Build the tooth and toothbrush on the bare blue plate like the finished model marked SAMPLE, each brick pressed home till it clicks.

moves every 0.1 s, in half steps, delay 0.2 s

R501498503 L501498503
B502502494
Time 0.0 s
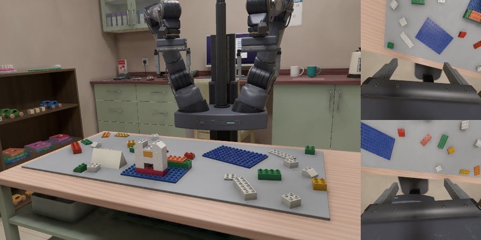C513 R494519537500600500403500523110e474453613 L566523496500600500403500523110e605458563

B506506479
L500500500 B512511461
B516515449
B517516447
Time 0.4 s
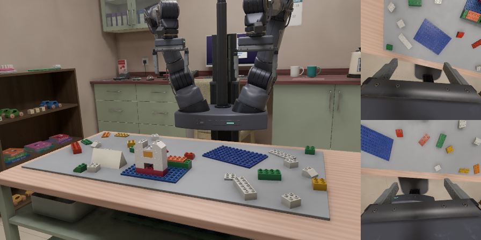C513 R491519538500600500404500527110e474453614 L562523493500600500404500527110e604458561

B513513457
B508507474
hold
hold
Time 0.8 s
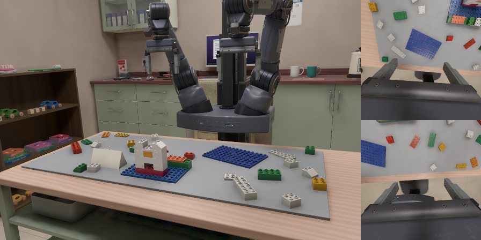C513 R483519540500600500409500540110e477453618 L547523485500600500409500540110e598458546

hold
R500500500
hold
hold
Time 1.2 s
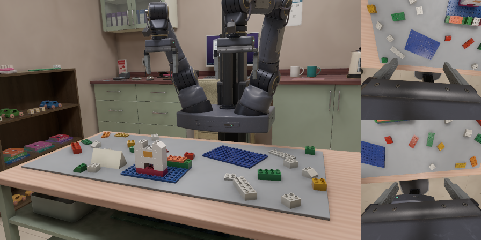C513 R482519540500600500409500541110e477453618 L546523486500600500409500541110e597458545

hold
R494504495 L490504507497500503500
R483512484 L477512512491500505500
R466526464 L453522520483500508500
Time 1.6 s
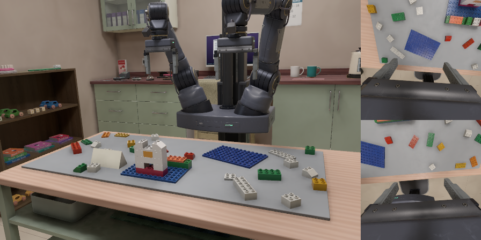C513 R482519540500600500409500541110e477453618 L546523485500600500409500541110e597458545

R452538447 L432534528476500509500
R438550434 L413542537470500513500
R428556423 L401548543464500516500
R428558423 L396550545461500517500
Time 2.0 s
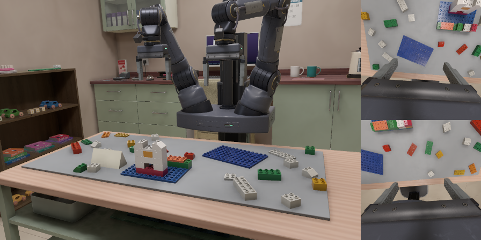C513 R474526530500600500409500541110e475456610 L534529490494599486409500541110e596457548

R432560427 L395550547461500517500
R446560445 L400550545464500516500
R465556462 L411548541468500516500
R481552478 L429550536474500513500
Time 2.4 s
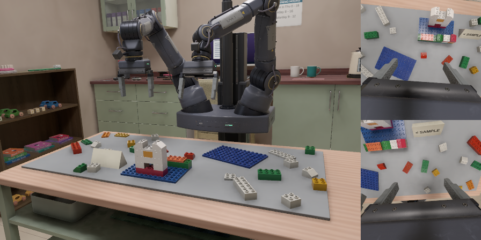C513 R460537516501600501409500541110e469465592 L514539498484591462409501541110e587455554

R493542492 L452550524481500509500
R500528500 L475546511489500506500
R502516501 L491538505
L500528500
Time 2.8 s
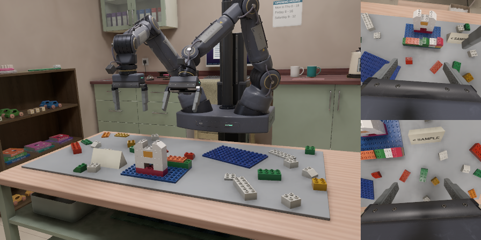C513 R454550510500600500409500541110e467471585 L497552506475579444409500541110e570456562

L502516501
R504498502 L504506502
hold
hold
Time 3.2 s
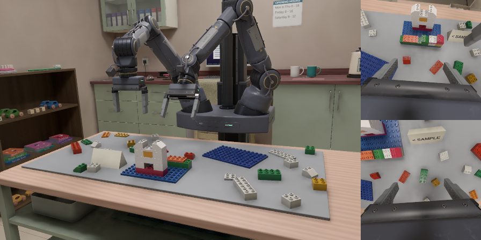C513 R454551510500600500409500541110e466471585 L496557506475579444409500541110e564458564

hold
hold
hold
R503496503 L504496502
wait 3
R491504509500494500460 L502500501500500500460
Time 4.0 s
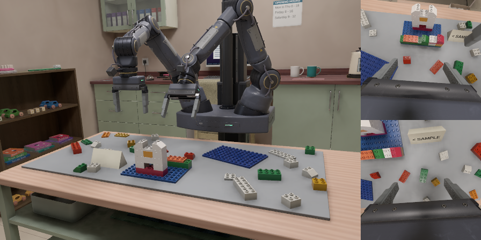C513 R454551510500600500409500541110e467471585 L497557506475579444409500541110e564458564

R476510520500486500460 L499500502500500500460
R449520538500474500460 L489504506503502499460
R428530555500462500500 L473512512509506495460
R407540569500452500500 L443526520518510490461
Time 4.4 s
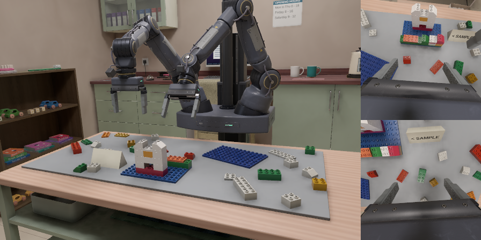C513 R452552512500600500407500536110e465471586 L497557506475579444409500541102e564458564

R400542575499446502460 L417540528526514487500
R395546580500444500462 L398550535532518484500
R392546582500442500500 L387554541535520481500
R391546580500442500500e447532544 L390556538533520480500
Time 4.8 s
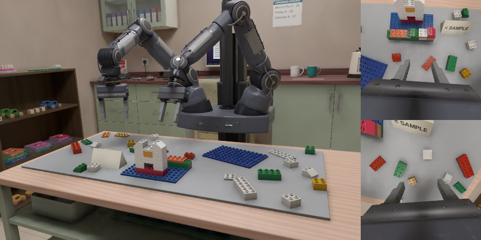C513 R433561526500600500400500503071e456472595 L485563510477587455412501547048e558465555

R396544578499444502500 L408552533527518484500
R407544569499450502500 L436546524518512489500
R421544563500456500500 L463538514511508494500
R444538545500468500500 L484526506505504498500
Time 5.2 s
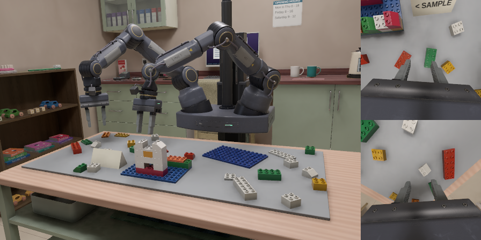C513 R412570541501600500406501466048e445479605 L464574517486597478418501558048e541487544

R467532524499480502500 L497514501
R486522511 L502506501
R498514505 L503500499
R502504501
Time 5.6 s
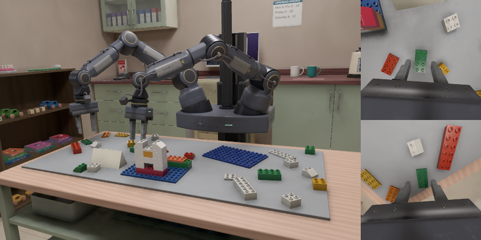C513 R396580553501600499420500440048e439485609 L456582520490599487422500562048e535497544

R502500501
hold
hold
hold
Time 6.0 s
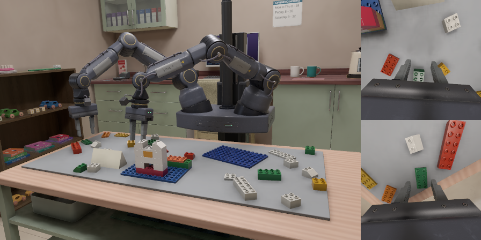C513 R395582554500600500421500439048e438486609 L456582520489599486422500562048e535497544

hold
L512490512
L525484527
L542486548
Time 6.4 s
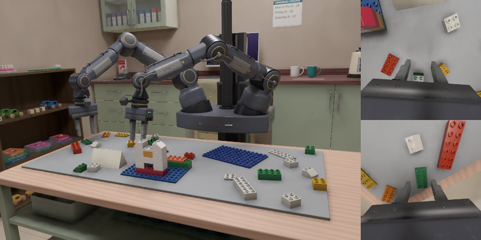C513 R395582554500600500420500439048e438486609 L456582520489598486422500562048e535497544

L551494561500498500500e531448510
L548500555
L533506537
L518510519
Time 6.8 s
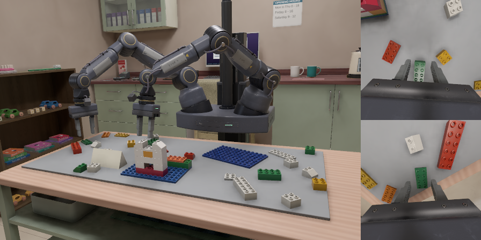C513 R395582554500600500420500439048e438486609 L464580529489598486421500562048e540487546

L506508505
L502504501
hold
hold
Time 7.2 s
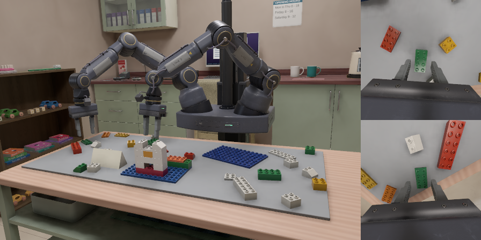C513 R395582554500600500420500439048e438487609 L468582534489598486421500561048e542484547

L504506502
L504514502
L504520502500502500500
L504522502
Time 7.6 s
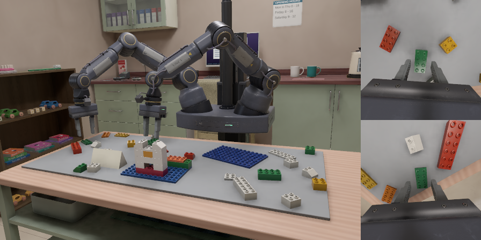C513 R395582554500600499420500439048e438487609 L468582534489598486421500561048e542484547

L502522501
L502518501
L502512501
L502506501
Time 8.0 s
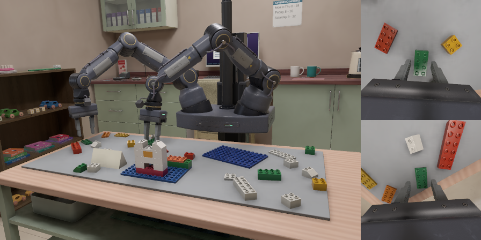C513 R395582554500600499420500439048e438487609 L468587534489599486422500562048e540486546

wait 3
L502498501500500500460
L502498501500500500460
L504498502500500500460
hold
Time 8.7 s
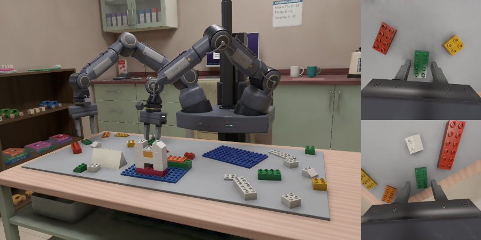C513 R395582554500600499420500439048e438486609 L468589534489599486422500562048e539487546

L502498501499500502463
hold
L510492498500496500500
L523482493500490500500
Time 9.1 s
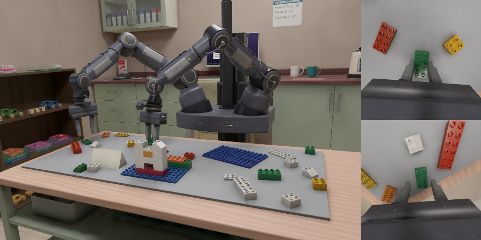C513 R395582554500600499420500439048e438487609 L468589534489598486422500562030e539487546

L548468482500478500500
L578452470500462500500
L604450460500450500500
L623464453500440500500
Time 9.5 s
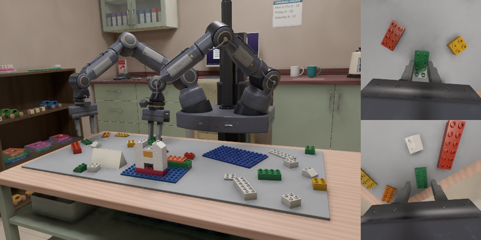C513 R395582554500600500420500439048e438487609 L473586532490598485417500555030e543483547

L629482449501436498500
L634492447501434498500e562462495
L635498450501434498500e560470494
L633500451501436498500e554474496
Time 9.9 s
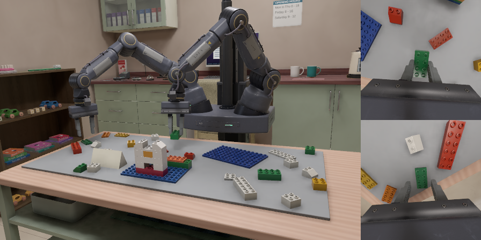C513 R395582554500600499420500439048e438487609 L498578522497598483401500516030e557469547

L631500450498436499500e551478495
L631500450498436499500
L627506453500438500500
L612512461500446500500
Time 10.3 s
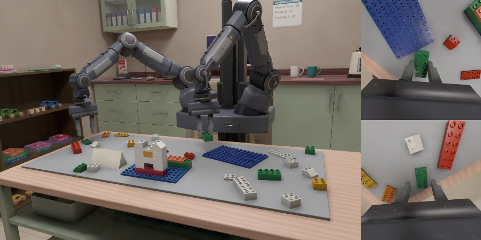C513 R395582554500600499420500439048e438487609 L526578511506598484406500467030e570463546

L587518469501458498500
L558522478501470498500
L532522488500484500500
L512514497
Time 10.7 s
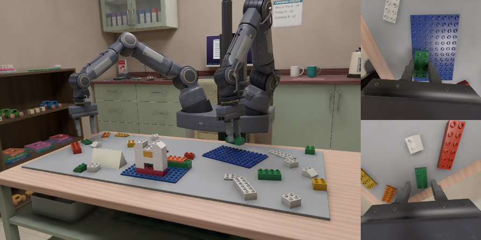C513 R395582554500600499420500439048e438487609 L550581502512599487427500432030e578462543

L504506502
hold
L502500501
L502500501
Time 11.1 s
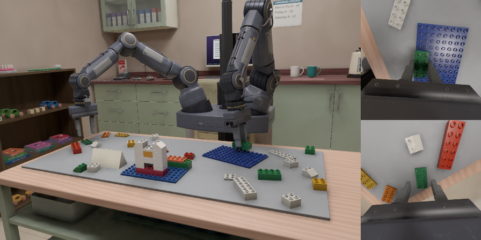C513 R395582554500600499420500439048e438487609 L554584500513599488432500427030e578463542

hold
R502502501 L502502501
R502508501 L504508500
R500514500 L504512500
R502520501 L504510500
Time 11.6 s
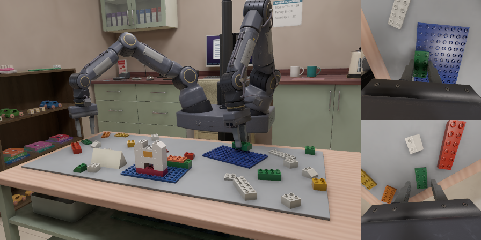C513 R395583554500600499420500439048e438487609 L554585500513599488432500427030e577463541

R502522501 L502506501
R502518501 L501502503
R502512501 L498502504
R502508501
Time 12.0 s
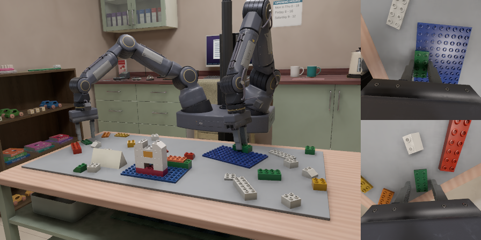C513 R395588554500600500420500439048e437489608 L554587500513599488432500427030e576464540

L500502504
hold
hold
L501500503500500500500
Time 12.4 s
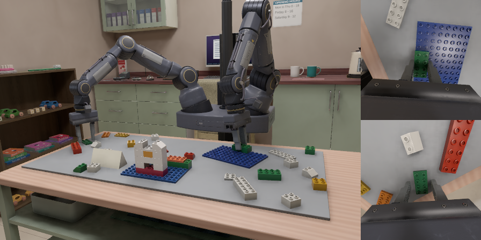C513 R395590554500600500420500439048e436490607 L554587500513598488432500427030e576464540

R502498501500500500460 L501502503
R502498501500500500460 L503504503
R502498501500500500460 L503510503
L503514503
R502498501502500501462 L503516503
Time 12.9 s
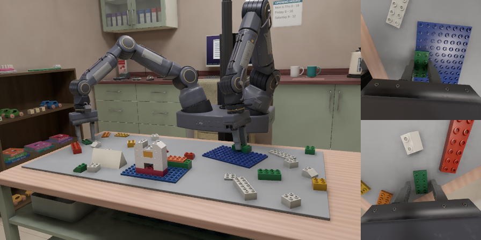C513 R395589554500600500420500439048e436490607 L554587500513598488432500427030e576464541

L503520503
R502498501500500500500 L503520503
L503520503
L503518503
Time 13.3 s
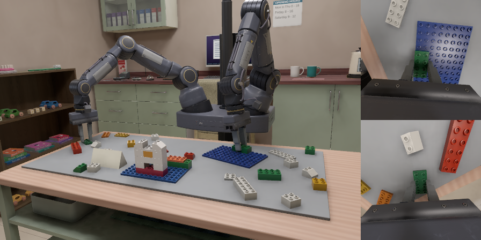C513 R395589554500600500420500439024e436490607 L554588500513598487432500427030e575465540

L504510502
L504502502
L504500502
hold
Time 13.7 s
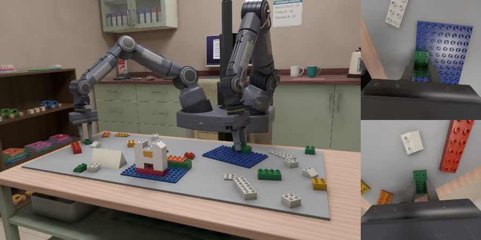C513 R395589554500600500420500439024e436490607 L554588500513598488432500427030e575465540

hold
hold
L502500501500500500518
hold
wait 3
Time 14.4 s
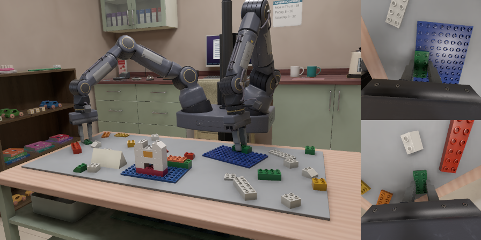C513 R395589554500600500420500439024e436490607 L554588500513598488432500427030e575465540

hold
L502496501
R504488500 L502488501
R512476499 L502478501
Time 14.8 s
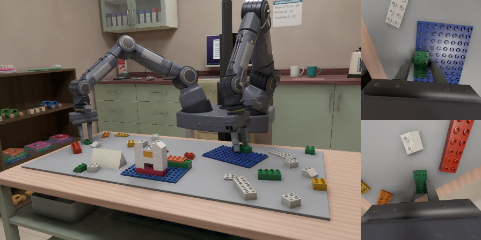C513 R395589554500600500420500439024e436490607 L554588500513598488432500427048e575465540

R529458494 L503466493500496500500
R555448486500498500500 L506460478501492503500
R586454476500496500500 L511472452503486503500
R608470470500496500500 L515488423504478506500
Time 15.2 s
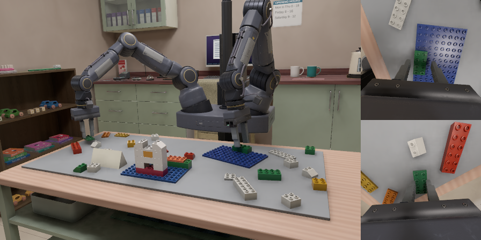C513 R397585553500600500420500439024e438487608 L554584500513598488432500426048e577463542

R621486465500496500500 L519498396506470507500
R630494465500496500500 L523500378507466510500
R630498465501496498500e529480480 L522500371506464511500
R632498466501496498500e527484475 L522500369503462512500
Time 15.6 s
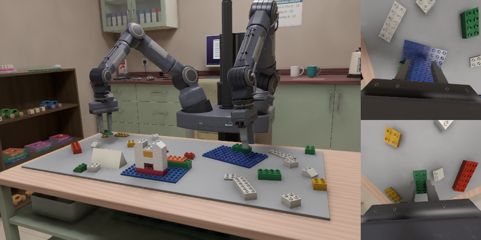C513 R423578546500600500422500437024e447476607 L557580480510599494448500415048e581467535

R630500467500496500500e528488467 L518500383502466510500
R632498466500496500500 L517500396500470509500
R633500464500496500500 L512504426499480506500
R630500465498496499500 L507508457500488504500
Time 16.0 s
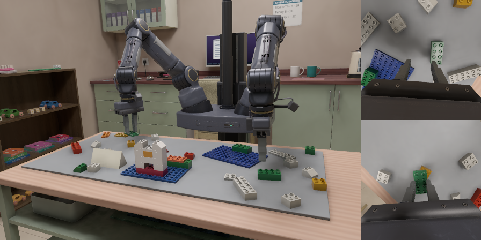C513 R451578538500600500424500435024e453472601 L561580453503600500472501404048e583482520

R633498464499496497500 L503508479
R630498465501496498500 L502508495497498501500
R630498465500496500500
R633498464500496500500
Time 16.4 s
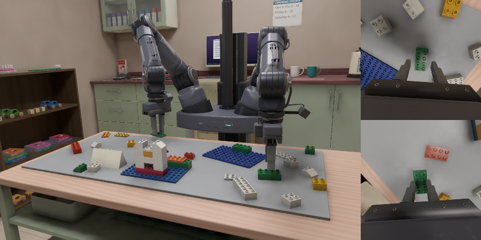C513 R479578529500600500426500432024e462471591 L562582445500600501480501402048e583492513

R629498464498496499500
R632500466498494499500
R630500467
R630498467501496498500
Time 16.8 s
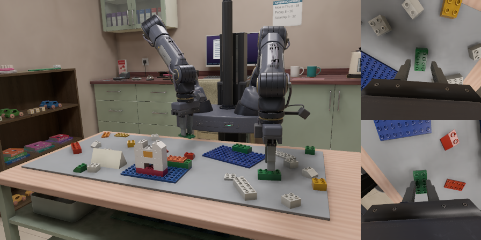C513 R508578521500600500429500430024e475472577 L562582445500600500480500402048e583492514

R615498469
R600502473498496499500e559530459
R567508482
R540512490
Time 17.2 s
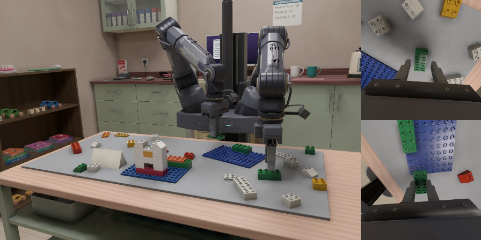C513 R535578514500600501431500428024e491477566 L562582444500600500480500402048e583492514

R517510497
R502506501
hold
hold
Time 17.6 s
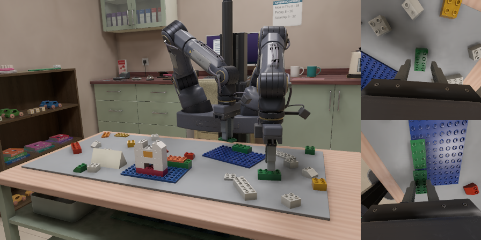C513 R543580511500600500431500427024e497481561 L562582445500600500480500402048e583492514

R499500502
hold
hold
hold
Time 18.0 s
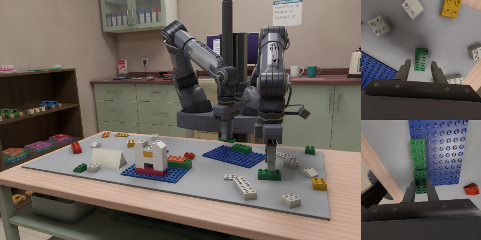C513 R542581512500600500431500427024e497481561 L562582445500600500480500402048e583492514

L498498504
R497498503 L497498503
hold
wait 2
R499510502 L500504504
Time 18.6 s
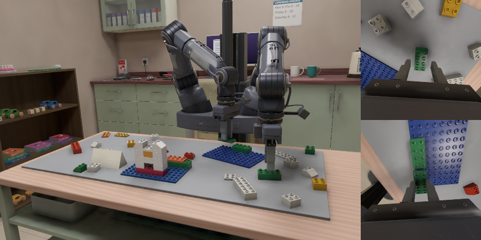C513 R542581512500600500431500427024e497481561 L562582445500600500480500402048e583492514

R499520502 L500512504500502500500
R498522504 L501520503
R498520504 L499524502
R499516502 L498522504
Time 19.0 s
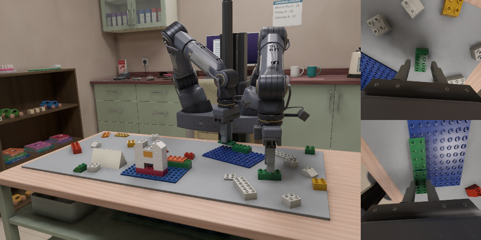C513 R542584512500600500431500427024e497482560 L562584445500600500480500402048e583492513

R500510500 L498516504
R502504501 L501510503
R502502501 L501506503
R502502501
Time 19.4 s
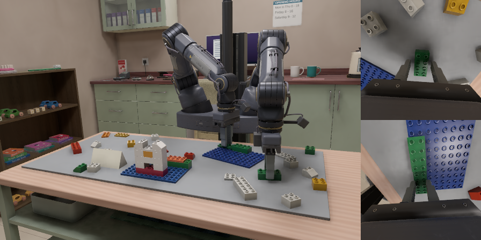C513 R542587511500600500431500427024e498483559 L562589445500600500479500402048e582495512

R503500499
hold
hold
hold
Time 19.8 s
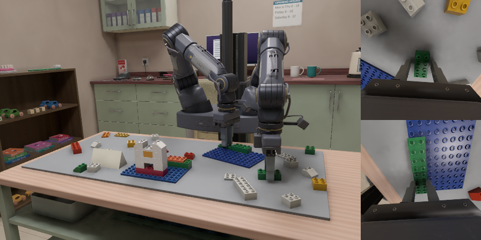C513 R542587511500600500431500427024e498484559 L562590445500600500480500402048e582495512

R501506503 L499498502500500500460
R500510504 L499498502500500500460
R500516504 L499500502500500500460
R500520504
R500526504 L499498502500500500460
R498528504 L501498503500500500468
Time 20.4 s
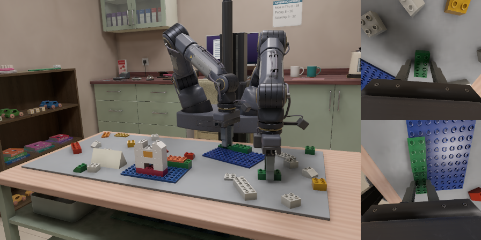C513 R542587511500600499431499427024e498484559 L562590445500600500479500402039e582495512

R498524504
R498520504 L500498500
R498508504
R498498504
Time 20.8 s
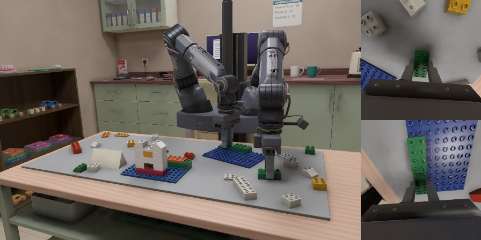C513 R542588511500600499431500427024e498484558 L562590445500600500480500402030e582495512

R498496504
hold
R501496503
hold
hold
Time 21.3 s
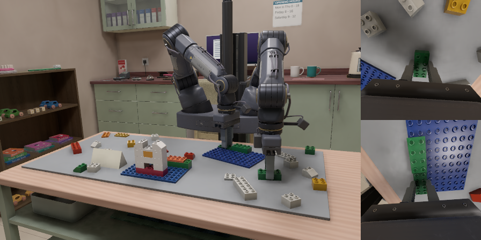C513 R542588511500600500431500427024e498484558 L562590445500600500480500402030e582495512

R499498502500498500500
R499498502500498500523
hold
hold
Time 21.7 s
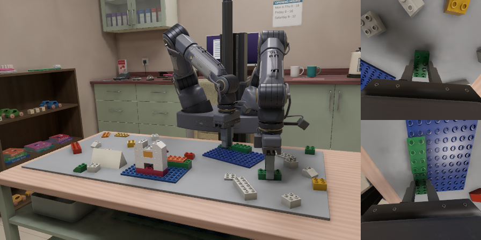C513 R542588511500600500432500427024e498484558 L562590445500600500480500402030e582495512

hold
hold
hold
R499494502 L499492511500504500500
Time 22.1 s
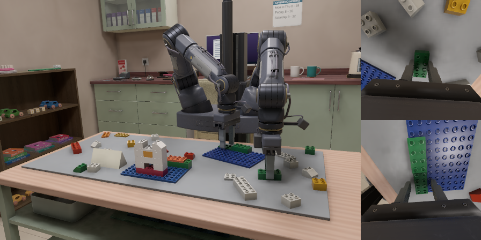C513 R542588511500600500432500427047e498484558 L562590445500600500480500402030e582495512

R497484503 L502482525500508500500
R482470505500502500500 L504466548500516500500
R460462506500504500500 L504450577500528500500e528422544
R431466510500506500500 L506448606500538500500
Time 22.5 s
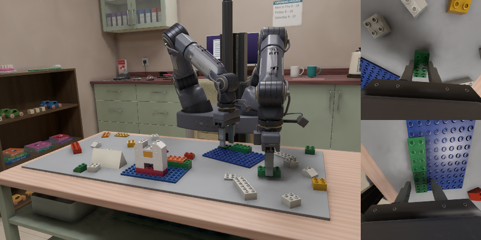C513 R542586511500600500432500427047e498484559 L563588448500600500475500403030e583492513

R404480513500506500500 L509462625500544500500
R381492514500508500500 L510480628501544498500
R368498514500508500500 L509492619501542498500
R367500516500508500500 L507502591503532499500
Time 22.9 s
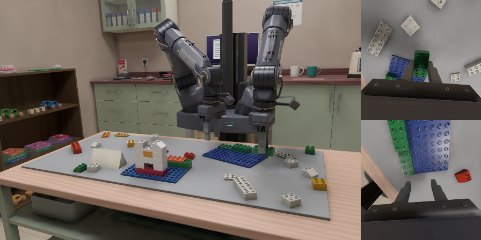C513 R529580513500600500429500429047e489478565 L564579467500600499453499412030e590474526

R367500516500510500500e428498542 L506508560502520501500
R367500516500510500500e433502542 L503512532500510500500
R365498515500510500500e439502542 L502512514
R367498516499510502500e445504539 L500510504
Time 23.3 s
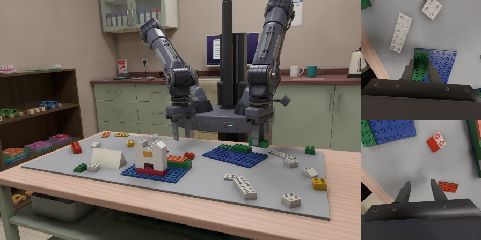C513 R496580517501600500424501435047e473476574 L566580488500600500432500427030e595465535

R369498517499508502500
R365500517500508500500
R365498515500510500500
R365498515499510502500
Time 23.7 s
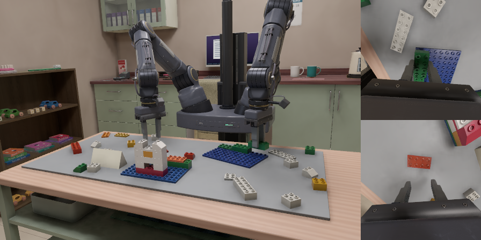C513 R467580520501600500420500440047e460477583 L566581489500600500431500427030e595465534

R372500516499510502500
R370500515502510501500
R370498515500508500500
R367498516499508502500
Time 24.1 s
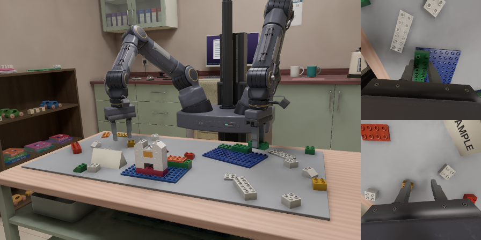C513 R441580523500600500416500446047e451481590 L566581489500600500431500427030e595465534

R367498516499510502500
R380500513500510500500
R393500513500508500500
R416502510499506502500
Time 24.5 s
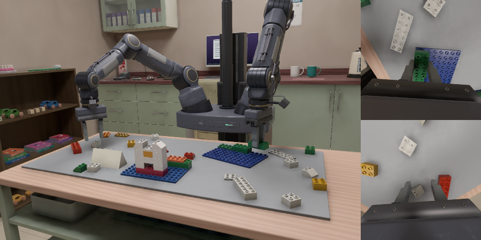C513 R412580526501600500412500452047e443490591 L566581489500600500431500427030e595465534

R447506506
R472508505
R490506502
R500504500
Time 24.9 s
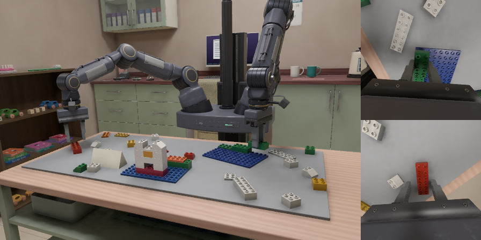C513 R393581528501600500410501456047e439500589 L566581489500600500431500427030e595465534

hold
hold
hold
hold
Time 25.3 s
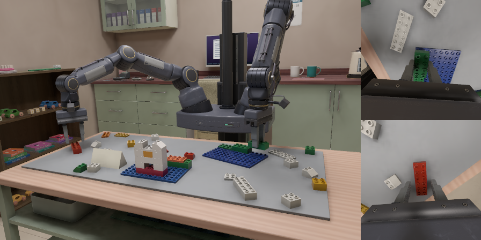C513 R392583528500600500410500456047e438502588 L566581489500600500431500427030e595465534

hold
R504496502 L504500500
hold
R504498502
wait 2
R502504501500502500500 L501508503
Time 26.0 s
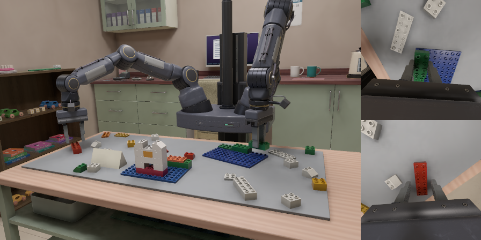C513 R392582528500600500410500456047e438501588 L566582489500600500431500427030e595465534

R502512501500504500500 L500518504
R501522503 L501524503
R499524502 L501522503
R499520502 L501516503
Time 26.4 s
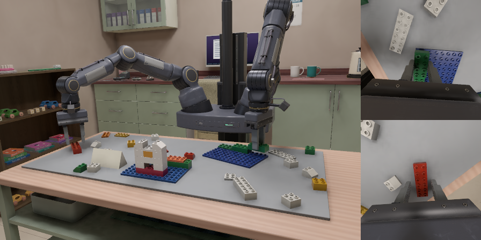C513 R392585528500600500410500457047e438502588 L566584489500600500431500427030e594466533

R502516501 L501508503
R504512502 L501504503
R502506501 L501502503
L498502504
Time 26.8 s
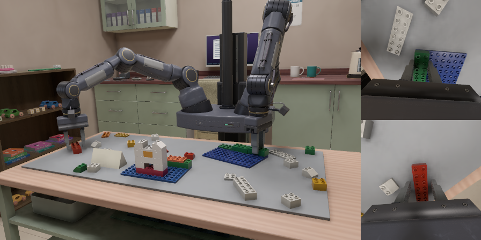C513 R392589528500600500410500457047e438505588 L566587489500600500431500427030e593468531

hold
R502498501
L501500503502500501500
hold
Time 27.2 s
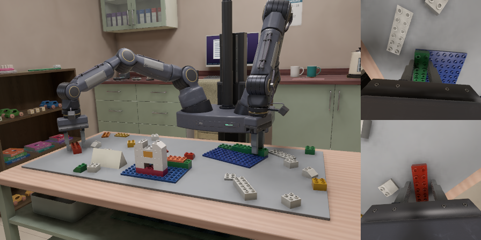C513 R392590528500600500410500457047e438505587 L566587490500600500432500427030e592468531

hold
R501498503500500500460 L501506503
R501498503500500500460 L503510503
R502498501500500500460 L503514503
L503518503
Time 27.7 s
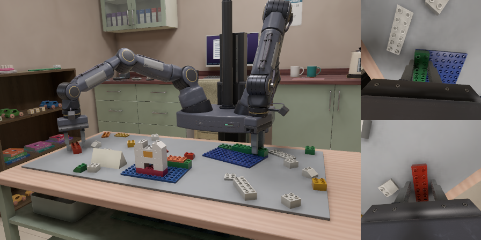C513 R392590528500600500410500457047e438505587 L566588490500600500432500427030e593468531

L503522503
R502498501500500500462 L503526503
hold
L503520503
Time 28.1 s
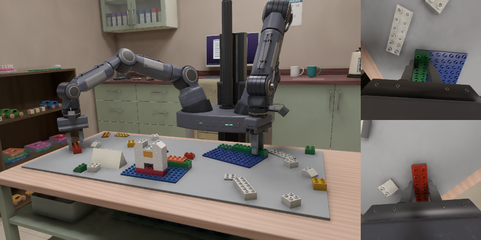C513 R392590528500600500410500457031e438506587 L566588490500600500432500427030e592468531

L503512503
L501502503
L501500503
hold
hold
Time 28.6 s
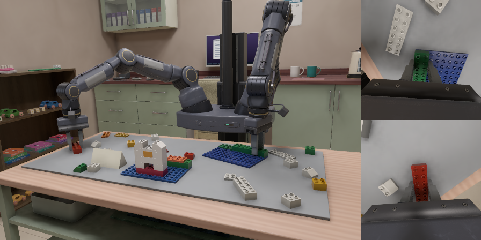C513 R392590529500600500410500457030e438506587 L566588490500600500432500427030e592468531

L501500503500500500518
hold
hold
L502500501
hold
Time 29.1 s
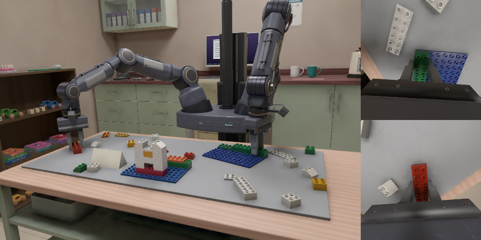C513 R392590528500600500410500457030e438505587 L566588490500600500432500427032e592468531

hold
R504492502 L502494501
R504482500 L503484499500502500500
R520468496 L512470488500508500500
R542452491500498500500 L526454472500516500500
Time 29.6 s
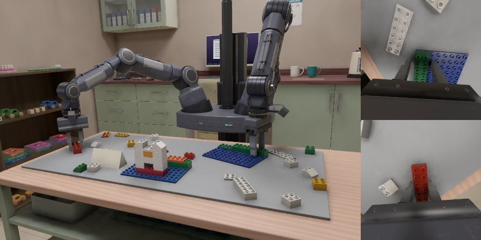C513 R392589528500600500410500457030e438505588 L566588490500600500432500427048e592468531

R570450482500494500500e521452507 L542452451500530500500
R598462474500492500500e525450503 L558464430500544500500
R618480468500492500500e531452494 L567480421500548500500
R631490463500490500500e535458485 L566494423500546500500
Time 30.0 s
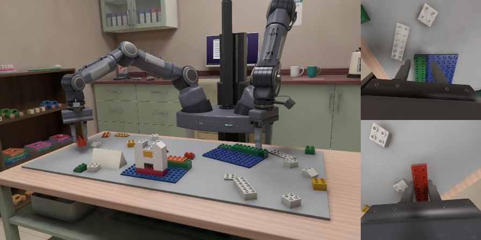C513 R401581526500600500411500455030e441497589 L570580483500600500423500437048e598466533

R633496464500490500500 L552508440500538500500
R632498466500492500500 L533520462500526500500
R632500466501492498500 L517524482500514500500
R632500466501490498500 L505520494
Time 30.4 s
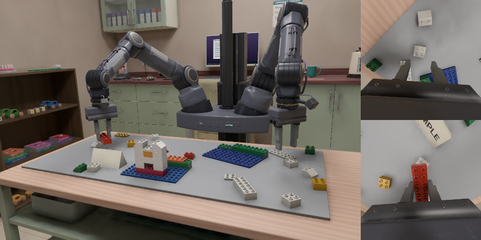C513 R428578518500600500414500449030e448487587 L583578467500600500406500465048e606472526

R630498465500490500500 L500510500
R630498465500490500500 L501504503
R635498465499490497500
R629498464498490499500
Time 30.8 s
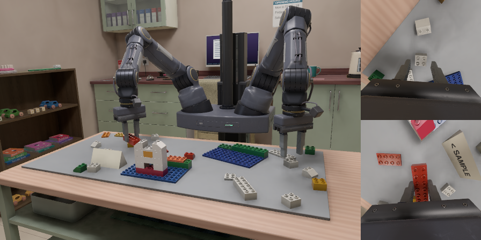C513 R456578510500600500417500444030e458483579 L586582465500600501404500471048e606476523

R633500464500490500500e556512451
R628498466500490500500e556518451
R628498466498490499500
R630498465498492499500
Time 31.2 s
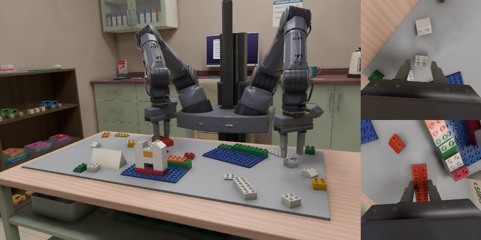C513 R482578503500600500422500438030e470483569 L586583465500600501404500471048e606476523

R630500465500492500500 L499498502
R628502466500490500500
R621506467498490499500
R608514470499492497500
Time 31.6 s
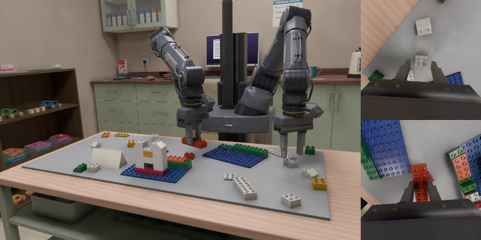C513 R514578493500600500427500432030e486487559 L586583465500600501404500471048e606476523

R584520479501494498500
R552522487498496499500
R527518495
R509512500
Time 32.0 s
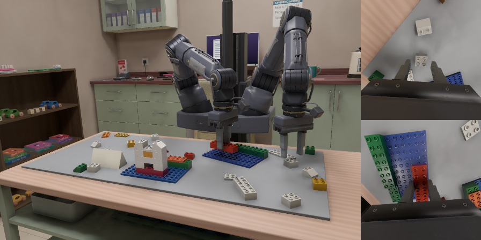C513 R536581487500600501431501428030e502496551 L586583465500600501404500471048e606476523

R502506501
hold
hold
hold
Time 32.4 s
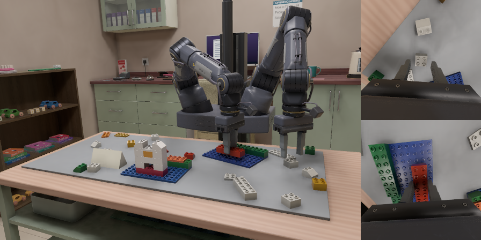C513 R541585486500600500431500427030e505498550 L586583465500600501404500471048e606476523

hold
R498498504
R496498505 L497496503
hold
L498498504
hold
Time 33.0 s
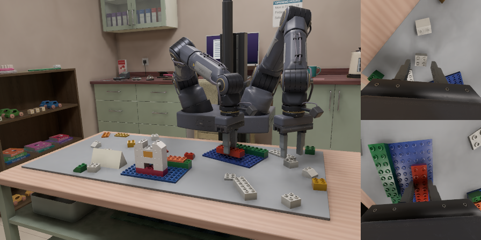C513 R541585486500600500431500427030e505498550 L585582465500600501404500471048e606476523

hold
R498506504500498500500 L499504502
R496512505 L498514504
R496512505 L500522504
R498506504 L500524504498502499500
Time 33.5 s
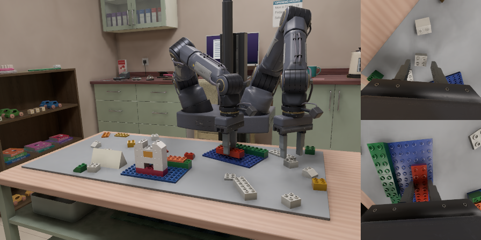C513 R541586486500600500432500427030e504498550 L585583465500600501404500471048e606476523

R499504502 L499522502
R500502500 L499518502
L499510502
R502500501 L501506503
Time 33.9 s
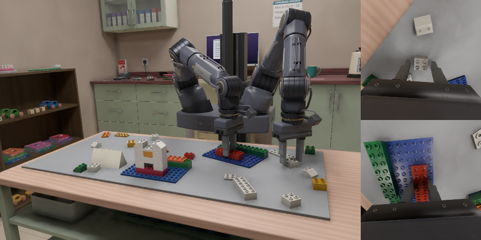C513 R540587486500600500432500427030e504499550 L585589465500600500404500472048e605478521

hold
hold
hold
R498508504 L499498502500500500460
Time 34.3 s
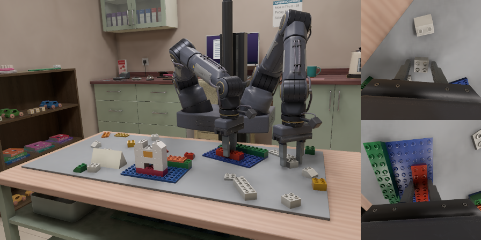C513 R540587486500600500432500427030e505500550 L586590465500600500404500472048e605479520

R498514505 L499498502500500500460
R498520505 L497498501500500500460
R498526505
R498532505502500501500 L499498502500500500467
R498538505 L499498502
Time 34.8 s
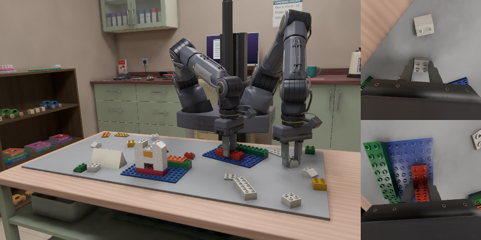C513 R540588486500600499432500427030e504499550 L586590465500600500404500472031e605479520

R498544505
R498544505
R498546505
hold
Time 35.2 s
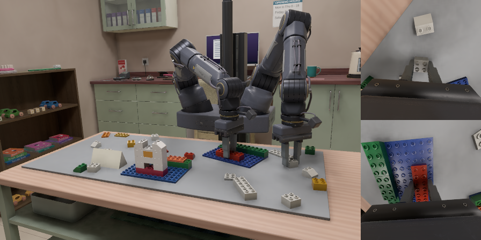C513 R540588486500600499432500427030e505500549 L585590465500600500404500472030e605479520

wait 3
L501500498
hold
hold
R498522504
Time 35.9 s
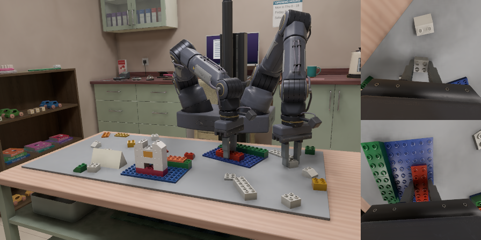C513 R540589486500600499432500427030e505501549 L586590465500600500404500472030e605480520

R498504504
R498500504
L500498500
hold
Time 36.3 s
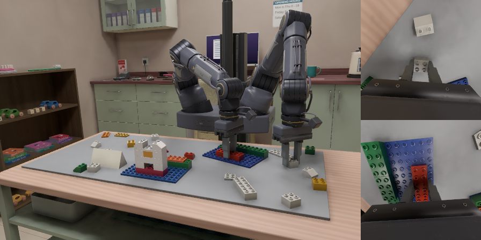C513 R540589486500600499432500427030e505500549 L586590465500600500404500472030e605480520

hold
R498500504502500501510
R498500504502500501506
hold
hold
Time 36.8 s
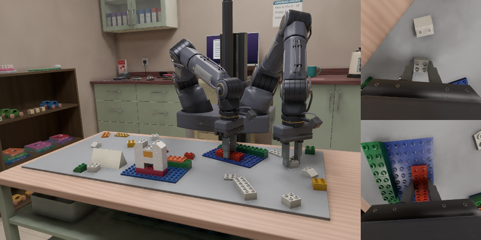C513 R540589486500600500432500427030e505500549 L586590465500600500404500472030e605479520

R499496502
R498488504
R493476506500502500500 L497498503
R476456513500508500500e474472514 L486488507
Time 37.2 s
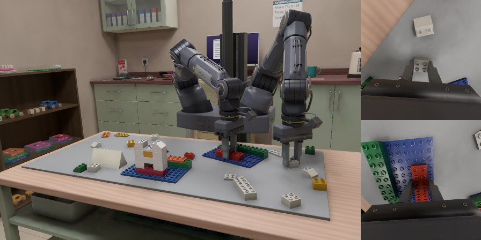C513 R540589486500600500432500427036e505500549 L586590465500600500404500472030e605479520

R454438523500514500500 L469476514500502500500
R426432537498522499500 L441456523500504500500
R405438549500530500500 L414442533500506500500e474472523
R388454557500534500500 L390446542500510500500
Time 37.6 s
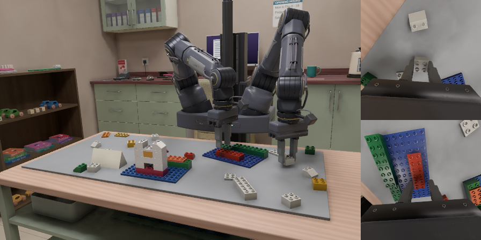C513 R533578489500600500427500432036e500493553 L581587467500600500404500472030e604478522

R383474559500536500500 L380462546500510500500
R378488561500538500500 L370480548500510500500
R380498560503538499500 L372492549500510500500
R383500559502536501500 L375498548499510502500
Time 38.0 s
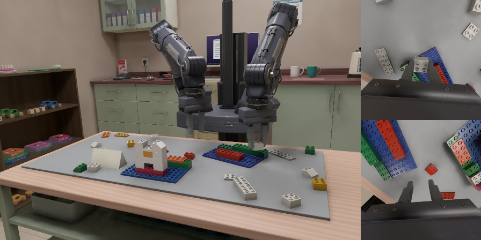C513 R509570501500600499412500453036e484479566 L557577475500600500402500479030e596472527

R380500560500536500500 L372500549499510502500
R382498560500536500500 L372500549500510500500
R381498558500536500500e453488555 L373498547500510500500
R383498559500536500500 L375498548499510502500
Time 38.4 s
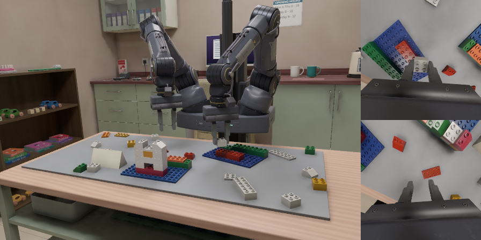C513 R487570512500600500403500476036e472472579 L533577484500600500401500486030e580473528

R384500557502536501500 L376500549499510502500
R383500559502538501500 L375500548499510502500
R383498559500536500500 L378500545500510500500
R383498559499536502500 L388498543500510500500e427554515
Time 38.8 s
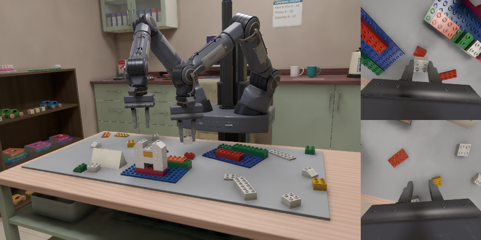C513 R457570526500600500400500507036e463469591 L501577496500600500400500494030e563479531

R383498559501536503500 L404498537499508502500
R383498559502538501500 L434500525501506503500
R383498559500538500500 L461500517
R384498557500536500500 L483498508
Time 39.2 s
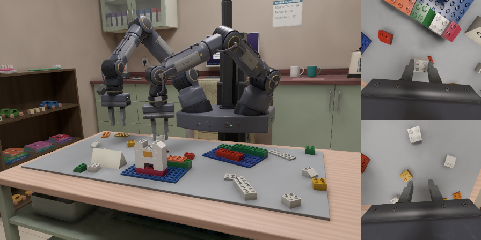C513 R432570539500600500406500534036e458469600 L478577505501600500400501500030e547489535

R386498558500536500500
R386498558499536502500
R383498559501536503500
R384500557502536501500
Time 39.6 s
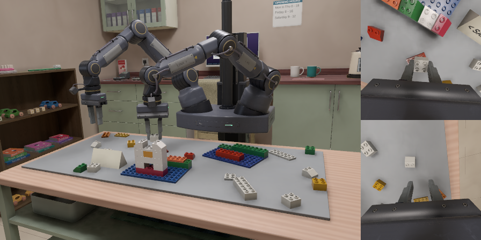C513 R409570550501600500417501556036e451473604 L475577506500600500400500501030e543493537

R388500557500536500500
R399498553499532502500
R414496544499528502500
R440498530499520502500
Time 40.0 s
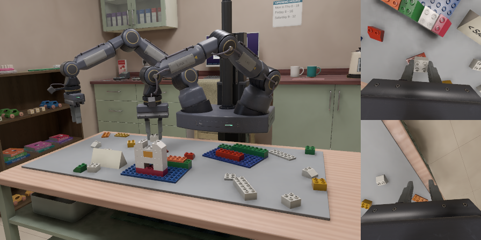C513 R380570564501600500438500579036e443482605 L475577506500600500400500501030e543493537

R465498519499512502500
R485498509
hold
hold
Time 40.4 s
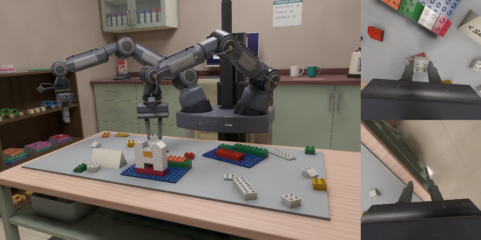C513 R369570570500600500449501586036e437491605 L475577506500600500400500501030e543493537

hold
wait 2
R507496499 L505498502
hold
L504498502
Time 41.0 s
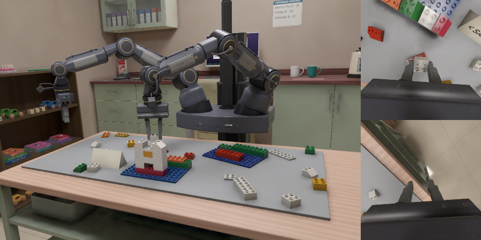C513 R368570570500600500449500586036e436491605 L475577506500600500400500501030e543493537

hold
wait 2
B499498504
B497495513
B495491524
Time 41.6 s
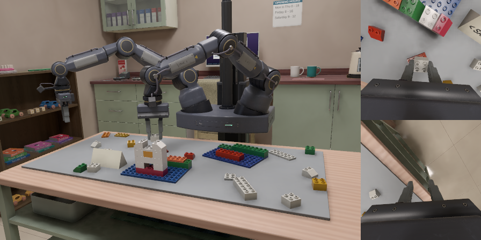C513 R369570570500600500448500586036e437491605 L475577506500600500400500501030e543492537

B492487535
B490484544
B489480552
B488477560
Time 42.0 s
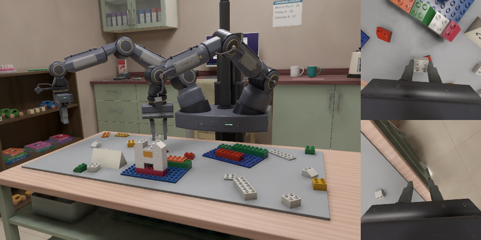C513 R370570560500600500443500582036e435491600 L480577504500600500400500495030e546492539

B486474568
B485473572
B484470578
B484470578
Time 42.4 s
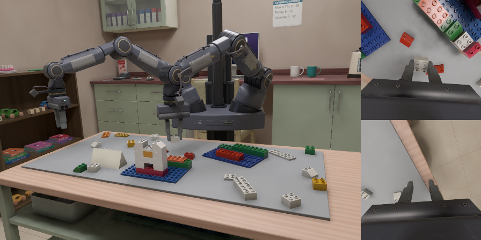C513 R377570537500600500429500571036e434491587 L495577501500600500403500477030e554492547

B484471577
R504498502 B484471577
B485471577
B486472572
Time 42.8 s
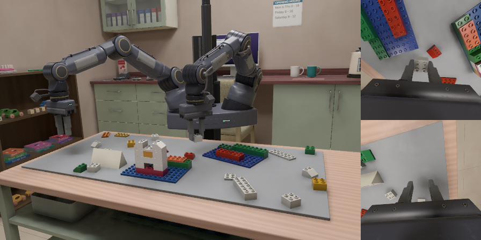C513 R392570508500600500415500552036e436491570 L515577501500600500411500455030e562492559

B487475565
B488478557
B489482549
B491485540
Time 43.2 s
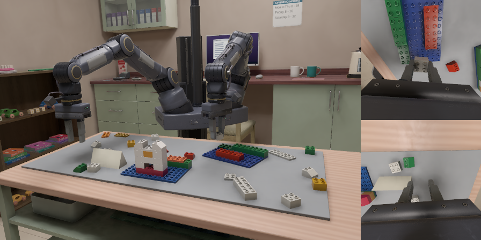C513 R410570486500600500406500534036e441491555 L532577504500600500421500438030e567492571

B493488531
B495492521
B498497510
hold
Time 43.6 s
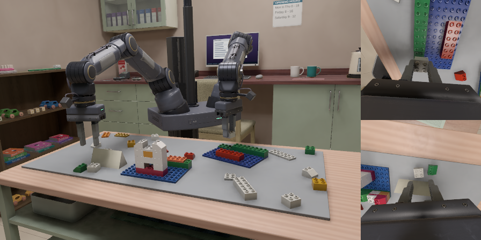C513 R426570473500600500402500520036e446491547 L544577508500600500431500427030e568492579

hold
hold
hold
R498508505 L498502504
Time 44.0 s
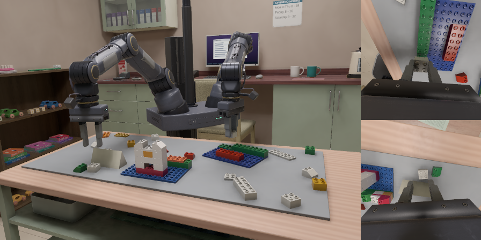C513 R428570472500600500402500518036e447491546 L546577509500600500433500426030e568492580

R497522507 L497508503500502500500
R494540508500502500500 L495516502
R494552508 L497520503
R496544505 L498516504
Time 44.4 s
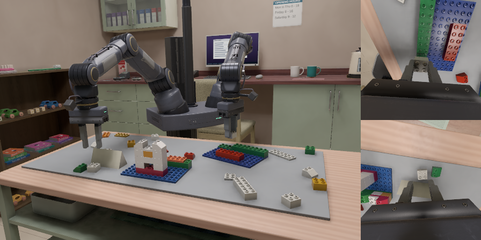C513 R427572472500600500402500518036e446491546 L545578509500600500432500426030e568493580

R498528504 L501510503
R501512503 L501504503
R501502503
hold
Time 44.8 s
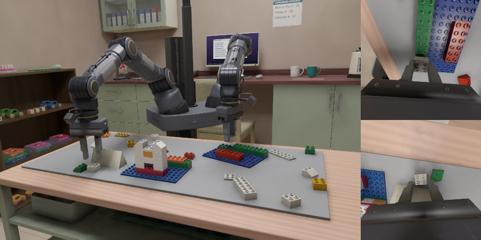C513 R426582473500600500402500519036e445495544 L545581509500600500432500427030e568494579

L501498503
R501498503 L501500503
R502504501 L501506503
R500512500499502502500 L501512503
R499520502 L501514503
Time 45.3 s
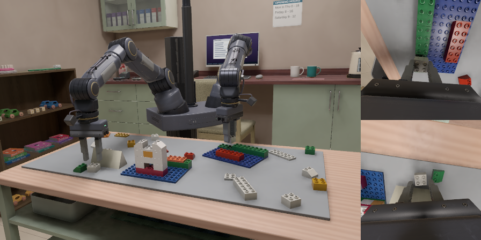C513 R426583473500600500402500519036e445495544 L545582509500600500432500427030e568495579

R501524503 L501514503
R501522503 L502512501
R501518503 L502508501
R501510503 L502504501
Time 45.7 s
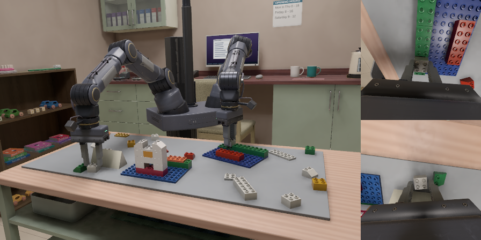C513 R426588473500600500402500520036e445497543 L545585509500600500432500427030e567496578

R501506503 L502502501
L504502500
hold
hold
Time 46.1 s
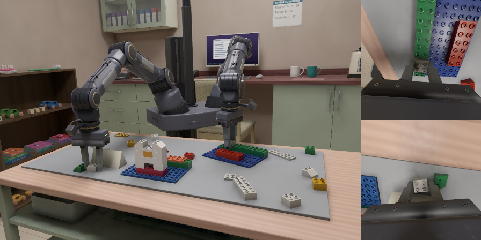C513 R426590473500600500402500520036e445498542 L545586509500600500432500427030e567497578

hold
R501498503500500500464 L501506503
L500512504
L500518504
R500498500 L500522504
hold
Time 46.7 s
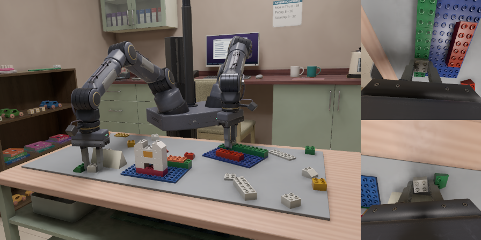C513 R426590473500600500402500520031e445499542 L545586509500600500432500427030e567497578

hold
L500510504
L501502503
L501500503
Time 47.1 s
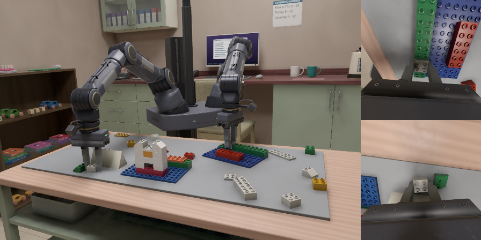C513 R426590473500600500402500520030e445499542 L545587509500600500432500427030e567498577

hold
hold
L501500503500500500518
hold
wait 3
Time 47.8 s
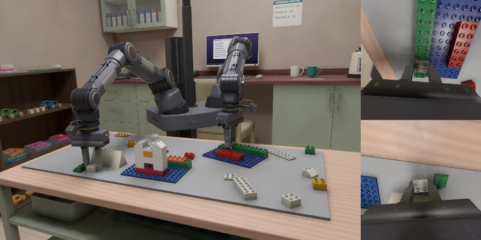C513 R426590473500600500402500520030e445499542 L545587509500600500432500427030e567497577

hold
R501492503 L499492502
R501482503 L499482502
R505464504 L505466504498502499500
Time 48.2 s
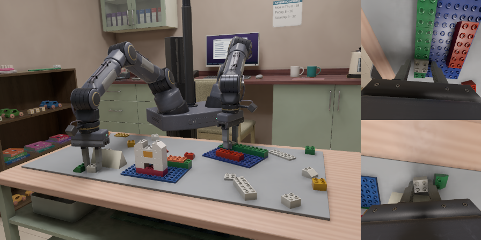C513 R426590473500600500402500520030e445499542 L545587509500600500432500427048e567498577

R513444506500498500500 L513446506498504499500
R532426508500492500500 L529426509497510497500
R556416512500484500500 L552412515494520495500
R587416518500476500500 L580406521489530491500
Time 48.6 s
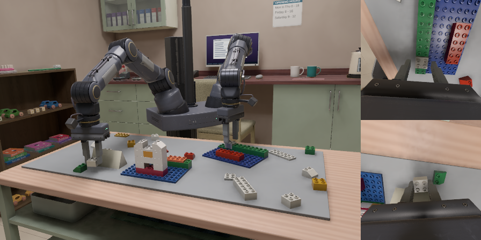C513 R427583473500600500402500519030e446495544 L546580509500600499431500428048e568493579

R613430523500470500500 L607408527485538489500
R625454524500466500500 L617424527483542488500
R629474526501466498500 L622442527481544489500
R627490525501466498500 L620464526480546491500
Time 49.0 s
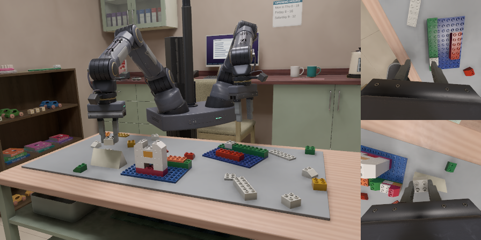C513 R445567476500600499400500503030e452481550 L562561512506599491417500444048e578478590

R633496526500464500500 L624480528479548493500e588474571
R630498524500464500500 L619492528478546494500e588488567
R630498524500466500500 L617496527478544496500
R630504524500466500500 L608496528479542497500
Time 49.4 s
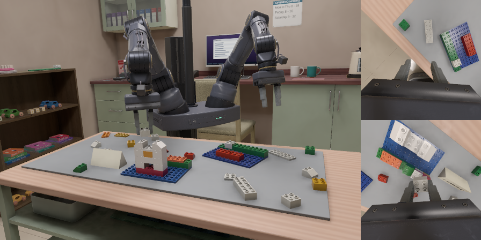C513 R473564481500600500403500476030e461475553 L589553518506596474403499475048e595468606

R632510525500464500500 L595498524483538499500
R627520525501464498500 L569498518487528500500
R629532526501464498500 L547496513491518500500
R621540525498468499500 L523496508496510500500
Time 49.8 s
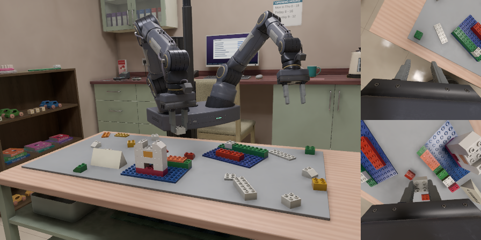C513 R501565485500600500412500452030e471475551 L612552523497591459400500506048e612469620

R607544521498472499500
R577542515500478500500e541538477
R550538510501486498500
R526528505499492497500
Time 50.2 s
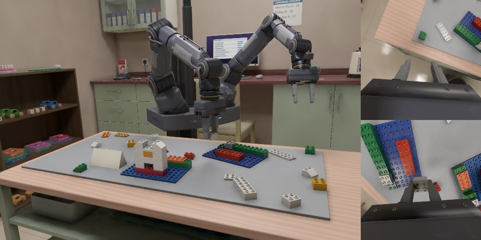C513 R527573490500600500427500432030e485480547 L619552524493589455401500515048e617470624

R508516502 L499498502
R501510503500500500500
hold
hold
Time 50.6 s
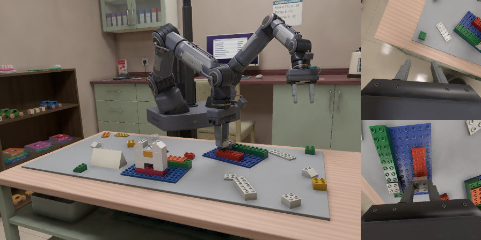C513 R535580491501600500432500426030e488485544 L619552524493589456401500515048e617470624

hold
R497498501
hold
R496500500 L497500501
hold
R497498501
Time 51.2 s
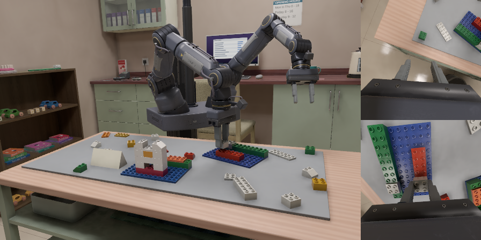C513 R535581491500600500432500427030e489485544 L619552524493589456401500515048e617471624

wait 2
R497506503
R496512505
R497512503
R499508502
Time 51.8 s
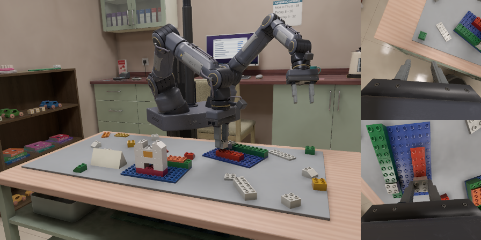C513 R534581491500600500432500427030e488485544 L619552524493589456401500515048e617471623

hold
R500502500
R502502501
R502502501
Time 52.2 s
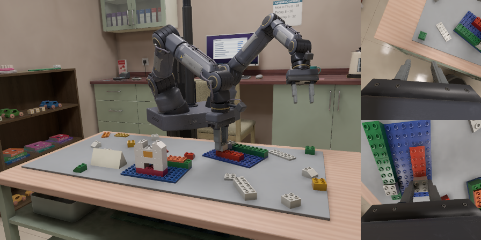C513 R534583491500600500432500427030e488486543 L619552524493589456401500515048e617471623

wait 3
R498502504
hold
R500502504
hold
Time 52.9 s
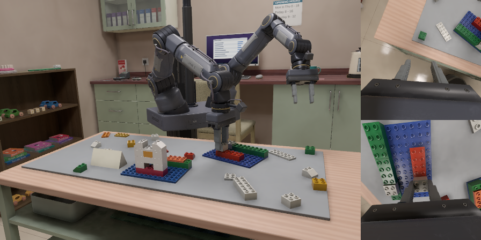C513 R534583491500600500432500427030e489486543 L619552524493589456401500515048e617471623

hold
R498506504
R497512503
R497516503
R497520503
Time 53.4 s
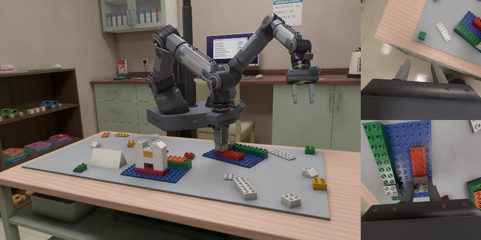C513 R534583491501600499432500427030e489486543 L619552524493589456401500515048e617471623

R497516503
hold
R497508503
R497502503
R497500503
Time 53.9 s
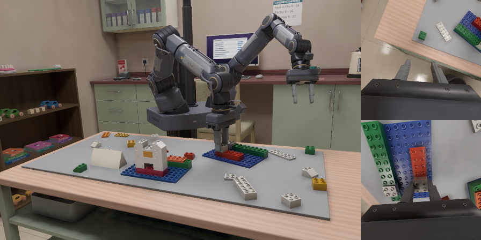C513 R534584491500600500432500427030e489487543 L619552524493589456401500515048e617471623

hold
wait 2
R497500501500500500518
hold
hold
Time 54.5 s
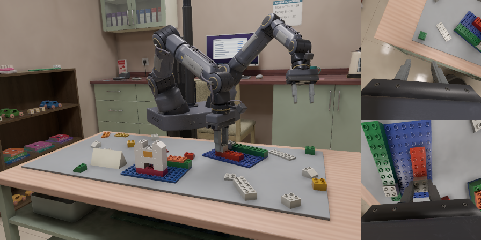C513 R534584491500600500432500427030e489486543 L619552524493589456401500515048e617471623

hold
R499496502
R499486502
R499474502
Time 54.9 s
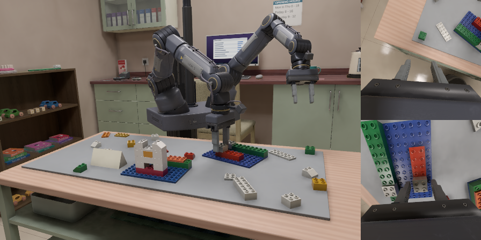C513 R534584491500600500432500427048e489486543 L619552524493589456401500515048e617471623

R491454500500498500500
R475440497500496500500
R446446493500494500500
R415462489500492500500
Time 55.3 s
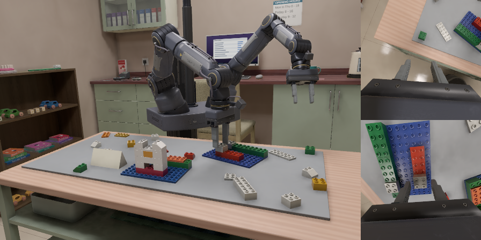C513 R533579491500600500432500426048e487484545 L619552524493589456401500515048e617471623

R388480486500490500500
R370492482500488500500
R363498481500486500500
R358500479500486500500
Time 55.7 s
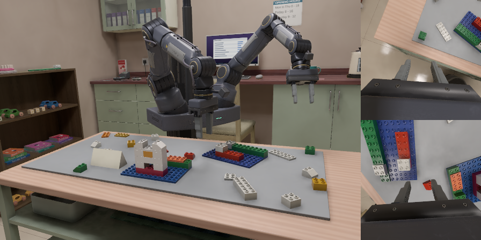C513 R516570489500600500437500422048e476478548 L619552524493589456401500515048e617471623

R360500480500486500500
R362498481500486500500
R361498482499486502500
R362498481499486502500
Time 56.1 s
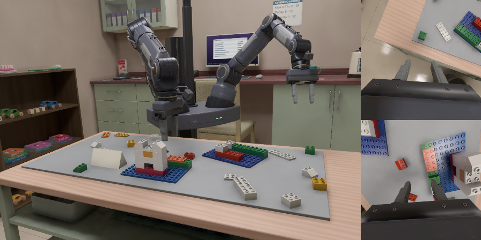C513 R490570485501600500444500417048e461477551 L619552524493589456401500515048e617471623

R362498481500486500500
R362500481500486500500
R363500481499486502500
R365500482499486502500
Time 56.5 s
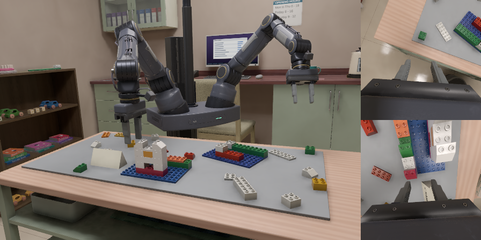C513 R455570480501600500455500411048e449480552 L619552524493589456401500515048e617471623

R373508484500486500500
R388520486500488500500
R425538490499492502500
R456550495499496502500
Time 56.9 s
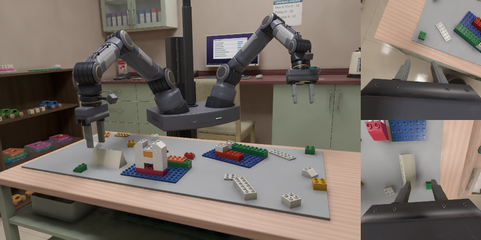C513 R426571476501600500464500407048e439490550 L618552524493589456401500515048e617471623

R481544498
R493530501
R502512501
hold
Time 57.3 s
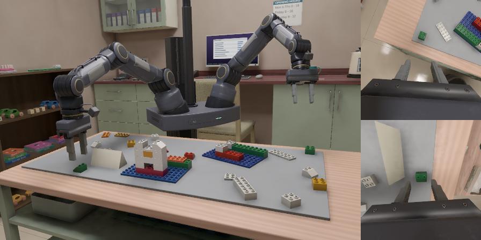C513 R414581474501600500468501405048e435500547 L618552524493589456401500515048e617471623

hold
R501496503
hold
hold
R503496503
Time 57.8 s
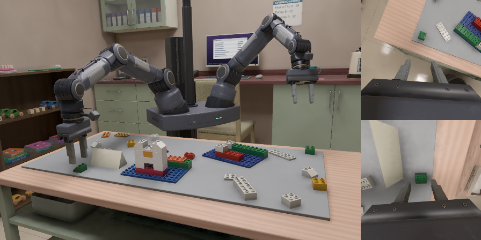C513 R414583474500600500468500405048e435501546 L618552524493589456401500515048e617471623

hold
R504496502
hold
hold
hold
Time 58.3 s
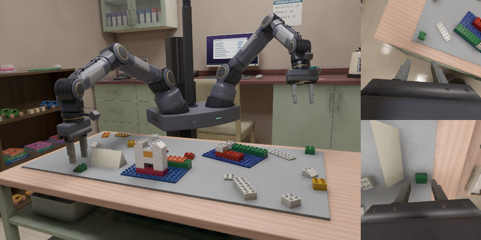C513 R415582474500600500468500405048e435500547 L618552524493589456401500515048e617471623

R499506502500504500500
R499516502500508500500
R499522502
R499526502500504500500
R499524502
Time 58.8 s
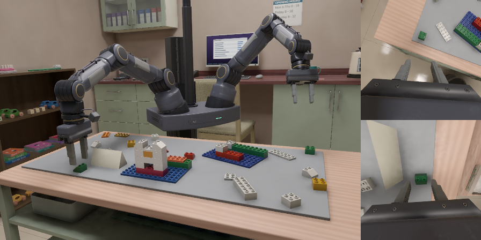C513 R414584474500600500465500406048e435502546 L618552524493589456401500515048e617471623

R501518503
R501512503
R501506503
hold
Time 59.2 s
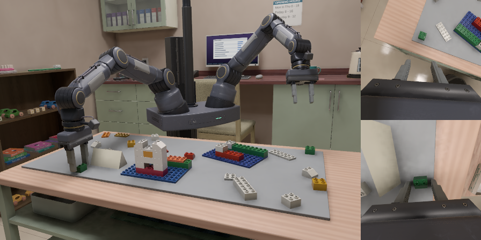C513 R414590474500600500463501407048e435504545 L618552524493589456401500515048e617471623

R501498503
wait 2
R501498503500500500460
R501498503500500500460
R501498503499500502460
R502496501499500502460
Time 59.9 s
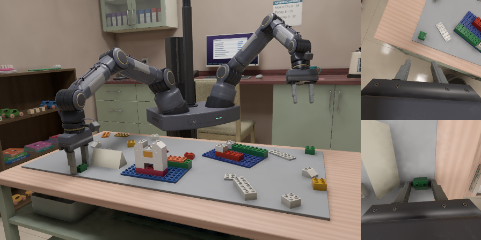C513 R414591474500600500463501407048e435505545 L618552524493589456401500515048e617471623

R502496501500500500490
R501498503500500500490
R501492503498500499490 L509504500
R501480503 L521512497500502500500
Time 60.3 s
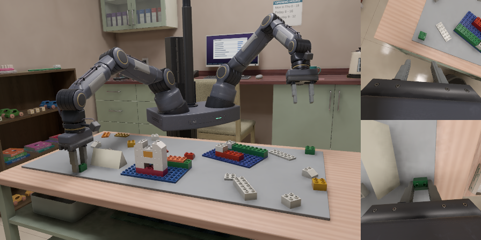C513 R414591474500600500463500407030e435505545 L618552524493589456401500515048e617471623

R505464504500500500500 L545526488500504500500
R514442508 L574546477498504499500
R532424517500496500500e504444524 L601564472497506501500
R557414530500492500500 L616572467499508502500
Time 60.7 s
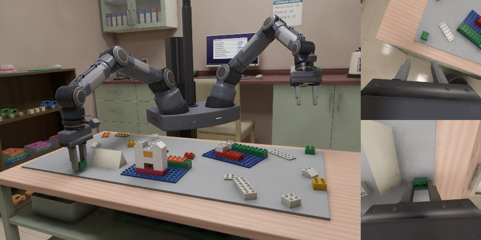C513 R414588474500600500463500407030e435502546 L622554523493589456401500516048e620474621

R581422544500490500500 L617572466500506500500
R607438555500488500500 L610570467498506499500
R619462561503486499500 L587554474
R623480563503486499500 L558536485499502497500
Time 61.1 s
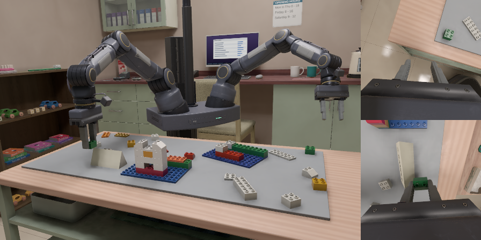C513 R426571480500600499468499405030e438486553 L647570515490589456402499521048e630493612

R623494563501486498500 L530516492499502497500
R621498562501486498500 L510504498
R623498563500486500500
R619498561500486500500
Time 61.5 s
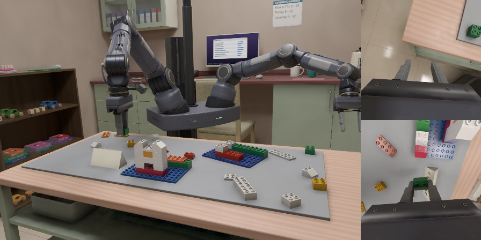C513 R452566492500600500478500403030e445472563 L660579511489589456403500524048e633509605

R621498562501486498500
R623498563501486498500
R621500562500486500500
R623500563500486500500
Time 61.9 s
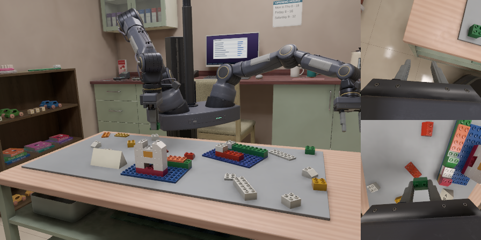C513 R479566506500600500488500401030e452465567 L661579511489589456403500524048e633509605

R621498562500486500500
R623498563501486498500e542506480
R619498561501486498500
R617500560501486498500
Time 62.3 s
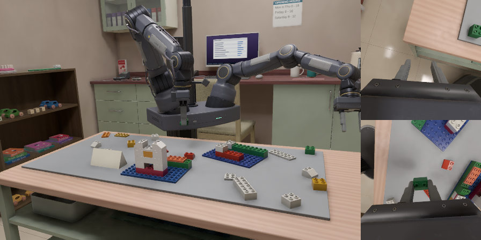C513 R506566519499600500499500400030e460463566 L661579511489589456403500524048e633509605

R623500563500486500500
R623500563500486500500
R619504561501486498500
R621512562501486498500
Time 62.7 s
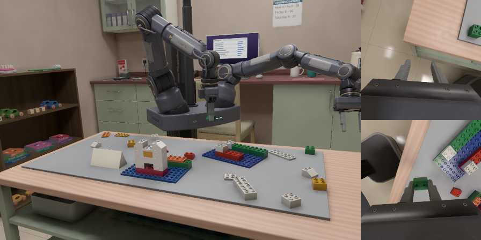C513 R532566532500600500509500400030e473465561 L661579511489589456403500524048e633509605

R621522562498486499500
R617528560498486499500
R612530558501486498500
R600528550501488498500
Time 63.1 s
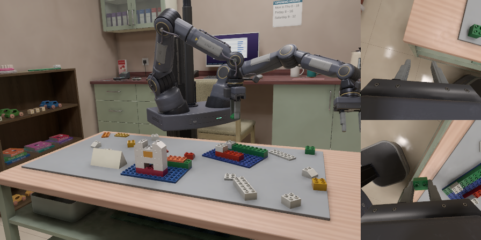C513 R559569545499600500520500402030e493470558 L661579511489589456403500524048e633509605

R577520539499490497500
R549512527499494497500
R526506514
hold
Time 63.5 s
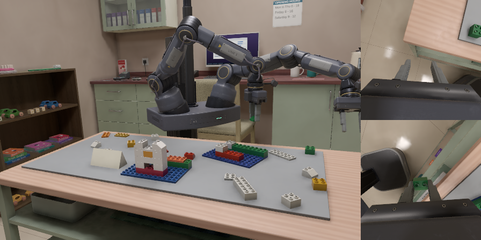C513 R581575556499600500529500404030e512478559 L661579511489589456403500524048e633509605

hold
hold
hold
R497500501500498500500
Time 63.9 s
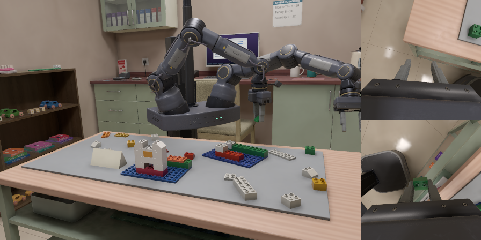C513 R585576557500600500529500404030e515479560 L661579511489589456403500524048e633509605

R494500499 L498496499
R494500499500500500500
hold
R497498501
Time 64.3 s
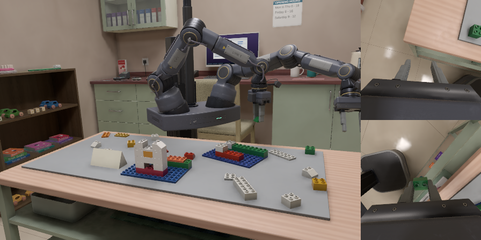C513 R584576557500600500530500405030e515479560 L661579510489589456403500524048e633509605

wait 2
B501502497
B503506489
B505512479
B507518470
B509523462
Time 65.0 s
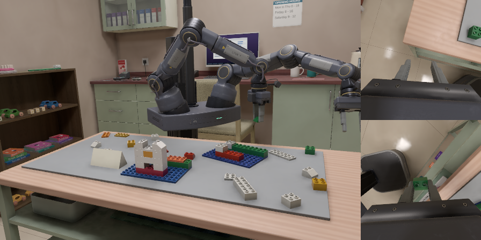C513 R584576556500600500529500404030e515479560 L660579509489589456403500525048e633509603

B511527454
B514531445
B515534440
B517538434
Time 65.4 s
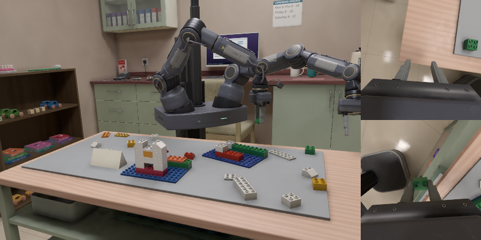C513 R583576549500600500518500402030e515479560 L654579493484589457407500536048e638509591

B519542428
B520543425
B521545420
B521546419
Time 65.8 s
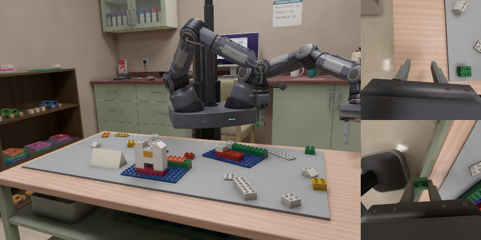C513 R581576537500600500498500400030e516479561 L639579469476589461416500554048e642509567

B522547418
B522546418
B521544421
L496496505500500500500 B520544423
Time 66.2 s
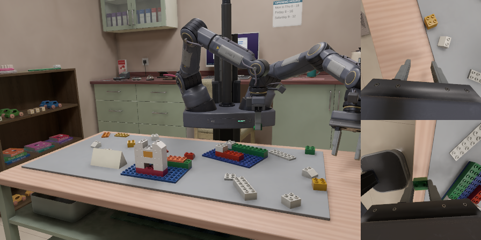C513 R574576524500600500474500403030e517479563 L613579443467589469431500573048e640509538

B519541428
B518538432
B516536437
B514533444
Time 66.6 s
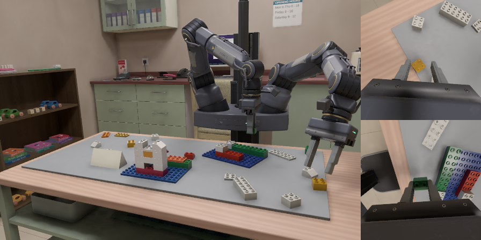C513 R566576513500600500455500411030e518479564 L588579427461589476448500585048e633509511

B512528451
B510524458
B508518468
B506513477
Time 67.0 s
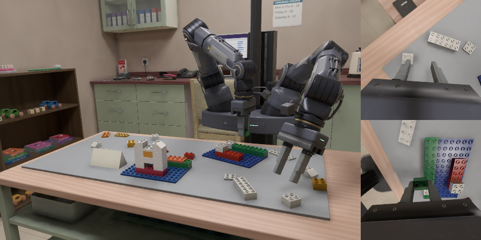C513 R556576506500600500438500422030e519479564 L560579416457589485466500594048e623509492

B503509485
hold
hold
hold
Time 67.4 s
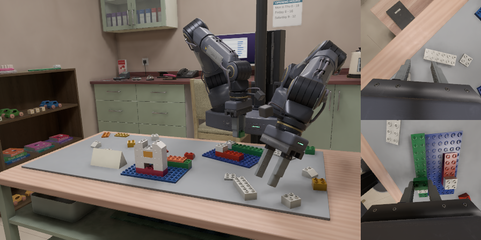C513 R552576503500600500432500427030e520479564 L549579413456589488473500596048e617509485

hold
hold
hold
L501498503
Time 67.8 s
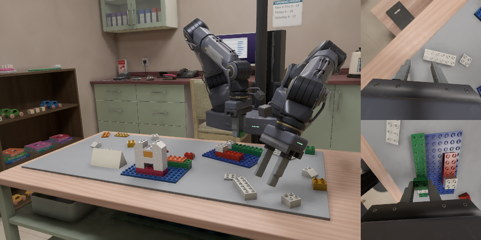C513 R552576503500600500432500427030e520479564 L549579414456589488473500596048e617509485

R499502502 L512498497500498500500
R497508501 L527498490500494500500
R497516501 L548496478500490500500
R497520501 L560498475500488500500
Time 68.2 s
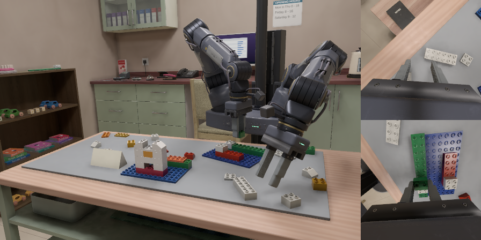C513 R552576503500600500432500427030e520479564 L551579413456589487472500596048e618509485

R499518502 L555504477498490499500
R499512502 L533508486498494499500
L515508496
L504506500
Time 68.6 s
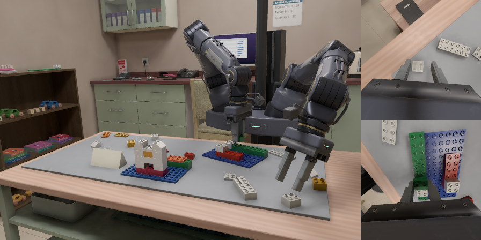C513 R551580503500600500432500427030e520481563 L562580407458589484465500594048e623509484

hold
hold
hold
R489488510498500499500
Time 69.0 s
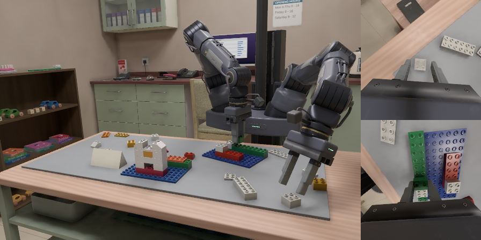C513 R551581503500600500432500427030e520482563 L563581407458589484464500593048e624510484

R473480521496500498500
R447480535495500496500
R428490546494500493500
R416506554495500491500
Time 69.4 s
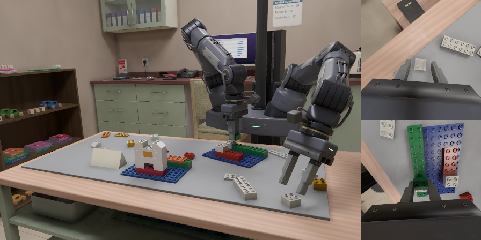C513 R548579505500600499432499427030e517479566 L563581407458589484464500593048e624510484

R421526552494500493500
R440544539495500496500
R465552524497500497500
R483546512
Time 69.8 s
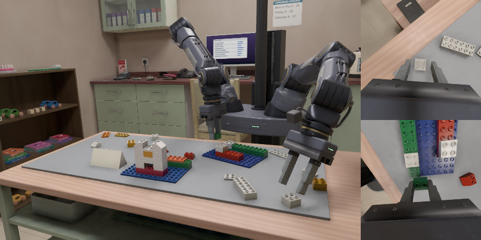C513 R530582516506600494432500427030e505476578 L563581407458589484464500593048e624510484

R495530506
R501512503 L501498503
R501502503
hold
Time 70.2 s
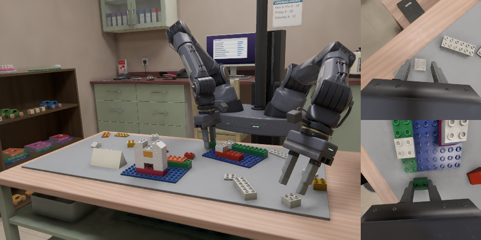C513 R527590518508599493432500427030e501479577 L563581407458589484464500593048e624510484

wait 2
R499502502
R499504502
R499506502
R499498502
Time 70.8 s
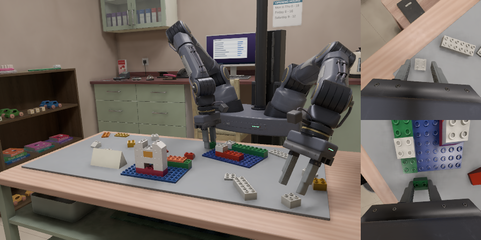C513 R527591518508599493432500427030e501480577 L563581407458589484464500593048e624510484

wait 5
R499500502500500500517
hold
hold
hold
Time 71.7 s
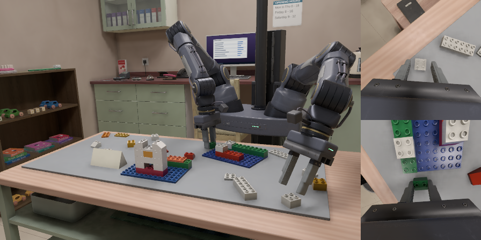C513 R527591518508599493432500427030e501480577 L563581407458589484464500593048e624510484

hold
R501498503
R501494503499500502500
R499482502504498506500
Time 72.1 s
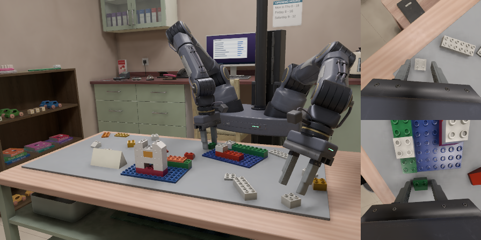C513 R527591518508599493432500427047e501480577 L563581407458589484464500593048e624510484

R497472503507498510500
R498462504508500510500
R498464504507500508500
R499478502505500504500
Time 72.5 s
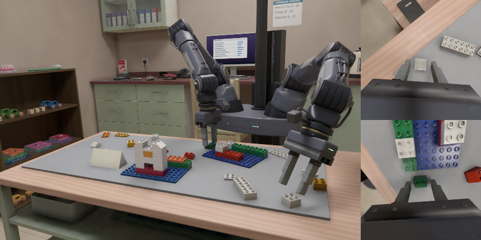C513 R527587518503600497432499426047e503478577 L563581407458589484464500593048e624510484

R499492502
hold
hold
R501508503
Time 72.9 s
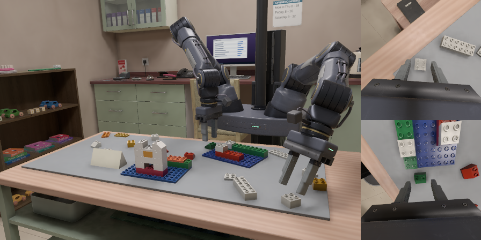C513 R527582518500600500432500426047e506476577 L563581407458589484464500593048e624510484

R502516501
R502522501
R502526501
R501526503
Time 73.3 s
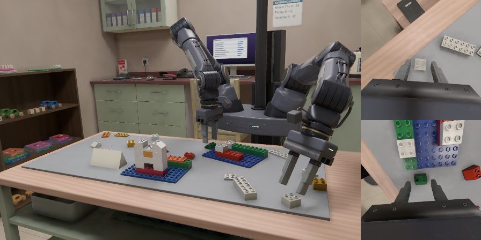C513 R527585518500600500432500426047e506477576 L563581407458589484464500593048e624510484

R501520503
R499514502
R499508502
hold
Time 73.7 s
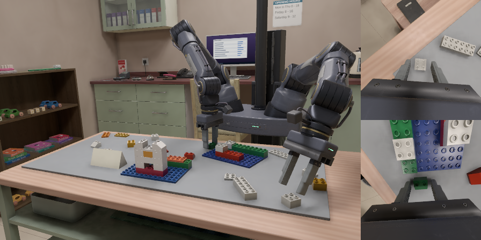C513 R527590518500600500432500426047e506479573 L563581407458589484464500593048e624510484

hold
hold
R499498502500502500460
R499498502500502500460
R501500503500500500460
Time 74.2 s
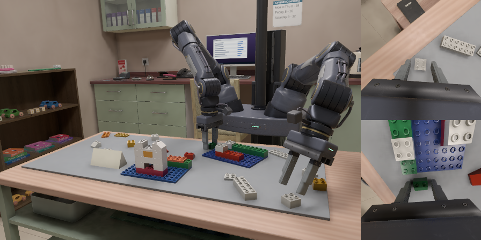C513 R527591518500600500432500426047e506480573 L563581407458589484464500593048e624510484

hold
R499498502500500500460
R499498502498500499469
hold
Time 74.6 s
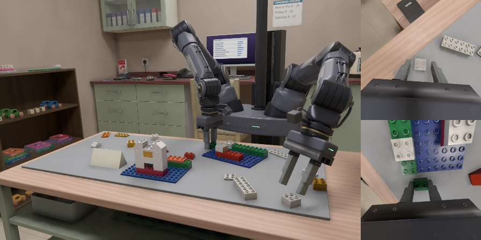C513 R527591518500600500432500427031e506480573 L563581407458589484464500593048e624510484

hold
R501492503
R502482501
R511466494
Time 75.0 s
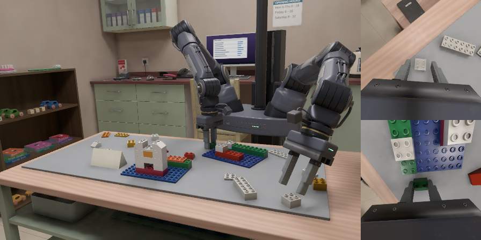C513 R527591518500600499432500427030e506480573 L563581407458589484464500593048e624510484

R529446485
R548434472
R570434457
R578456454
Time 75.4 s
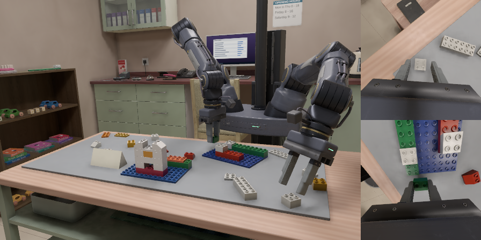C513 R530584516500600499432500427030e507477574 L563581407458589484464500593048e624510484

R578476454
R561500464500498500500
R539524478
R520534489
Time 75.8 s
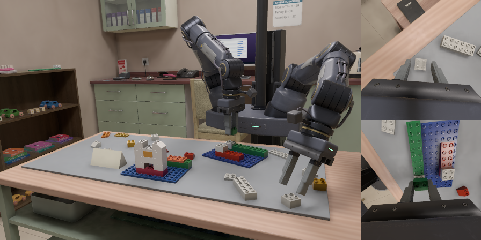C513 R546574506500600500432500427030e517476568 L563581407458589484464500593048e624510484

R508530497
R502518501
R499506502
hold
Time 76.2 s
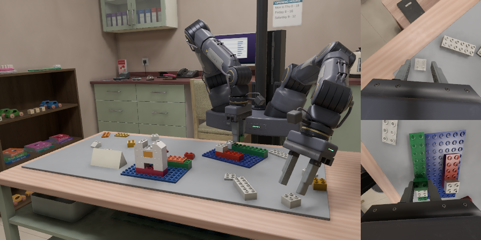C513 R551580503500600500432500426030e521481563 L563581407458589484464500593048e624510484

hold
R498506504 L499506502
R498514505 L499514502
R498514505 L499522502
R498508504 L499526502
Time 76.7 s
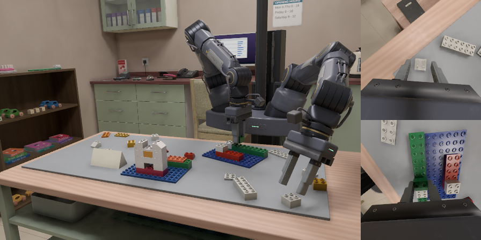C513 R551581503500600500433500426030e521481562 L563582406458589484464500593048e624510484

R498504504 L501524503
R498502504 L501518503
R496502505 L498512504
L498506504
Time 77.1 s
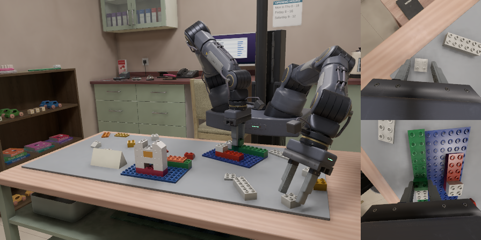C513 R551584503500600500432500426030e521482562 L563587406458589484464500593048e623514483

hold
L501498503
hold
hold
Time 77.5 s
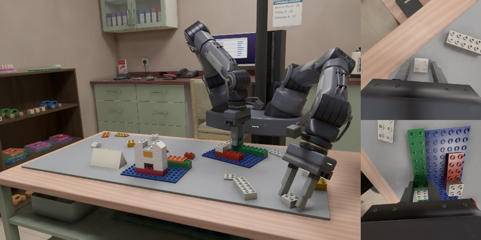C513 R551584503500600500432500426030e520482562 L563590406458589484464500593048e623515483

R498504504 L498498504500500500460
R498510504 L498498504500500500460
R498514504 L499498502500500500460
R498518504
L499496502500500500460
L499498502500500500469
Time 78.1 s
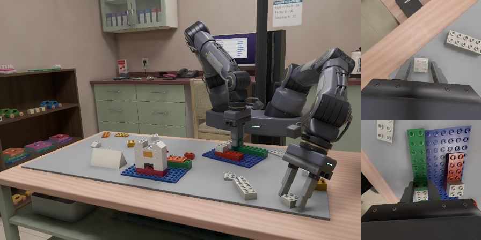C513 R551585503500600499432500426030e520482562 L563590406458589484464500593041e623515483

R499508502
R499502502
R499500502
hold
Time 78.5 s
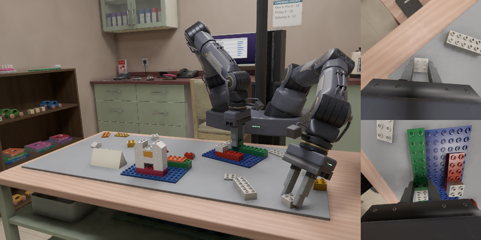C513 R551585503500600500432500426030e521483561 L563590406458589484464500593030e623515483

hold
hold
hold
R499500502500500500517
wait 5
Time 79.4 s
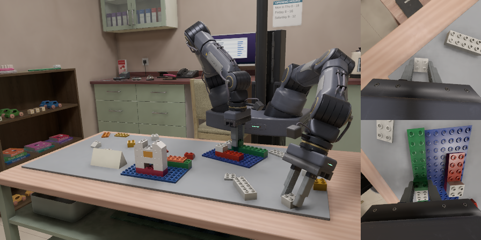C513 R551585503500600500432500426030e521482561 L563590406458589484464500593030e623515483

hold
hold
R501494503 L497492512498504499500
R501484503 L495482526498510499500
R496468505 L488464550500520500500
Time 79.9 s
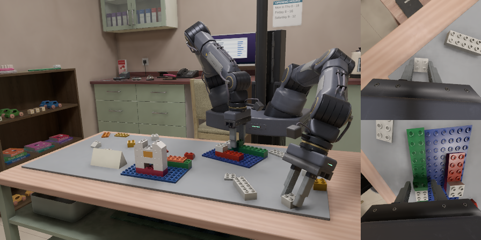C513 R551585503500600500432500426047e521483561 L563590406458589484464500593030e623515483

R489454506500502500500 L479450579502532501500
R471454511500506500500 L472448608500544500500
R448466518500510500500e465484533 L469462629500554500500
R419482527500516500500 L466480636502558501500
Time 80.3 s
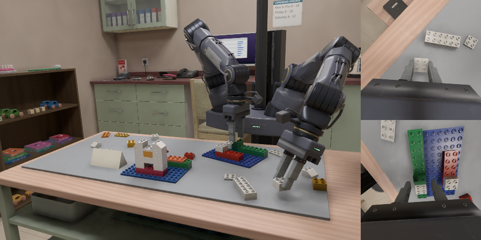C513 R549577503500600500432500427047e520480564 L560582419455589492483501598030e627506485

R393492532500520500500 L464492642502562501500
R380496537500522500500 L465496643500562500500
R376498540500524500500 L467498643500560500500
R376500540500524500500 L470498632501556498500
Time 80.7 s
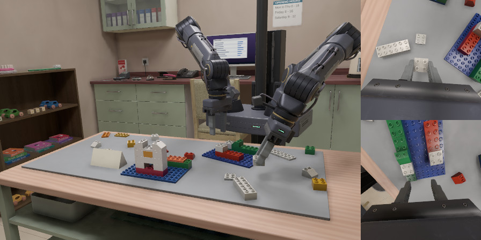C513 R530574509500600500423500436047e511476573 L553578448456589511526501597030e633496489

R373500541500524500500 L474500620503552499500
R376498540499522502500 L482500588502538501500
R374498539499522502500 L489502559500524500500
R374500539500524500500 L494506532500514500500
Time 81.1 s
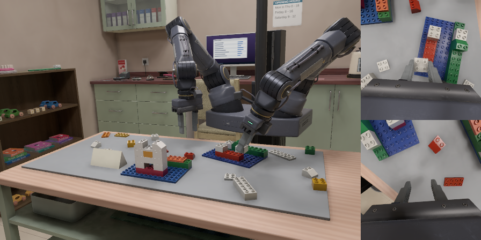C513 R503574518500600500413500451047e501474584 L547578475464589527561500579030e632492491

R377500538500524500500 L497508512
R377504538500522500500
R377508538499522502500
R388516537499522502500 L501500503
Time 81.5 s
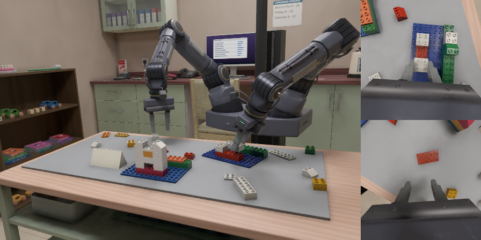C513 R475574526500600500406500467047e493476592 L546580481466589531568500573030e630492491

R402524532502520501500
R423526524502514501500e466540502
R454524514499508502500e475530502 Le502508496
R476520509499504502500 L502498501
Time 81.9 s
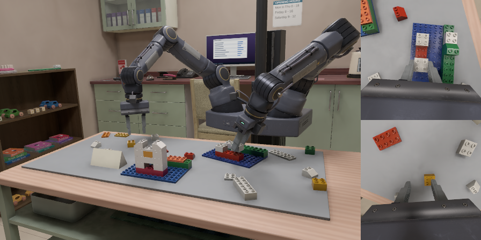C513 R452579533500600500402500482047e486482595 L546580481466589531568500573030e630492491

R492512503
R499506502
hold
hold
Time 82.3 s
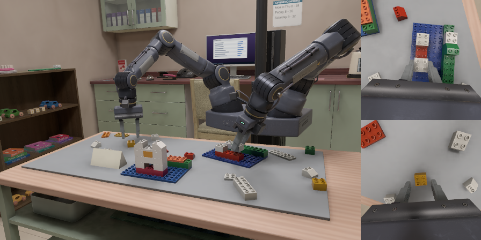C513 R447582535500600500401500484047e482487595 L546580481466589531568500573030e631493490

hold
hold
hold
R504498500
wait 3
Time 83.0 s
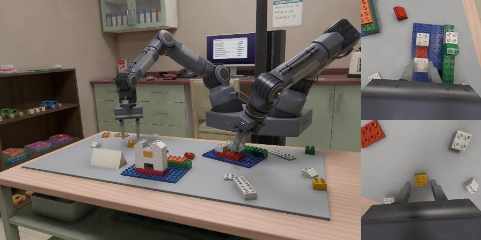C513 R447583535500600500401500484047e482487595 L546580481466589531568500573030e631493490

R499506502 L499506502
R500514500 L498512504
R500522500 L498512504
R499524502 L501506503
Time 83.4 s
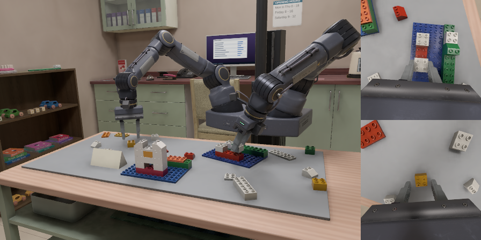C513 R447584535499600500401499484047e482487595 L545581481466589531568500573030e630493490

R501522503 L503504499
R502518501 L505502498
R502512501
R502506501 L503500499
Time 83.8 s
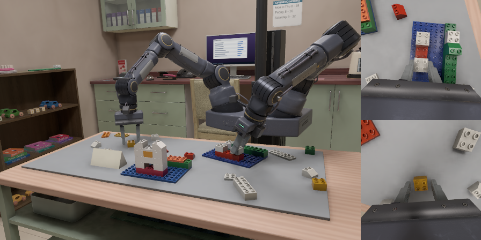C513 R447589535500600500401500484047e481490594 L545582481466589531568500573030e630494489

R502502501
hold
hold
hold
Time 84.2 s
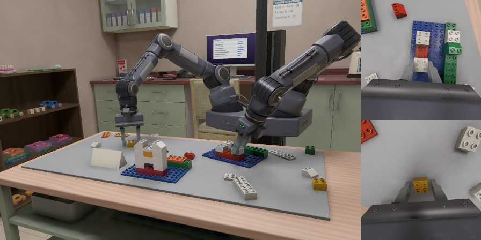C513 R447590535500600500401500484047e481491593 L546582481466589531568500573030e630495489

R502498501500500500460 L502504501
R502498501500500500460 L501508503
R502498501500500500460 L501512503
L501516503
R500498500500500500462
hold
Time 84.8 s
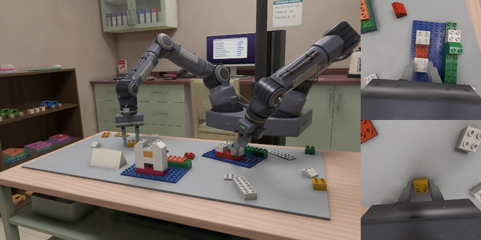C513 R447590535500600500401500484031e481491593 L546583481466589531568500574030e630495489

L501506503
L501500503
hold
hold
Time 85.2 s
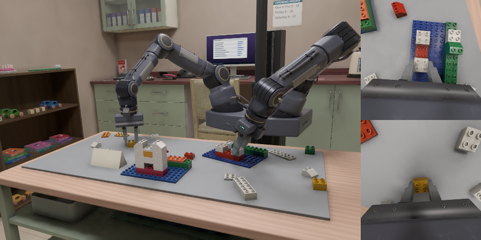C513 R447590534500600500401500484030e481491593 L546583481466589531568500574030e630495489

hold
L501498503500500500517
hold
hold
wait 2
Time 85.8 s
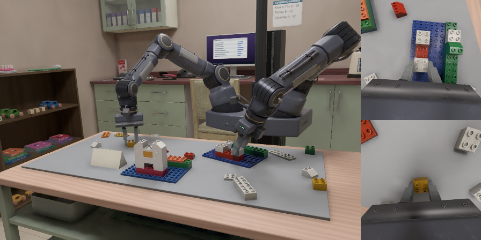C513 R447590534500600500401500484030e481491593 L546583481466589531568500574030e630495489

hold
R504498502
R513490500500498500500 L500488500
R528478495500494500500 L501476498500496500500
R553462489500488500500 L499460488498484499500
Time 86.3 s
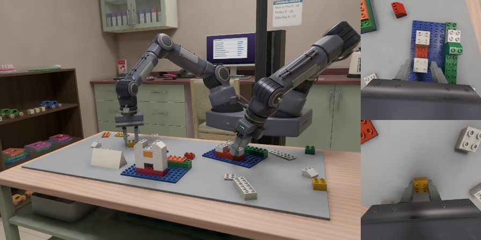C513 R448590535500600500401500484030e481491593 L546583481466589531568500574047e630495489

R577450485500484500500 L496452476498470499500
R602454479500478500500 L492460459499452497500
R618470477500476500500 L491478448499436497500
R626484474500474500500 L490490440497428497500
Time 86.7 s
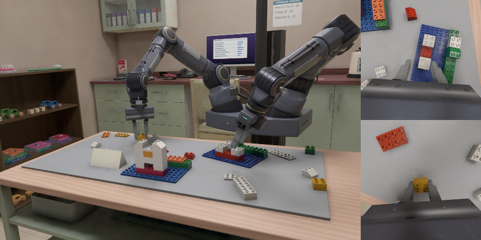C513 R461582531499600500403499475030e485483594 L545575477462589524555500584047e631489492

R624494475501474498500 L493496439498424495500
R626498474501474498500 L492498437500422496500
R626500474499474497500 L492498435500420496500
R624500475498474499500 L495500438500422496500
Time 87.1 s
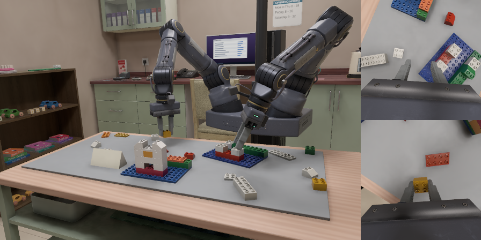C513 R488579525500600500410500456030e494476591 L542573463459591501503500600047e627482497

R624498475500474500500 L494498440500422496500
R621498476500474500500 L498498442502424496500
R621500476500474500500 L496498441502422496500
R604498479500478500500e534510460 L498498442503422497500
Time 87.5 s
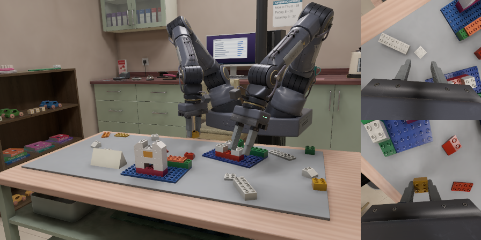C513 R515579519500600500421500439030e502474583 L541573450467592479447500585047e615477502

R587498483501482498500 L497500444503422497500
R558500489499488497500 L499506445503422497500
R534504493498494499500 L498510446503422499500
R516506499 L497518453503430499500
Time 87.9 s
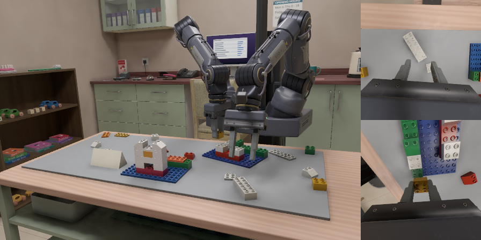C513 R536579515500600500431500428030e510475574 L540573437485594468409500542047e599480506

R504506500 L498524462503442499500
R499502502 L501526474502458501500
L501526483500474500500
L501518494500488500500
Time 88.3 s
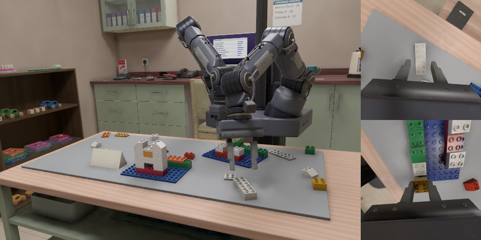C513 R539580514500600500432500427030e512476572 L540577427501595467400500498047e585493504

L500510500
hold
L501500503
hold
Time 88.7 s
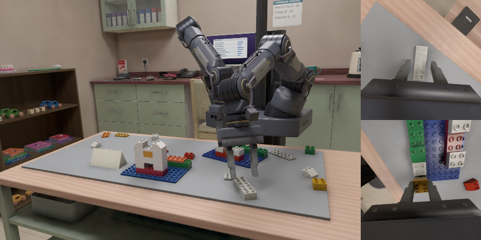C513 R539580514500600500432500427030e512476572 L540581425505595468401500486047e582500503

hold
R502508501 L501506503
R502520501 L501514503500502500500
R502524501 L503524503
R502522501 L503526503
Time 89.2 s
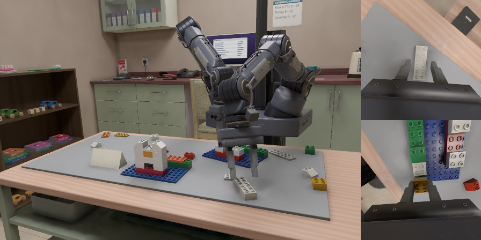C513 R539581514500600500432500427030e512476572 L540582425505595468401500486047e582500503

R502516501 L502524501
R500508500 L500518500
R502504501 L501512503
L501506503
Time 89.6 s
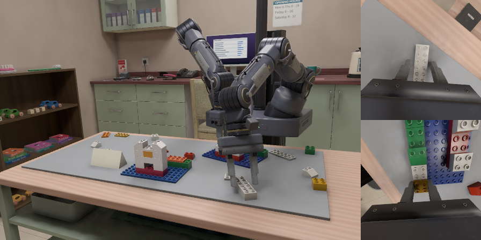C513 R539586514500600500432500427030e512478569 L540587425505595468401501487047e581502502

R503502499
hold
hold
R502506501 L501498503500502500460
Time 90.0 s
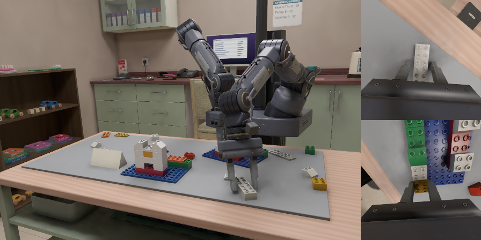C513 R539586514500600500432500427030e512479569 L540590425505595468401501487047e581504501

R501510503 L501498503500502500460
R501514503 L502498501499500502460
R501516503
L499498502498500499460
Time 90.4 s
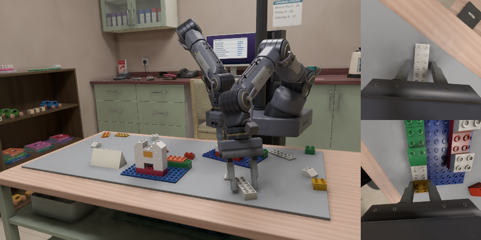C513 R539587514500600500432500427030e512479569 L540590425504595468401500488047e581503501

L499500502501500498469
R501508503 L499500502500500500500
R502502501 L502500501
hold
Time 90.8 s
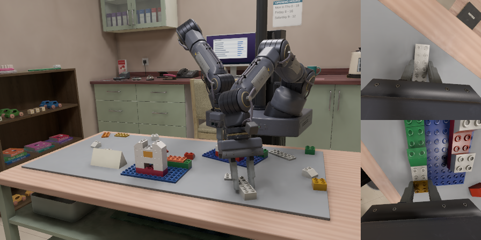C513 R539587514500600500432500427030e513479569 L540590425504595468401500487030e581503501

hold
hold
hold
R501498503
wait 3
R500498500500500500518
hold
hold
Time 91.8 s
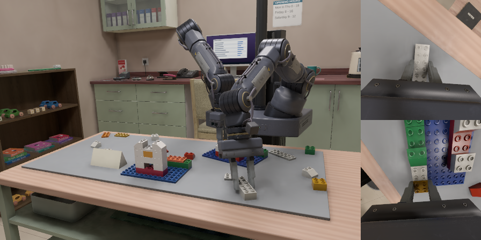C513 R539587514500600500432500427030e513479569 L540590425504595468401500487030e581503502

hold
hold
R501500503
R501496503 L501496503
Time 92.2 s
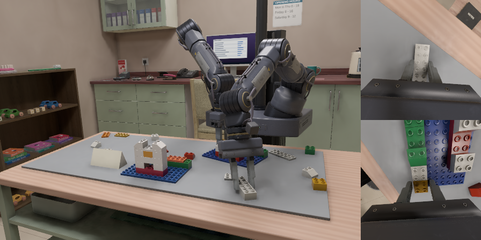C513 R539587514500600500432500427041e513479569 L540590425504595468401500487030e581503501

R498488504 L501488503
R490474508500502500500 L500470513500496500500
R470458522500508500500 L500448533500488500500
R445454534500516500500 L499434559500480500500
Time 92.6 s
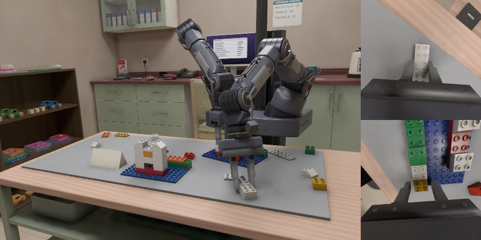C513 R539585514500600500432500427048e512478569 L540588425504595468401500487030e581502502

R416466549500522500500 L500432590500472500500
R397482561500528500500 L501446613500464500500
R388492567500530500500 L501466623501460498500
R384498570500532500500 L502482631501458498500
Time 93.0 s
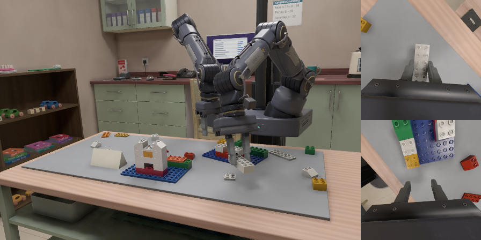C513 R524578522500600500423500436048e507472580 L540575440509595469405500470030e581488511

R384500570500532500500 L502492631501456498500
R382500571500532500500 L501498628500456500500
R385500568500532500500 L501500608500464500500
R389502566502530501500 L502504587501472498500
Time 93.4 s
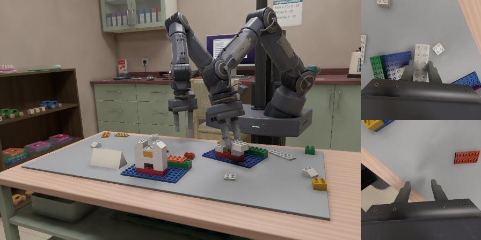C513 R499577538500600499410500457048e500468596 L540572468519594473419500442030e578476528

R398506559501528503500 L502508558503480499500
R418512548499522502500 L503514532502490501500
R446518532500514500500 L502512514
R469520519502510501500 L502510505
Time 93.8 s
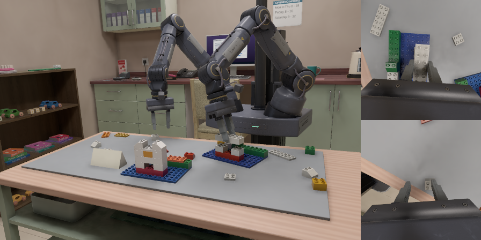C513 R476579551500600500403500477048e495468607 L540573484524594478431500427030e575472539

R490514507 L500504500500500500500
R499506502 L503500499
R502502501
hold
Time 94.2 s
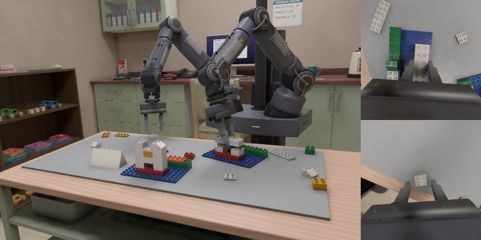C513 R470582555500600500401500483048e492470608 L540575485524595478432501427030e574473539

hold
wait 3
L505500498
hold
hold
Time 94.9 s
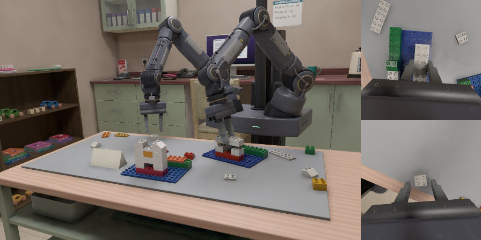C513 R470583555500600500401500483048e492470608 L540575485524595478432501427030e574473539

hold
R502506501500498500500 L499504502500498500500
R502514501 L499510502
R502522501 L501512503
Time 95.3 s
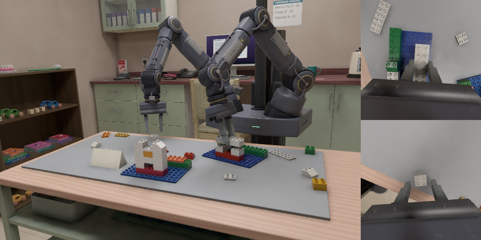C513 R470583555500600500401500483048e492470608 L541575485524595478432500427030e574473539

R504524502 L502508501
R504522502 L503504499
R502518501 L505502498
R503512499
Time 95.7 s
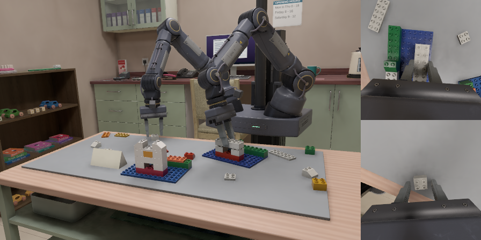C513 R470587555500600500402500482048e490472606 L540577485525594478432501426030e573474539

R503506499 L505500498
hold
hold
R502498501
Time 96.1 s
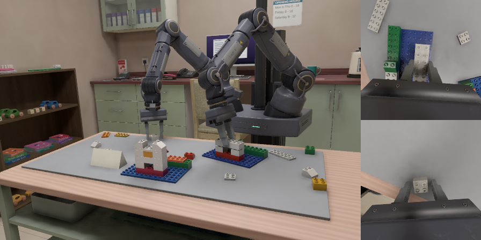C513 R470590555500600500402500482048e489474604 L541578485524595478432501426030e573474539

hold
R502498501500498500460 L504502500
R502498501500498500460 L504506502
R502498501499500502460 L504510502
L504516502
R503498499500500500460 L505520502500500500500
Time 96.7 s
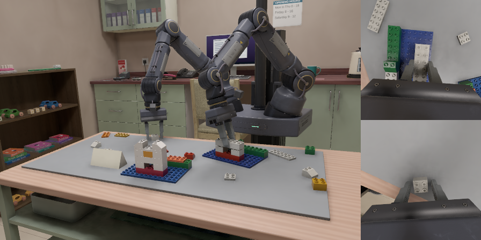C513 R470590555500600500402500481048e489474604 L541578485524595478432500426030e573474539

R503498499500500500490 L505526502
R503498499500500500490 L505528502
R502498501500500500490 L505530502
L505534502
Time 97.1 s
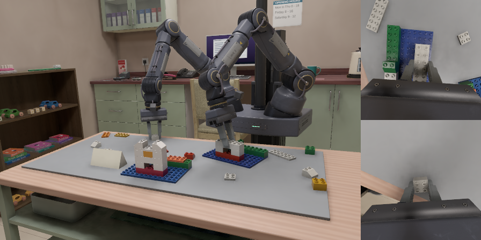C513 R470590555500600500402500482030e489474604 L541579485524594477432500426031e573474539

R501498498
L505534502
hold
hold
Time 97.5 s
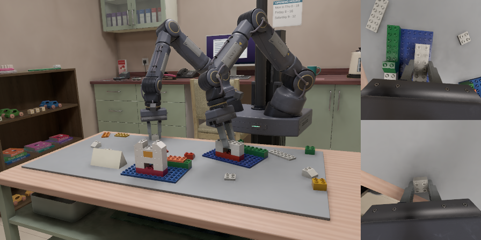C513 R470590555500600500402500482030e489474604 L541579485524594477432499426031e572475539

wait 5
R501500498
hold
hold
L504516502
L504504502
R501498498 L502500501
hold
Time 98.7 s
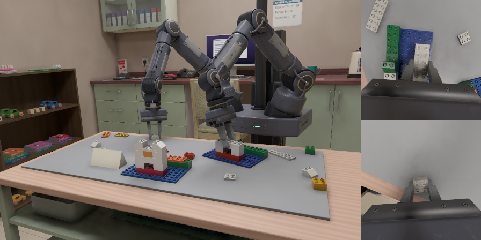C513 R470590555500600500402500482030e489474604 L541579485525594477432500426030e572475539

hold
hold
L504500502502500501517
hold
hold
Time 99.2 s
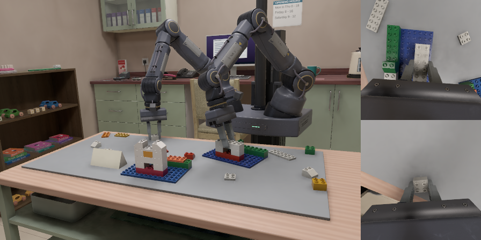C513 R470590554500600500402500482030e489474605 L541579485525594477432500426030e572475539

hold
hold
hold
R505498498 L502498501
R513488491500498500500 L502490501
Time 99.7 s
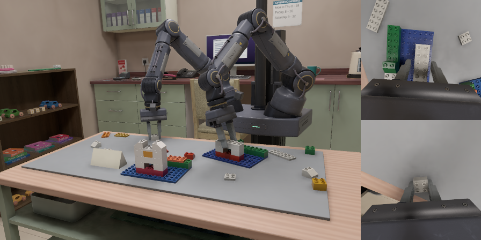C513 R470590554500600500402500482030e489474605 L541579485525594478433500426047e572475539

R525474479500494500500 L503480499
R547452455500486500500 L504464495501504503500
R570432433500480500500e526482486 L512454488501508503500
R587422417500476500500 L529464469503516503500
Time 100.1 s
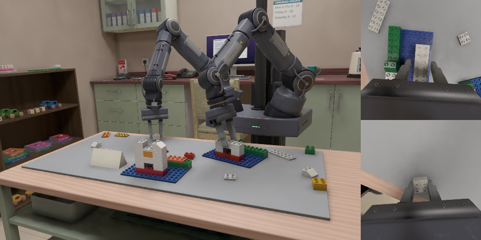C513 R472588552500600500402500480030e491473604 L541577485525594478433500426047e573474539

R594426409500474500500 L544478448506526505500
R601446405500472500500 L560490426510538507500
R603468404500472500500 L573498413512546508500
R601486405500472500500 L577502408514548508500
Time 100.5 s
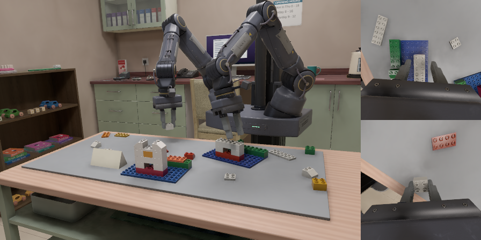C513 R489572535500600500407500463030e497469599 L546569478519596478424500435047e582468535

R599496404498472499500 L581502405514550508500
R598500406498472499500 L581506405513552506500
R597500408500472500500 L583512406514554504500
R590500414500474500500 L583520406515554500500
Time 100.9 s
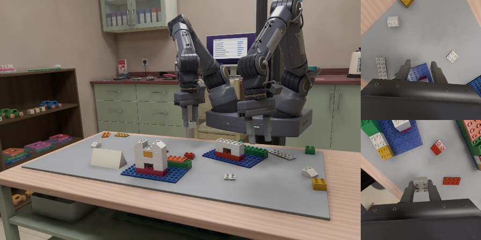C513 R511568514500600500417500444030e504473583 L562570458506598484406500466047e599468519

R578502426498478499500 L582528408515552500500
R554508450498484499500 L572534421513544500500
R533512471498490499500 L560534437512536499500
R514512489 L541530459507526499500
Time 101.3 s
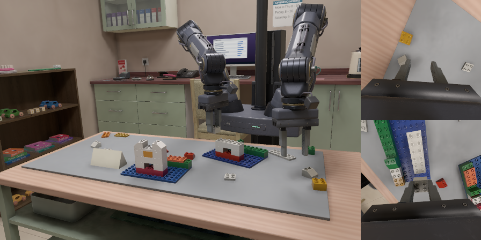C513 R528568496500600501428500430030e514481566 L578573440500600492400501500047e612478502

R503508499 L523524478503516499500
L510516492
L501510498
hold
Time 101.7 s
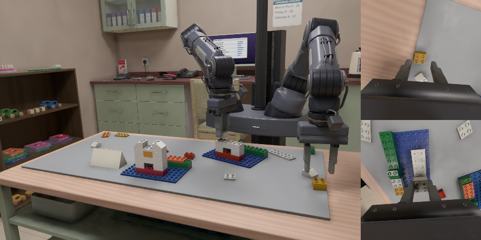C513 R535571490500600500433500426030e517485562 L589580427500600500403500524047e616490493

hold
hold
hold
hold
R498500505 L498496505
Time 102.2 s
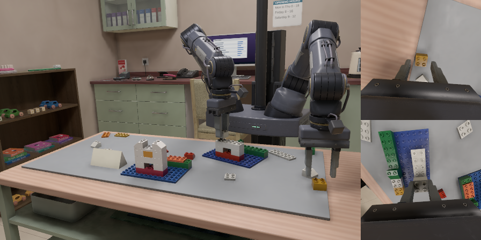C513 R535571490500600500433500426030e516485562 L590583426500600500403500526047e616491493

hold
hold
hold
R498504504 L499506502500502500500
R498510505 L499514502500504500500
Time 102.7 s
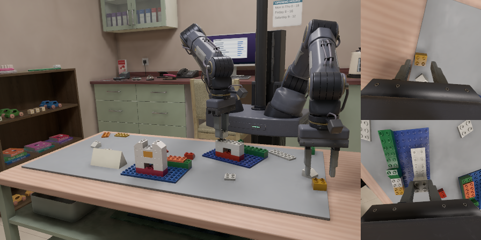C513 R534571491500600500433500426030e516484562 L589582426500600500403500526047e615490493

R498512505 L500522500500506500500
R500508504 L502524501
R501504503 L501522503
R502504501 L498518504
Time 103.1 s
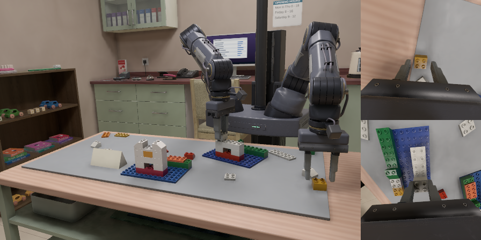C513 R534573491500600500433500426030e516485562 L589586426500600500404500529047e615492492

R503504499 L499512502
L499506502
R502502501499500502500
hold
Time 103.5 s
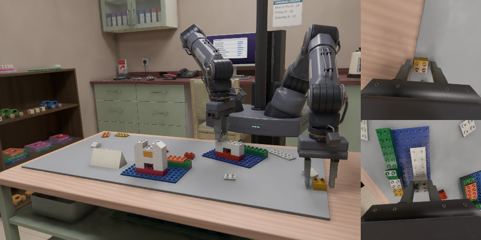C513 R534574491500600500433500426030e516485562 L589590426500600500404500529047e615495491

L501498503
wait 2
L499498502
R502504501 L499498502500500500460
R501508503 L499498502500500500460
R500514504 L499498502500500500460
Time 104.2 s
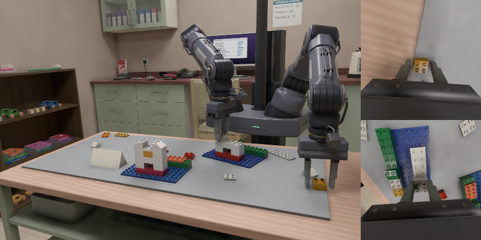C513 R534574491499600500433500426030e516485561 L590590426500600500404500529047e615495491

R500520504 L499498502500500500460
R500518504 L501498503500500500469
hold
R501514503 L499498502
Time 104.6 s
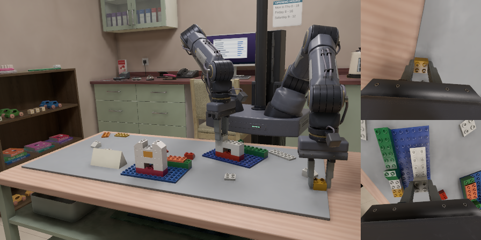C513 R534574491500600499433499426030e516485561 L589590426500600500404500529030e615495491

R501506503
R501502503
hold
hold
R501502503500500500518
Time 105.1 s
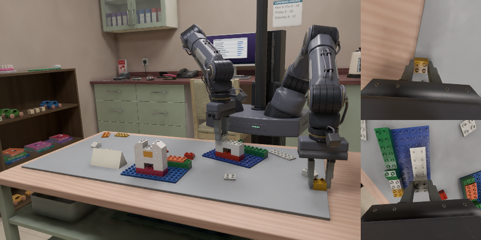C513 R534574491500600500433500426030e516485561 L589590426500600501404500529030e615495491

hold
hold
hold
hold
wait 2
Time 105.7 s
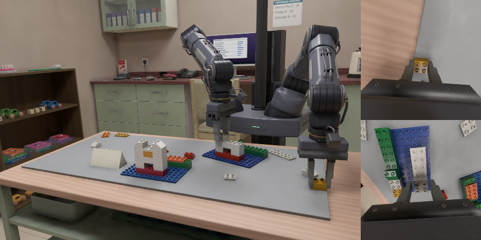C513 R534575491500600500433500426048e516485561 L589590426500600501404500529030e615495491

hold
R499492502 L496492509498496499500
R499484502 L486482520498490499500
R496470505 L466460540500480500500
R489456506498502499500 L448436564500468500500
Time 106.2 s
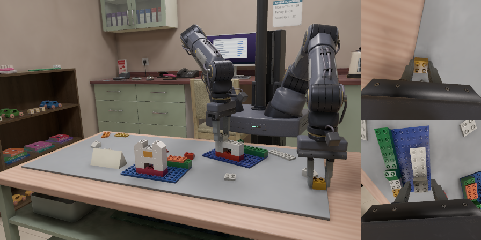C513 R534574491500600500433500426048e516485561 L589590426500600500404500528030e615494491

R470456508499508497500e480488519 L430422585500456500500
R446468513497516497500e467492524 L417418600500446500500
R418484515494522495500 L414434606500444500500
R396494521492528494500 L413454608500442500500
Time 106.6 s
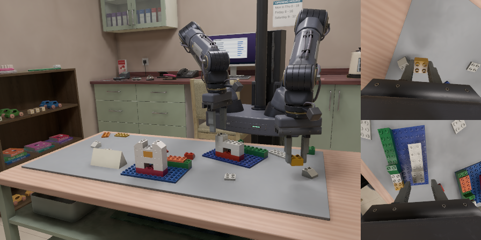C513 R531567492501600499431500428048e514482565 L579578439500600500400500505030e611481500

R379498524492534494500 L411474607502442501500
R375498524490534493500 L412490605502442501500
R373498523490534493500 L418498601500444500500
R373500523489534495500 L424498593500448500500
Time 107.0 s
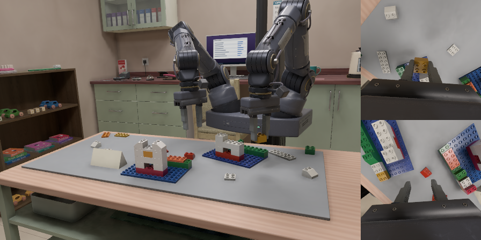C513 R506565496504600492415500447048e504480574 L557567465500600500409500458030e602469515

R373504523488536497500 L440498574500460500500
R372508525490536498500 L461500551502472501500
R373516523490534498500 L480500528502484501500
R375524522489534499500 L493498510
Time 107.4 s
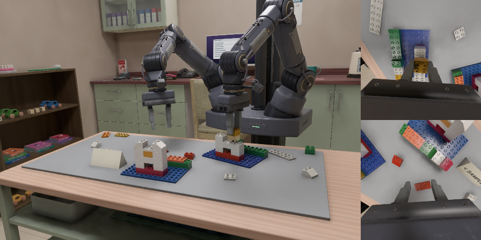C513 R478565501505598483404500471048e494482583 L542567483500600500429500430030e592466527

R369532521487536499500
R374532521487534499500
R384534522488530501500
R396534521490528502500
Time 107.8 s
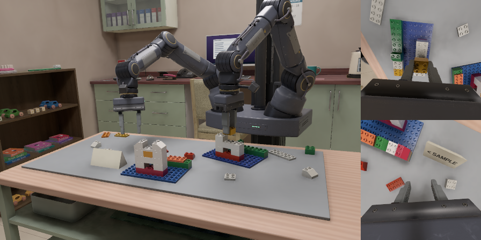C513 R453570505502597475400500494048e485489587 L540567485500600500432500426030e591466529

R423532513493522501500
R452528509497514503500
R476522504
R493512501499502502500
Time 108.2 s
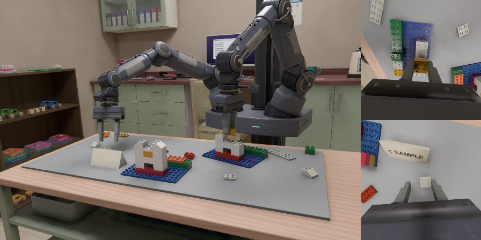C513 R429579510496595468401501515048e478499588 L540567485500600500432500426030e591466528

R499506502
hold
hold
hold
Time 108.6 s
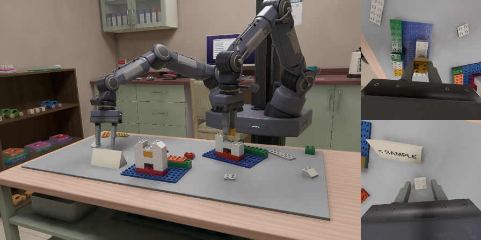C513 R427582510494595468401500517048e477503588 L540567485500600500432500426030e591466528

hold
hold
R504496500 L504500500
R505496498 L505500498
L504500500
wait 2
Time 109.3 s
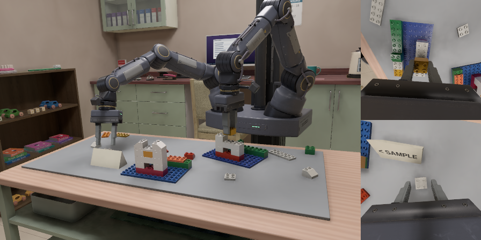C513 R427582510494595468401500517048e477502588 L541567485500600500432500426030e591466528

R504498502
R504502502 L503504499
R502510501 L504514500
R502520501500498500500 L504522500
R502524501 L502522501e495510487
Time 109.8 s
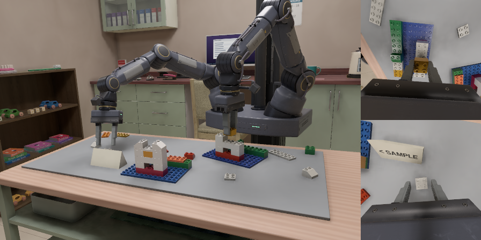C513 R428582510494595468401499517048e477502588 L541568485500600500432500426030e591466528

R502524501 L501518503
R502520501 L502512501
R502516501 L501506503
R502508501 L501502503
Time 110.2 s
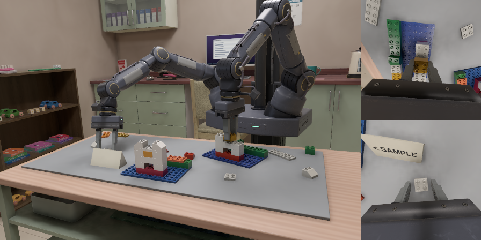C513 R428588510494595468401500516048e477505587 L541573485500600500432500426030e590468526

R502504501 L498502504
hold
hold
hold
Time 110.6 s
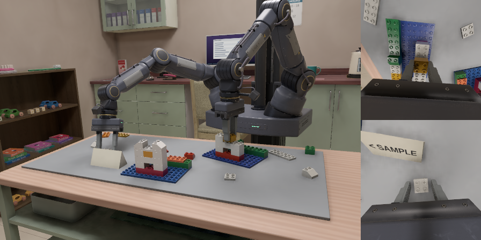C513 R428590510494595468401500516048e476507587 L541573485500600500432500426030e589468526

R502498501500500500460 L504506502
R502498501500500500460 L504510502
R502498501500500500460 L504514502
R502498501500500500460 L504518502
L504514502
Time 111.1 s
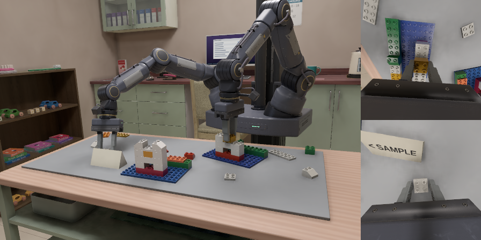C513 R427590510494595468401500516033e476507586 L541574485500600500432500426030e589468526

hold
L504508502
L502502501
L502500501
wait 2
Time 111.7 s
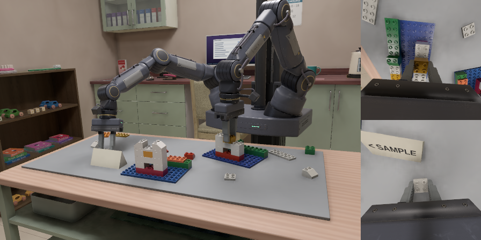C513 R427590510495595468401500516030e476507586 L541574485500600500432500426030e589469526

L502500501500500500518
hold
hold
hold
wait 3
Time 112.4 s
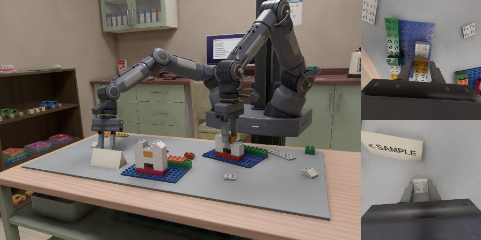C513 R427590510495595468401500516030e476507587 L540574485500600500432500427048e589469526

hold
R512492499500498500500 L504494502
R524482496500494500500e501490507 L504486502
R550460488500488500500 L506472501
R582438480500482500500 L511458501
R609420473500476500500 L525456503500504500500
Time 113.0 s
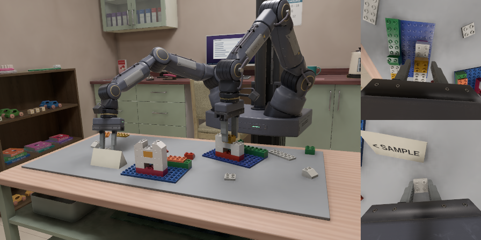C513 R430588509495595468401500514030e476505587 L541573485500600500432500426048e589468526

R629412469500470500500 L550468505500510500500
R638420467500468500500 L576484506500516500500
R641438466500466500500 L602496507500522500500
R638464468501468498500 L615508509500524500500
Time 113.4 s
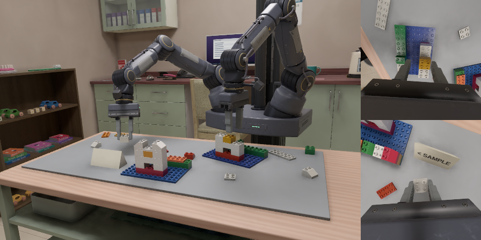C513 R451573504500595467400499497030e483490589 L546565486500600500430500429048e596463529

R638484467501468498500 L620522511500524500500
R641494466500466500500 L614538510500522500500
R638498467500466500500 L600552508500520500500
R638500467498468499500 L574556507500514500500
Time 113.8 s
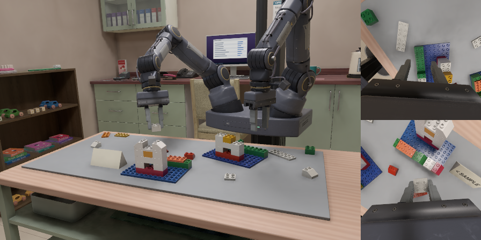C513 R481564496509595469404500473030e491482587 L569567487500600500419500442048e612457529

R636500468499468497500 L544552505500508500500
R633498469500468500500 L521540503501504498500
R638498468500468500500 L507526503
R628498471500470500500e539520449 L501512503498500499500
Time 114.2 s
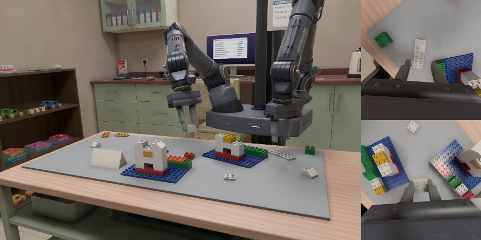C513 R511564488516595472413500450030e498481578 L586579488499600500413499451048e617458526

R617500475500472500500
R588504481498478499500
R563508487498486499500
R532510493498494499500
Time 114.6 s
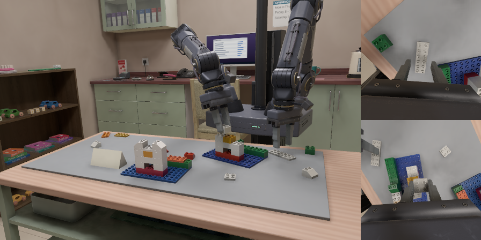C513 R538564481522595477427500431030e508484567 L587583489500600500412500452048e615460524

R512510499
R501506503
hold
hold
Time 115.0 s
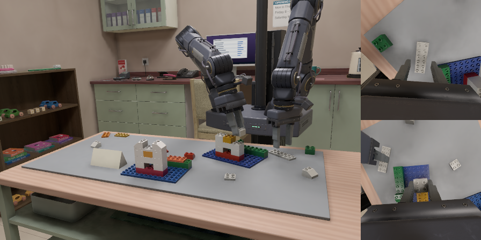C513 R548566479524594477432499427030e511486563 L587583488500600500412500452048e615460524

hold
hold
R499498502
R497500503500498500500 L499498502
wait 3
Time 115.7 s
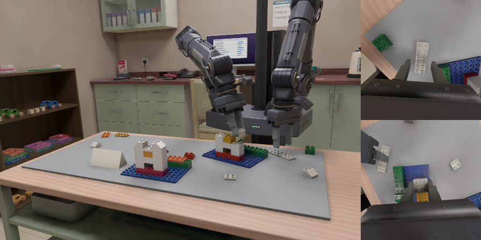C513 R547567479524594477432499426030e511486563 L587582488500600500412500452048e615460524

R498508504 L499508502500502500500
R498518504 L499516502
R498524504 L499524502500502500500
R499522502 L501528503
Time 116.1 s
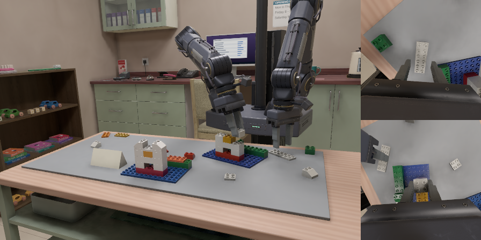C513 R547568479524594478433500426030e511487563 L587583488500600500412500452048e615460523

R499516502 L501526503
R499508502500502500500 L501522503
R498502504 L501512503
R498502505 L501508503
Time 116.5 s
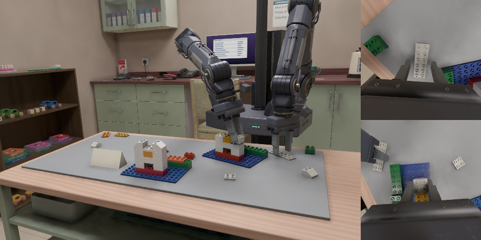C513 R547573479524594478433500426030e510489562 L586589488500600500412500453048e612463520

R497502507
hold
R498502505
hold
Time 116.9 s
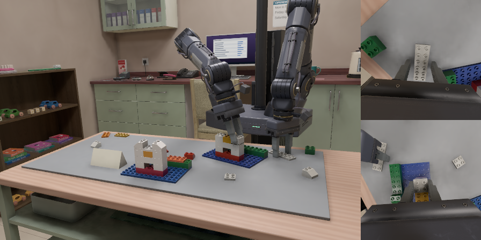C513 R546573480524594478432500427030e510489562 L587591489500600500412500453048e610464518

hold
R498506504 L499498502500500500460
R500512504 L499498502500500500460
R500518504 L499498502500500500460
R500522504
L500500500500502500460
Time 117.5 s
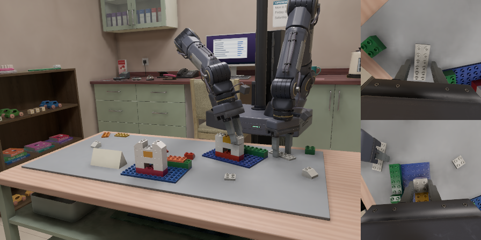C513 R546574480524594477432499427030e510489562 L587591489500600500412500453048e610464518

L500500500500502500468
R500510504
R499502502
hold
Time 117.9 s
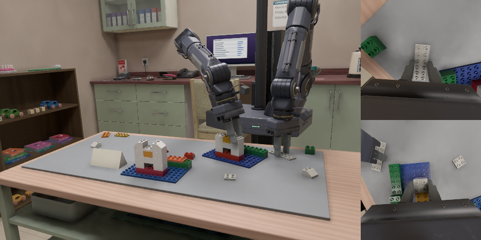C513 R546574480524594477432500427030e510489562 L587591489500600500411500454030e610464518

hold
hold
hold
R501498503500500500500
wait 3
R499498502500500500517
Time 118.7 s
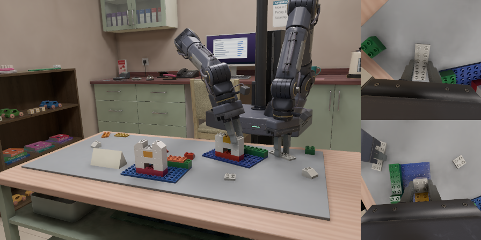C513 R546574480524594477432500427030e510489562 L586591488500600500411500454030e611464518

hold
hold
hold
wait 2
R501496503 L501496503
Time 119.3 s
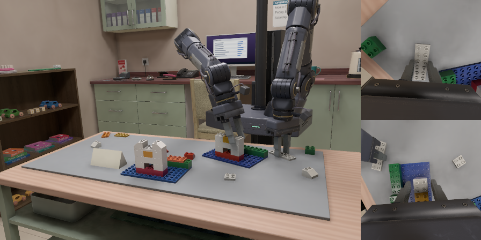C513 R546574480524594478432500427047e510489562 L586591488500600500411500454030e611464518

R501486503 L501488503
R498472505502498501500 L497472501
R490458508501494503500 L493452501500498500500
R471456515503484503500 L478434501500494500500
R443468529504472506500 L454418499500490500500
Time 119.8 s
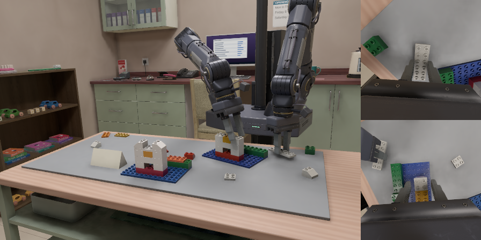C513 R546570480524595479433500426047e510488563 L586587488500600500411500454030e612462520

R415484542507458510500 L428414498500486500500
R393496552508446512500 L405428496500480500500
R374502559506436516500 L388446495500476500500
R371510560505434518500 L383468495500476500500
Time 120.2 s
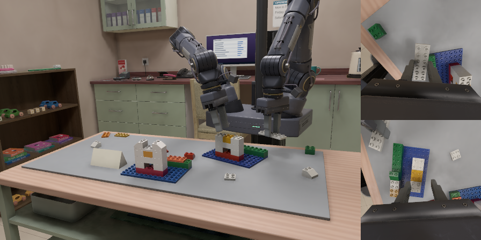C513 R535564485523596486449500414047e505486568 L577572488500600500415500448030e614457528

R366518562502434519500 L383482495500476500500
R370530557501436518500 L403494495499480502500
R376540555498436519500 L425502496499484502500
R386546551496440518500 L451508497499490502500
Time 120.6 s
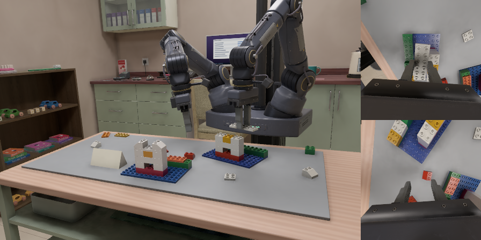C513 R503568500513599499500499400047e494489575 L550564486501600501427501432030e600461530

R409546540498454514500e463526529 L476512500
R437544528498468510500e470528517 L491512500499498502500
R467536514498480504500 L500510500
R487522505
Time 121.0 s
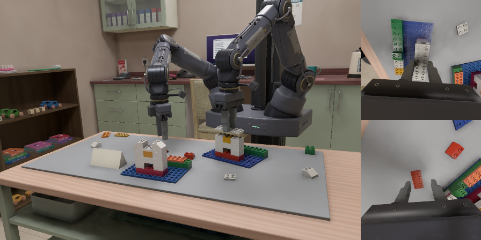C513 R480578510502600501539500408047e486492583 L540566486500600500431500427030e591465529

R497512501
hold
R504500502499500502500
hold
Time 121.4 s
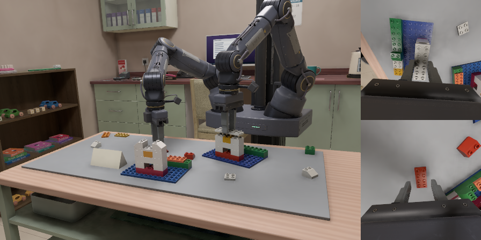C513 R477582511501600500545500410047e483496584 L540567486500600500432500427030e591466529

hold
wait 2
R503498499
L503500499
hold
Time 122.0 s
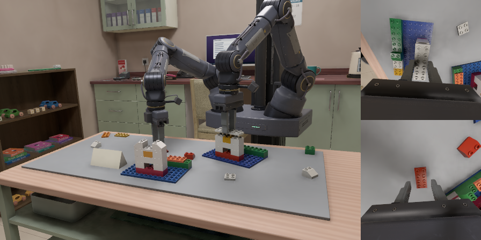C513 R477582511500600500545500411047e483495584 L540567486500600500432500427030e591466529

R504500502 L502498501
hold
hold
R502504501 L501504503
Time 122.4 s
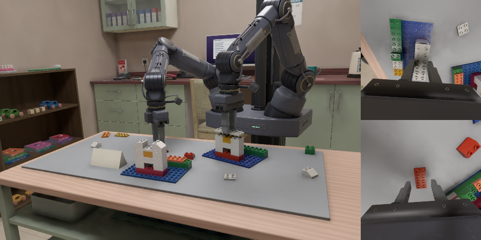C513 R478583510500600500545500410047e483495584 L540567485500600500432500427030e591466529

R502514501 L501510503
R501524503 L501512503
R501528503 L501510503
R502526501 L502506501
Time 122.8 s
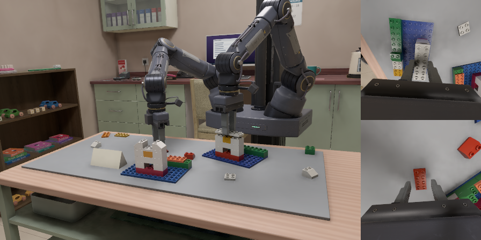C513 R478584510500600500545500411047e483496583 L540568486500600500432500427030e590466529

R502520501 L503502499500500500500
R502514501
R502508501 L505502498
R502504501
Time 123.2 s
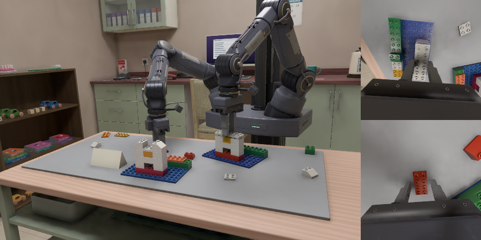C513 R478590511500600500545500410047e482499582 L540569486500600500432500427030e590467528

hold
R502498501
hold
R502498501500500500460
R502498501500500500460 L504506502
R502498501500500500460 L503510503
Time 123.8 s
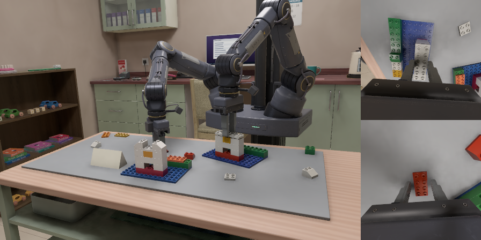C513 R478591511500600500545500410047e482499582 L540569486500600500432500427030e590467528

L503516503
L503520503
R500498500500500500465 L505526502
L505530502
L505534502
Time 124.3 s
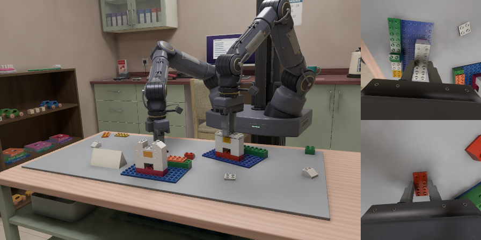C513 R478591511500600500545500411031e482499582 L540570486499600499432499427030e590467528

R503500499 L505538504
hold
L505532504
hold
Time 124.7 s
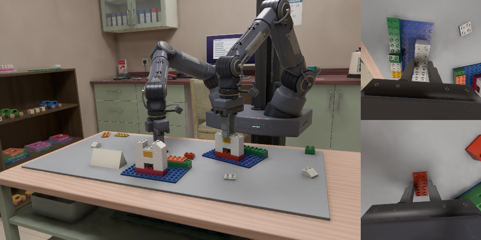C513 R478591511500600500545500410030e482500582 L540571486499600499432499427031e589467528

hold
L504516502
L504504502
L502500501
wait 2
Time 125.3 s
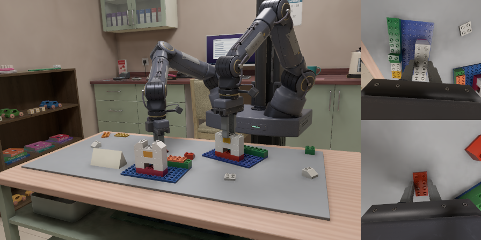C513 R478591511500600500545500410030e482500582 L540571486499600500432499427031e589468528

hold
L503500503500500500517
hold
hold
hold
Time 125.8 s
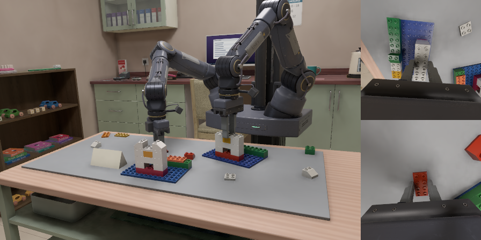C513 R478591511500600500545500410030e482499582 L540571486499600500432499427031e589467528

hold
hold
R508494502500504500500 L503494499
R519486502500510500500 L503484497
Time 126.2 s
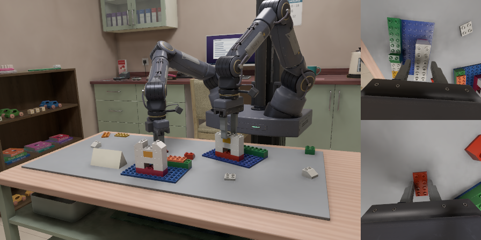C513 R478591511500600500545500410030e482499582 L540571486500600500432500427048e589467528

R539470500500520500500 L516468490500502500500
R565452501500534500500 L535454476500504500500
R593446503500548500500 L560456455500508500500
R611454502502560501500 L584472437500512500500
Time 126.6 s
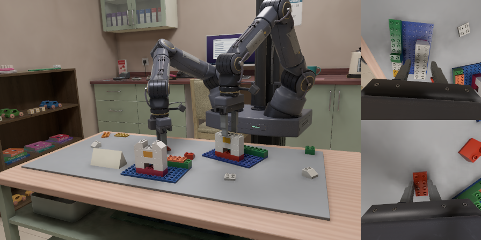C513 R481589511500600500540500408030e484496582 L540569485500600500432500427048e591466528

R622468503502566501500 L599490424500514500500
R626484503500568500500 L607502419500516500500
R626494503500568500500 L610516418500516500500
R624498504501568498500 L608532418500516500500
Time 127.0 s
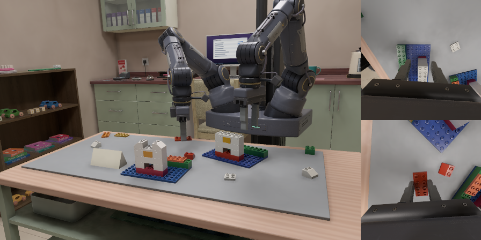C513 R505579511500600500496500400030e494484580 L557561472500600500426500433048e602464524

R615498504501564498500e555482470 L605546420498514499500
R598498503500554500500e549488474 L594560429498512499500
R569500503498538499500 L570562448498510499500
R544500505498524499500 L546560466500508500500
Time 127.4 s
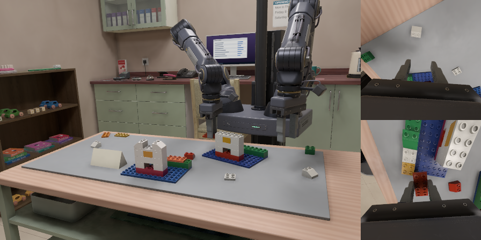C513 R531578511500600500449500414030e508478573 L581568454500600500419500442048e611468513

R522498504500514500500 L525546485
L509528495498502499500
L499512502
L498504504
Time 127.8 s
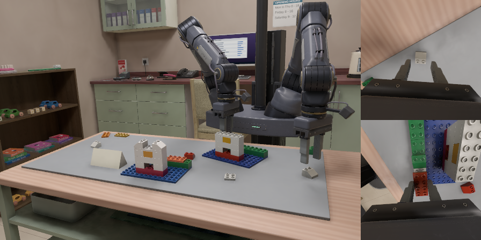C513 R542578511500600500433500426030e514476571 L592580445500600501415500447048e613475505

hold
hold
hold
hold
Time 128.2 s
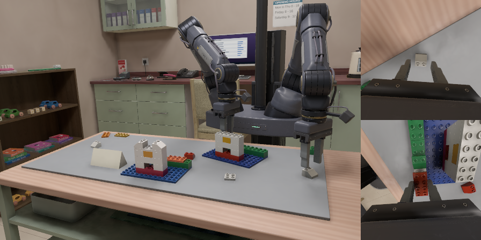C513 R542578511500600500432500427030e514476571 L592583445500600500415500447048e613476504

hold
R498500504 L498496504
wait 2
L499498502
hold
R499500502 L499500502
R499506502 L499506502500496500500
R499512502 L501514503500494500500
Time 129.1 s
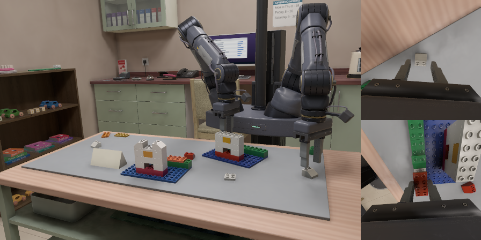C513 R542578511500600500432500427030e514476571 L592582445500600500415500447048e613476504

R499514502 L501522503
R499514502 L501526503500498500500
R501512503 L499524502500498500500
R501508503 L501520503
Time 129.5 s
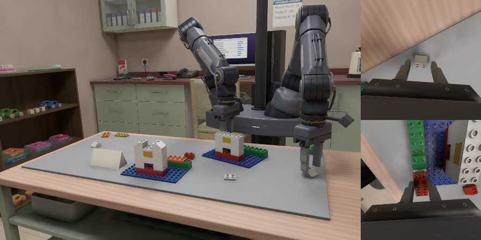C513 R542581511500600500432500427030e514477570 L592586445500600500417500445048e612477503

R502504501 L501512503
R503504499 L499506502
L499502502
R503504499 L499500502
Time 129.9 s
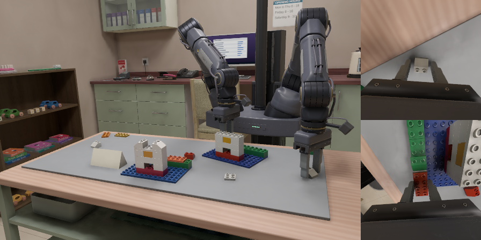C513 R542582511500600500432500427030e514478569 L592590445500600500417500444048e611480501

hold
hold
R501506503 L499498502500500500460
R500510504 L501498503500500500460
R500516504 L501498503500500500460
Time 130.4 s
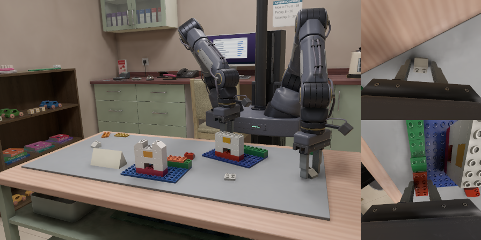C513 R542582511500600500432500427030e514478568 L592591445500600500417500444048e611480501

R500520504
R500524504501500498500
R500524504 L500498500500500500468
R500524504
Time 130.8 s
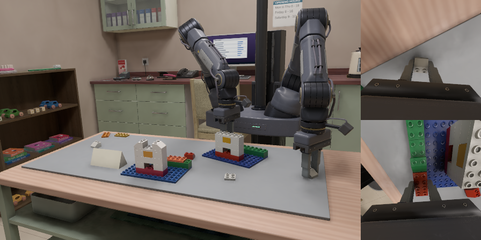C513 R542583511499600500432499427030e514478568 L592591445500600500417500444032e611480501

R500522504
R498512504
R499502502 L499498502
R499500502
hold
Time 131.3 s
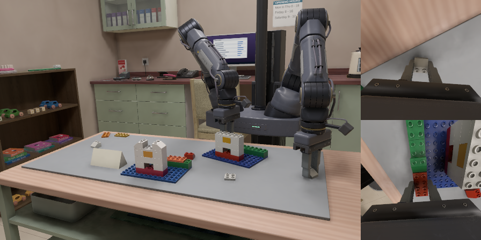C513 R542583511500600500432500427030e514479568 L592591445500600501417500444030e611480501

hold
R499500502500500500517
hold
hold
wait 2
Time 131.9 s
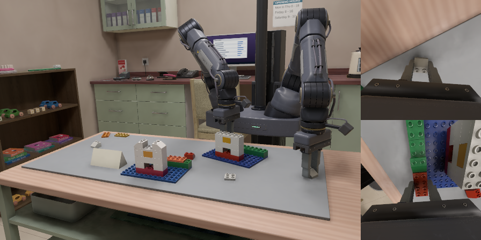C513 R542583511500600500432500427031e514479568 L592591445500600500417500444030e611480501

R501498503
R500492504 L496494505498504499500
R498482504 L491484509498512499500
R485474509500502500500 L482464516500526500500
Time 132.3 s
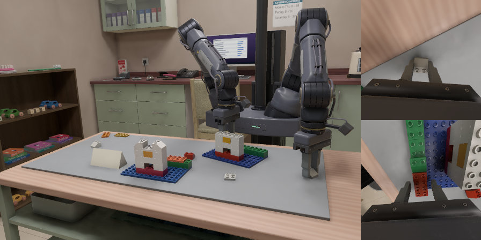C513 R542584511500600500432500427047e514479568 L592591445500600500417500444030e611480501

R467470520500506500500 L470440526500542500500
R440474534500510500500 L458422534500558500500
R415486547500514500500 L450410541500570500500
R394496555500516500500 L447412544500576500500
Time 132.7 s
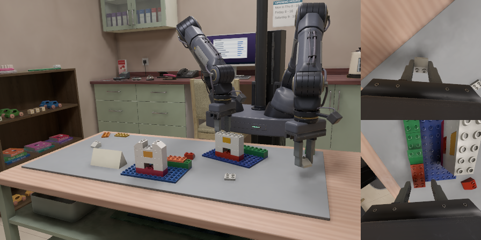C513 R537578514500600500430500429047e512476572 L587581449500600500406500466030e612475505

R384500561500518500500 L446426546500578500500
R383500563500520500500 L447450544503576499500
R381498562500520500500 L445470543503578499500
R382500560500518500500 L447486544500576500500
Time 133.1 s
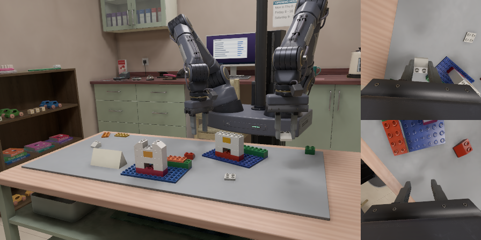C513 R517577524500600500422500437047e503472585 L577566457500600499401500515030e616467513

R384500561500518500500 L449496545499576502500
R383498563502518501500 L448500542499576502500
R384498561501520503500 L448500542500576500500
R382500560499520502500 L447500544500576500500
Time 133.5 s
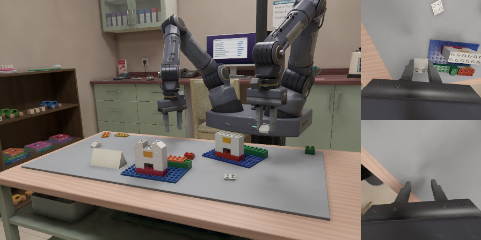C513 R488577539501600500413500450047e496470599 L564562467500600500431500573030e615466515

R382498560500518500500 L448498542500576500500
R384498561500518500500e468522536 L448498542500578500500
R385500559500520500500 L450500543500576500500
R384500561500520500500 L449500545500576500500
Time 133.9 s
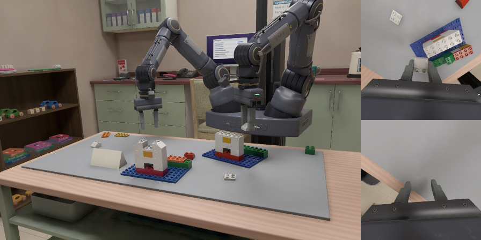C513 R465577551501600500408500462047e490472609 L554562475500600500476500597030e612467514

R383498563501518503500 L447498544502578501500
R385498559501518503500 L451498539501572503500
R385500559499520502500 L460502534499564502500
R392504558500518500500 L468504527500548500500
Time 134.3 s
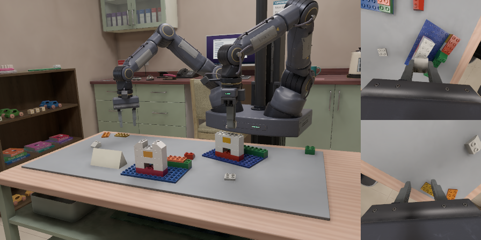C513 R437577566500600500403500477047e484478615 L540562486500600500540500592030e607469513

R406508552500514500500 L478510519500532500500
R428514537499512502500 L489512510500518500500
R454518523501508503500 L500510504
R477516512501504503500 L504506502
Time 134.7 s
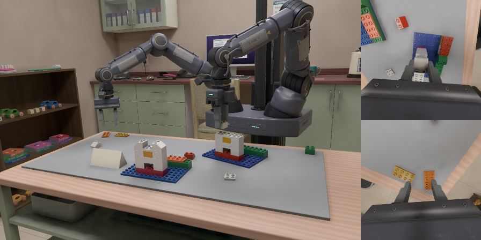C513 R414579578501600500401501489047e476488616 L534564491500600500567500574030e603472512

R493512506
hold
L503498499
R503498499
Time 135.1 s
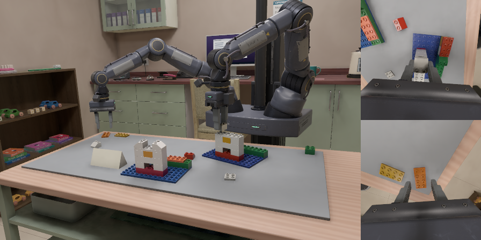C513 R409582580500600500400500492047e473494616 L534565491500600500568500573030e602473511

hold
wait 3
R505498498 L504500500
L507500499
R504496500
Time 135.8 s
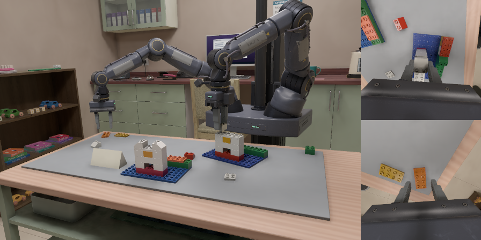C513 R409583580500600500400500492047e473494616 L534565491500600500568500573030e602473511

hold
L502498501
R502500501
R502506501 L502504501
R502514501 L499510502499502502500
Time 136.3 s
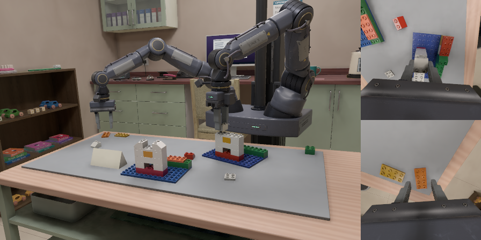C513 R410583580500600500400500492047e473493616 L534565491500600500568500573030e602473511

R503522503 L501512503
R503528503 L502508501500500500500
R502526501 L504506500
R501520498 L505502498
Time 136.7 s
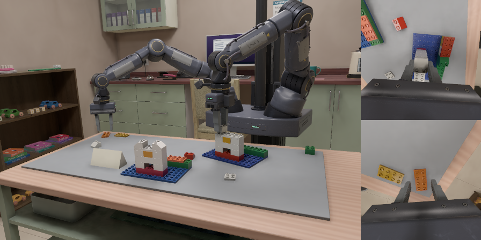C513 R410586580500600500400500492047e472495616 L534567491500600500569500573030e602473511

R503512499
R502506501 L505502498
hold
hold
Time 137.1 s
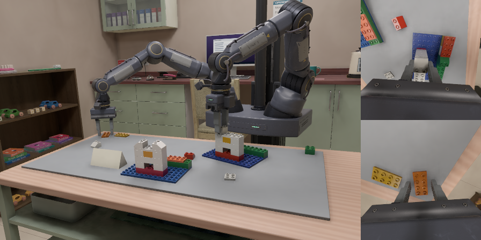C513 R409591580500600500400500492047e471498615 L534567491500600500568500573030e602473511

hold
R504496500500502500460 L504506500
R504496500500502500460 L504510502
R503498499500500500460 L504514502
R501498498500500500460 L504518502
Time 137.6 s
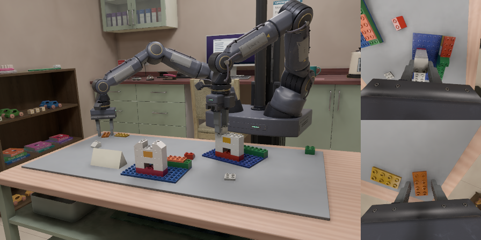C513 R409591580500600500400500492047e471498615 L534568491500600500568500573030e602473511

R502498501500500500469
R502498501
L504508502
L502502501
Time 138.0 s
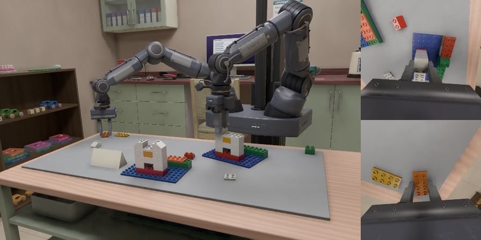C513 R409591580500600500400500493030e471498615 L534568491500600500568500573030e601474511

L502500501
hold
hold
L502500501500500500517
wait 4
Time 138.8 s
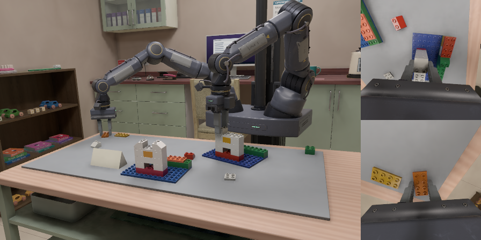C513 R409591580500600500400500493030e471498615 L534568491500600500568500573033e601474511

hold
R504492500 L504494502
R505484498 L504484502
R517466492500498500500 L505466498
R534444483500494500500 L507446490500498500500
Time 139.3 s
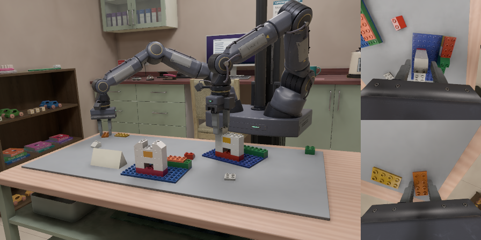C513 R410591580500600500400500493030e471498615 L534568491500600500568500573047e601474511

R559424468500492500500 L517438473500490500500
R584410455500490500500 L531444451500482500500
R603408444500486500500 L545460426500474500500
R612416437500484500500e553434504 L557478405500468500500
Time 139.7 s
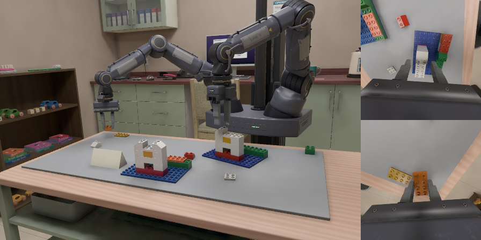C513 R416580576500600500401500489030e476488616 L536558488500600500566500575047e605471512

R615436436501484498500 L563492392499464502500
R618456435501484498500 L567498388499462502500
R620474434501484498500 L564500395500464500500
R617488437500484500500 L554500410500468500500
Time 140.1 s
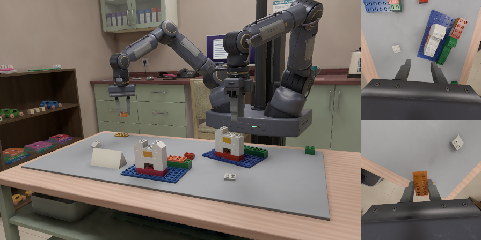C513 R436564564499600500402499480030e488473616 L545553472500600500551500586047e610472509

R615496436498484499500 L540500432500476500500
R615498436498484499500 L526498457498486499500
R617500437501484498500 L514498478498492499500
R617500437501484498500
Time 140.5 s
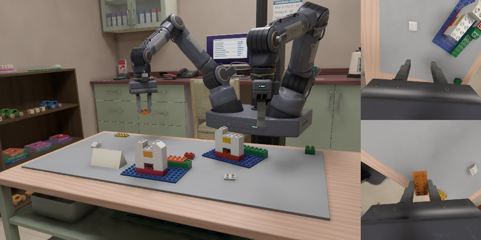C513 R464560548499600500406499467030e495467613 L558553449500600501525499597047e612477503

R614500438498484499500
R614500438498484499500
R616498434500484500500 L502498501
R616498434500484500500
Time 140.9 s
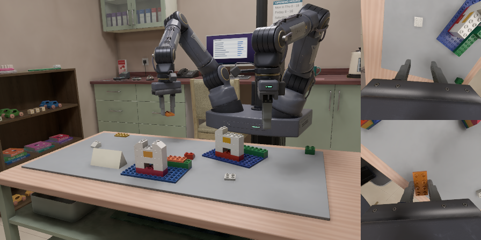C513 R489560534500600500410500456030e499466604 L559553446500600500522500598047e612478502

R618498435500484500500
R616498439498484499500e528520429
R614498438498484499500
R614500438498484499500
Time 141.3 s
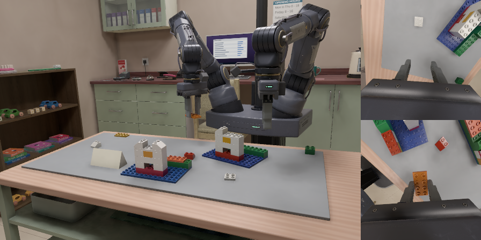C513 R515560519500600501416500445030e505468590 L560553446500600500522500598047e612478502

R612506437500484500500
R614518438500484500500
R605536443498486499500
R591558451498486499500
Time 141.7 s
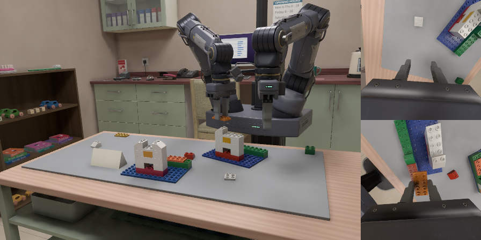C513 R537560507500600500423500436030e515473574 L560553446500600500522500598047e612478502

R570570462498490499500 L498498504
R545572474498494499500
R521558488498496499500
R508540497
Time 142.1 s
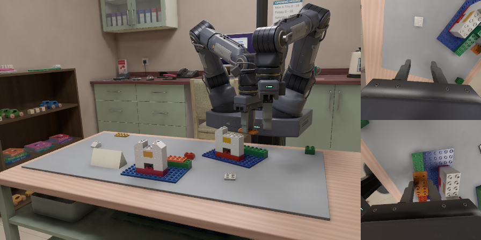C513 R560572494500600501431500428030e527483559 L560553446500600500522500598047e612478502

R501520503
hold
hold
hold
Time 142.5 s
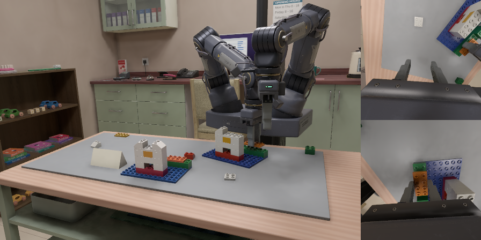C513 R563581492500600500432500427030e530489554 L560553446500600500522500598047e612478502

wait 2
R497498503 L498498504
hold
L498498504
R498498504 L498498504
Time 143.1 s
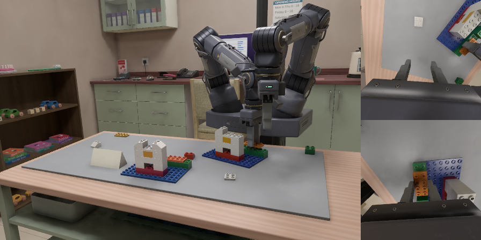C513 R562582492500600500432500427030e529489554 L559553446500600500522500598047e612478502

hold
R499500502
R501506503
R500510504
R500510504
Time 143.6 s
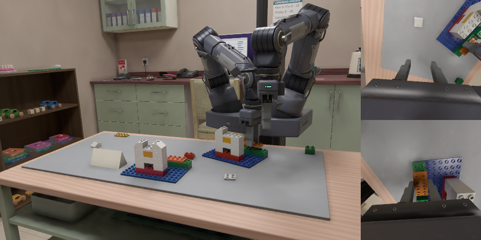C513 R562582492500600500432500427030e529488555 L559553446500600500522500598047e612478502

R499508502
hold
R502502501
hold
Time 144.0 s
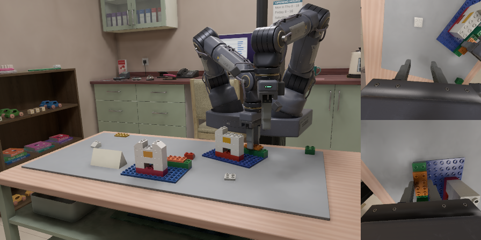C513 R562584492500600500432500427030e529489554 L559553446500600500522500598047e612478502

R502502501
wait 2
R501506503
R498512504
R498518504
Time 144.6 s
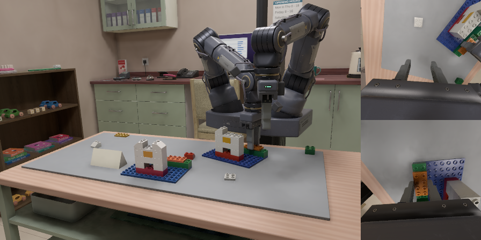C513 R562584492500600500432500427030e529490554 L559553446500600500522500598047e612478502

R498524504
R498528504
R498528504
hold
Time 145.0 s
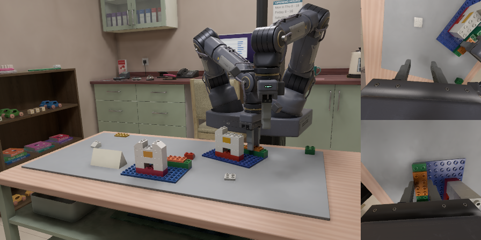C513 R562585492500600500432500427030e529490554 L559553446500600500522500598047e612478502

R498526504
R498514504 L500498500
R498502504
R498500504
hold
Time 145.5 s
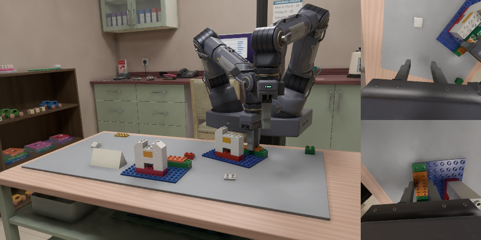C513 R562585492500600499432500427030e529490554 L559553446500600500522500598047e612478502

hold
hold
R499500502502500501517
hold
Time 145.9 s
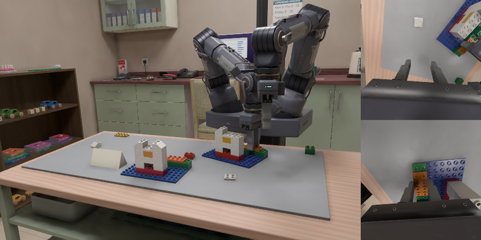C513 R562585492500600500432500427030e529490554 L559553446500600500522500598047e612478502

R499500502500500500500
hold
hold
hold
R501496503
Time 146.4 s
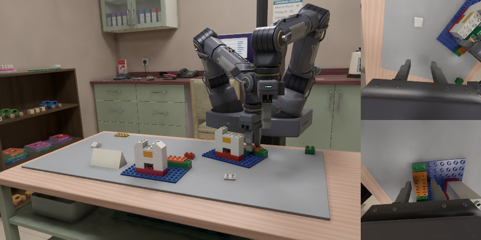C513 R562585492500600500432500427046e529490554 L559553446500600500522500598047e612478502

R501488503
R501476503
R498456504
R497434503
R483416508500504500500e484468526
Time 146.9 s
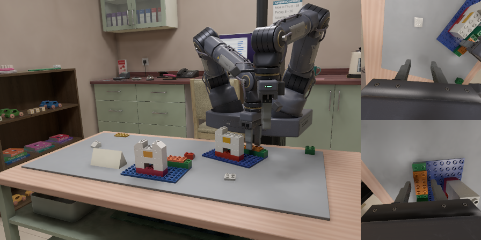C513 R562583492500600500432500427047e529489554 L559553446500600500522500598047e612478502

R466408513498510499500 L498500504
R435414521497520497500 L488508503
R412428528495526496500 L472520505
R388446532495532496500 L446540504
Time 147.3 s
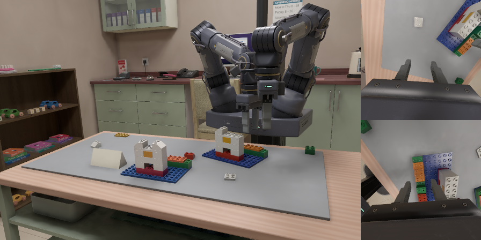C513 R559566493500600499429500429047e526481561 L559553446500600500522500598047e612478502

R380468537495534496500 L425558505
R372486538494536495500 L413576507
R372496538493536497500 L416582506
R377498538495536498500 L438576505
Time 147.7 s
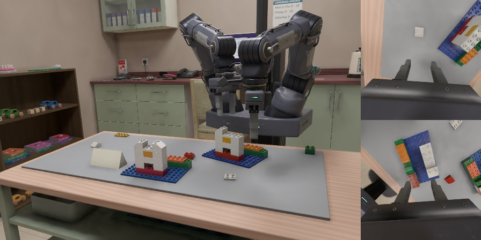C513 R540555499503600496417500444047e514472575 L551559446500600500522500598047e603485500

R375498537494536499500 L461568504
R372498538492536498500 L481548502
R372498538492536498500 L495530502
R372502538492536498500e464506541 L502512501
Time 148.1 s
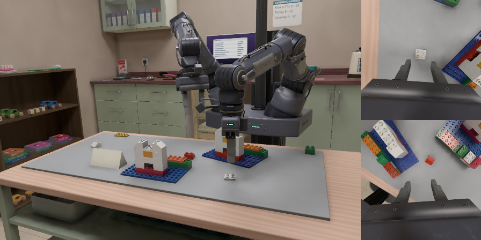C513 R512554507504599490405500469047e505469588 L535577447500600500522500598047e591498498

R373506537491536500500e464512534
R373512537493536501500
R373522537493538501500
R372534538492538503500
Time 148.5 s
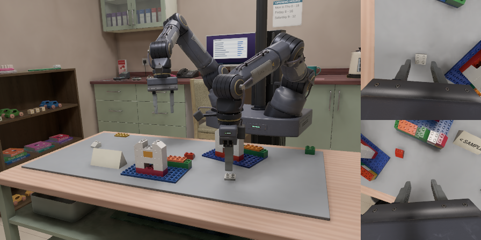C513 R481555516501598482400500499047e497469598 L534583447500600500522500598047e590501497

R372540538492536503500
R372542538492536503500
R371544538492536503500
R373542537491536505500
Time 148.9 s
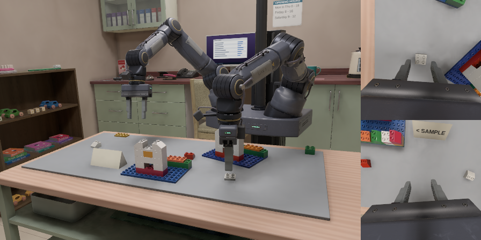C513 R453561524494597477404500527047e490474602 L534582447500600500522500598047e590501497

R377542538493536506500
R390542533494532504500
R405542529496526505500
R439536518496518505500
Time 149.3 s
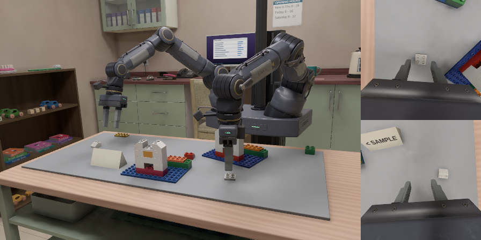C513 R425571532485596475414500552047e482484601 L533582447500600500522500598047e590500497

R465530510497512503500
R487520505
R499512502
R502504501
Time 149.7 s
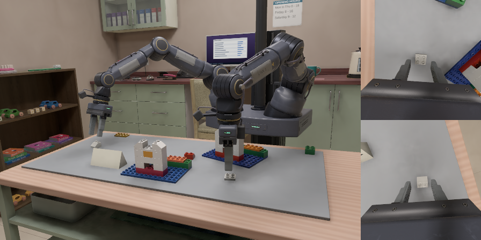C513 R410579537480595475423501563047e476494600 L533582447500600500522500598047e590500497

hold
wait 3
R504496500 L504498502
R507496499 L504498500
hold
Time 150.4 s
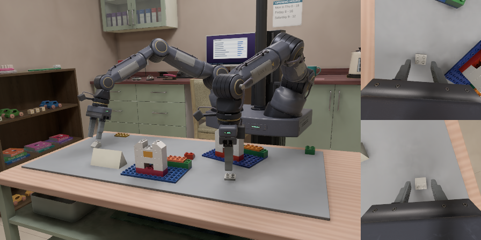C513 R409582537479594475423500564047e476495600 L533582447500600500522500598047e590500497

R502498501
hold
hold
L504508502
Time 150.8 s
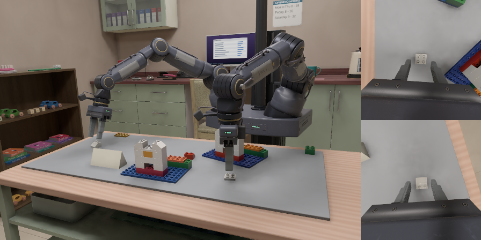C513 R409582537479594475423500564047e476495600 L534582447500600500522500598047e590500497

L504516502
L502524501
L502528501500502500500
L504528502
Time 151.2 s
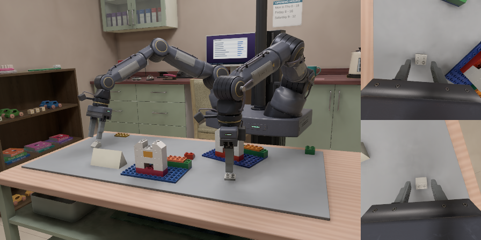C513 R409582537479594475423500564047e476495600 L534584447500600500522500598047e590501497

L504520502
L502514501
L502508501
hold
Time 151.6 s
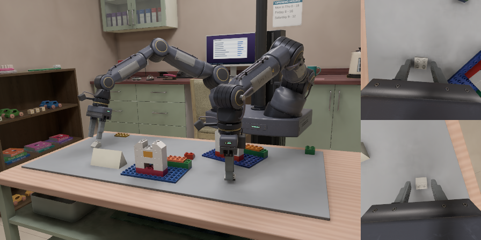C513 R409582537479594475423500564047e476495600 L534589447500600500523500597047e590504496

hold
hold
L502498501500500500460
L502498501500500500460
L502500501500500500460
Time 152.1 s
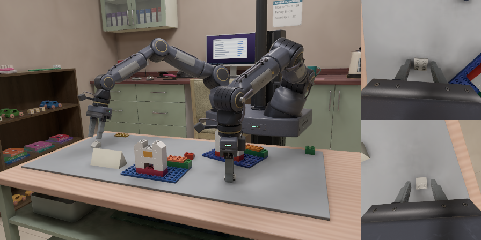C513 R409582537479594475423500564047e476495600 L534591447500600500523500597047e589504496

hold
L504498502499500502468
hold
L502492501
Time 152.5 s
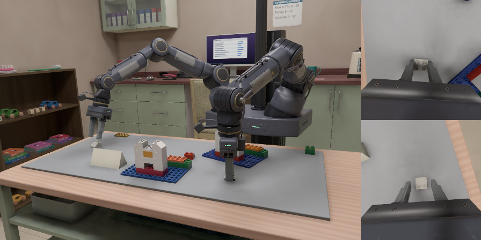C513 R409582537479594475423500564047e476495600 L534591447500600500523500597031e589505496

L502482501
L502462505
L504440515500504500500e515468507
L508418539500510500500
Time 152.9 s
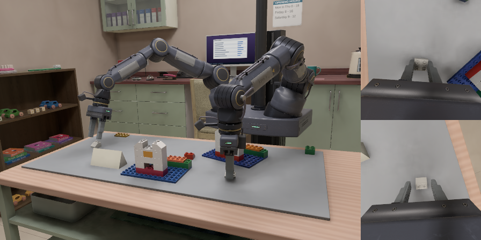C513 R409582537479595475423500564047e476495600 L534589447500600500523500597030e590503496

L512404569500516500500
L516402600503522499500
L521412622503530499500
L524434634501534498500
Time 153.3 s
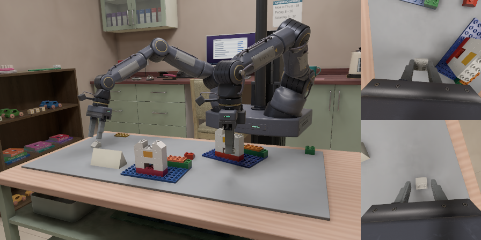C513 R409582537479595475423500564047e476495600 L536571458499600499531501595030e596489500

L525456641500534500500
L524482634502532501500
L523504632503532499500
L519528608501526498500
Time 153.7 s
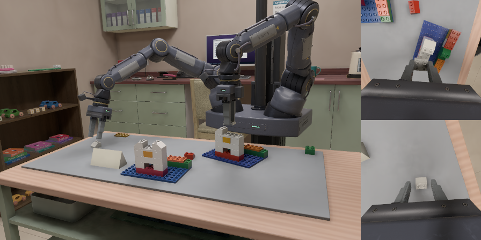C513 R409582537479595475423500564047e476495600 L541558487499600499553501585030e607470512

L513550581500520500500
L511564549502512501500
L507570523
L504560506
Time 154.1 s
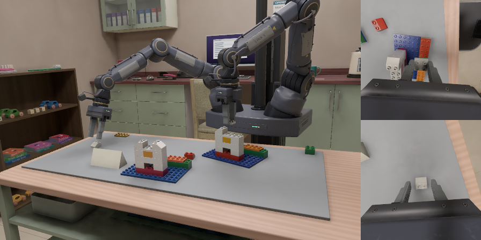C513 R409582537479595475423500564047e476495600 L544566507500600499567501574030e610465518

L502542501500500500500
L502520501
L502506501
hold
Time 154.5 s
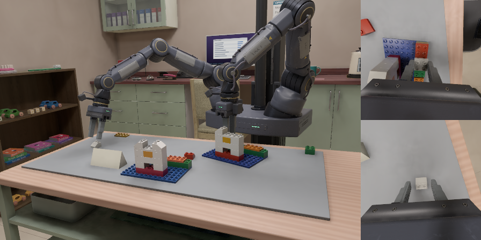C513 R409582537479594475423500564047e476495599 L544578509500600500568500573030e605468515

hold
R502506501 L502506501
R502514501 L503512499
R502522501 L503514499
R502526501 L503510499
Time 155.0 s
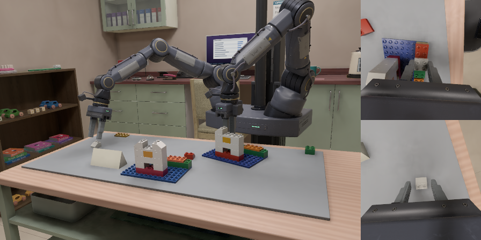C513 R409582537479594475423500564047e476495599 L544579509500600500568500573030e604469515

R502526501 L504504500
R502518501 L505502498
R502512501
R502508501 L505502498
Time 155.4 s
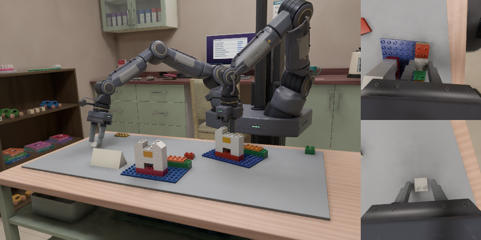C513 R409588537479595475423500564047e474498599 L544581509500600500568500573030e603470514

hold
hold
hold
R504496500502500501460 L504504500
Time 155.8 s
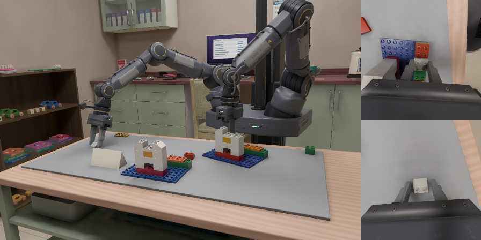C513 R409590537479595475423500564047e474499598 L545581509500600500568500573030e603470514

R504496500502500501460 L504508502
R503498499500500500460 L504512502
R502498501500500500462 L504514502
hold
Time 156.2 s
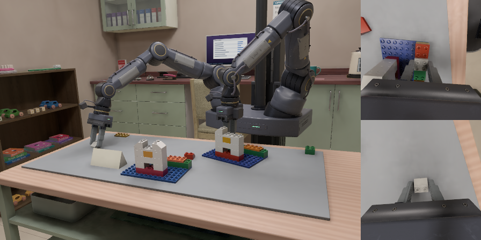C513 R409590537479595475423500564031e474499598 L545581509500600500568500573030e603470514

hold
L502506501
L502502501
L502500501
hold
hold
hold
hold
L502500501500500500517
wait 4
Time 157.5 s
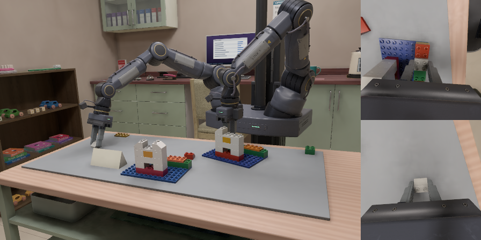C513 R409590537479595475423500564030e474499598 L545582509500600500568500573030e603470514

hold
R508494497500498500500 L504492500
R521484492500494500500 L506482501
R546464481500486500500 L520464496
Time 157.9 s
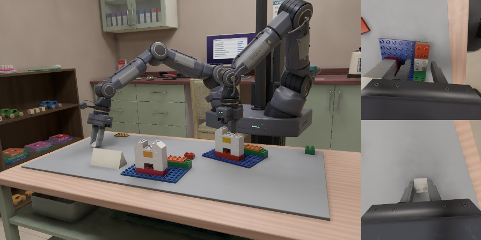C513 R409590537479595475423500564030e474499598 L545582509500600500568500573047e603470514

R573442470500478500500 L543442489
R600420460500470500500e532436517 L575434481
R618406453500464500500e538432517 L605442473
R624408449500460500500 L620460469
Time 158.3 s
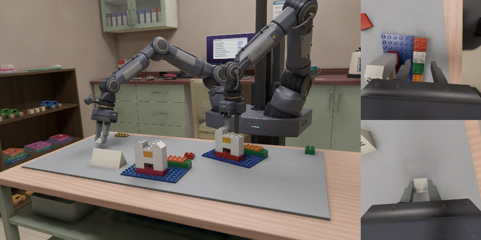C513 R418583533482595473417500556030e478491599 L549574507500600500568500573047e610466516

R629416445500458500500 L630480465
R627436448501460498500 L625494467
R630456447499460497500 L615498469
R626478450498460499500 L588500476
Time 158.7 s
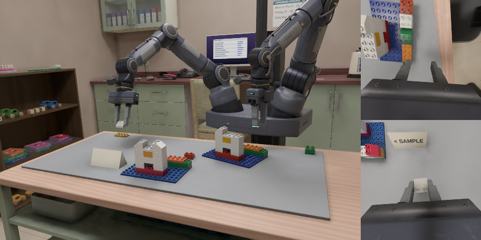C513 R441566523488595470406499534030e487477602 L570565502499600500568500573047e632459523

R626492450500460500500 L559500485
R629498449500460500500 L535498492
R626500450501460498500
R626498450501460498500
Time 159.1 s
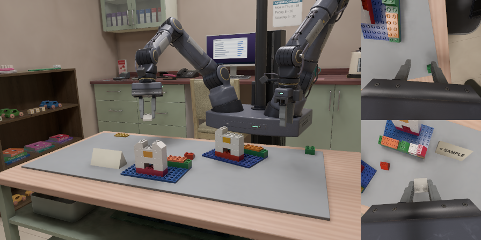C513 R472558510500595467400500500030e493473599 L593565495500600500568500573047e643456530

R628498451500460500500
R628498451498460499500
R626498450498460499500
R625500452500460500500
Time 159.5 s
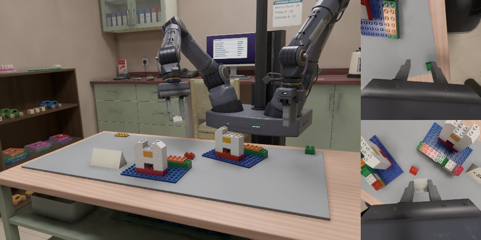C513 R496558500508595469403500474030e497474590 L595565494500600500568500573047e643456531

R625498454500460500500
R622498455498462499500e532534435
R603498462498468499500
R577506471498476499500
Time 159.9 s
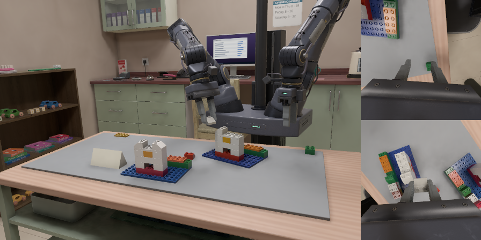C513 R528558487519595474418500442030e504478576 L595565494500600500568500573047e643456531

R552518482500484500500
R528528491500490500500
R510528498
R499518502
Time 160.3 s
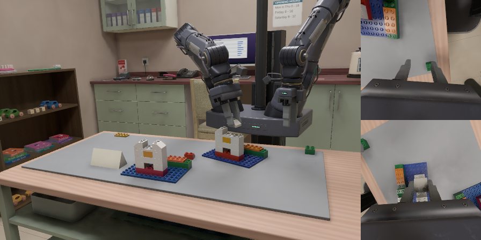C513 R545560480523595478431500428030e510484566 L595565494500600500568500573047e643456531

hold
hold
hold
hold
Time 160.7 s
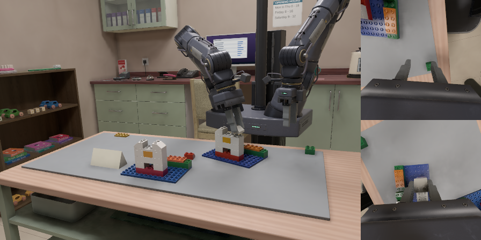C513 R547564480524595478432500427030e510486564 L595565494500600500568500573047e643456531

hold
R498500504
R497500503 L498498504
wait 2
R501498503
hold
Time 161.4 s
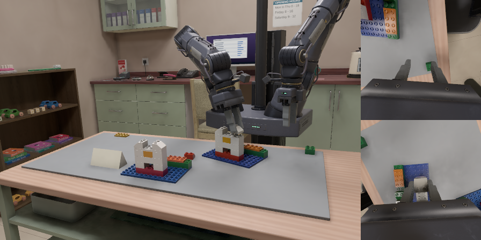C513 R546564480524595478432500427030e510486565 L595565495500600500568500573047e643456531

R500504504
R498510505
R498512505
R499508502
R502504501
hold
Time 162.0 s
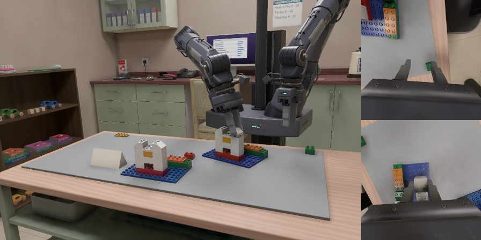C513 R546566480524595478432500427030e510486564 L595565495500600500568500573047e643456531

R503504499
hold
hold
R504502502
hold
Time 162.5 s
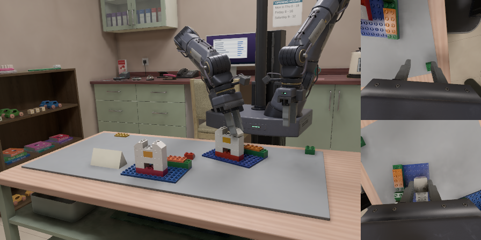C513 R546566480524595478432500427030e510487564 L594565495500600500568500573047e643456531

hold
R501506503
R500512504
R500518504
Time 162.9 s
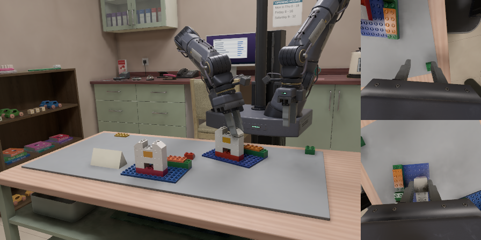C513 R546567480524595478432500427030e510487564 L594565495500600500568500573047e643456531

R500520504
R500518504
hold
R501510503
R501502503
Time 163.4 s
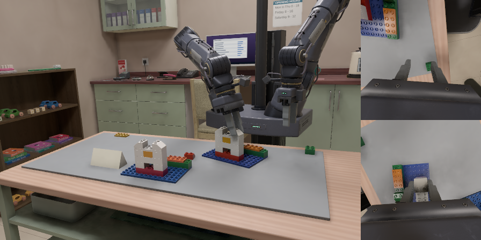C513 R546568480524594477432500427030e510487564 L595565495500600500568500573047e643456530

hold
hold
R501498503
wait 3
R501498503500500500517
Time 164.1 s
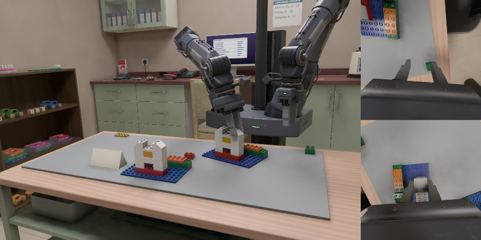C513 R546568480524595478432500427030e510487564 L594565495500600500568500573047e643456531

hold
hold
hold
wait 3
R497490503500502500500
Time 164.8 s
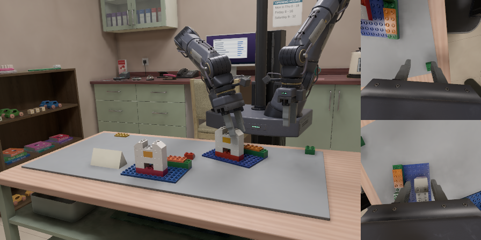C513 R546567480524595478432500427047e510487564 L595565495500600500568500573047e643456531

R494480504500504500500
R481466507503514503500
R462454511506528505500
R436462519512548508500
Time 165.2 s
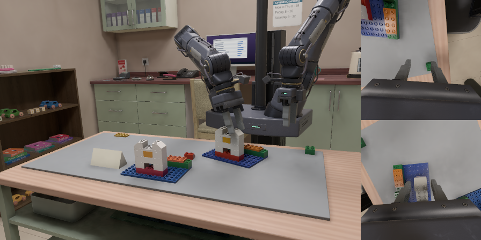C513 R545565480523595478430500429047e510486565 L595565495500600500568500573047e643456531

R418480526517564510500
R406492532520574509500
R401498534523578508500
R405510534522576506500
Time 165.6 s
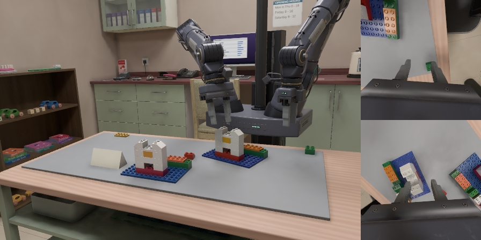C513 R533559483511597480411501454047e512479569 L595565495500600500568500573047e643456531

R413524533521572503500
R431548526518558499500
R451572520512542499500
R473582512507522499500
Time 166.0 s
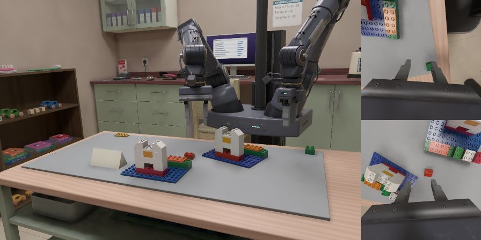C513 R511562491499600495401500515047e513479569 L595565495500600500568500573047e643456531

R489578506503508499500
R499558502500502500500
R501538503
R501516503
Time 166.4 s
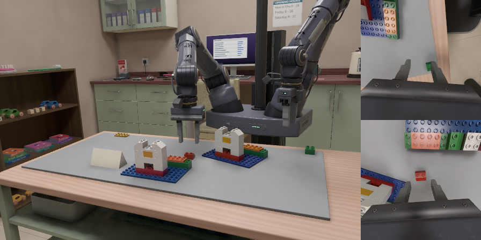C513 R506579493500600501405500530047e510486564 L594565495500600500568500573047e643456531

R501504503
hold
hold
R499506502
R499514502
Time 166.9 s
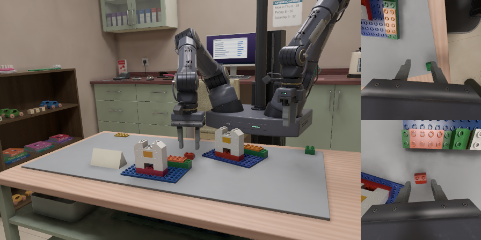C513 R506583493500600500405500530047e510488563 L595565495500600500568500573047e643456531

R499524502
R501526503
R501524503
R499520502
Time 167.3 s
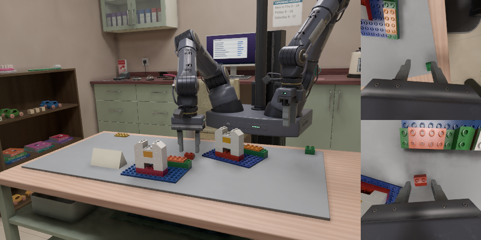C513 R506587493500600500405500530047e510490562 L594565495500600500568500573047e643456531

R499512502
R499508502
hold
hold
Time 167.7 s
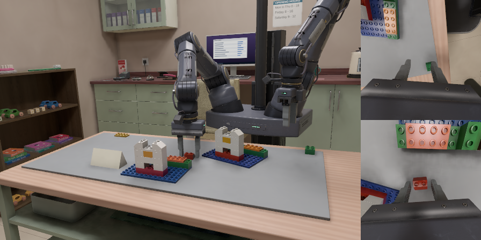C513 R506590493500600500405500530047e509492561 L594565495500600500568500573047e643456531

R502498501
hold
hold
hold
R499498502500500500460
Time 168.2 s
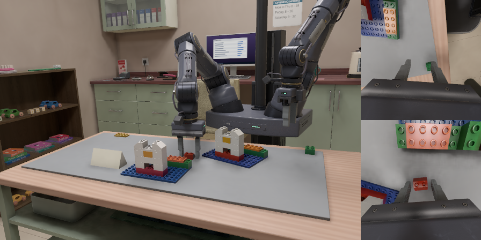C513 R506591493500600500405500530047e510492560 L595565495500600500568500573047e643456531

R499498502500500500460
R501498503500500500460
hold
hold
R499498502500500500466
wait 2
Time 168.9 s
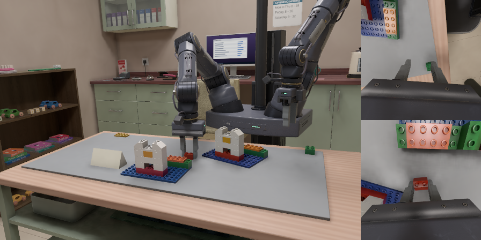C513 R506591493500600500405500530031e510492560 L595565495500600500568500573047e643456531

R501494503
R501486503498498499500
R507470508498492499500e494484513
R519450515500482500500e499470522
R535440525500466500500e505458528
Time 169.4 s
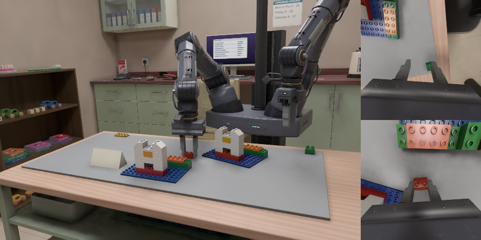C513 R506590493500600500404500530030e509492561 L594565495500600500568500573047e643456531

R550440534500450500500e507454534
R561454544500440500500e505458533
R568472549502432501500e502466529
R570488550500430500500
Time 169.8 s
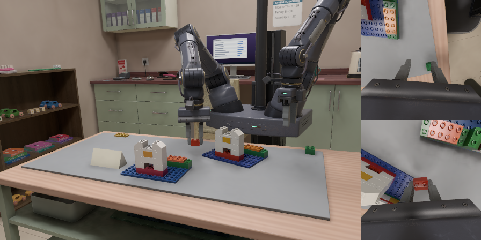C513 R512580496500600500401500511030e510483567 L595565495500600500568500573047e643456531

R572496550500428500500
R565500545500436500500
R559500540500444500500
R543504531501458498500
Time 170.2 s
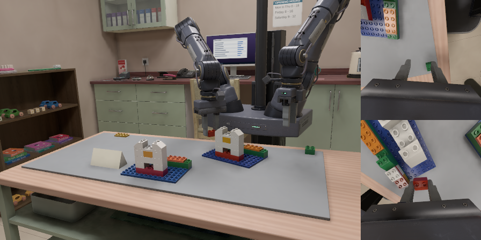C513 R528575508500600500411500455030e511476573 L594565495500600500568500573047e643456531

R527508519501474498500
R513512510500488500500
R505512504500496500500
R501508503
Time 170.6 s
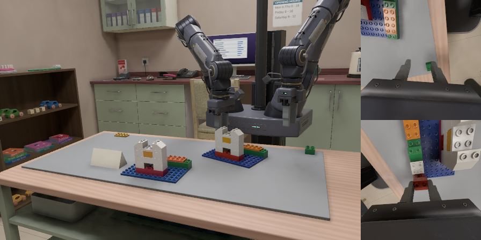C513 R538576514500600500430500428030e511475574 L595565495500600500568500573047e643456531

R499502502500500500500
hold
hold
R501506503
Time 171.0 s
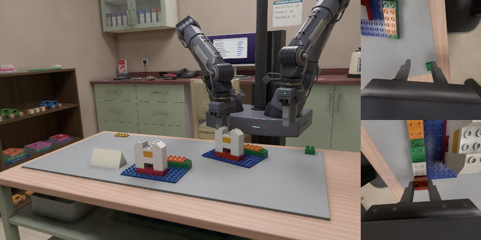C513 R539578514500600500432500427030e512475573 L594565495500600500568500573047e643456531

R502514501
R502514501
R500508500
R500504500
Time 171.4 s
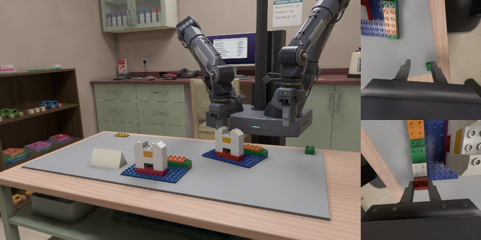C513 R539580514500600500432500427030e512476573 L595565495500600500568500573047e643456531

hold
R503502499
hold
hold
R502506501
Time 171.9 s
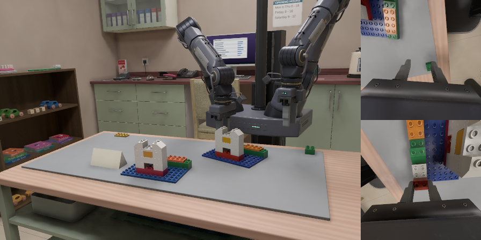C513 R539580514500600500432500427030e512477572 L594565495500600500568500573047e643456531

R500510504
R500514504
R500516504
hold
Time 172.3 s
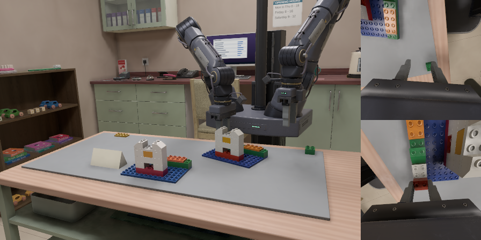C513 R539581514500600500432500427030e512477572 L594565495500600500568500573047e643456531

hold
R499508502
R499502502
hold
hold
R501498503
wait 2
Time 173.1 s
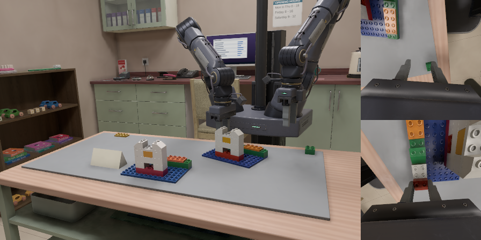C513 R539581514500600500432500427030e512477572 L595565495500600500568500573047e643456531

hold
R499498502500500500517
hold
hold
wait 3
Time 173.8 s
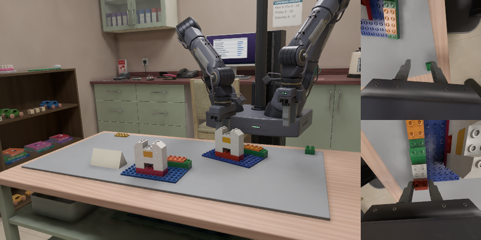C513 R539581514500600500432500427041e512477572 L595565495500600500568500573047e643456531

hold
R501492503
R501482503
R501462507
R500440513
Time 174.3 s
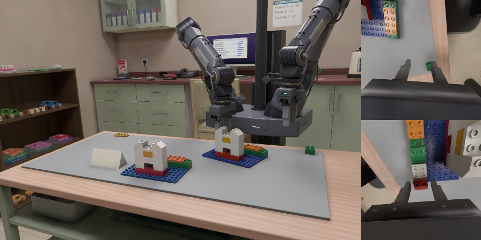C513 R539580514500600500432500427047e512476572 L594565495500600500568500573047e643456531

R502424529
R503416547
R503430561
R504446568
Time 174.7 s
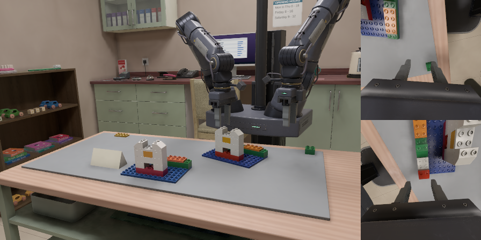C513 R539567518500600500432500427047e512470579 L595565495500600500568500573047e643456531

R502470554
R502486534
R501496516
R501498507
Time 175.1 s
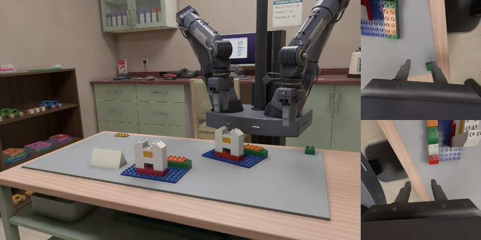C513 R540557530500600500432500427047e512462593 L595565495500600500568500573047e643456531

hold
hold
hold
hold
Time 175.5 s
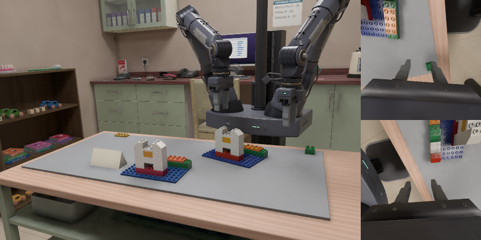C513 R540556532500600500432500427047e512461595 L594565495500600500568500573047e643456531

hold
hold
hold
hold
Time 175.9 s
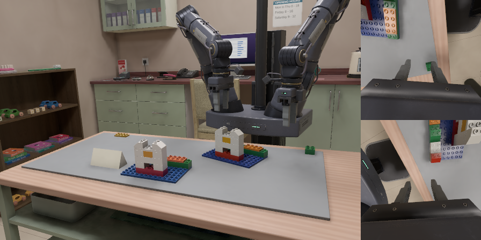C513 R540557532500600500432500427047e512461595 L594565495500600500568500573047e643456531

hold
hold
hold
hold
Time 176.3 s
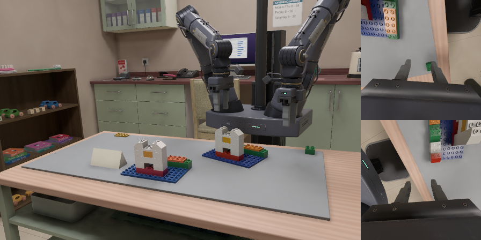C513 R540557532500600500432500427047e512461595 L594565495500600500568500573047e643456531

done
